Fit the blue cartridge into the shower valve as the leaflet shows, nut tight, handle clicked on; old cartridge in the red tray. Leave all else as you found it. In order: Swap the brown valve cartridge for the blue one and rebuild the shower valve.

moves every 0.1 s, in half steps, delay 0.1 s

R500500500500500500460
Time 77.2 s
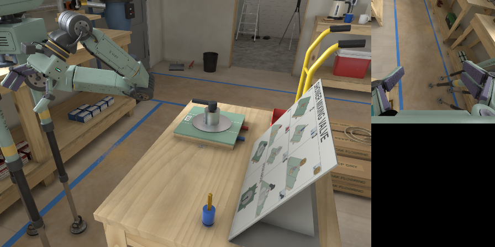C529 R392573412445570454421474555120e459595494

R516502511506494499460
R542506527518482499460
R569508542528470497460
R585510553532462496460
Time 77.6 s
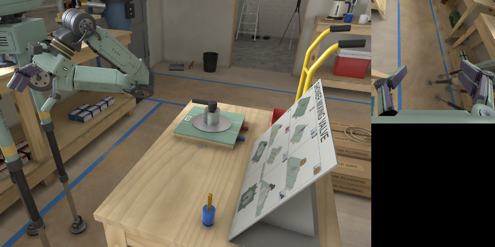C529 R397574416449574456417470547107e459594497

R595512559533458494460
R595512561533456494461e476448590
R597512559533454492500e467428604
R599512561531452490500e452412611
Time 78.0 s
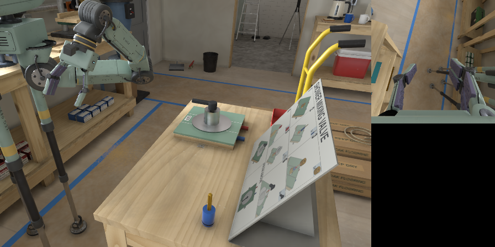C529 R417576428464585461407466512071e456586514

R597512561527450491500e445418598
R597512561524448489500e439422589
R597510561522448488500e442434572
R599510561520448486500e439434564
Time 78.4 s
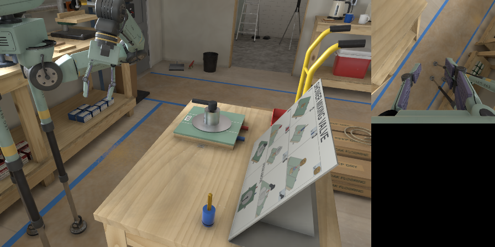C529 R437579440483593468407474473055e445570535

R599512561515448485500e437436555
R597510559513448483500
R597510561511446484500
R597510559509446482500
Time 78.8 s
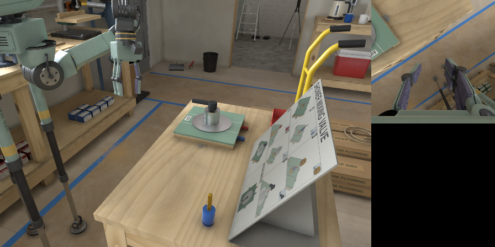C529 R457581453503597476423487438055e433558546

R597510559506446480500
R597510559504448479500
R587510553501454482500
R574508545499460484500
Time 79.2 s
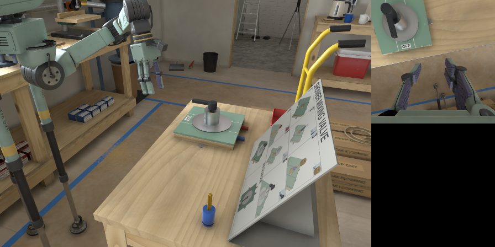C529 R477583465522596485450498413055e427553551

R546504526500474488500
R522500510
hold
hold
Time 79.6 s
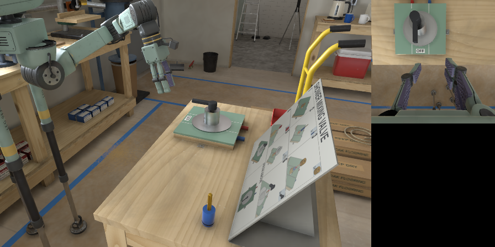C529 R485584470530595489464500407055e424552553

hold
hold
hold
R500500498
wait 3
B505500500
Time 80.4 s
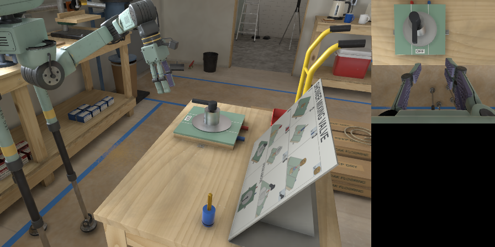C529 R485584470530595489464500407055e425552552

B516500500
B532500500
B547500500
B556500500
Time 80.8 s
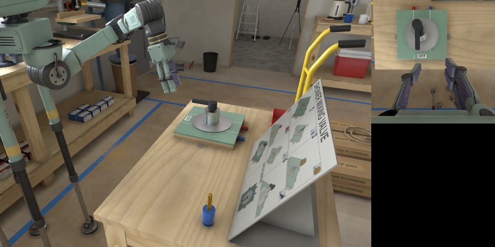C529 R493584470531595489464501407055e430552553

B560500499
B557500499
B549500500
B536500500
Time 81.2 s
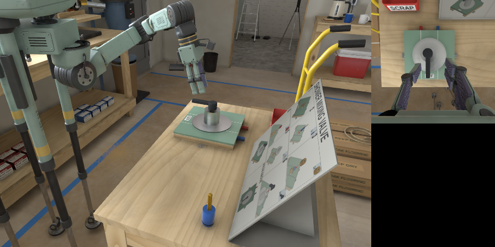C529 R520585470530595489464500407055e459552552

B520500500
hold
hold
hold
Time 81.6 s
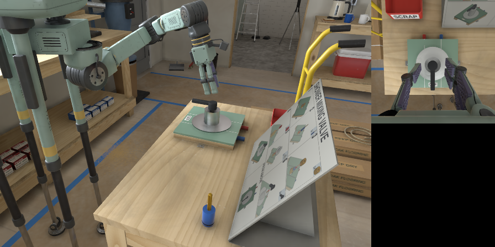C529 R525584470530595489464500407055e465552552

hold
hold
hold
hold
R502522502
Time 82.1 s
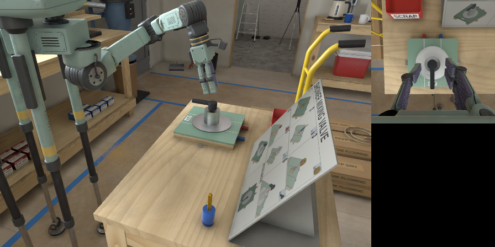C529 R525584470530595489464500407055e464552552

R504542501
R504550501
R504544501
R502538502
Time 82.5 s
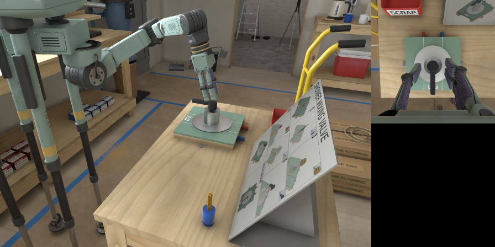C529 R525592470530595489464500407055e464555553

R500532500
R498528500500498500500
R500524500
R500514500
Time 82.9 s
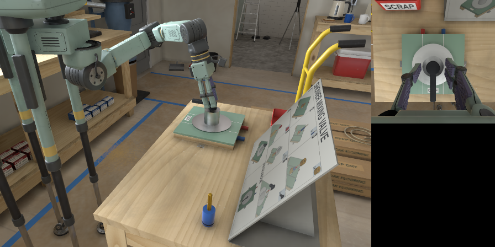C529 R526599470530595489465500406055e465559555

R500506500
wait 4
R500500502
hold
hold
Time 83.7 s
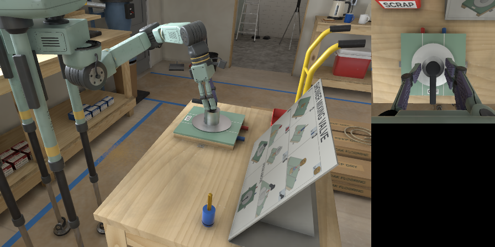C529 R526600470530595489465500406055e464559555

hold
R500500500500500500460
R500500500500500500460
R500500500500500500460
R500500500500500500460
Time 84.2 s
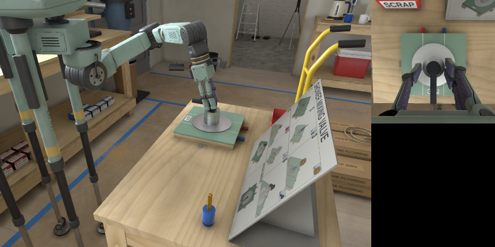C529 R526600470530595489465500406050e464559555

R500500500500500500460
R500500500500500500466
hold
hold
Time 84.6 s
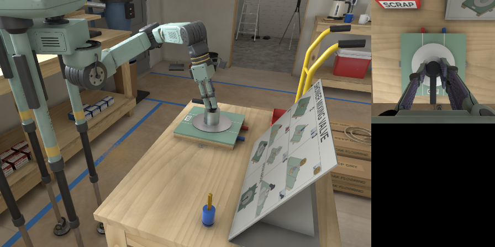C529 R526600470530595489465500407031e464559555

R500496502
R500484502
R500470500
R500466500
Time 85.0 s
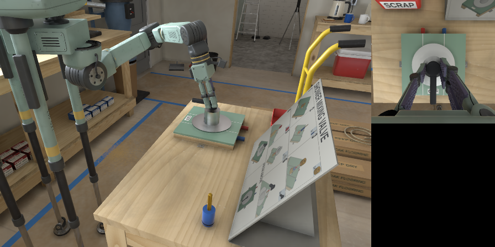C529 R526599470530595489465500407031e464559555

R501464504
R500468522500492498500
R500478545501482496500
R504494573501472494500
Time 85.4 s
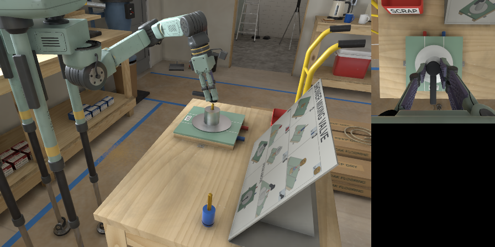C529 R526591473532594490468501405031e461555556

R505514589501466494500
R505530601500462492500e439520542
R505538601502462489500e438526540
R504546599502462487500
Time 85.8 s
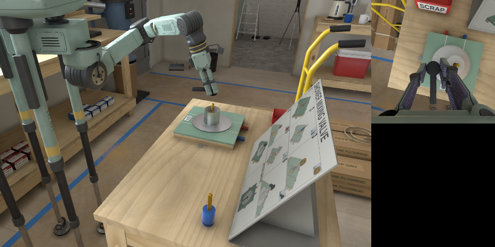C529 R527593489537593498489502401031e452557562

R504552597500462488500
R505558593500464488500
R504564587500468488500
R503560560500478490500
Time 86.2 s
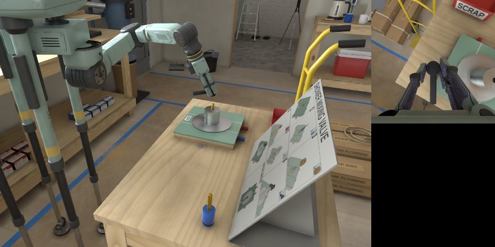C529 R528606512545589510519501402031e437565570

R501552536499486494500
R499534516
hold
R500500500
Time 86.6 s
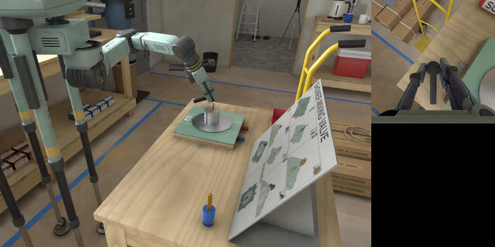C529 R528615518547587513527500404031e433570572

hold
R500502500
R500512500
R500522500
R500530500
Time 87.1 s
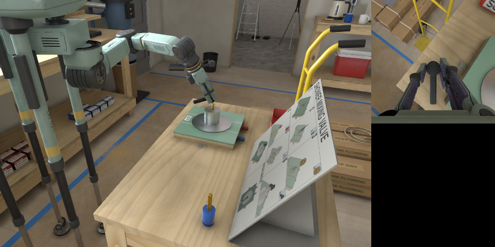C529 R528616519547587513527500404031e434570572

R500528500
R500518500
hold
hold
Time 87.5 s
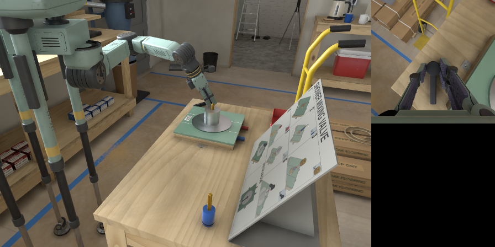C529 R528621519547587513527500404031e434573572

R500500500500500500540
R500500500500500500540
R500500500500500500540
R500500500500500500540
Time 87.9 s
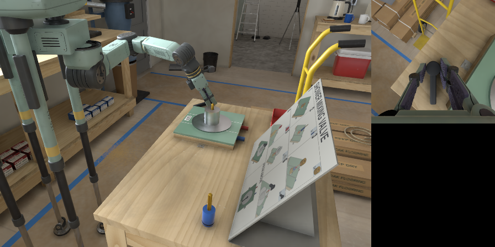C529 R528621518547587513527500404036e434573572

R500500500500500500537
hold
hold
hold
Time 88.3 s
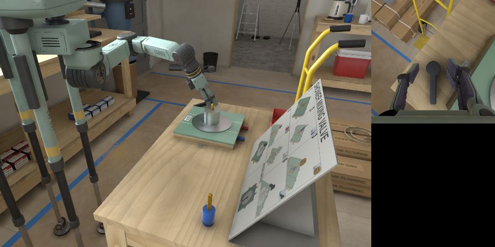C529 R528621518547587513527500404070e434573572

hold
hold
R500498500
R500486500
R500468498
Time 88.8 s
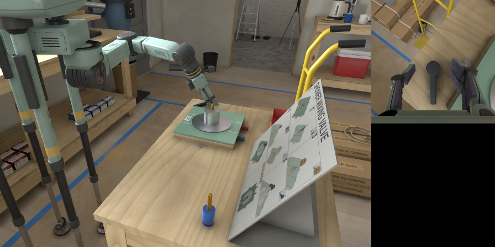C529 R528621518547587513527500404080e434572572

R499448482500504500500
R499432464500508502500
R499426441501514504500
R500424425501518506500
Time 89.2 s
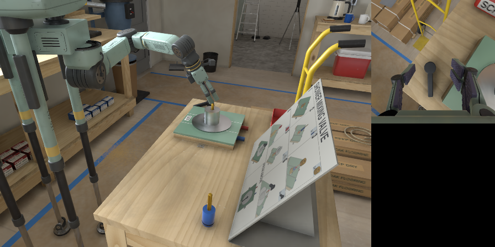C529 R528612515547587512524500403080e435568571

R497430411499520506500
R499436407499522506500
R498448403499524506500
R497460399499526506500
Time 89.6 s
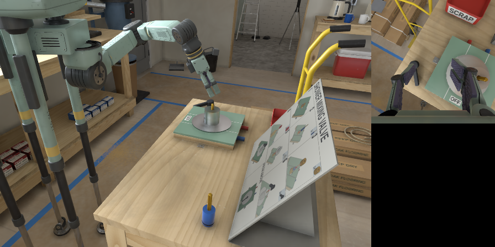C529 R528597498545589506511501401080e446558565

R499486396499524504500
R497514401499524504500
R498544425498518502500
R499562449498514502500
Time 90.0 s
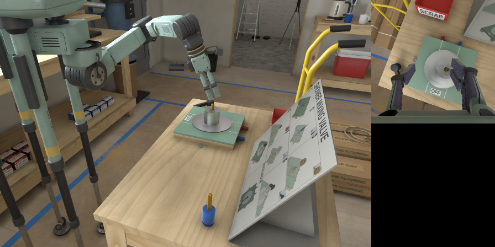C529 R527593477542591498493501400080e459554557

R499568476e520538498
R500564488498504500500
R499548496
R500534498
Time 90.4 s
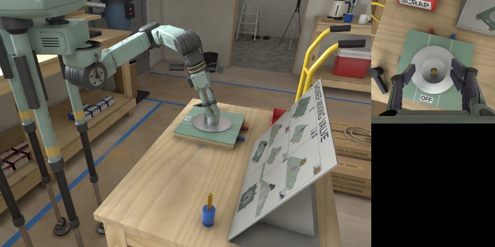C529 R527606470541591495487500401080e464560555

R498526500
R500524502
R500516502
hold
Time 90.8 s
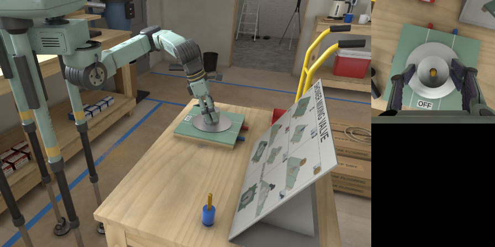C529 R527613470541591495487500401080e465563556

hold
hold
R500500500500500500460
R500500500500500500460
R500500500500500500460
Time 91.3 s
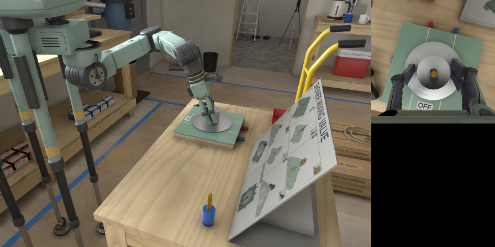C529 R527613470541591495487500401079e465563556

R500500500500500500460
R500500500500500500460
R500500500500500500460
R500500500500500500490
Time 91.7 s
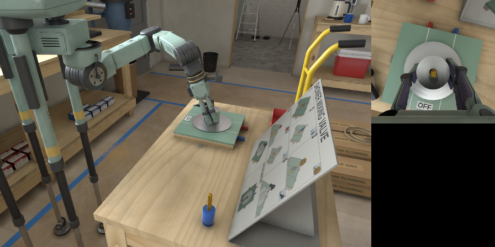C529 R527613470541591495487500401057e465563556

R500500500500500500490
R500490500500500500490
R500472500
R500456500
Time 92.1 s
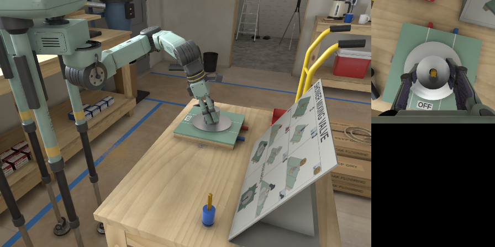C529 R527612470541591494487500401056e465563556

R500450500
R500448500
R500448500
R499442494
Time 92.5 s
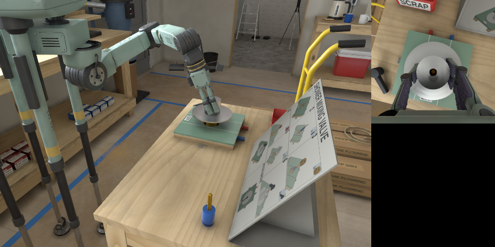C529 R527601470541591494487500401056e464557555

R501430482500504500500
R500430457500510500500
R500446427500516500500
R498478405500520500500
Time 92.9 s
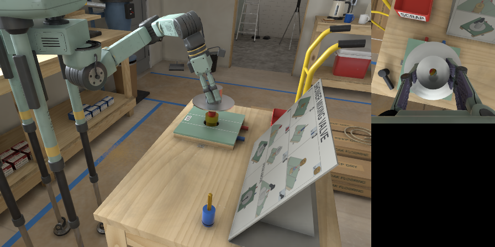C529 R527588462540591492481500402056e468550548

R498504394500522500500
R499526396500522500500
R499538400500522500500e558518438
R498548403500522500500e554524441
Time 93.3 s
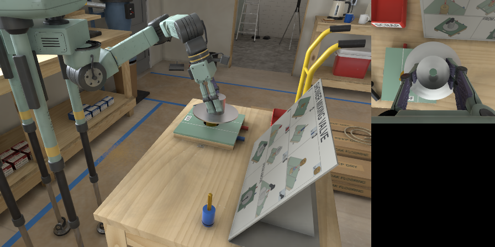C529 R526590443538592487468501405056e477549538

R498556403498522498500
R499564409498520498500
R499568419498518498500
R498570433498516498500
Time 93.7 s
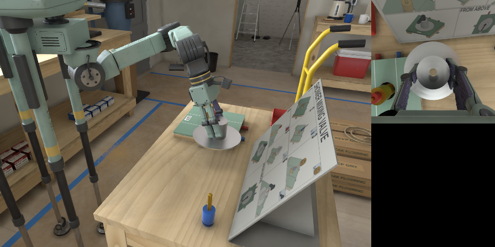C529 R526602423536591481454500411056e487554525

R498562456500510498500
R499544476500506500500
R500520492
hold
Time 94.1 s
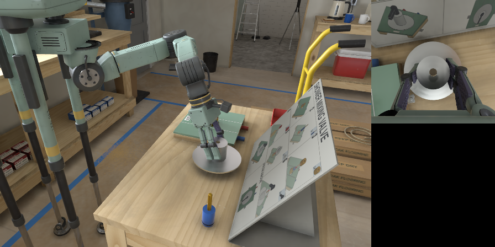C529 R526614415535591479448500415056e492559517

hold
hold
R500512500
R500524500
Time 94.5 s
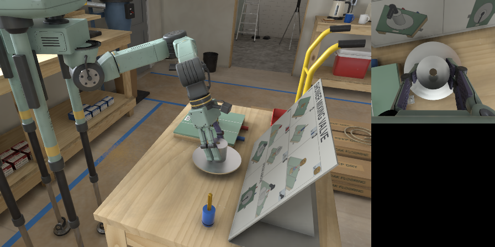C529 R526614415535591479448500415056e492560518

R500530498
R498526498
R498516500
hold
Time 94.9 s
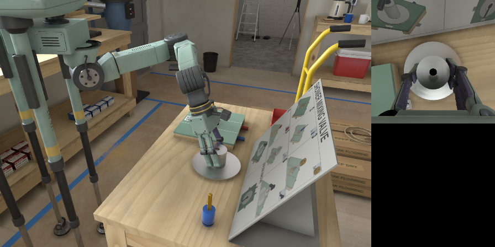C529 R526620415535591479448500415056e493562517

hold
hold
R500502500500500500517
hold
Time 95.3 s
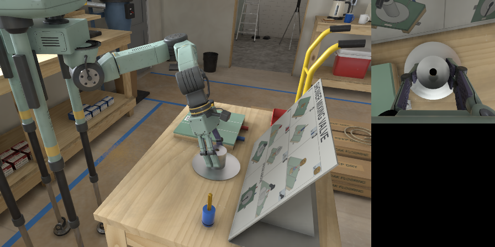C529 R526620415535591479448500415056e493563518

hold
hold
hold
hold
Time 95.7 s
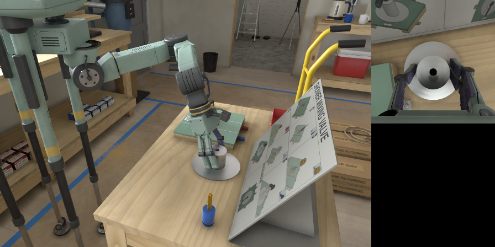C529 R526620415535591478448500415074e493563518

R500498500
R500486500
R498470502
R483454517502504502500
R470442536507512503500
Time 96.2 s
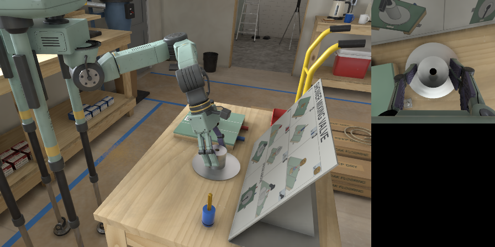C529 R526617415535591479448500415074e493561518

R466436559513522504500
R474438578520532506500
R489444592524542510500
R502450597525548512500e469494549
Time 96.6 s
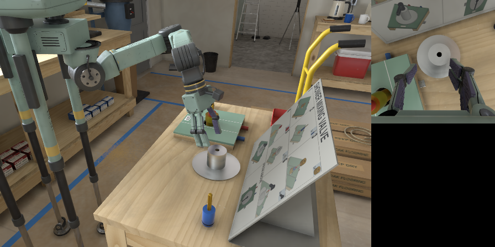C529 R520605426530593481436505423074e487555526

R515458601525552514500e474504544
R521468602525556514500
R524480603523556516500
R523490601522556518500
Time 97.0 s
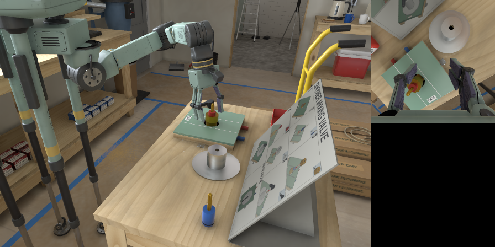C529 R522596446517598489412510453074e481555536

R520504594517552517500e482504524
R515518579513544514500e478492523
R509534559510530510500e483496517
R503542538507518507500
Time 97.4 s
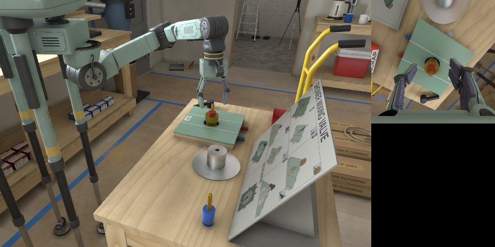C529 R526597466503600498400502490074e476555542

R501542518503510504500
R499532506
R500526500
R500524500
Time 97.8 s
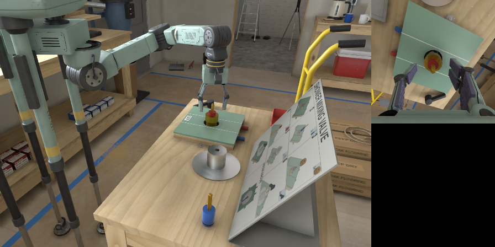C529 R526605470500600500400500497074e476559544

R500516500
hold
hold
R500500500502500500460
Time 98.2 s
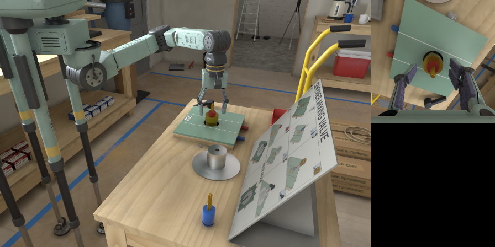C529 R526608470500600500400500497074e476560544

R500500500502500500460
R500500500500500500460
R500500500500500500460
R500500500500500500460
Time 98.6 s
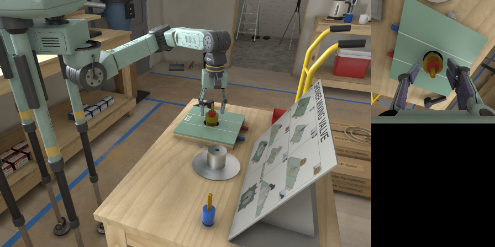C529 R526608470500600500400500497059e476560544

R500500500500500500460
R500500500500500500460
R500500500500500500467
hold
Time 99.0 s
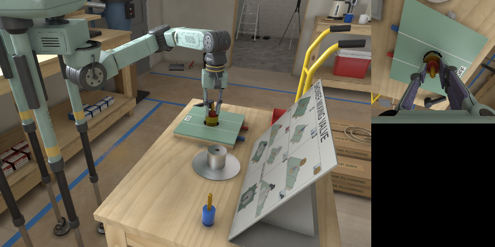C529 R526608470500600500400500497026e476560544

hold
R500496500
R502474500
R502448500
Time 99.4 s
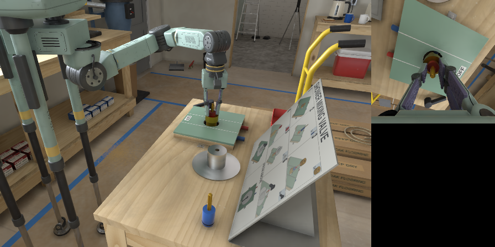C529 R526607470500600500400500497025e476559544

R500434498
R496434499500504500500
R482452493500522502500
R469474486500544502500
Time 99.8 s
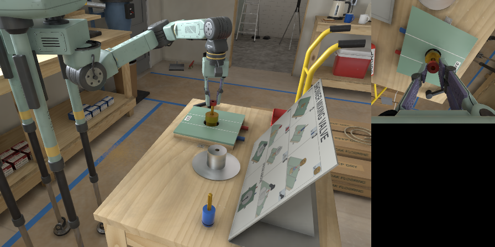C529 R526596470500600500400500498025e476554542

R453510476500566500500e493498507
R442540474500582500500e492506512
R438564473500588500500e500530512
R440574473500586502500
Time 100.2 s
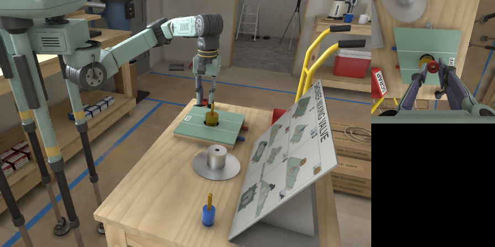C529 R517596466501600500408500539025e474553543

R451572477500570502500
R464558482498550502500
R480534490498528500500
R493512497
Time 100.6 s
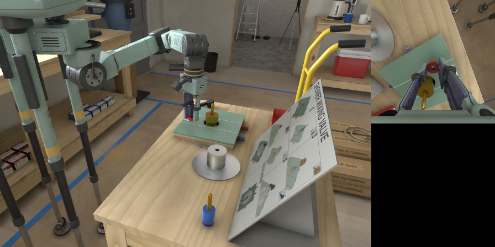C529 R506611461500600500441500581025e476564545

hold
hold
R500520500
R500536500
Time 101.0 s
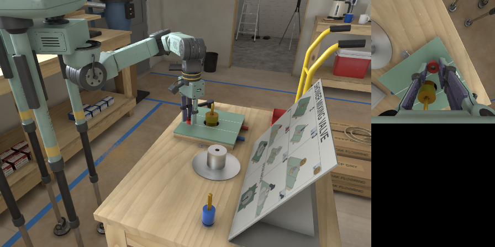C529 R506612461500600500442500582025e476564545

R500532500
hold
hold
R500500500500500500537
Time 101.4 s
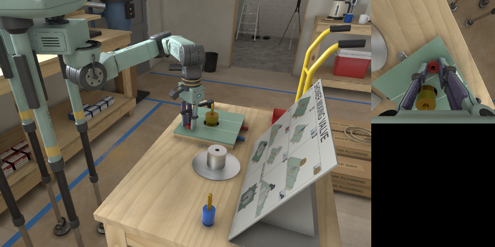C529 R506617461500600500442500581025e476566545

hold
hold
hold
hold
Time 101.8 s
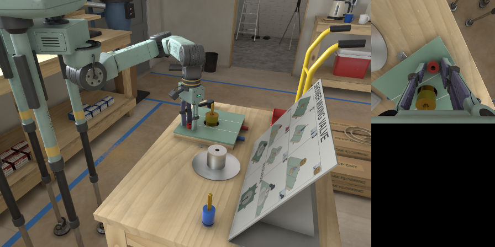C529 R506617461500600500442500581041e476566545

hold
hold
hold
R500498500
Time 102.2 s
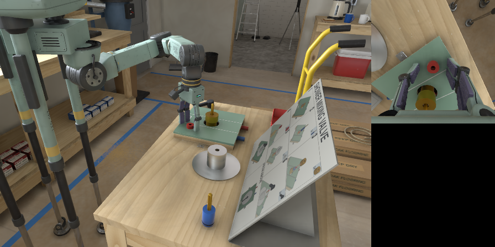C529 R506617461500600500442500581062e476566545

R500486500
R502472502500504500500
R516456507500522500500
R529452513500542500500e497466493
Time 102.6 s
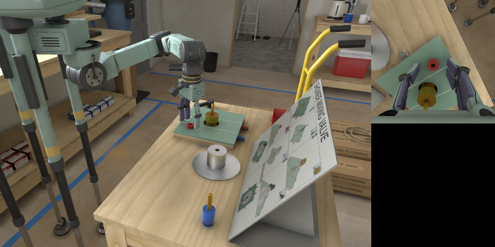C529 R507611461500600500447500585063e476564545

R545456520500562500500e495466495
R551466523500574500500e493468497
R552480525500574500500e495472495
R547490522502566500500
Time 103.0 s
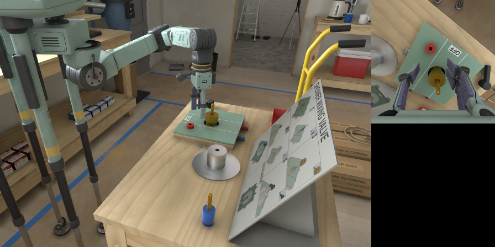C529 R515604465500600500486500599062e475559545

R542496518500558500500
R536502516500552500500
R529514515500544498500
R524524510502536498500
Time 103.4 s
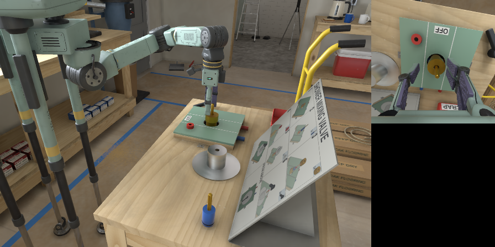C529 R524604469499600500526500597062e476560544

R515530505500520500500
R506530501500508500500
R500526502
R498522500
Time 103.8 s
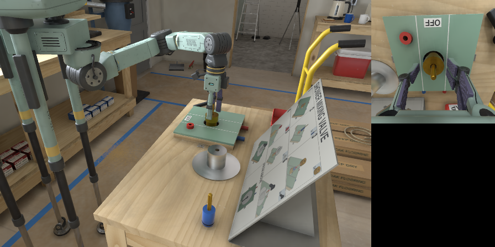C529 R526610470500600500538500592062e477564544

R498516500
R500506500
hold
hold
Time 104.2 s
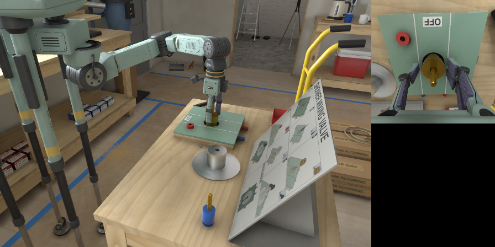C529 R526612470500600500538500593063e477565544

R500500500500500500460
R500500500500500500460
R500500500500500500460
R500500500500500500460
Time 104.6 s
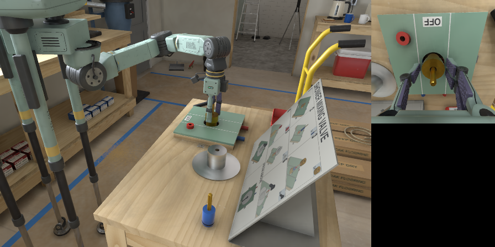C529 R526612470500600500538500593055e477565544

R500500500500500500460
R500500500500500500490
R500500500500500500490
R500500500500500500490
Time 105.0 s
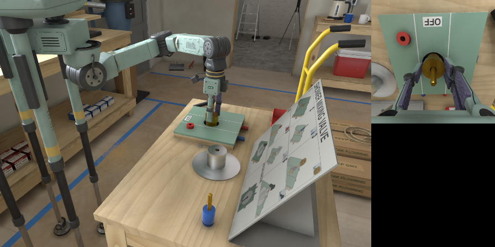C529 R526612470500600500538500592048e477565544

R500500500500492500500
R500500500500454500500
R500500500500414500500
R500500500500392500500
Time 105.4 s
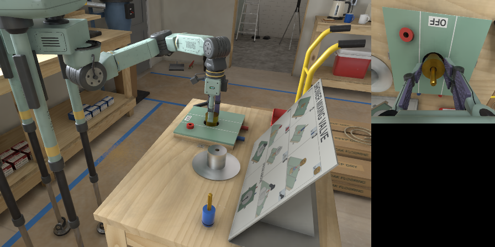C529 R526612470500600500518500598048e477565544

R500500500500386500500
R500500500500384500500
R500500500500384500500
R500500500500386500500
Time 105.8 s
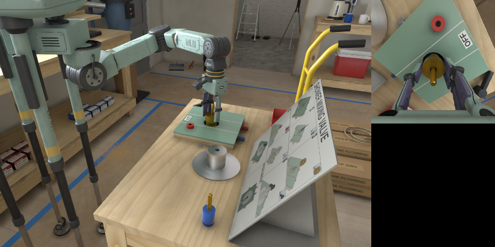C529 R526612470500600500441500581048e476560544

R500500500500388500500
R500500500500384500500
R498500500500386500500
R498502500500384500500
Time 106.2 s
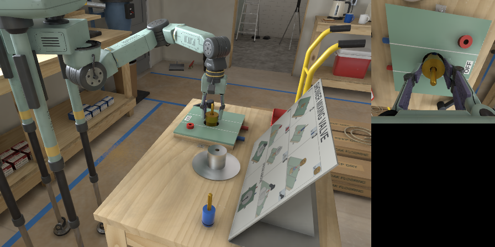C529 R526612470500600500401500513048e474554544

R498502500500386500500e497486496
R498502500500386500500e500500500
R500502498500386500500
R500502498500384500500e502506500
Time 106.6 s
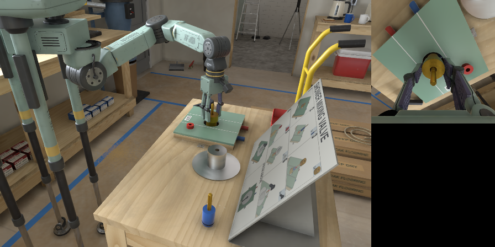C529 R526612470500600500430500429048e473550543

R500502498500386500500
R500502498500384500500e500500500
R500502498500384500500e502506502
R500502498500384500500
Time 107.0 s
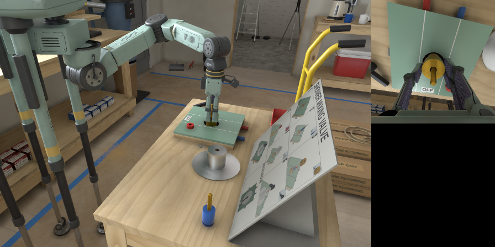C529 R526612470500600500504500400048e473550543

R500502498500386500500e500504502
R500502498500386500500e502508502
R500502498500386500500
R500502498500386500500e500498500
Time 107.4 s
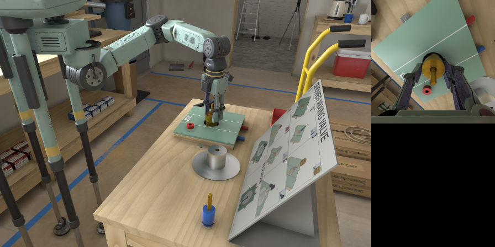C529 R526612470500600500575500434048e473549543

R500502498500394500500e503512504
R500502498500430500500
hold
hold
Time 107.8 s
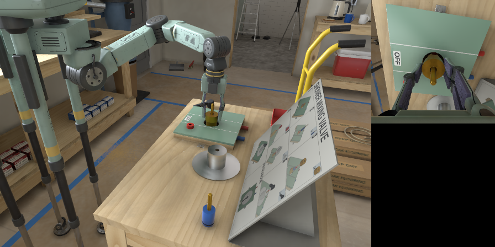C529 R526612470500600501598500479048e474550543

hold
R500502500498500500514
hold
hold
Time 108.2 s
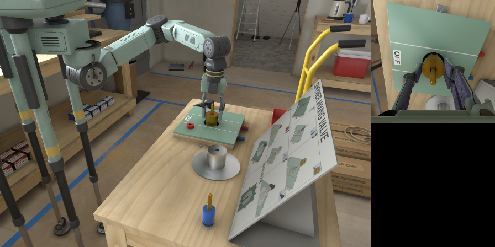C529 R526612470500600500598500479051e473550543

R502500500
hold
R500500500
R500500500500526500500
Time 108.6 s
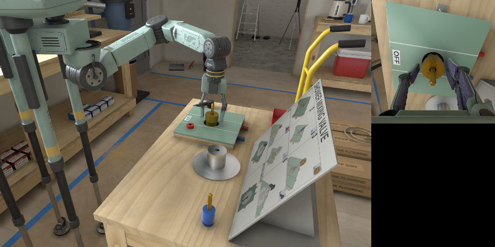C529 R526612470500600500598500479062e473551543

R500500500500568500500
R500500500500602500500
R500500500500610498500
R500500500500614498500
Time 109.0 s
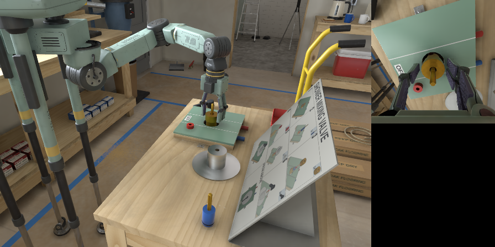C529 R526612470500600500568500427062e475555544

R500500500500614500500
R500502500502616500500
R500500500500614500500
R500500500500616500500e508530500
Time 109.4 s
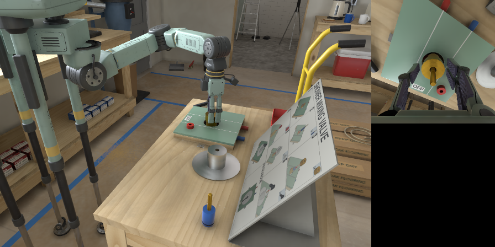C529 R526612470500600500503500400062e476559544

R500500500500612500500
R500502498500614500500
R500502500500612500500
R500500500500614500500e502508500
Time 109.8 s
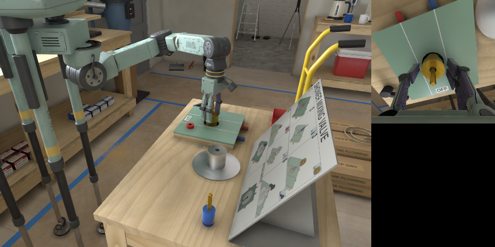C529 R526612470500600500430500428062e477564544

R500500500500616500500e498492500
R500500500500614500500
R500500500500614500500
R500500500500614500500
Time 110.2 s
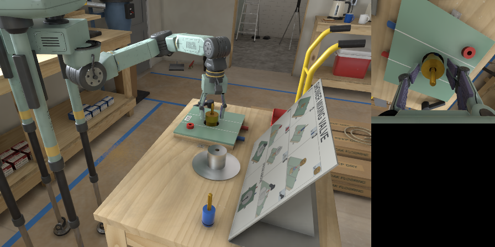C529 R526612470500600500400500503062e477565544

R500500500500612500500e496486501
R500500500500614500500
R500500502500614500500
R500500500498616500500
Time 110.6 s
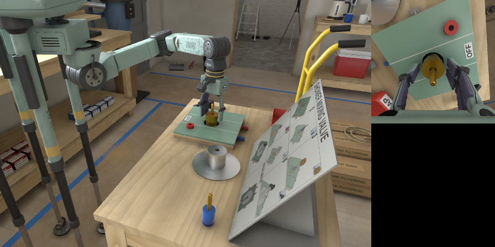C529 R526612470500600500441500581062e477566544

R500500500500614500500e498490500
R500500500500614500500e496482501
R500500500500616500500
R500500500500590500500
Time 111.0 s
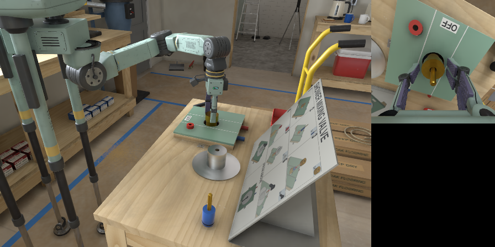C529 R526612470500600500508500600062e477565544

R500500500500548500500
hold
R500500500
hold
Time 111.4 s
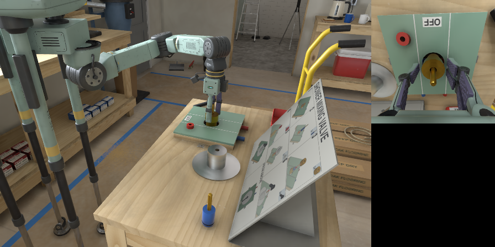C529 R526612470500600500538500592062e477566544

R500500500500498500460
R500500500500500500460
R500500500500500500460
R500500500500500500460
R500500500500500500460
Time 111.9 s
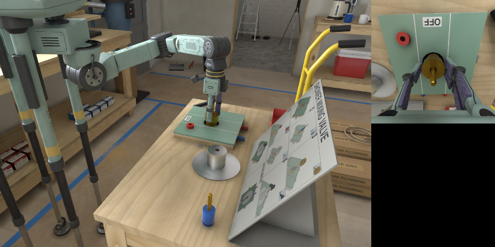C529 R526612470500600500538500593049e478566544

R500500500500500500490
R500500500500500500490
R500500500500500500490
R500500500500476500500
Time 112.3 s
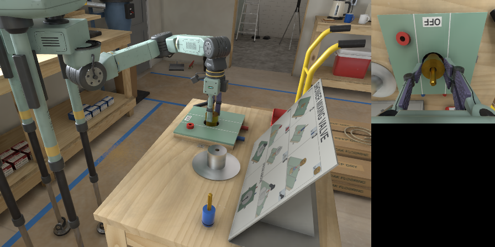C529 R526612470500600500538500593048e478566544

R500500500500432500500
R500500500500400500500
R500500500500388500500
R500500500500384500500
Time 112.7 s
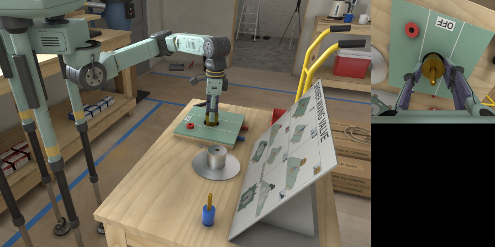C529 R526612470500600500488500599048e477563544

R500502500500386500500
R500502500500386500500
R500502500500384500500
R500502500500386500500
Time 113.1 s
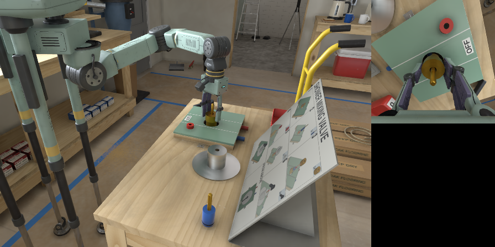C529 R526612470500600500426500567048e476559544

R500502500500384500500
R500502500500384500500
R500502500500384500500
R500502500500384500500
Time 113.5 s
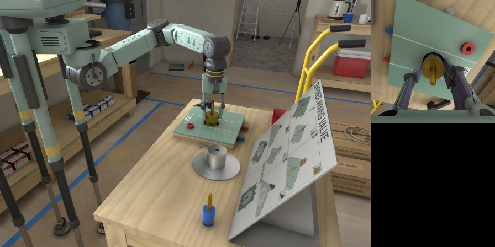C529 R526612470500600500400500493048e474553544

R500502500500384500500e498494498
R500502500500386500500
R500502500500386500500e500500500
R500502500500386500500e502506502
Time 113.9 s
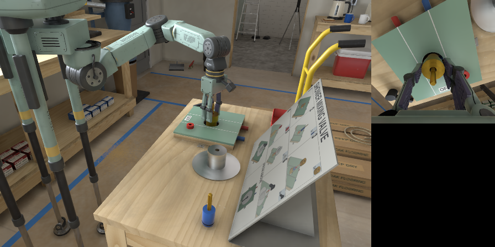C529 R526612470500600500445500416048e473549543

R500502500500386500500
R500502500500384500500e502504500
R500502500500384500500e502508502
R500502500500384500500
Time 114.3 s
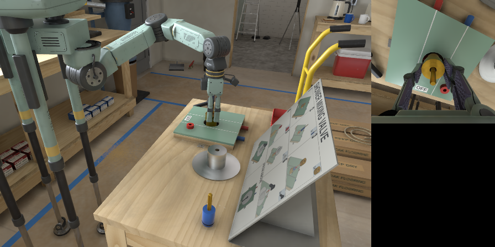C529 R526612470500600500512500401048e473549543

R500504498500384500500e502504500
R500504498500384500500
R500504500498388500500e500504502
R500504500498410500500e503516506
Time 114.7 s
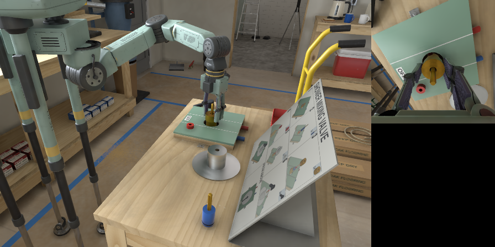C529 R526612470500600500581500442048e473549543

R500504500500452500500
hold
hold
hold
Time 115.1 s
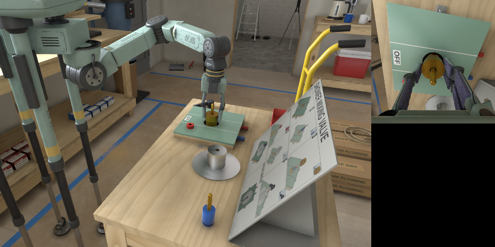C529 R526612470500600500598500479048e474551543

R500504498500502500514
hold
hold
hold
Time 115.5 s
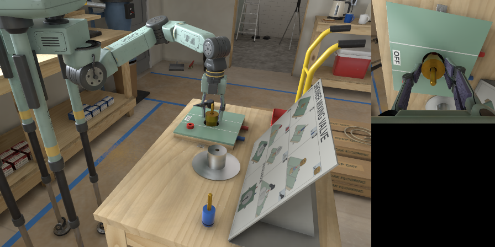C529 R526613470500600500598500479059e474551543

hold
hold
R500500500500524500500
R500500500500568500500
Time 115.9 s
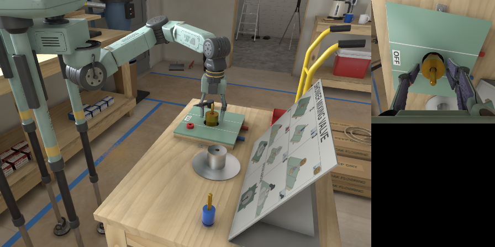C529 R526612470500600500597500477062e474551543

R500500500500600500500e507534507
R500500500500614500500
R500500500500614500500
R500500500500614500500
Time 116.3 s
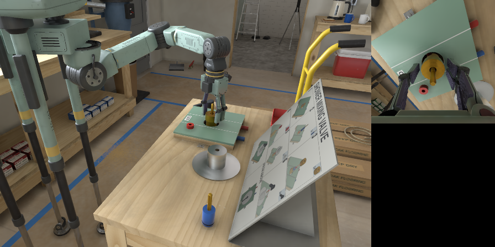C529 R526612470500600500552500415062e475558544

R500500500500616500500
R500500500500616500500
R500500500500614500500
R500500500500614500500
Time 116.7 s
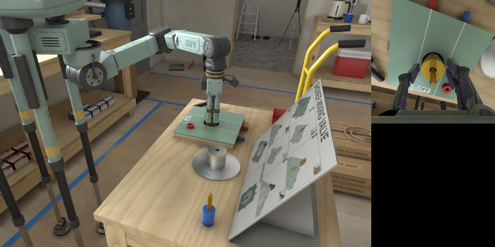C529 R526612470500600500473500404062e476563544

R500502500500612500500
R500502500500616500500
R500500500500616500500e500498500
R500498500500614500500
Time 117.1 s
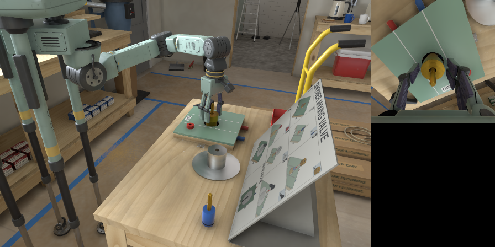C529 R526613470500600500417499445062e477566544

R500498500500614500500
R500502500500616500500
R502502500500614498500e496488501
R500500500500614500500
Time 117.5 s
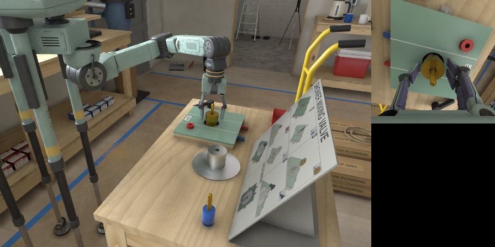C529 R526612470500600500402500522062e478567544

R500498502500616500500
R500500500500614500500
R500502500500612500500e500498500
R500500498500614500500e496482501
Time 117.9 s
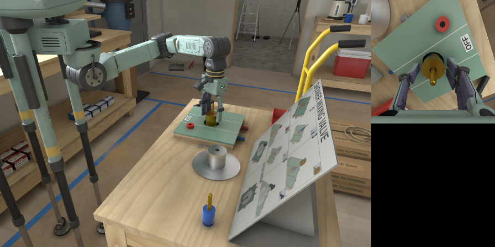C529 R526612470500600500459500591062e478567544

R500500500500612500500
R500500500500612500500
R500500500500590500500
R500500500500548500500
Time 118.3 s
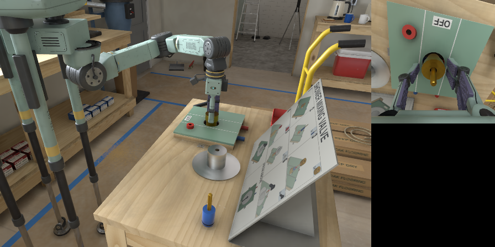C529 R526612470500600500532500595062e478567544

R500500500500514500500
hold
hold
R500500500500498500460
R500500500500500500460
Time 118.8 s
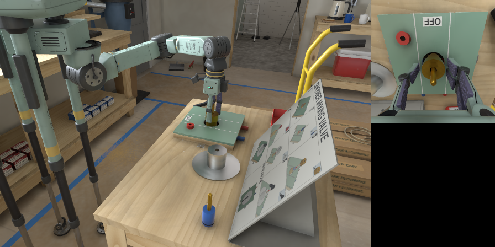C529 R526612470500600500538500592062e478567544

R500500500500500500460
R500500500500500500460
R500500500500500500460
R500500500500500500490
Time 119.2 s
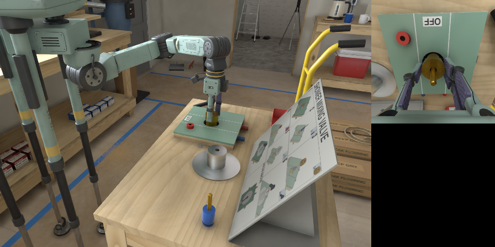C529 R526612470500600500538500593049e478567544

R500500500500500500490
R500500500500500500490
R500500500500476500500
R500500500500432500500
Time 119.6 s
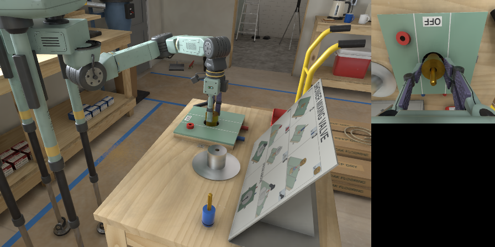C529 R526612470500600500537500593048e478567544

R500500500500400500500
R500500500500386500500
R500500500500386500500
R500500500500386500500
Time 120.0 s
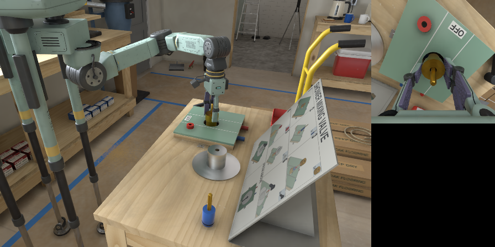C529 R526612470500600500468500595048e477564544

R500500500500386500500
R500502500500386500500
R500502500500386500500
R500502498500386500500
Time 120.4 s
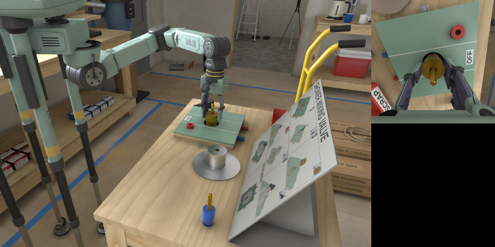C529 R526612470500600500409500542048e476559544

R500502498500386500500
R500502498500384500500
R500502498500386500500
R500502498500386500500e493478497
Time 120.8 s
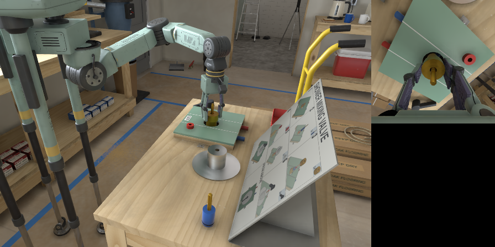C529 R526612470500600500411500454048e474551543

R500502498500384500500e498496500
R500502498500384500500
R500502498500384500500e500504502
R500502498500384500500e500506502
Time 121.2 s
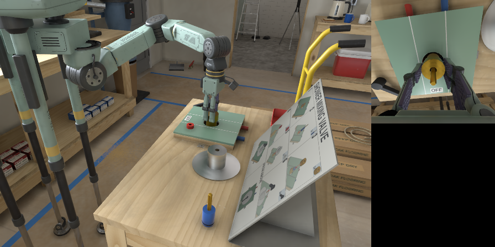C529 R526612470500600500463500407048e473550543

R500502498500386500500
R500502498500386500500e502504500
R500502498500386500500
R500502498500384500500e502506502
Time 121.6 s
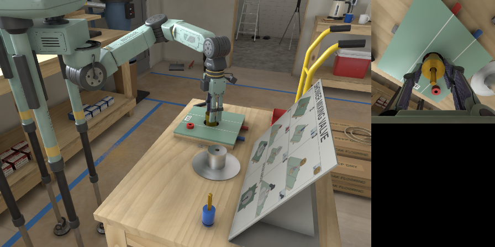C529 R526612470500600500543500410048e473550543

R500504500500386500500e502510502
R500504500500384500500
R500504500500412500500
R500504500500454500500
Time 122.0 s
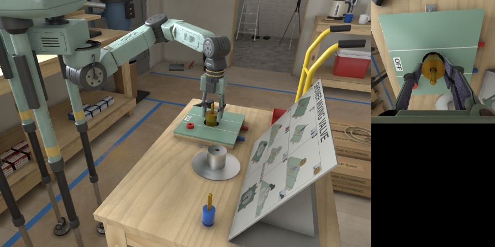C529 R526612470500600500595500468048e473550543

hold
hold
hold
R500504500500500500514
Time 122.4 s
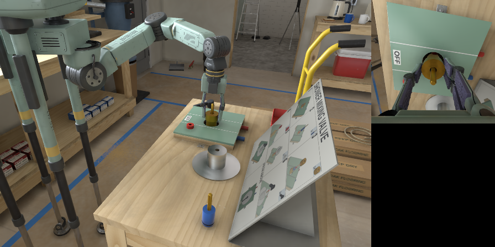C529 R526612470500600500598500479048e473548542

hold
hold
hold
hold
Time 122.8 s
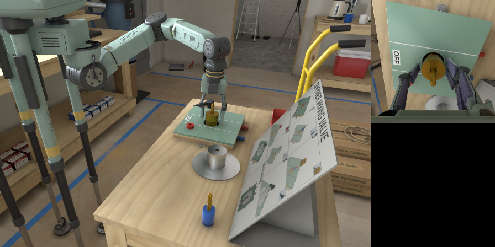C529 R526613470500600500598500479062e473548542

hold
R500500500500526500500
R500500500500568500500e507526507
R500500500500600500500
R500500500500614500500
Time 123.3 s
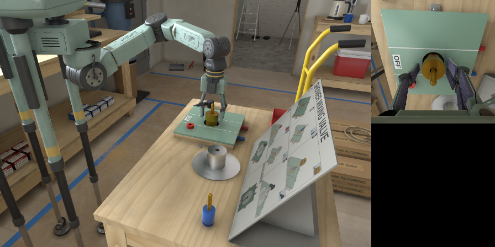C529 R526612470500600500591500459062e473550543

R500500500500616500500
R500500500500614500500
R502500500500614500500
R500500500500614500500
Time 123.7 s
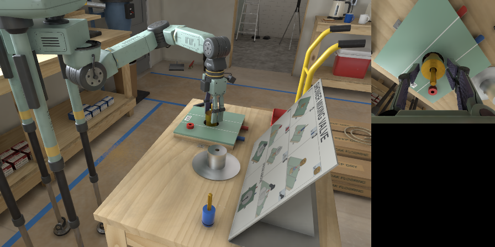C529 R526612470500600500533500406062e475556544

R500500498500614500500
R500502500500614500500
R500502500500614500500e508532500
R500500500500614500500
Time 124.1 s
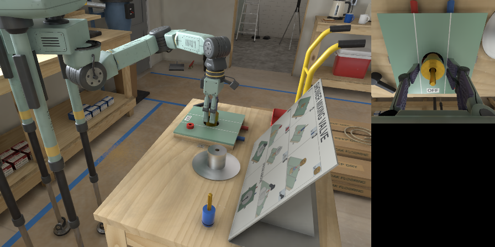C529 R526612470500600500454500411062e476561544

R500500500500614498500
R500500500500616500500
R500500500500614500500e498492500
R500500500500616500500
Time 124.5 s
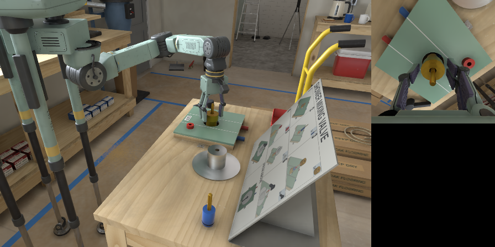C529 R526612470500600500402500482062e477566544

R500500500500614500500
R500500500500612500500
R502500500500612500500e498490500
R500500500500616500500e494478501
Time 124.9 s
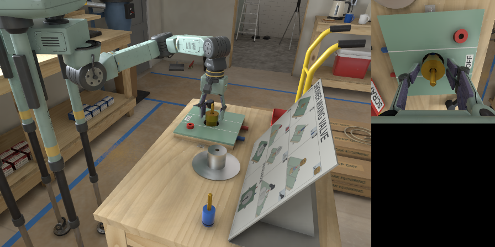C529 R526612470500600500413500550062e478567544

R500500500500616500500
R500500500500614500500
R500500500500616500500e502506500
R500500500500614500500e496484501
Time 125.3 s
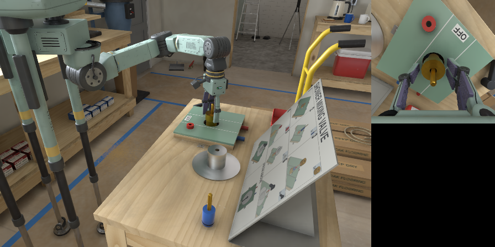C529 R526612470500600500488500599062e477566544

R500500500500590500500
R500500500500546500500
hold
hold
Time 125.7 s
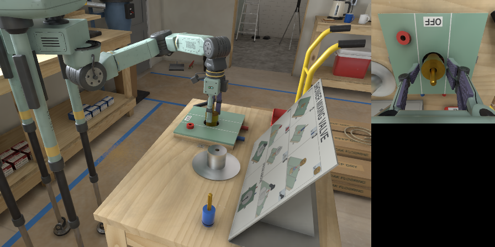C529 R526612470500600500537500593062e477565544

R500500500500500500500
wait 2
R500500500500500500460
R500500500500500500460
R500500500500500500460
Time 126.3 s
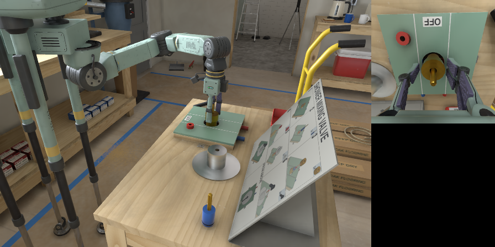C529 R526612470500600500538500593061e477565544

R500500500500500500460
R500500500500500500460
R500500500500500500490
R500500500500500500490
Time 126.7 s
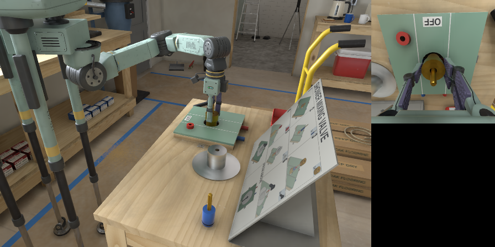C529 R526612470500600500538500593049e477565544

R500500500500500500490
R500500500500476500500
R500500500500436500500
R500500500500404500500
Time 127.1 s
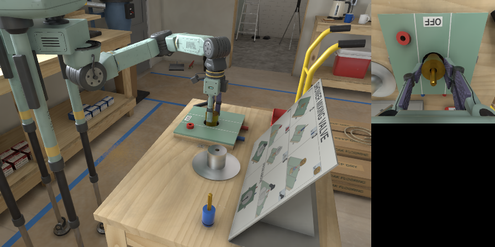C529 R526612470500600500528500596048e477564544

R500500500500390500500
R500500500500392500500
R500500500500388500500
R500500500500390500500
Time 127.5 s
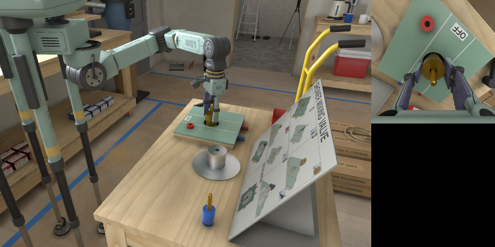C529 R526612470500600500462500593048e476560544

R500500500500390500500
R500500500500392500500
R500500500500392500500
R500500500500390500500
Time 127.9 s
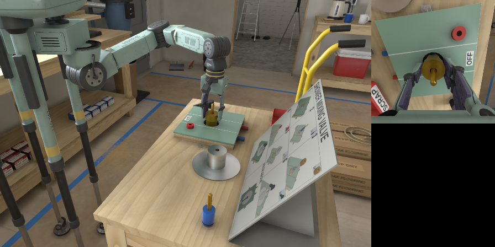C529 R526612470500600500408500540048e475555544

R498500500500390500500
R498500500500390500500e500498500
R500500500500390500500
R500502498500390500500e498492498
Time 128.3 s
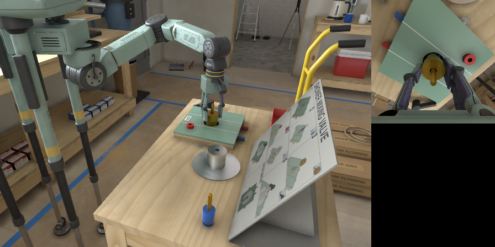C529 R526612470500600500407500463048e473550543

R500502498500392500500e502506500
R500502498500390500500
R500502498500392500500e502502500
R500502498500392500500e503512504
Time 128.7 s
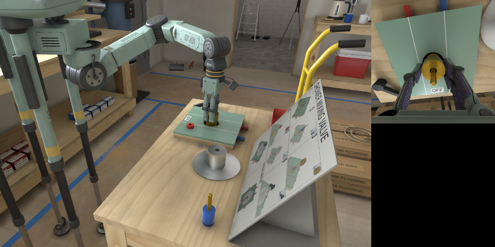C529 R526612470500600500460500408048e473550543

R500502498500390500500
R500502498500390500500e500496498
R500502498500390500500e502504500
R500502498500390500500
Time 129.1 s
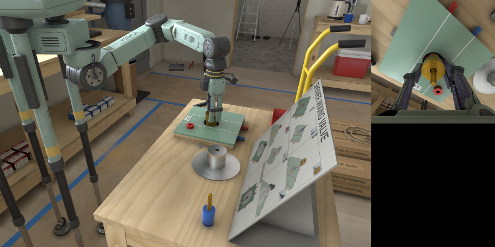C529 R526612470500600500545500411048e473550543

R500502498500392500500e502506502
R500500500500414500500e505514503
R500494500498454500500
R500490500
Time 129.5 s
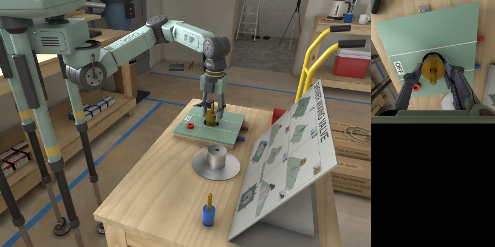C529 R526612470500600500589500454048e474551543

hold
hold
hold
R500480500
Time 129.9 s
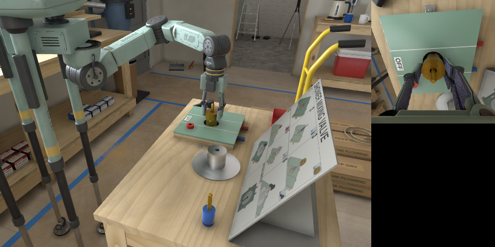C529 R526611470500600500591500459048e473551543

R500460500
R500448500
R500448500
R500446498
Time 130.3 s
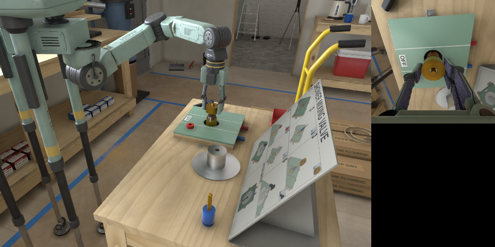C529 R526602470500600499591500459048e472547542

R498446502502502500500
R490448522502520500500
R480456546500540500500
R470492567498558500500e463532552
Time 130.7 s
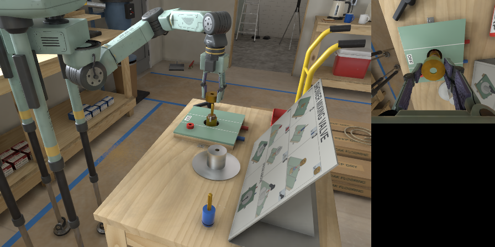C529 R524591474501600500584500446048e469544544

R466534578500570502500
R469572571502564502500
R477584553502548502500
R486580531500530500500
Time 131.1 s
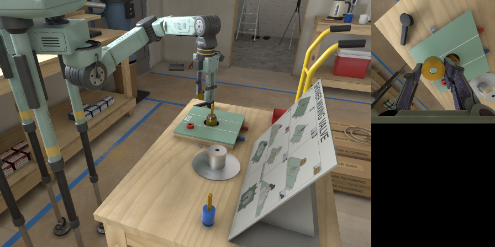C529 R518603488500600500555500416048e461555556

R493564516500516500500
R497534505
R498512500
hold
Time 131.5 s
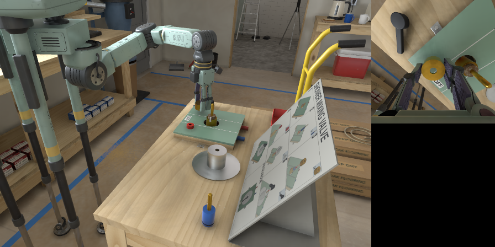C529 R517612490500600500549500413048e459560559

hold
R500518502
R500534502
R500528500
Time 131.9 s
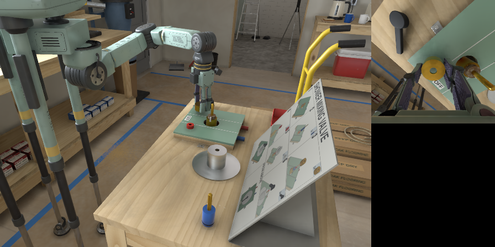C529 R517615490500600500549500413048e459562559

hold
R500500500
hold
hold
hold
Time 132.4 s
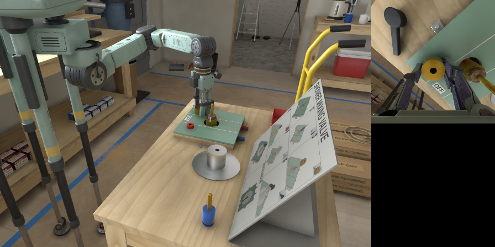C529 R517616490500600500549500413048e459563559

R500500500500500500517
hold
hold
hold
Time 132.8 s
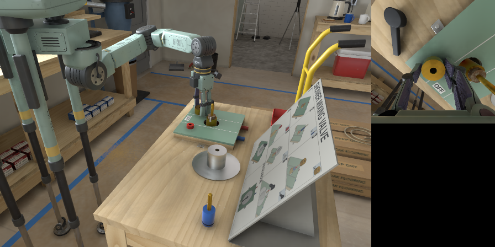C529 R517616490500600500549500413060e459563559

hold
hold
R500492500
R500478500
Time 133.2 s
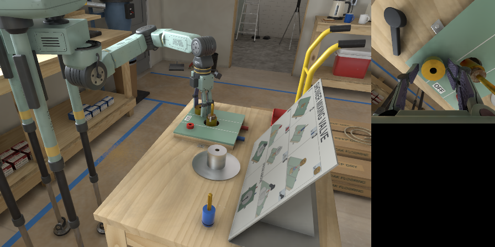C529 R517616490500600500549500413066e459563559

R501456496500504498500
R504436489499508494500e501478494
R512422475499520486500
R519422460499538476500
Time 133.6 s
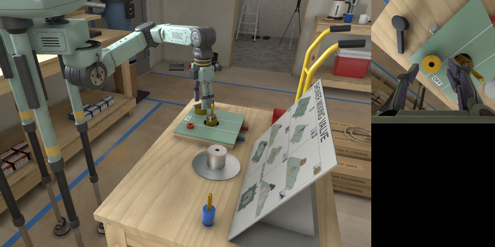C529 R518606489503600500545498411066e459559559

R524438447502548469500
R526460442505552464500
R526482442507550464500
R523502449508544468500
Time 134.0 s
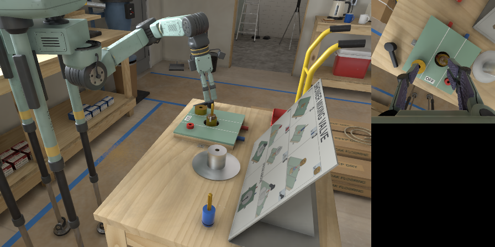C529 R523595478525597497512494401066e461555556

R518518458507536474500
R514534469506526480500
R509540482504516487500
R503536493
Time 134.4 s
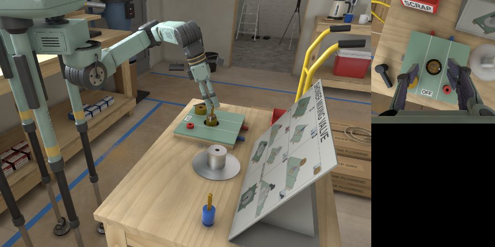C529 R526599470540592495488500401066e464557554

R500530500
R500526500
R500520500
hold
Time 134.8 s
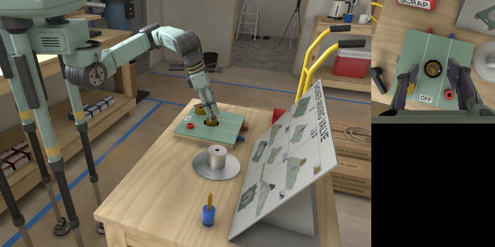C529 R526606470541591494487500401066e464561555

hold
hold
R500500500500500500460
R500500500500500500460
R500500500500500500460
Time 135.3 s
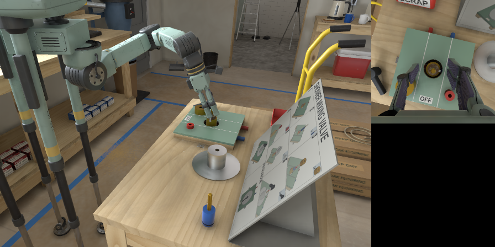C529 R526606470541591494487500401062e464561555

R500500500500500500460
R500500500500500500460
R500500500500500500460
R500500500500500500466
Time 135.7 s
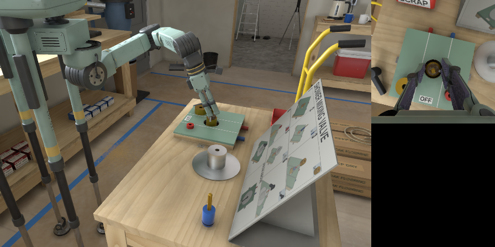C529 R526606470541591494487500401029e464561555

hold
hold
hold
hold
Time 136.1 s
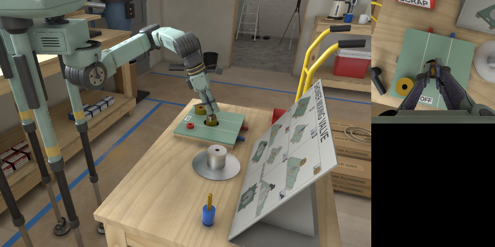C529 R526606470541591494487500401009e464561555

hold
R500490500
R500468500
R500450500
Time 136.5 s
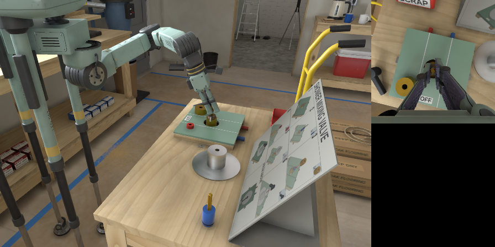C529 R526605470541591494487500401009e464560555

R498442500
R518446501
R551454502500498500500e522486477
R586466502e536494467
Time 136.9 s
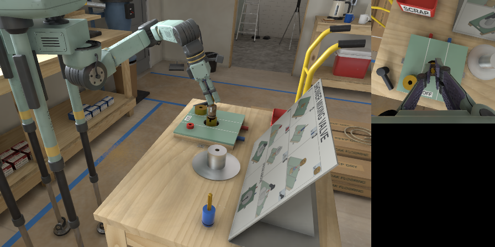C529 R527595470541591494487500401009e464556554

R606484502500498500500e544500461
R619494506500496498500e548504454
R623502505500496498500
R623506505
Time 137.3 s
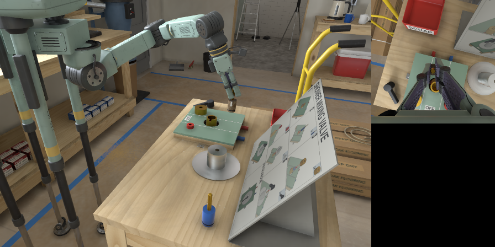C529 R548590471540592495489500401009e473555546

R621510506502496498500
R621512506
R621512506501496496500
R621514506
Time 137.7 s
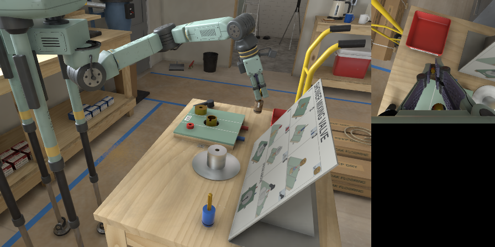C529 R575592472539592496491500400009e486558529

R623514505499496496500
R613514505
R594514503
R564510502501498496500
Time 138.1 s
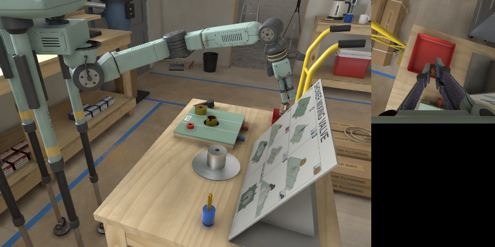C529 R597595473540592496493499400009e494560514

R531504500
hold
hold
R500498502
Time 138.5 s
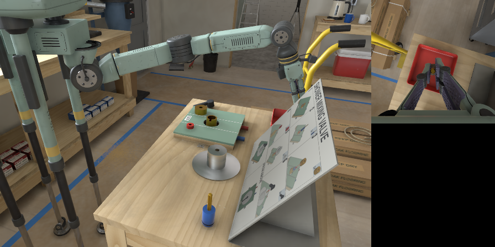C529 R605596473541591497494500400009e497561504

R500508500
R500524500
R500536500
R500540500
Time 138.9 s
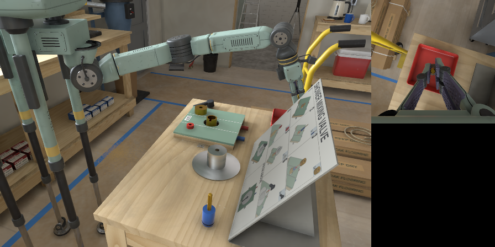C529 R605598473541591497494500400009e497562505

R500542500
R500538500
R500532500
hold
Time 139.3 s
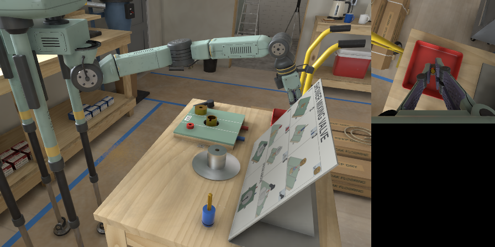C529 R605607473541591497494500400009e497566508

hold
hold
hold
R500500500500500500540
R500500500500500500540
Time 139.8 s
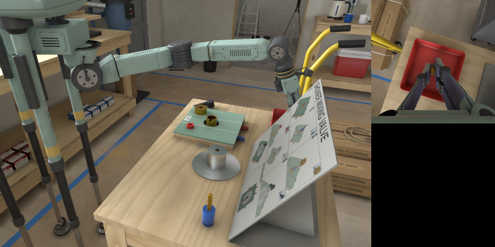C529 R605609473541591497494500400009e497567508

R500500500500500500540
hold
hold
hold
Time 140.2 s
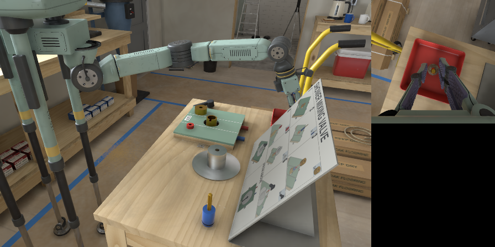C529 R605609473541591497494500400031e497567508

hold
hold
R500492500
R500478500
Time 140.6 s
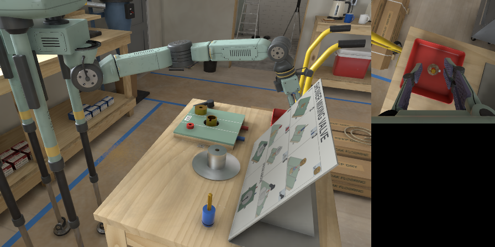C529 R605609473541591497494500400050e497567508

R484458499500498500500
R455440496498496500500
R426434487494492503500
R410438474491488504500
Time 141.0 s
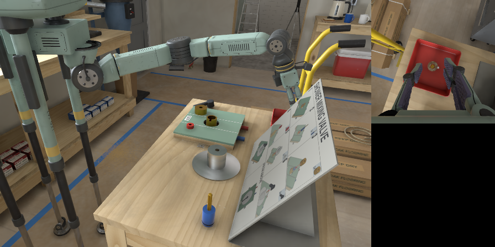C529 R601601472541591497495499400050e495563511

R402452455489484506500
R403464441487482507500e484484532
R409474428485480509500e490488514
R415482418483478509500
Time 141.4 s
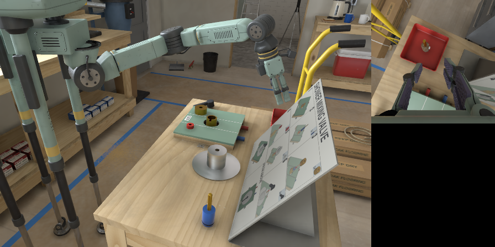C529 R580590463540592494507491401050e489556523

R422488409483476509500
R425492402483476509500
R430496399483476509500
R434500399483474509500
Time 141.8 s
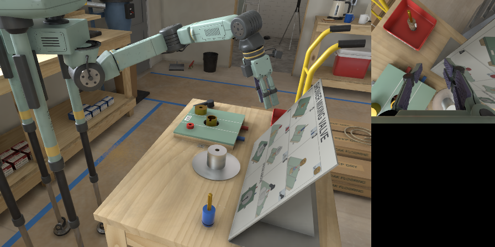C529 R566587447536593491522482404050e489554521

R438502396483474509500
R439504395485476509500
R439508395484476511500
R441510395484474511500
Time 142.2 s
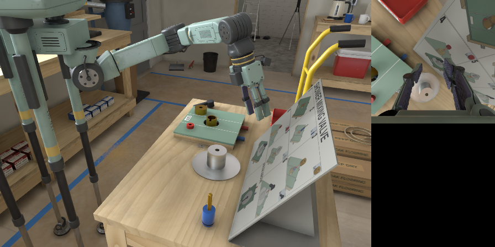C529 R551588423533594486542473414050e493552509

R441510395484474511500
R441512393485474509500e515506430
R441514395485474509500
R442516397486476511500
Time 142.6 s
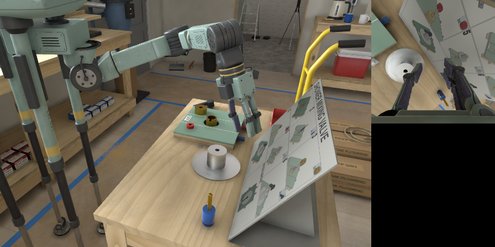C529 R540590404529594483558468425050e496553498

R440514397486476511500
R438516400486476511500
R437516402486476511500
R435518402486476511500
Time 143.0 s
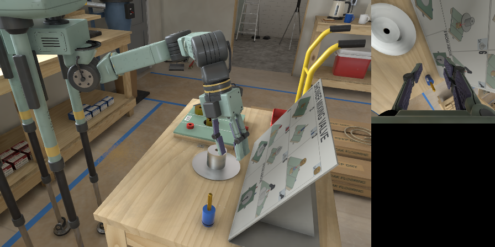C529 R528593383526594478572467440050e497554483

R438518410488478510500
R445516423490480510500
R464510450493486505500
R481504477
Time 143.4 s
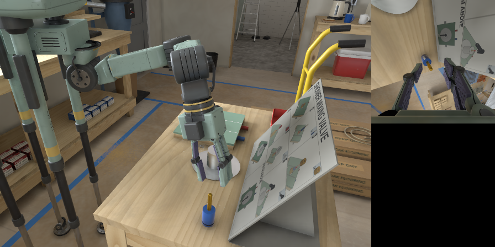C529 R515597364522594475584468455050e496555469

hold
hold
hold
R504514497510500510500
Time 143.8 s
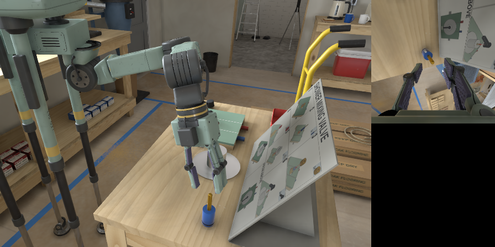C529 R513597362522594474585468458050e495555467

R507530495522498520500
R509540492527498523500
R509542492527500523500
R505540495524500520500
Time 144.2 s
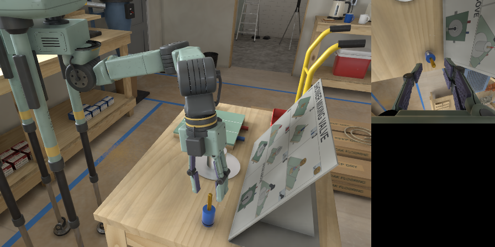C529 R514603360510599488588486455050e492559454

R505538495521498516500
R501536496
R502530498
R500526500
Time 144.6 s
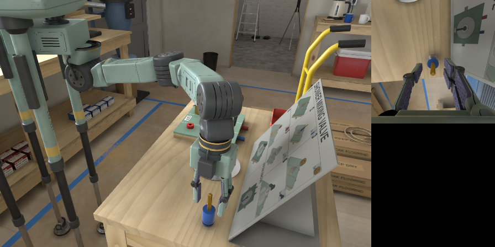C529 R515611359500600500589500455050e490562446

R500524502500500500500
R500516500
hold
hold
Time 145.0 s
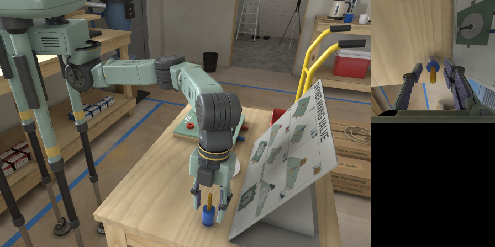C529 R515615360500600500589500455050e490564446

hold
R500500500500500500460
R500500500500500500460
R500500500500500500460
R500500500500500500460
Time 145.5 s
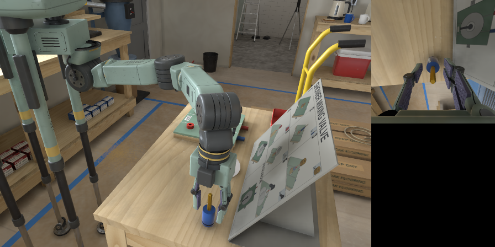C529 R515615360500600500589500455043e490564446

R500500500500500500460
hold
hold
hold
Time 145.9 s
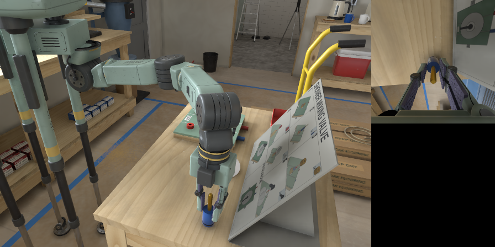C529 R515615360500600500589500455029e490564446

R500490500
R500472500
R500450512500512500500
R503436536500534500500
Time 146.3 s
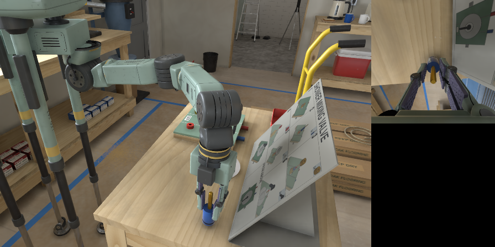C529 R515611360500600500589500455028e490561446

R506436566500560500500
R511446592500580500500
R511462602500590500500e530492596
R512472606502596502500
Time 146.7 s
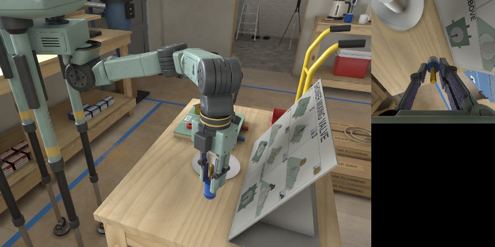C529 R516600371501600499566499425028e493557457

R510480606502598502500
R510484606502598502500e507482600
R510488608502598500500e501482604
R510488606502596502500e498496598
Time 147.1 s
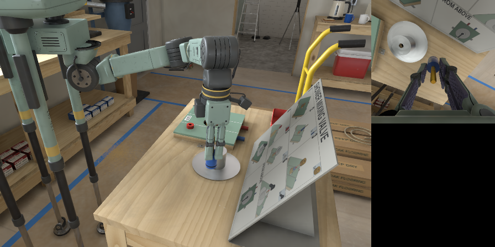C529 R518596393501600500503500400028e497556479

R512492606500598502500e492492599
R511494604500596502500e487494594
R512496606502596500500e479488595
R510498608502598500500e475494594
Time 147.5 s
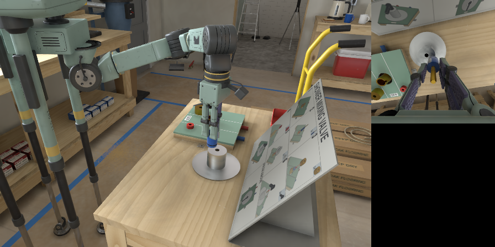C529 R521594414500600499440500420028e496554499

R510498606502598502500e472498589
R510500606500598502500e466498590
R512502606500598502500e467506584
R511504604500596500500e462502578
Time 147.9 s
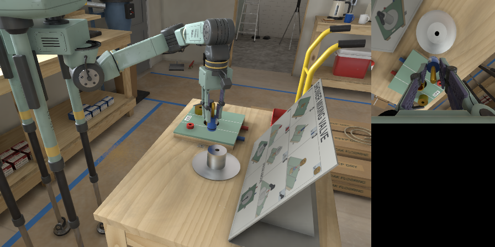C529 R523593437500600500402500478028e490553519

R511508604502596500500e458506577
R510510604502596500500e451494572
R510516594502588500500e457504563
R509522580500574500500e465512551
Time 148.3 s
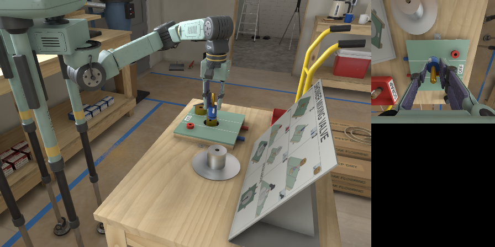C529 R525595461500600500414501552028e479554538

R506520554500552502500e476508533
R503510526
R499500504502506500500
hold
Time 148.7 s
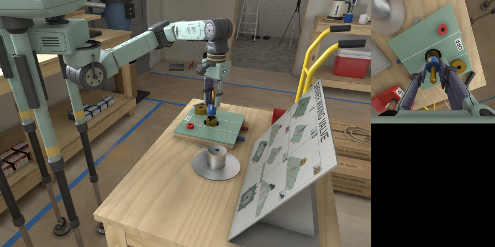C529 R526598470500600500434500575028e476555543

hold
R502520500
R502540500500498500500
R500552498
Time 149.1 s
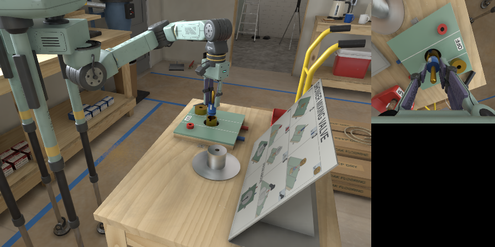C529 R526601470500600500434500575028e476557543

R498550500
R500540500
R500528500
R500514500
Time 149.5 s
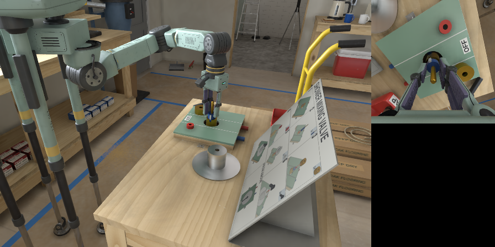C529 R526610470500600500433500574028e476560544

hold
hold
R500504500500500500536
hold
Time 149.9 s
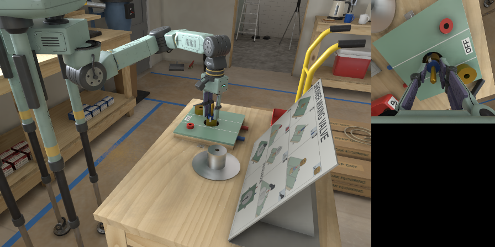C529 R526611470500600500433500574028e476561544

hold
hold
hold
hold
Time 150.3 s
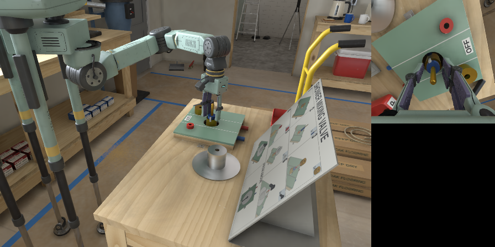C529 R526612470500600500433500574048e476561544

hold
hold
R500492500
R500478500
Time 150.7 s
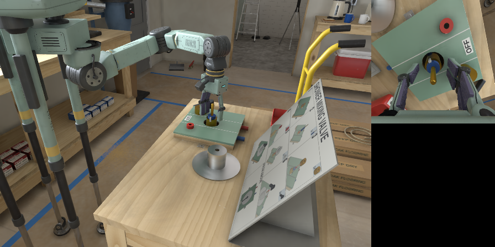C529 R526612470500600500433500574065e476561544

R498456502500492500500
R497432507500480500500
R493426516500458500500
R488442525500434500500
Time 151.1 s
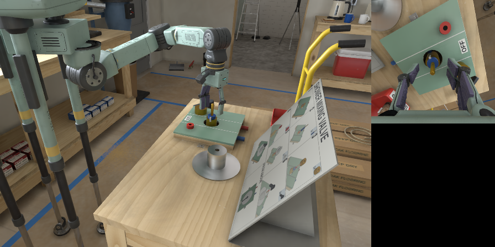C529 R526603470500600500429500570065e475557544

R486464533500416500500
R486486533500412500500
R484500534500410502500
R486510533500412502500
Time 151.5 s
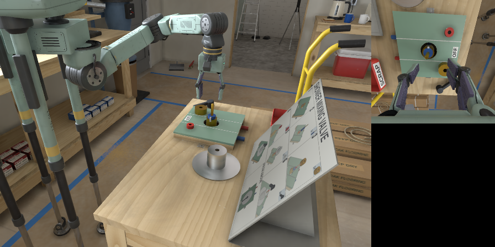C529 R523595476501600500403500523065e469549547

R484516534500410500500
R486520533500410500500e472506526
R484522532500412500500e475516527
R486528533500410500500
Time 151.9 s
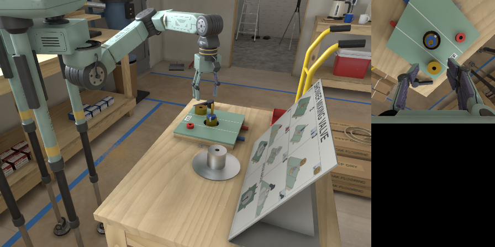C529 R520597483500600500408500461065e462546551

R488526531500420500500e473504521
R488524525500432500500e484522521
R493518516500454500500e491522516
R497510507500478500500
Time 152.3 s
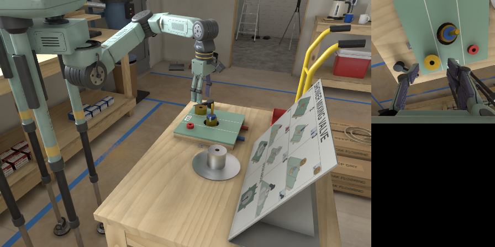C529 R517604490500600500448500415065e457550557

R498500502
hold
hold
R500514500
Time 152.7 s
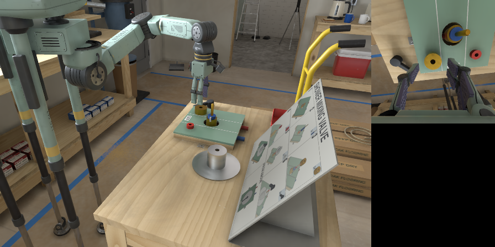C529 R517604490500600500452500412065e456550557

R500528500
R500536500
R500532500
R500530500
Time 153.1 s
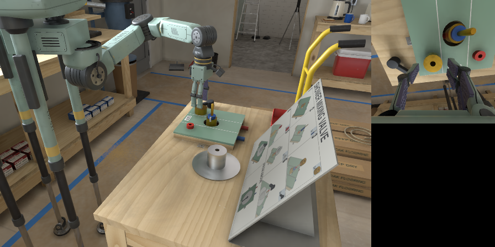C529 R517609490500600500452500412065e457552557

R500528500
R500528500
R500522500
R500514500
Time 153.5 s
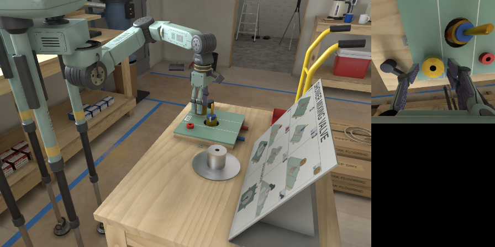C529 R517615490500600500452500412065e457554558

hold
hold
hold
R500500500500500500460
R500500500500500500460
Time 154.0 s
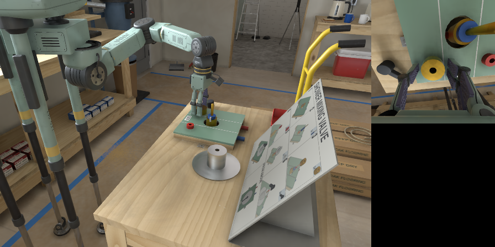C529 R517616490500600500452500412065e458555558

R500500500500500500460
R500500500500500500460
R500500500500500500460
R500500500500500500490
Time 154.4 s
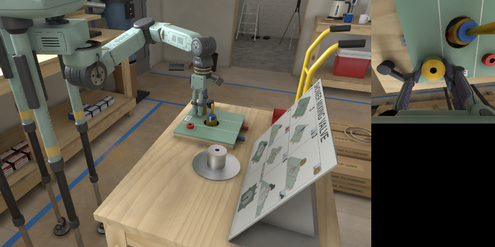C529 R517616490500600500452500412049e458555558

R500500500500500500490
R500500500500500500490
R500492500
R500478500
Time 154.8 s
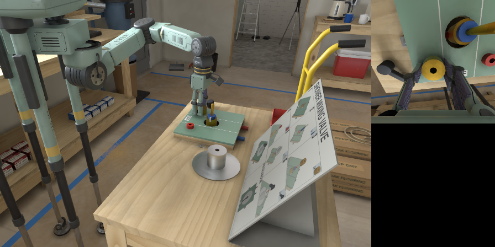C529 R517616490500600500452500412048e458555558

R502454498500494500500
R503430495500482500500
R506418487500462500500
R510422476500436500500e516470477
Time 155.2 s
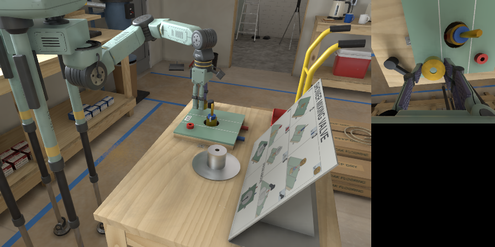C529 R517608490500600500457500410048e457551557

R514438467500418500500e525476471
R516456464500410500500e529482470
R516472466500410500500e527486472
R514482467500410500500e528498476
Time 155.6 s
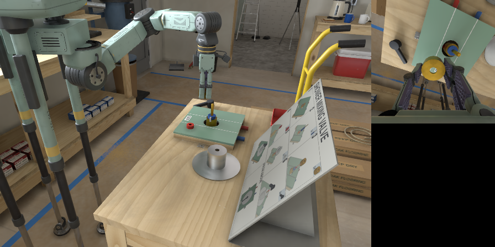C529 R520594483500600500516500401048e462544550

R514490467500410500500e528502476
R516496466500410500500e524492475
R516498466500410500500e526500477
R516502466500408500500e524496475
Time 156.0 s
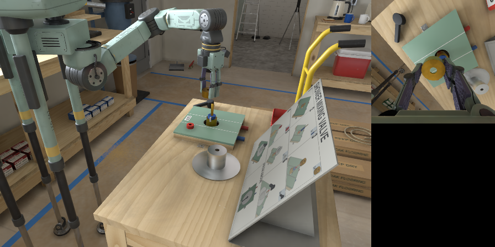C529 R523592477500600500566500425048e466544546

R514504469500418498500e523504479
R512504475500432498500e521510484
R507504484498454500500e515512491
Re507504495
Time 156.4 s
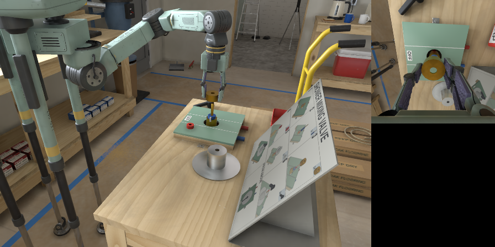C529 R526593470500600500597500478048e472545541

R500500498500494500500
hold
hold
R500520500
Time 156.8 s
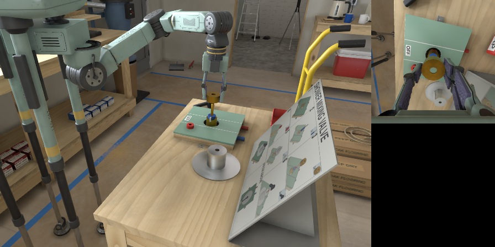C529 R526593470500600500599500483048e472545541

R500542500
R500556500
R500556500
R498554500
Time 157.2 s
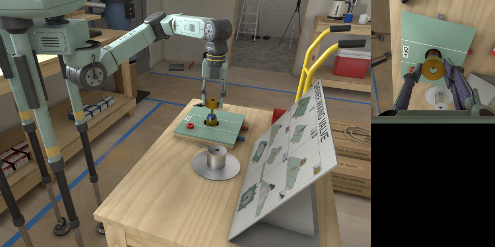C529 R526602470500600500599500483048e473549543

R500552500
R500540500
R500530500500508500500
R500512500500546500500e507526505
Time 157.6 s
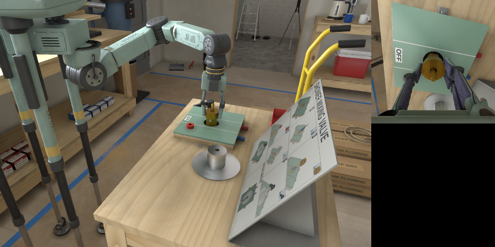C529 R526612470500600500599500483048e474553544

R500504500500588500500
R500504500500612500500
R500504500500616500500
R500504500500620500500
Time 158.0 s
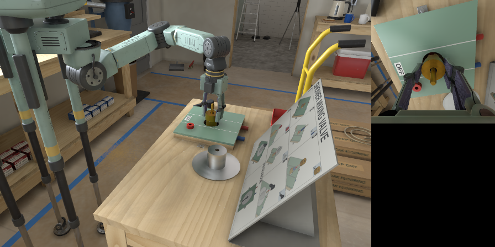C529 R526612470500600500579500438048e475557544

R500504498500616500500
R500504498500616500500
R500504498500618500500e508534500
R500504498500620500500
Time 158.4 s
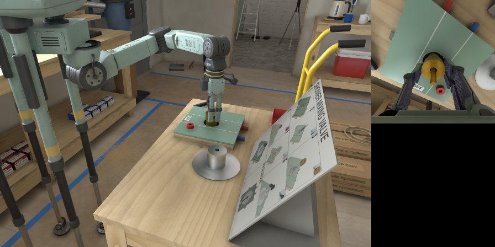C529 R526612470500600500508500400048e476562544

R500502498500618500500
R498502498500618500500e500500500
R498502498500616500500e498486498
R498502498500616500500
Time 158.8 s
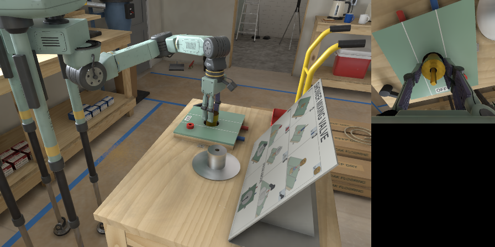C529 R526612470500600500431500428048e477566545

R498502498500618500500
R498502498500620500500
R498502498500618500500e498492500
R498502498500620500500
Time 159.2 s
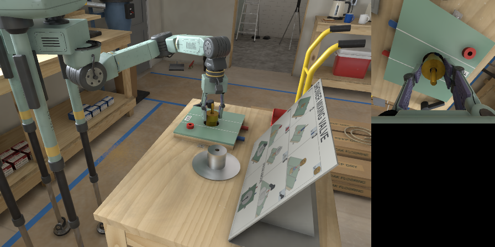C529 R526612470500600500400500500048e477567544

R498502498500618500500
R498502498500616500500e502508500
R498502498500618500500e496484501
R498502500500616500500
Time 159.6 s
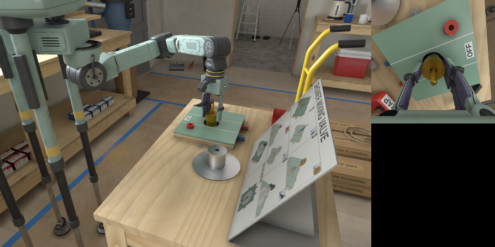C529 R526612470500600500441500581048e477565544

R498502500500616500500
R498502500500620500500
R498502500500612500500
R498502500500574500500
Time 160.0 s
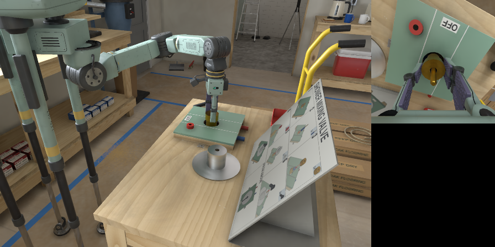C529 R526612470500600500519500598048e478568544

hold
hold
hold
R498502500500500500514
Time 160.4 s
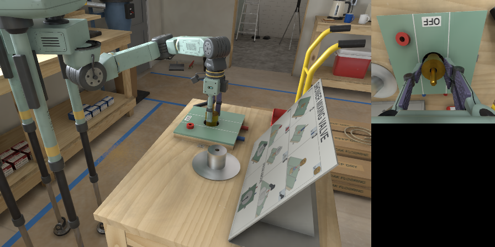C529 R526612470500600500540500592048e478568544

hold
hold
hold
hold
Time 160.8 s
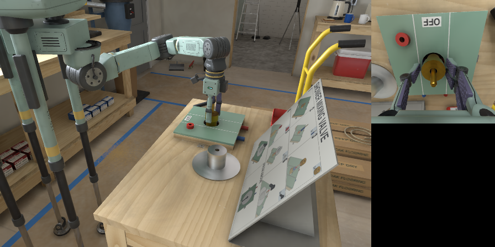C529 R526613470500600500540500592062e478569544

hold
R500500500500476500500e492466501
R500500500500432500500e488448500
R500498502500398500500
R500500500500388500500
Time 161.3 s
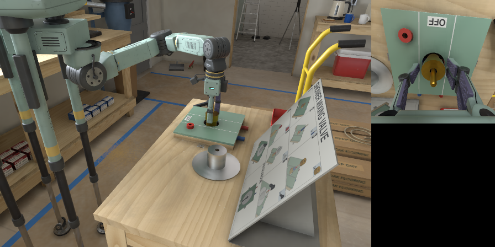C529 R526613470500600500519500598062e477563544

R500500500500386500500
R500500500500382500500
R500498500500382500500e496482499
R500498500498384500500
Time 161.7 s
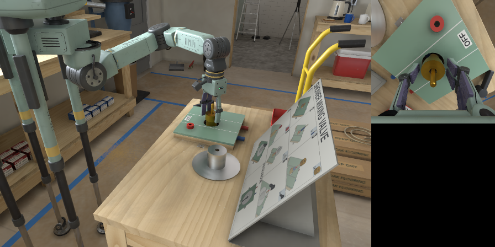C529 R526613470500600501442500581062e475557544

R500500500500386500500
R500502500500384500500
R500500498500384500500
R500500502500382500500e491476498
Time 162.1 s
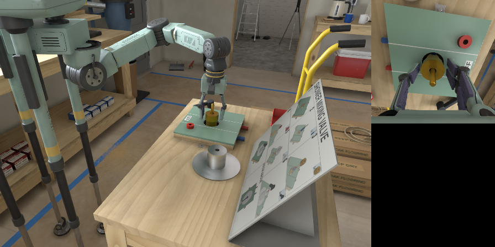C529 R526613470500600500400500503062e474551543

R500498502500382500500e496488499
R500500500500382500500e501508504
R500500500500384500500e502508502
R500500500500386500500
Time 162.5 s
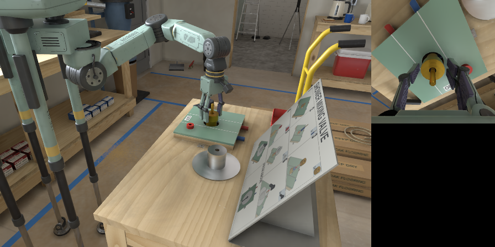C529 R526612470500600500424500435062e473550543

R500500500500386500500e500506502
R500500500500384500500
R500502500500384500500e500502500
R500498500502386500500e502502500
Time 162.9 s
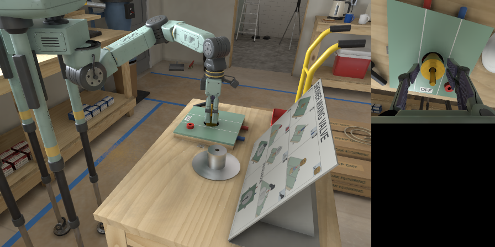C529 R526613470500600500507500400062e473550543

R500500500500386500500
R500500500500386500500e502502500
R500500500500382500500e502504500
R500502498500386500500
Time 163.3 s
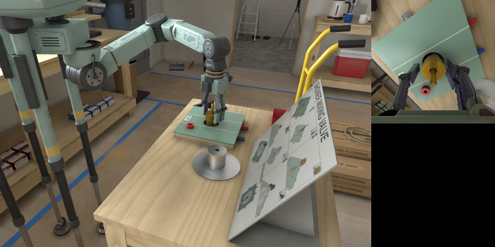C529 R526612470500600500571500429062e473550543

R500500500500408500500
R500498500500454500500
R500500502500486500500
R500500500
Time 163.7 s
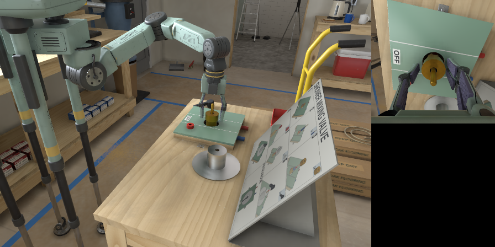C529 R526613470500600500599500483062e472547542

hold
R500500500500500500460
R500500500500500500460
R500500500500500500460
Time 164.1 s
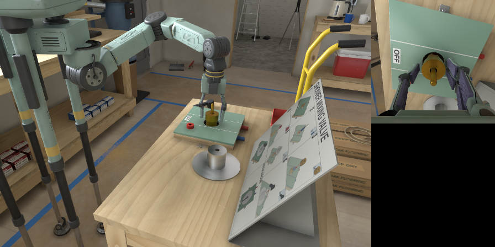C529 R526613470500600500599500484061e472547542

R500500500500502500460
R498500500500500500460
R498500500500500500490
R498500500500500500490
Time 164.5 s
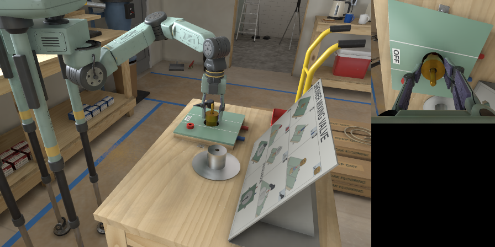C529 R526613470500600500599500483048e472547542

R498500500500500502490
R498500500500526502500
R498500500500568500500
R498500500500604500500
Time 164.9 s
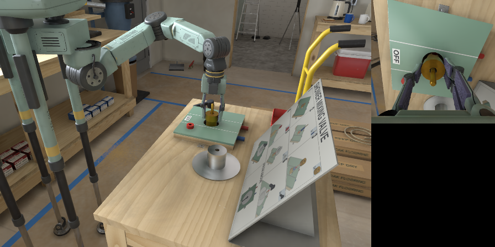C529 R526613470500600500598500478048e472548543

R498500500500614502500e511538506
R498500500500618500500
R498500500500618500500
R500500500500616500500
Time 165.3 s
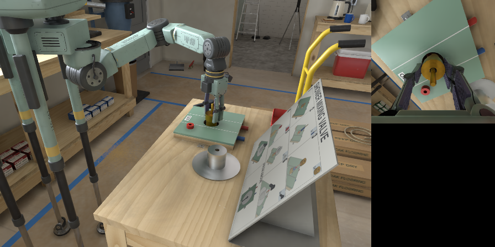C529 R526613470500600500555500416048e474554544

R500500500500618500500
R500500500500618500500
R500500500502616500500
R500500500502616500500
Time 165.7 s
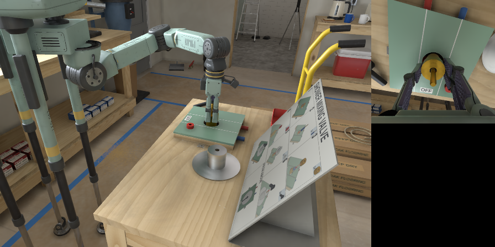C529 R526613470500600500475500403048e476560545

R500500498500614500500e508526499
R500498498500616500500
R500498498500618500500
R498498498500614500500e500498500
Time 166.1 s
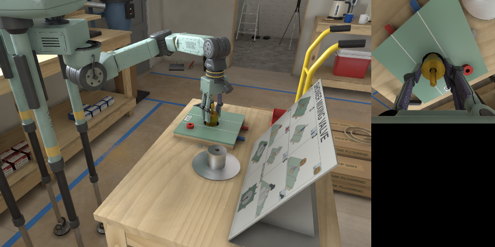C529 R526613470500600500412500453048e477565545

R498498498500618500500e498490500
R498498498500618500500
R498498498500616500500
R498498498500614500500e500500500
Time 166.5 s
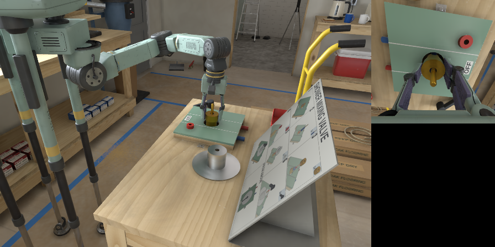C529 R526613470500600500405500533048e477565544

R498498498500618500500e496486501
R498498498500618500500
R498498498500616500500
R498498498500616500500
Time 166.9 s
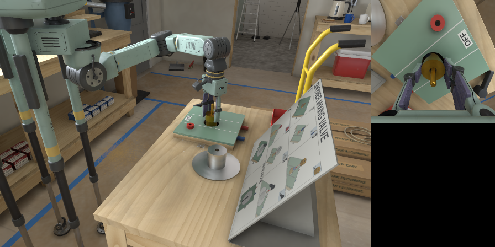C529 R526613470500600500469500595048e477566544

R498498498500618500500e496484501
R498498498500592500500
R498498500500548500500
hold
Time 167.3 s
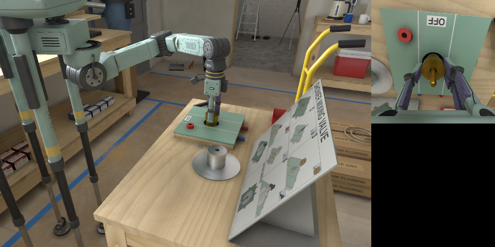C529 R526613470500600500534500594048e477565544

hold
hold
R498498500500500500514
hold
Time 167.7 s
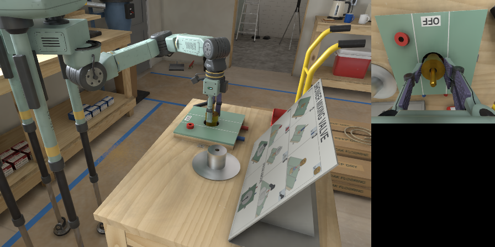C529 R526613470500600500541500591048e477565545

hold
hold
hold
hold
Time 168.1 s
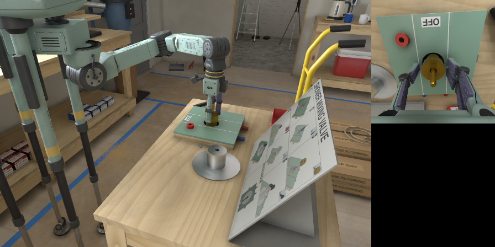C529 R526613470500600500541500591062e477565545

R500500498500474500500
R500500498500430500500
R500500500500398500500
R500500502500384500500
R500498500498386500500
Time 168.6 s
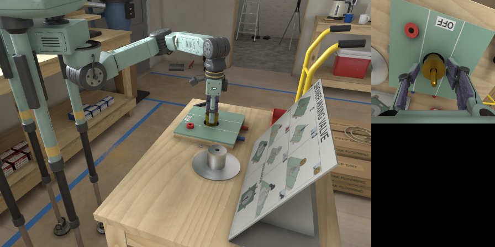C529 R526613470500600500500500600062e477563544

R500498500498382500500
R500500500500386500500
R500500500500384500500
R500500500500384500500e491464496
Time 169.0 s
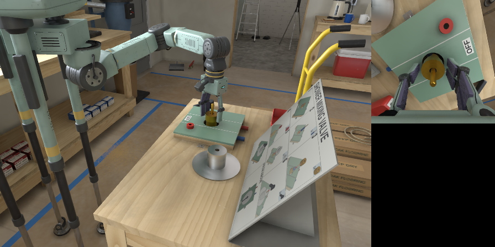C529 R526613470500600500420500560062e475556544

R500500502500386500500
R500500500500384500500
R500500500498384500500e496490499
R500500500500382500500e498500502
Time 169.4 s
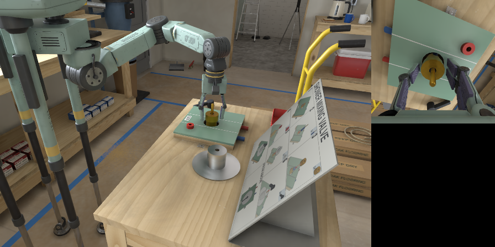C529 R526613470500600500400500493062e474550543

R500500500500386500500
R500500500500382500500e500504502
R500500500500384500500
R500500500500384500500e498502502
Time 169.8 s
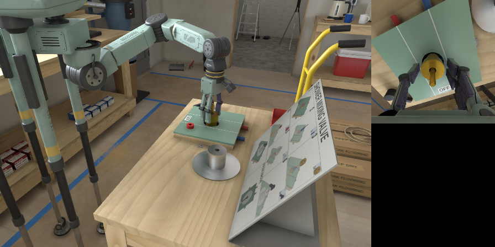C529 R526613470500600500447500415062e473550543

R500498500500384500500e500504502
R500500500500382500500
R500500500500384500500e500502500
R500500500500386500500e500506502
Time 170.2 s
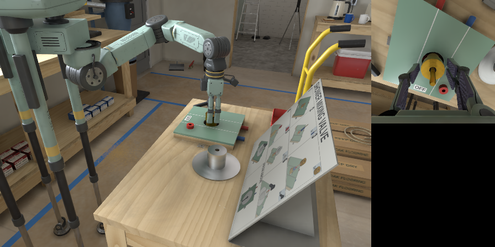C529 R526613470500600500526500404062e473550543

R500500500500384500500
R500500500500384500500e502502500
R500500500500384500500
R500502500500408500500e500498500
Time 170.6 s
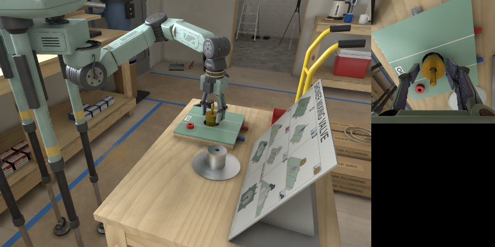C529 R526613470500600500588500453062e473550543

R500498500500450500500
hold
hold
hold
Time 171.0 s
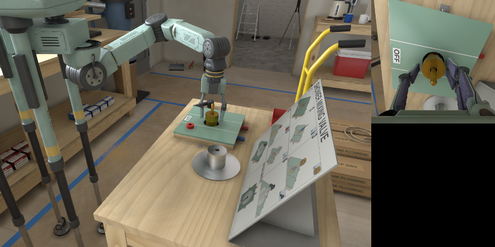C529 R526613470500600500599500483062e473549543

R500500500500500500460
R500500500500500500460
R500500502500500500460
R500500502500500500460
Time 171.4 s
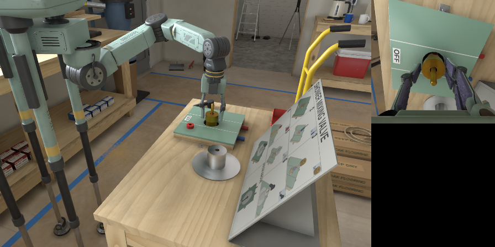C529 R526613470500600500599500483052e473549543

R500500500500500500460
R500500500500500500490
R500500500500500500490
R500500500500500500490
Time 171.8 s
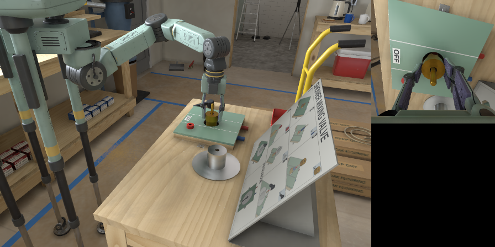C529 R526613470500600500599500483048e473549543

R500500500500524500500
R500500500500568500500
R500500500500602500500
R500500500500616500500
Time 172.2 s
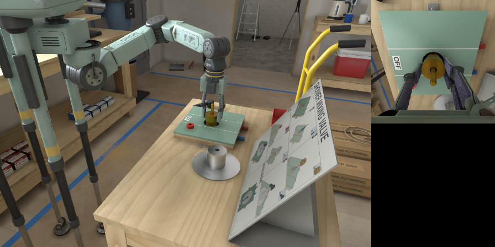C529 R526613470500600500584500446048e474552544

R500500500500616500500
R500500500500616500500
R500500500500616500500
R500500500500616500500
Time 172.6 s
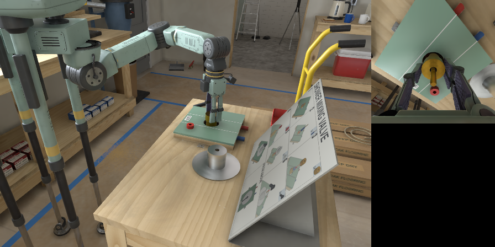C529 R526613470500600500527500404048e475556544

R500500498500616500500e508530500
R500500498500618500500
R500500498500616500500
R500500498500616500500
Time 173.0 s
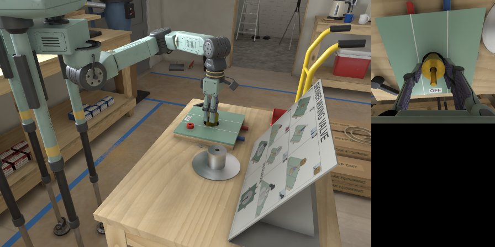C529 R526613470500600500447500415048e476562545

R500500498500616500500
R500500498500618500500e502508500
R498500498500616500500e498492500
R498500498500616500500
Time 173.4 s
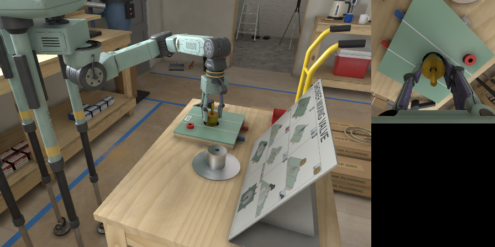C529 R526613470500600500402500481048e477566544

R498498498500616500500
R498498498500616500500
R498498498500616500500e496486501
R498498498498616500500
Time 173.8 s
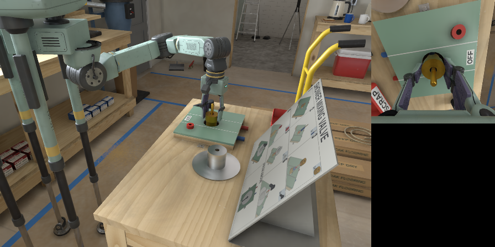C529 R527613470500600501419500559048e478567544

R496498499498616500500
R496498499500618500500
R496498499500616500500e496492503
R496498501500616500500e494478501
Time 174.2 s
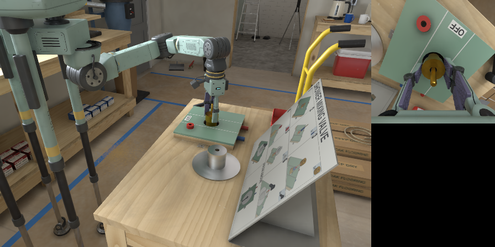C529 R526613470501600500490500599048e478567544

R496498501500590502500
R498498500500546502500
hold
hold
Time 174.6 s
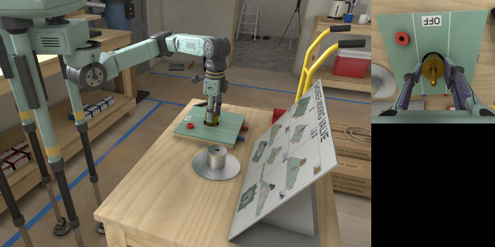C529 R526613470500600500540500592048e477565544

R498498500500500500500
R498498500500500500514
hold
R498498500
hold
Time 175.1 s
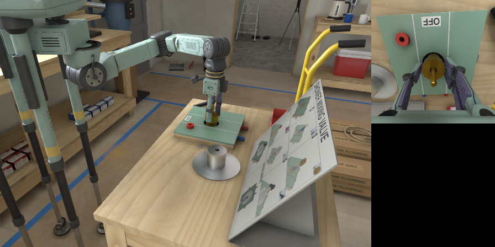C529 R526613470500600500540500592055e477565544

hold
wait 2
R502502502
R502502502500476500500
R500500500500432500500
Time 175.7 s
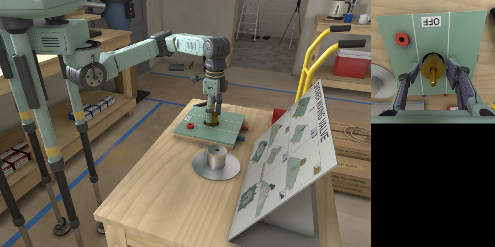C529 R526613470500600500539500592063e477565544

R500500500500398500500
R500500500500386500500
R500500500500384500500
R500498500500382500500
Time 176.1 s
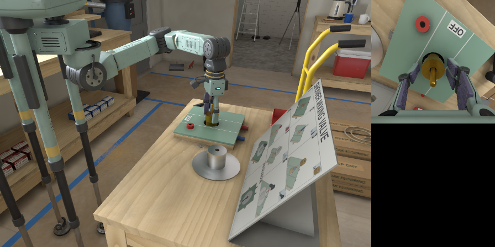C529 R526613470500600500470500595063e476562544

R500500500500384500500
R500500500500384500500
R500500500498384500500
R500500500498384500500
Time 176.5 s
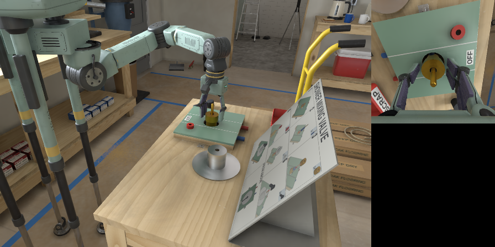C529 R526613470500600500405500533062e475555544

R500500502500384500500
R500500502500382500500
R500500500500386500500e498496500
R500498500500386500500e500502502
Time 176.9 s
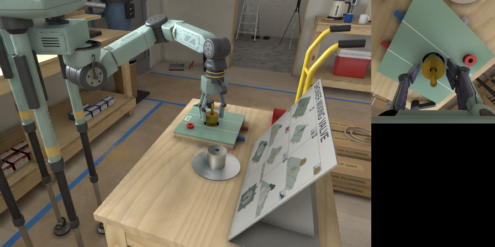C529 R526613470500600500412500453062e473550543

R500500500500384500500e502502500
R500500500500382500500e500502500
R498500500500384500500
R500500500500386500500e502504500
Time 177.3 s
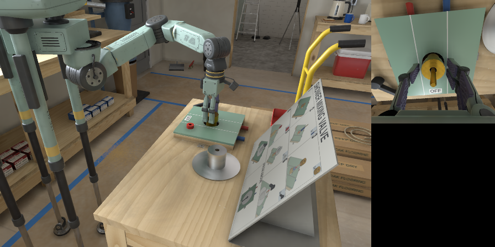C529 R526613470500600500465500406062e473551543

R500498500500384500500e502506502
R500502500500384500500
R500500500500384500500e502504500
R500500500500384500500
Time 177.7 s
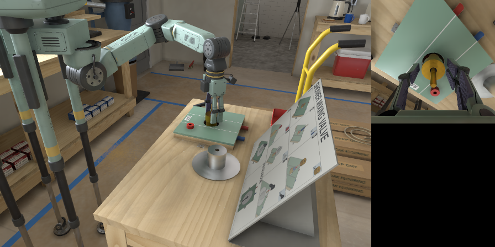C529 R526613470500600500554500416063e473550543

R500502500500384500500e502504500
R500500500500384500500e502504500
R500500498500406500500
R500500500500452500500
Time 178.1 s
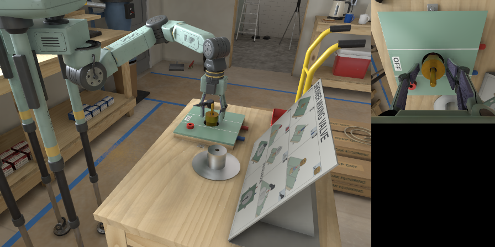C529 R526613470500600500596500472062e473551543

hold
hold
hold
R500500500500500500460
R500500500500500500460
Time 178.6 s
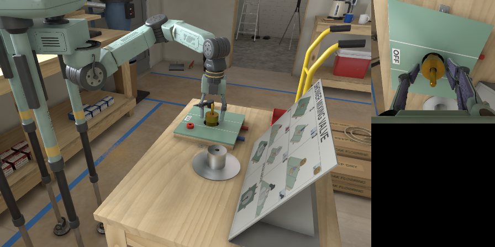C529 R526613470500600500599500484062e473550543

R500500500500500500460
R500500500500502500460
R500500500500500500490
R500500500500500500490
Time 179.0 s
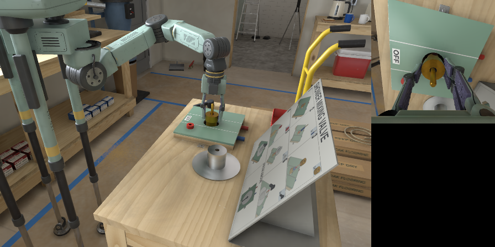C529 R526613470500600500599500483049e473550543

R500500500500500500490
hold
R500500500500526500500
R500500500500570500500
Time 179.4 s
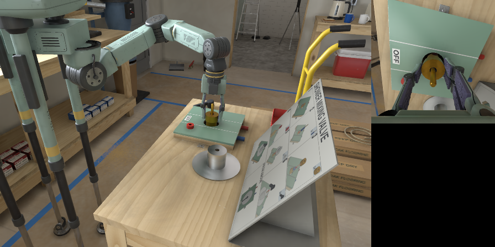C529 R526613470500600500598500482048e473550543

R500500500500602500500e509534506
R500500500500616500500
R500500500500616500500
R500500500500618500500
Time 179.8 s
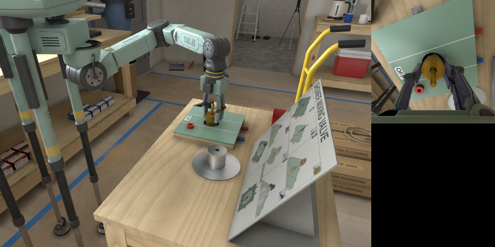C529 R526613470500600500563500422048e475557544

R500498500500616500500
R500498500500618500500
R500498500500616500500
R500498500500618500500e508528499
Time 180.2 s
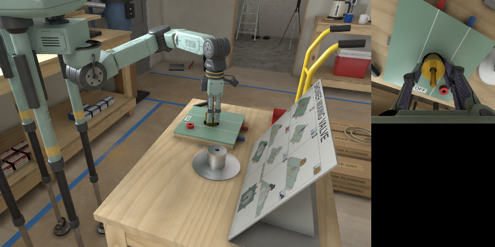C529 R526613470500600500485500401048e476562545

R500498500500618500500
R500498500500616500500
R500498500500614500500
R500498500500618500500e498490500
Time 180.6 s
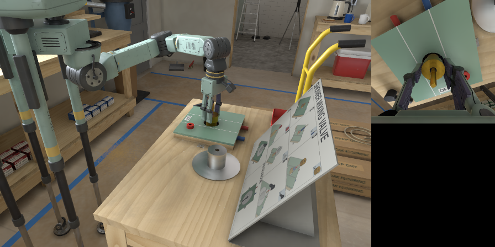C529 R526613470500600500417500444048e477567544

R500498500500618500500
R500498500500616500500
R500498500500618500500
R500498500500618498500e498492500
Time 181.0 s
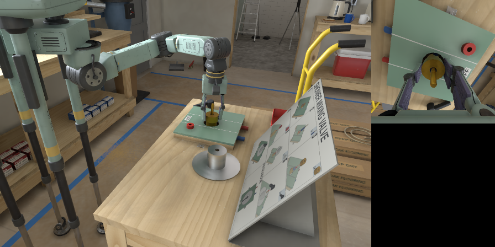C529 R526613470500600500401500513048e477566544

R500498500500618498500e496484501
R500498502500616498500
R500498502500608498500
R500496500500592500500
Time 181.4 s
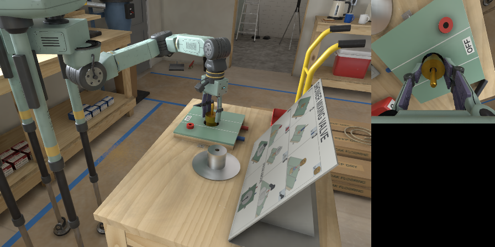C529 R526613470500600500444500583048e477566544

R500496500500578500500e498492500
R500496500498578500500e493478503
R500498502500580498500
R498498502502580500500
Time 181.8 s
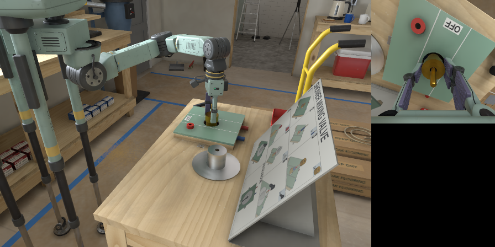C529 R526613470500600500506501600049e477565545

R502498502502564500500
R504498499500536500500
hold
hold
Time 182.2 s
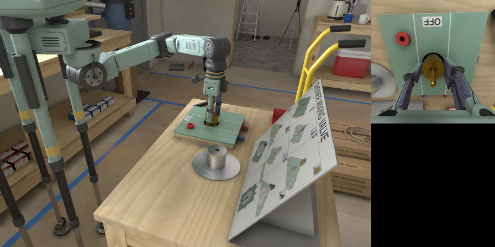C529 R526613470499600500540501592049e477566544

R500498502500500500514
hold
hold
hold
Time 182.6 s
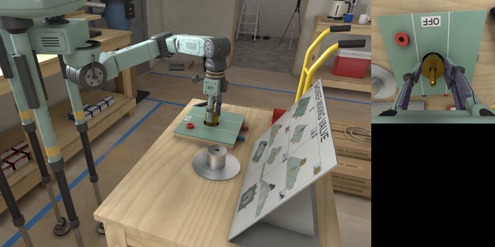C529 R526613470500600500540500591053e477566544

hold
hold
R500500498500492500500
R500500500500456500500
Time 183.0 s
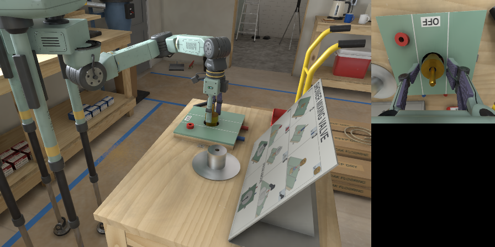C529 R526613470500600500539500592063e477566544

R500500500500416500500
R500500500500392500500
R498500498500390500500
R498500500500392500500
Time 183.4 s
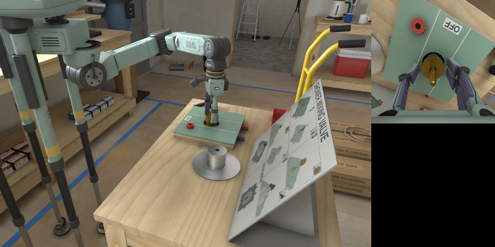C529 R526613470500600500472500596063e476562544

R500500500500392500500
R500500500500388500500
R500500500500396500500
R500500500500434500500
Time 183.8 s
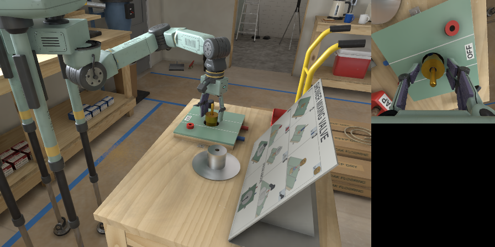C529 R526613470500600500418500557063e475558544

R500500500500474500500
R500500500500496500500
hold
R500500500500500500460
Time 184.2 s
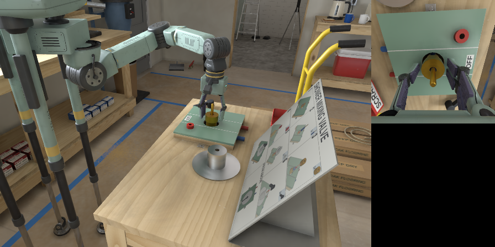C529 R526613470500600500408500540063e475556544

R500500500500500500460
R500500500500500500460
R500500500500500500460
R500500500500500500460
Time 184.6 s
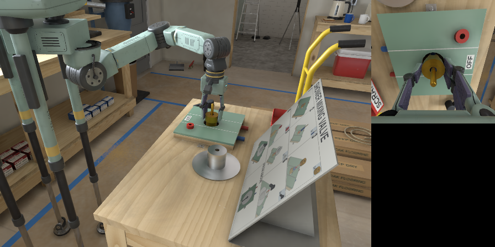C529 R526613470500600500408500540049e475556544

R500500500500500500490
R500500500500508500490
R500500500500544500490
R498500500500582500500
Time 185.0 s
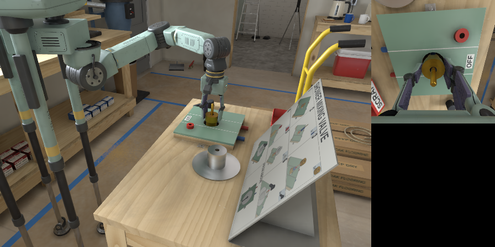C529 R526613470500600500413500549049e475557544

R498500500500606500500
R501500504500608498500
R502500502500600498500
R500500502500590500500
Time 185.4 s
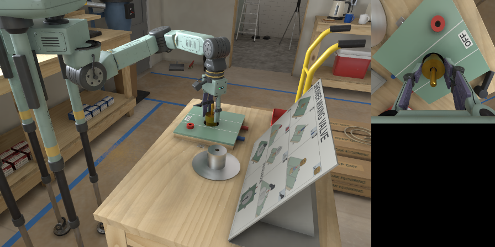C529 R526613470500600499466501594049e476562545

R502500502502580500500
R502500502500580500500
R500500502500580500500
R500500502502574500500
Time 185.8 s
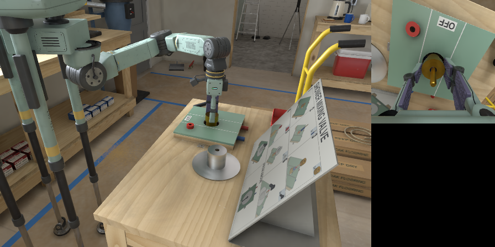C529 R526613470499600499512501599049e477564545

R502500500502550498500
R502500500
hold
hold
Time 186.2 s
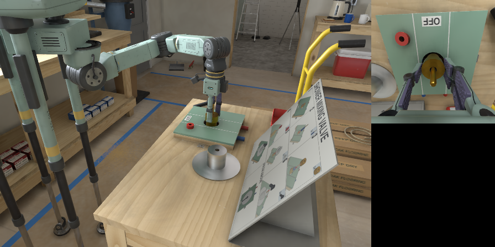C529 R526613470500600500540500592048e477566544

R500500502500500500514
hold
hold
hold
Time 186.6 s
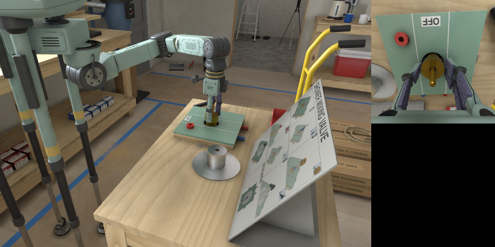C529 R526613470500600500540500592058e477566545

R500500498500494500500
R500500498500456500500
R500500500500416500500
R500500500500396500500
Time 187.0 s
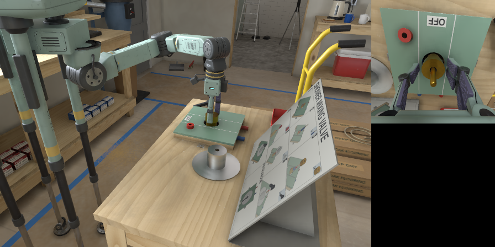C529 R526613470500600500511500599063e477564544

R500500500500392500500
R500500500498390500500
R500498500498388500500
R498500500500390500500
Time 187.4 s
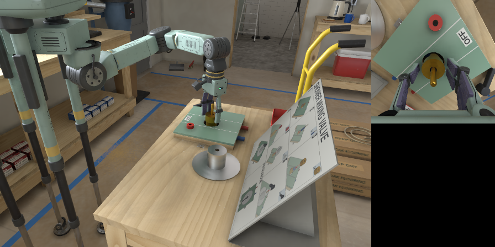C529 R526613470500600500446500584063e476561544

R500500500500398500500
R500500500500434500500
R500500500500472500500
R500500500
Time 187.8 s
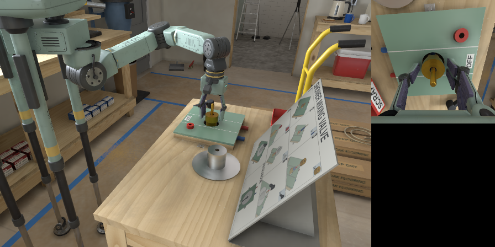C529 R526613470500600500408500540063e475556544

hold
R500500500500502500460
R500500500500500500460
R500500500500500500460
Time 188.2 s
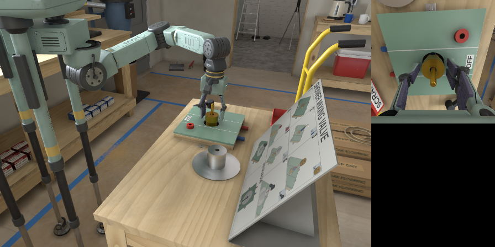C529 R526613470500600500408500540060e475556544

R500500500500500500460
R500500500500500500460
R500500500500500500490
R500500500500508500490
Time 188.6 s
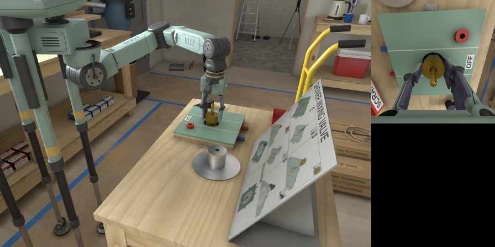C529 R526613470500600500408500540049e475556544

R500500500500544500490
R498500500500582500500
R498500500500606500500
R500500502500608500500
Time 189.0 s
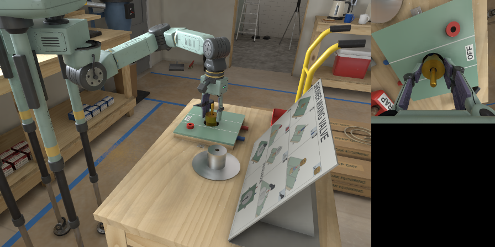C529 R526613469500600500429500570048e475558544

R505500505502598500500
R502500502500590500500
R500500502500582500500
R504500501498580498500
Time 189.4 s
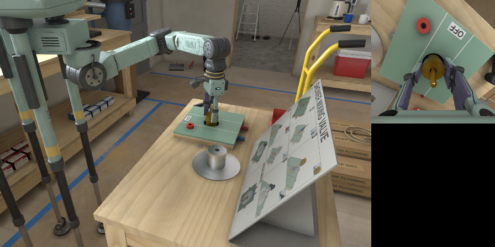C529 R526613470499600501485499599049e477563544

R498500500500580500500
R500500502502574500500
R502500502500548498500
hold
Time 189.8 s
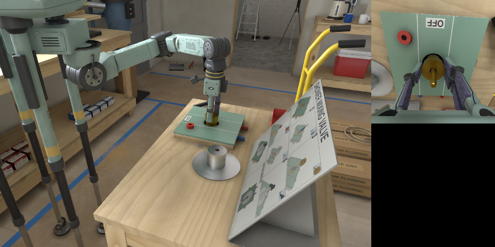C529 R526613470500600501535499594048e477565544

hold
hold
R502500500500504500517
hold
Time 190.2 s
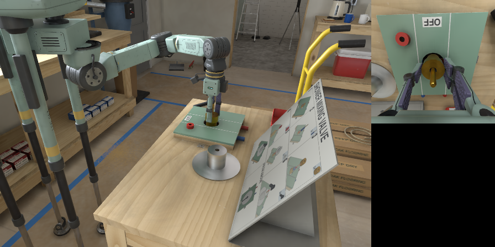C529 R526613470500600500538500592049e477566545

hold
hold
hold
hold
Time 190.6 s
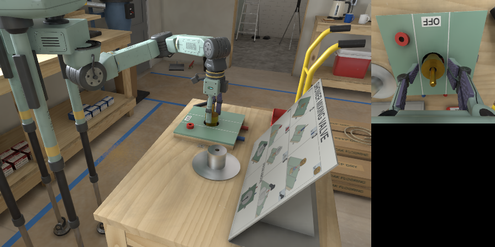C529 R526613470500600500540500592066e477566544

R500492500
R500478500
R491466496500488500500
R475462488500466500500e486448501
R460468481500444500500e478430500
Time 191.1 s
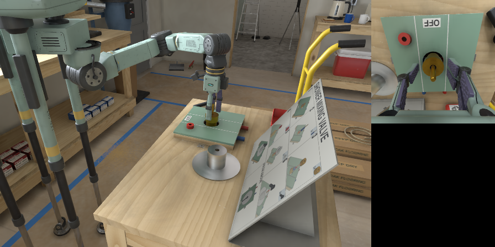C529 R525608469500600500534500594066e476561544

R447478477500426500500e478438500
R440492475500416500500e486470503
R440500475500414500500e490482502
R445506476498420500500e490480500
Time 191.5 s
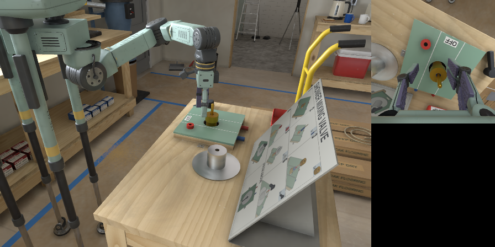C529 R516604465501600500490500599066e473553544

R455504478498434500500e489474498
R469502486498456502500
R487502494500480502500
hold
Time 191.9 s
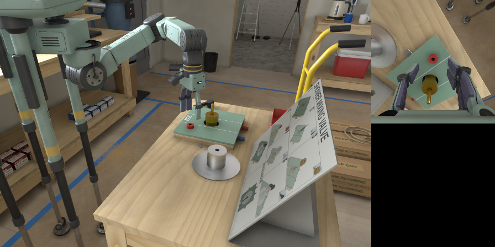C529 R506605461500600500444500583066e471548544

hold
R500522498
R500544498
R500546498
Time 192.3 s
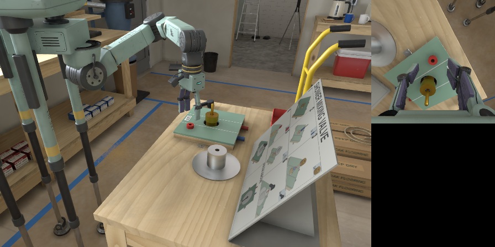C529 R506607461500600500444500583066e472549544

R500534500
R500528500
R500524500
R500516500
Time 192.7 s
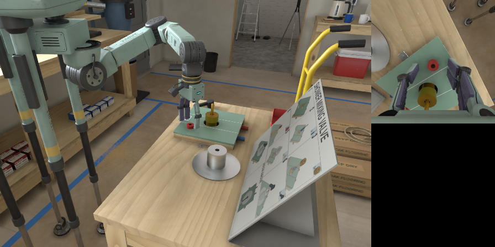C529 R506615461500600500444500583066e473552544

hold
hold
hold
R500500500500500500460
R500500500500500500460
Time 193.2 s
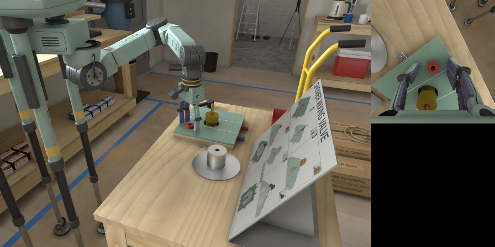C529 R506617461500600500444500583066e473553545

R500500500500500500460
R500500500500500500460
R500500500500500500460
R500500500500500500460
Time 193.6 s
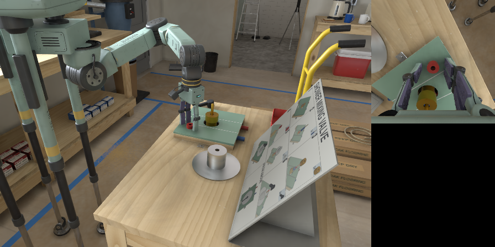C529 R506617461500600500444500583047e473553545

R500500500500500500462
hold
hold
hold
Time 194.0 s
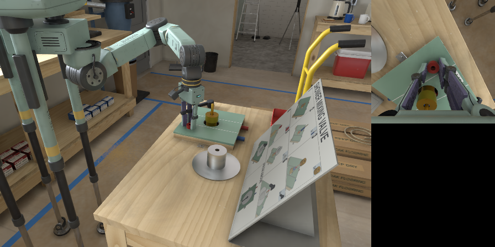C529 R506617461500600500444500583026e473553545

R500492500
R500478500
R507456503500490500500
R518436509500474500500
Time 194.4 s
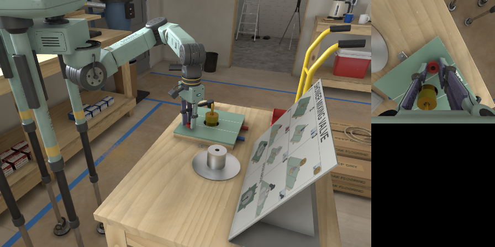C529 R506614461500600500444500583025e472551544

R536422516500452500500e493478495
R551422523500430500500e499484492
R562432527500414500500
R567442530500408500500e499474486
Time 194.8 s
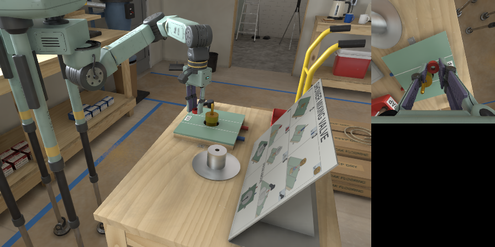C529 R512600463500600500421500562025e471548544

R558468528500418500500e508498490
R549492523500432500500e509506494
R531508514502456500500
R514506508502478498500
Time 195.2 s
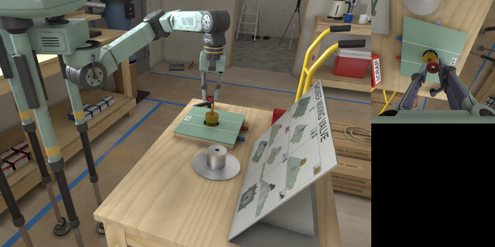C529 R524593469499600500400499508025e472545541

R502502502
hold
hold
R500524500
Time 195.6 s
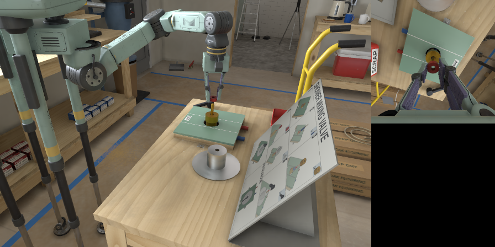C529 R526593470500600500400500498025e472545541

R500546500
R500560500
R500558500
R500546500
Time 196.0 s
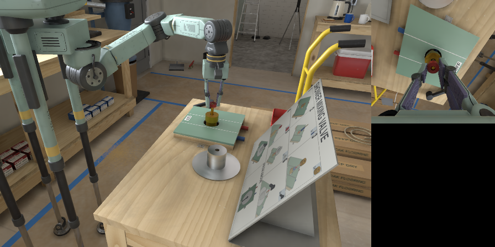C529 R526601470500600500400500498025e473548542

R500530500
R500514500
hold
hold
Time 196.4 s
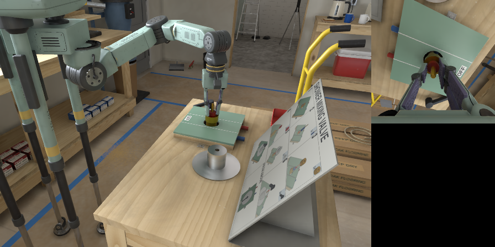C529 R526608470500600500400500498025e474551543

R500502500500500500540
R500502500500500500540
R500500500500500500540
R500498500500500500540
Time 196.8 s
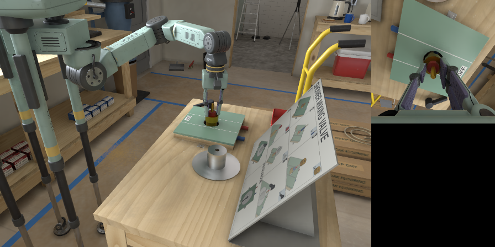C529 R526608470500600500400500498035e474551543

R500498500500500500540
R500500500500500500533
hold
hold
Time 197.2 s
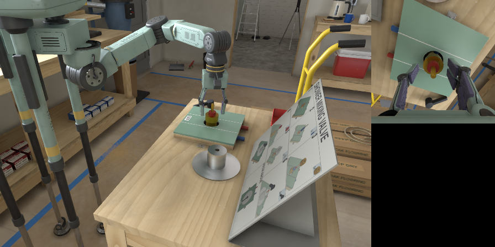C529 R526608470500600500400500498070e474551543

hold
hold
R500498500
R500486500
R499472496498498500500
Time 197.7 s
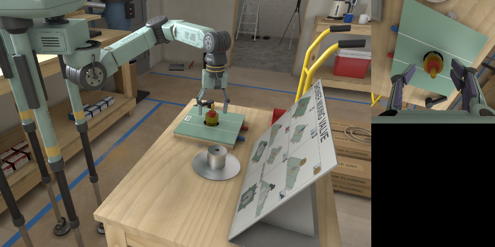C529 R526608470500600500400500498081e474551543

R499464474495486495500
R500466447494472489500
R499478421489460486500e523502473
R500488402485452485500e533512467
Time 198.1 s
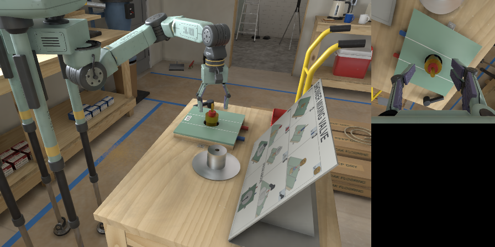C529 R526602465504600498401504488080e474547541

R501500398481446483500e530504464
R499504398479446484500e531506461
R497508397477448484500e537520458
R499510398475450486500e534514455
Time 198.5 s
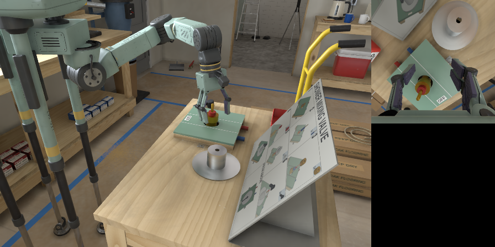C529 R526601442519597488415511449080e482550531

R501512396473448487500e530502452
R499512400471450489500
R499512417474460491500
R500510437480470494500
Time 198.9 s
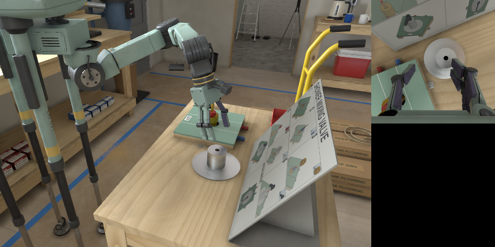C529 R526603423531593481436506423080e487550523

R499506464487482496500
hold
hold
hold
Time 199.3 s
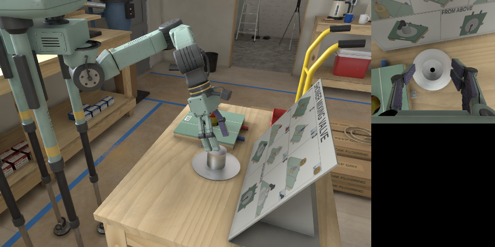C529 R526604415537590478448500414080e489550518

R502522500
R502546502
R500556502
R500548500
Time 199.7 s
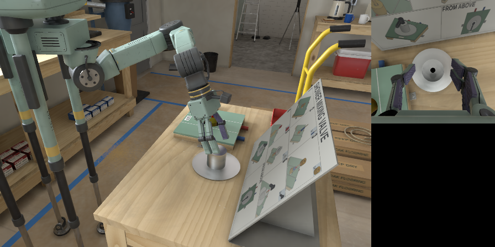C529 R526609415537590477448500415080e490552518

R500538500
R500532500
R500528500
R500524500
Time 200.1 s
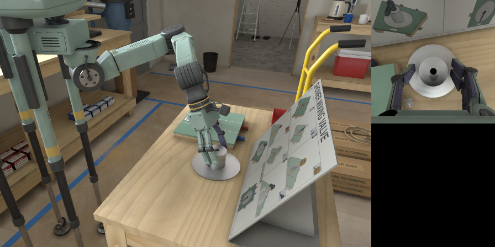C529 R526617415537590477448500415081e491556518

R500514500
hold
hold
R500500500500500500460
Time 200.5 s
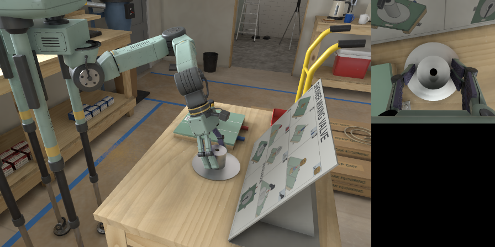C529 R526620415537590477448500415081e491557518

R500500500500500500460
R500500500500500500460
R500500500500500500460
R500500500500500500460
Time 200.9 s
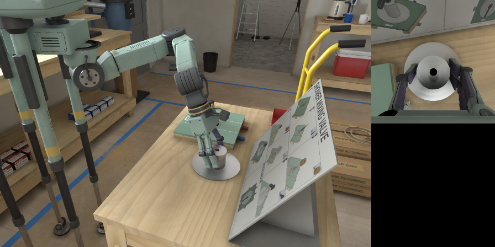C529 R526620415537590477448500415065e491557518

R500500500500500500460
R500500500500500500490
R500500500500500500490
R500498500500500500490
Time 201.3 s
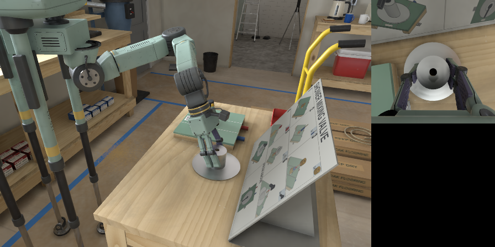C529 R526620415537590477448500415057e491557518

R500482500
R500460502
R500436512500498500500
R501424524500494500500
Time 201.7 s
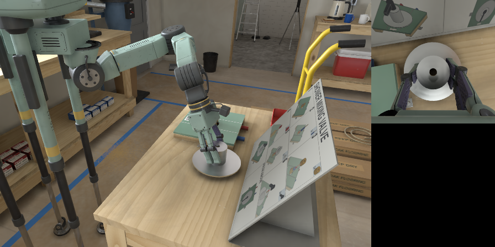C529 R526615415537590477448499415057e491556518

R500420545502490500500
R499422561502486500500e473484542
R500432577500484502500e474506554
R502440587500480502500e467504561
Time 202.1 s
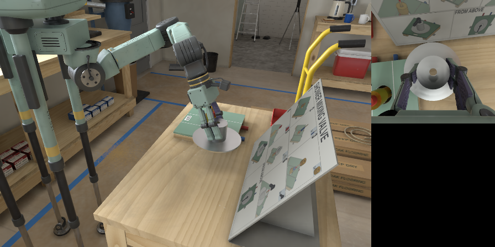C529 R526599425539590480455500411057e486549524

R503450593500480502500
R500454598502478500500
R501464600502478500500
R501470602502478500500
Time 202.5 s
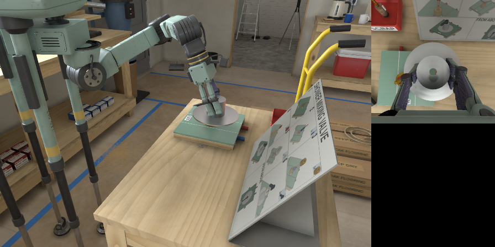C529 R526589444541590486468500405057e478549537

R501482604500478500500
R501494602500478500500
R501514581500482500500
R500526555502486500500
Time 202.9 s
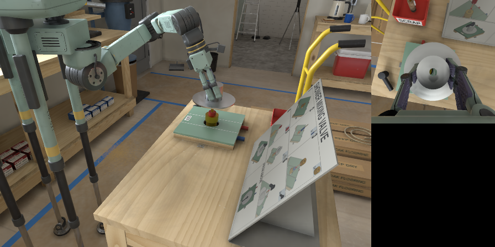C529 R527586465543590492483500402057e466549549

R501522524
hold
hold
R500498500
R500502500
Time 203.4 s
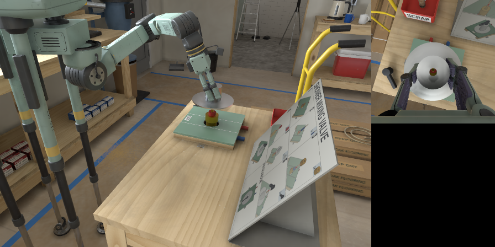C529 R527590470543590495487500401056e462550553

R500518500
R500536500
R500550500
R500550500
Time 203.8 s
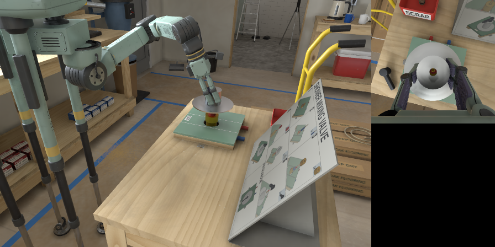C529 R527595470543590495487500401056e462552554

R498552500
R500550500e505530507
R500550500
R500546500
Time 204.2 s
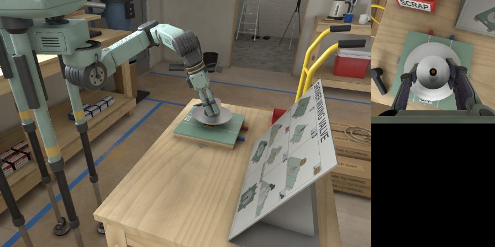C529 R527606470543590495487500401057e463557555

R498538500
R498526500
hold
R500504500
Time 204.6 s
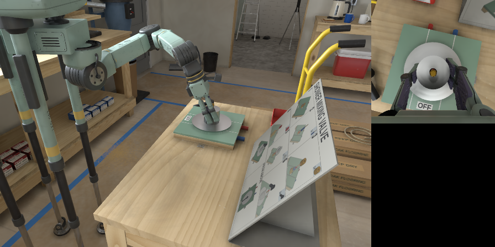C529 R527613470543590494487500401057e464562556

hold
hold
R500500500500500500517
hold
hold
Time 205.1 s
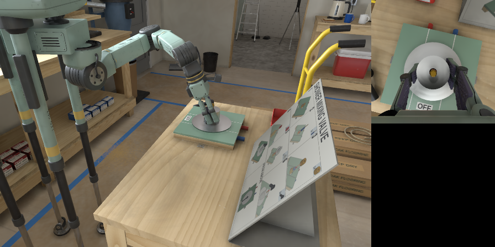C529 R527613470543590494487500401061e464562556

hold
hold
hold
R500494500
R500480500
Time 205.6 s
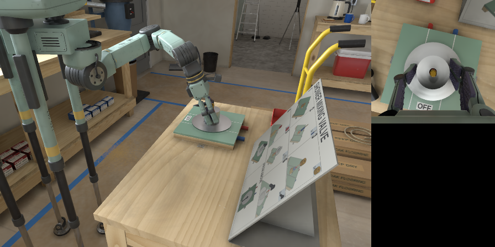C529 R527613470543590494487500401074e464562556

R501454504
R500426510500498500500
R499414529500492500500
R500420553500486498500
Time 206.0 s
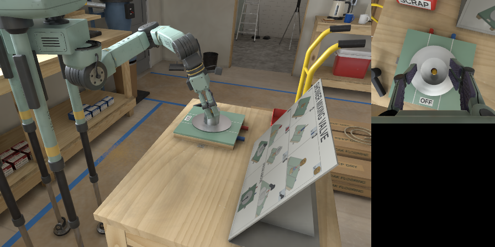C529 R527604471543590495487500401074e462558556

R503444581502480498500
R505478601502476498500
R504510609502474498500
R502532609501474496500
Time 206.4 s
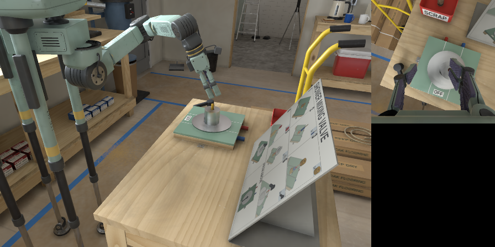C529 R527593489545589502502500400074e449554563

R502544606501474496500
R503552603501474494500
R503552589501478496500
R502546573501482496500
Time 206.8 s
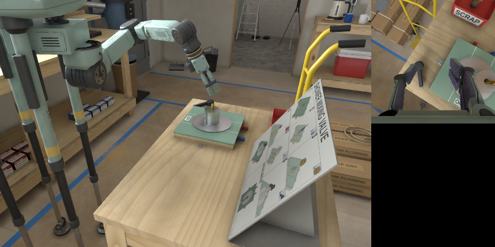C529 R528602510547588510521500402074e437561570

R501532547500488498500
R500516522500494498500
hold
hold
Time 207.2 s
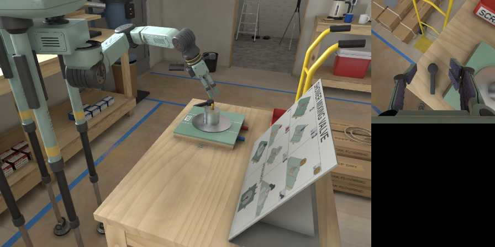C529 R528608518548587513527500404074e433564571

hold
hold
R500516500
R500534502
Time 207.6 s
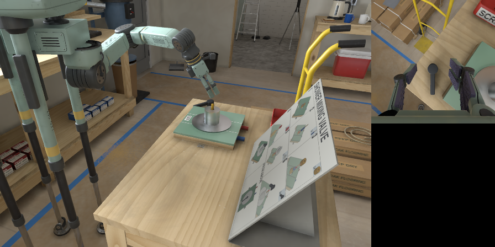C529 R528608518548587513527500404074e433564571

R500542502
R500538500e501526504
R500532500
R500530498
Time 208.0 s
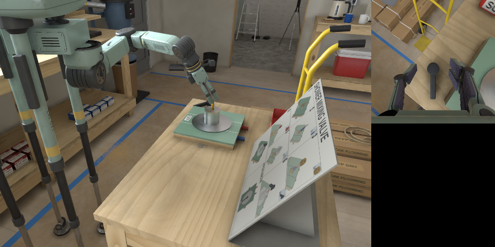C529 R528616518548587513527500404074e433568572

R500526500
R498524500
R500514500
R500506500
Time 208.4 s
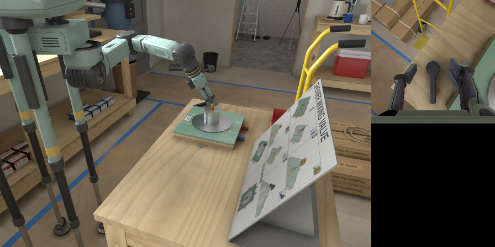C529 R528621518548587513527500404074e433571572

R500500500
hold
R500500500500502500460
R500500500500502500460
R500500500500500500460
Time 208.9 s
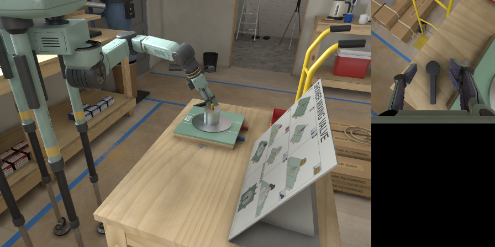C529 R528621518548587513526500404072e433571572

R500500500500500500460
R500500500500500500460
R500500500500500500460
R500500500500500500460
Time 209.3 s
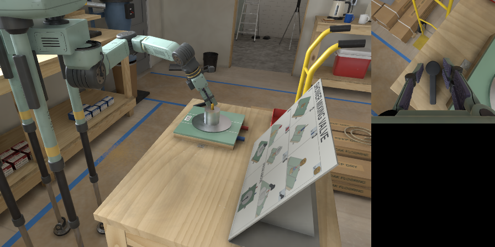C529 R528621518548587513526500404040e433572572

R500500500500500500464
hold
hold
R500496500
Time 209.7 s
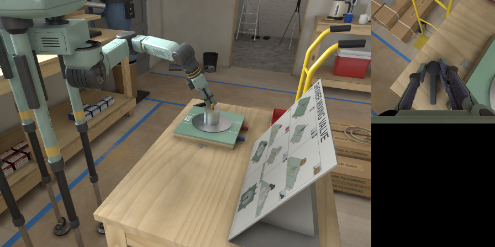C529 R528621518548587513526500404031e433572572

R500484500
R500470498
R499452484501506504500
R500438465501512506500
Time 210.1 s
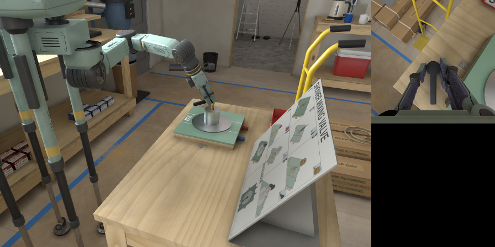C529 R528616517547587512525500403031e434569572

R497434443501520508500
R496438425502526510500
R496444415502532512500
R495452411502534512500
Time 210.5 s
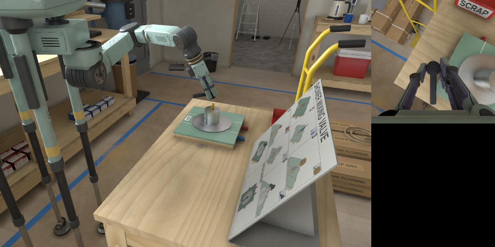C529 R527604506544590507511502401031e440562569

R494456405500536512500
R496458403498536511500
R496464403498536511500
R495470407498536509500
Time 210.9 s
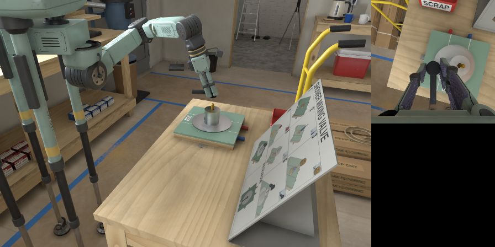C529 R526594484535593496482502402031e455555560

R495480420497532507500
R496490436497526505500
R500498465498514502500
R500500488
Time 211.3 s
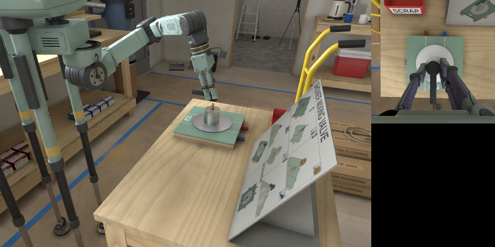C529 R525592471531595489465500406031e462554555

hold
hold
R500514500
R500528500
R500536500
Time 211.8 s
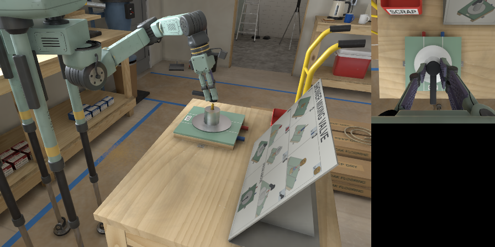C529 R525593470530595488464500407031e463555554

R500534502
R498528500
R500522500
R500518500
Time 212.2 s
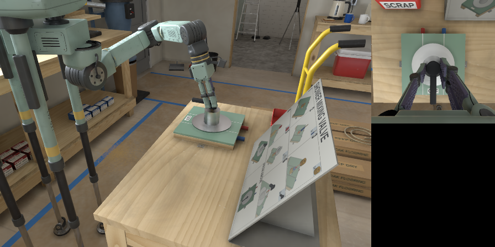C529 R525600470530595488464500407031e463557555

R500524500
R500526500
hold
hold
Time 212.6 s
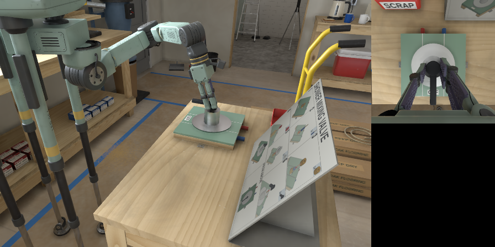C529 R525600470532594488464500407031e463558555

hold
R500512500e506512499
R500506500
R500502500
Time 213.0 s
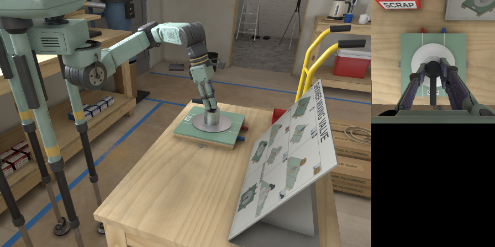C529 R525601470531594488464500407031e463559555

R500500500
R500498500
hold
hold
R500500500
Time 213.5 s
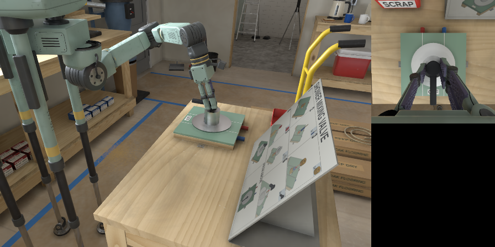C529 R525601470531594489464500407031e464559555

R500502500
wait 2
R500504500500498500540
R500504500500498500540
R500502500498500500540
R500500500498500500540
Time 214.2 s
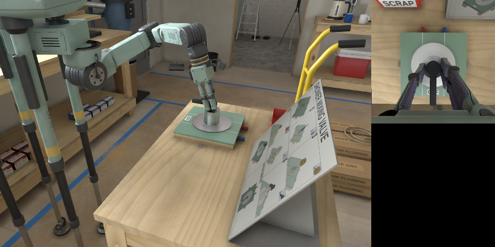C529 R525601470531594489465501406039e464559555

R500500500500500500534
R500500500
hold
hold
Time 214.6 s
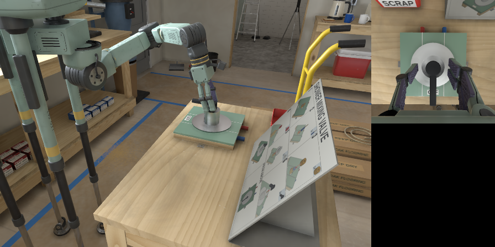C529 R525601470531594489465500406078e464559555

hold
hold
R500488500
R500468500
R496450501
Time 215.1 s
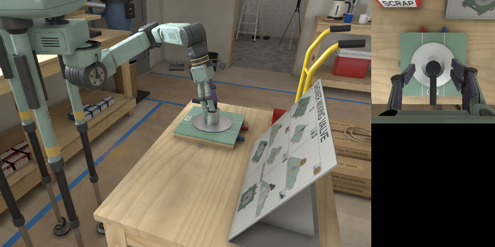C529 R525600470531594489465500406081e464559555

R494444501
R489434504
R481422508
R477420508
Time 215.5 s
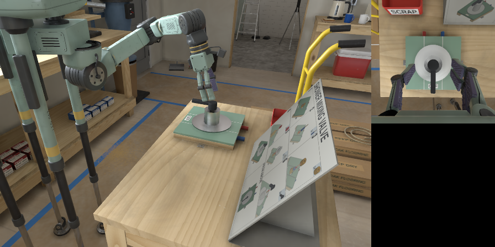C529 R524589471531594488465500406081e462553554

R481434508
R487456505
R494480503
hold
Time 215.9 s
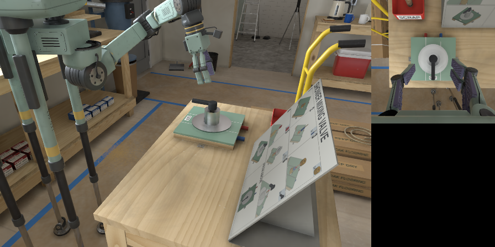C529 R520575472531594488465500406081e459547554

hold
hold
hold
hold
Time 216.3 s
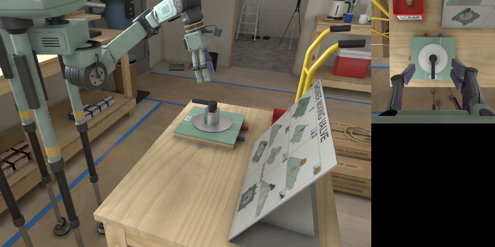C529 R520574472531594488465500406081e459547553

hold
hold
hold
hold
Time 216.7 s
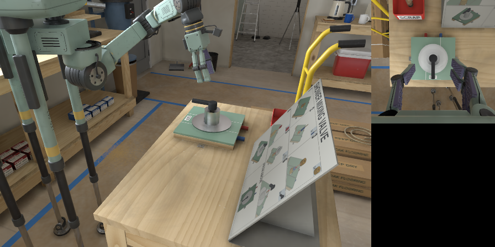C529 R520574472531594489465500406081e459547553

hold
hold
hold
hold
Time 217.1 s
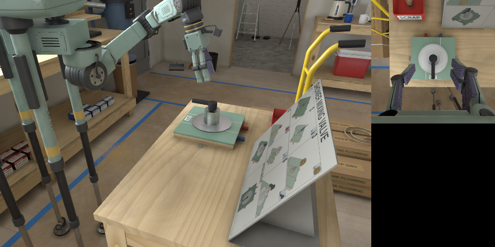C529 R520574472531594489465500406081e459547553

done
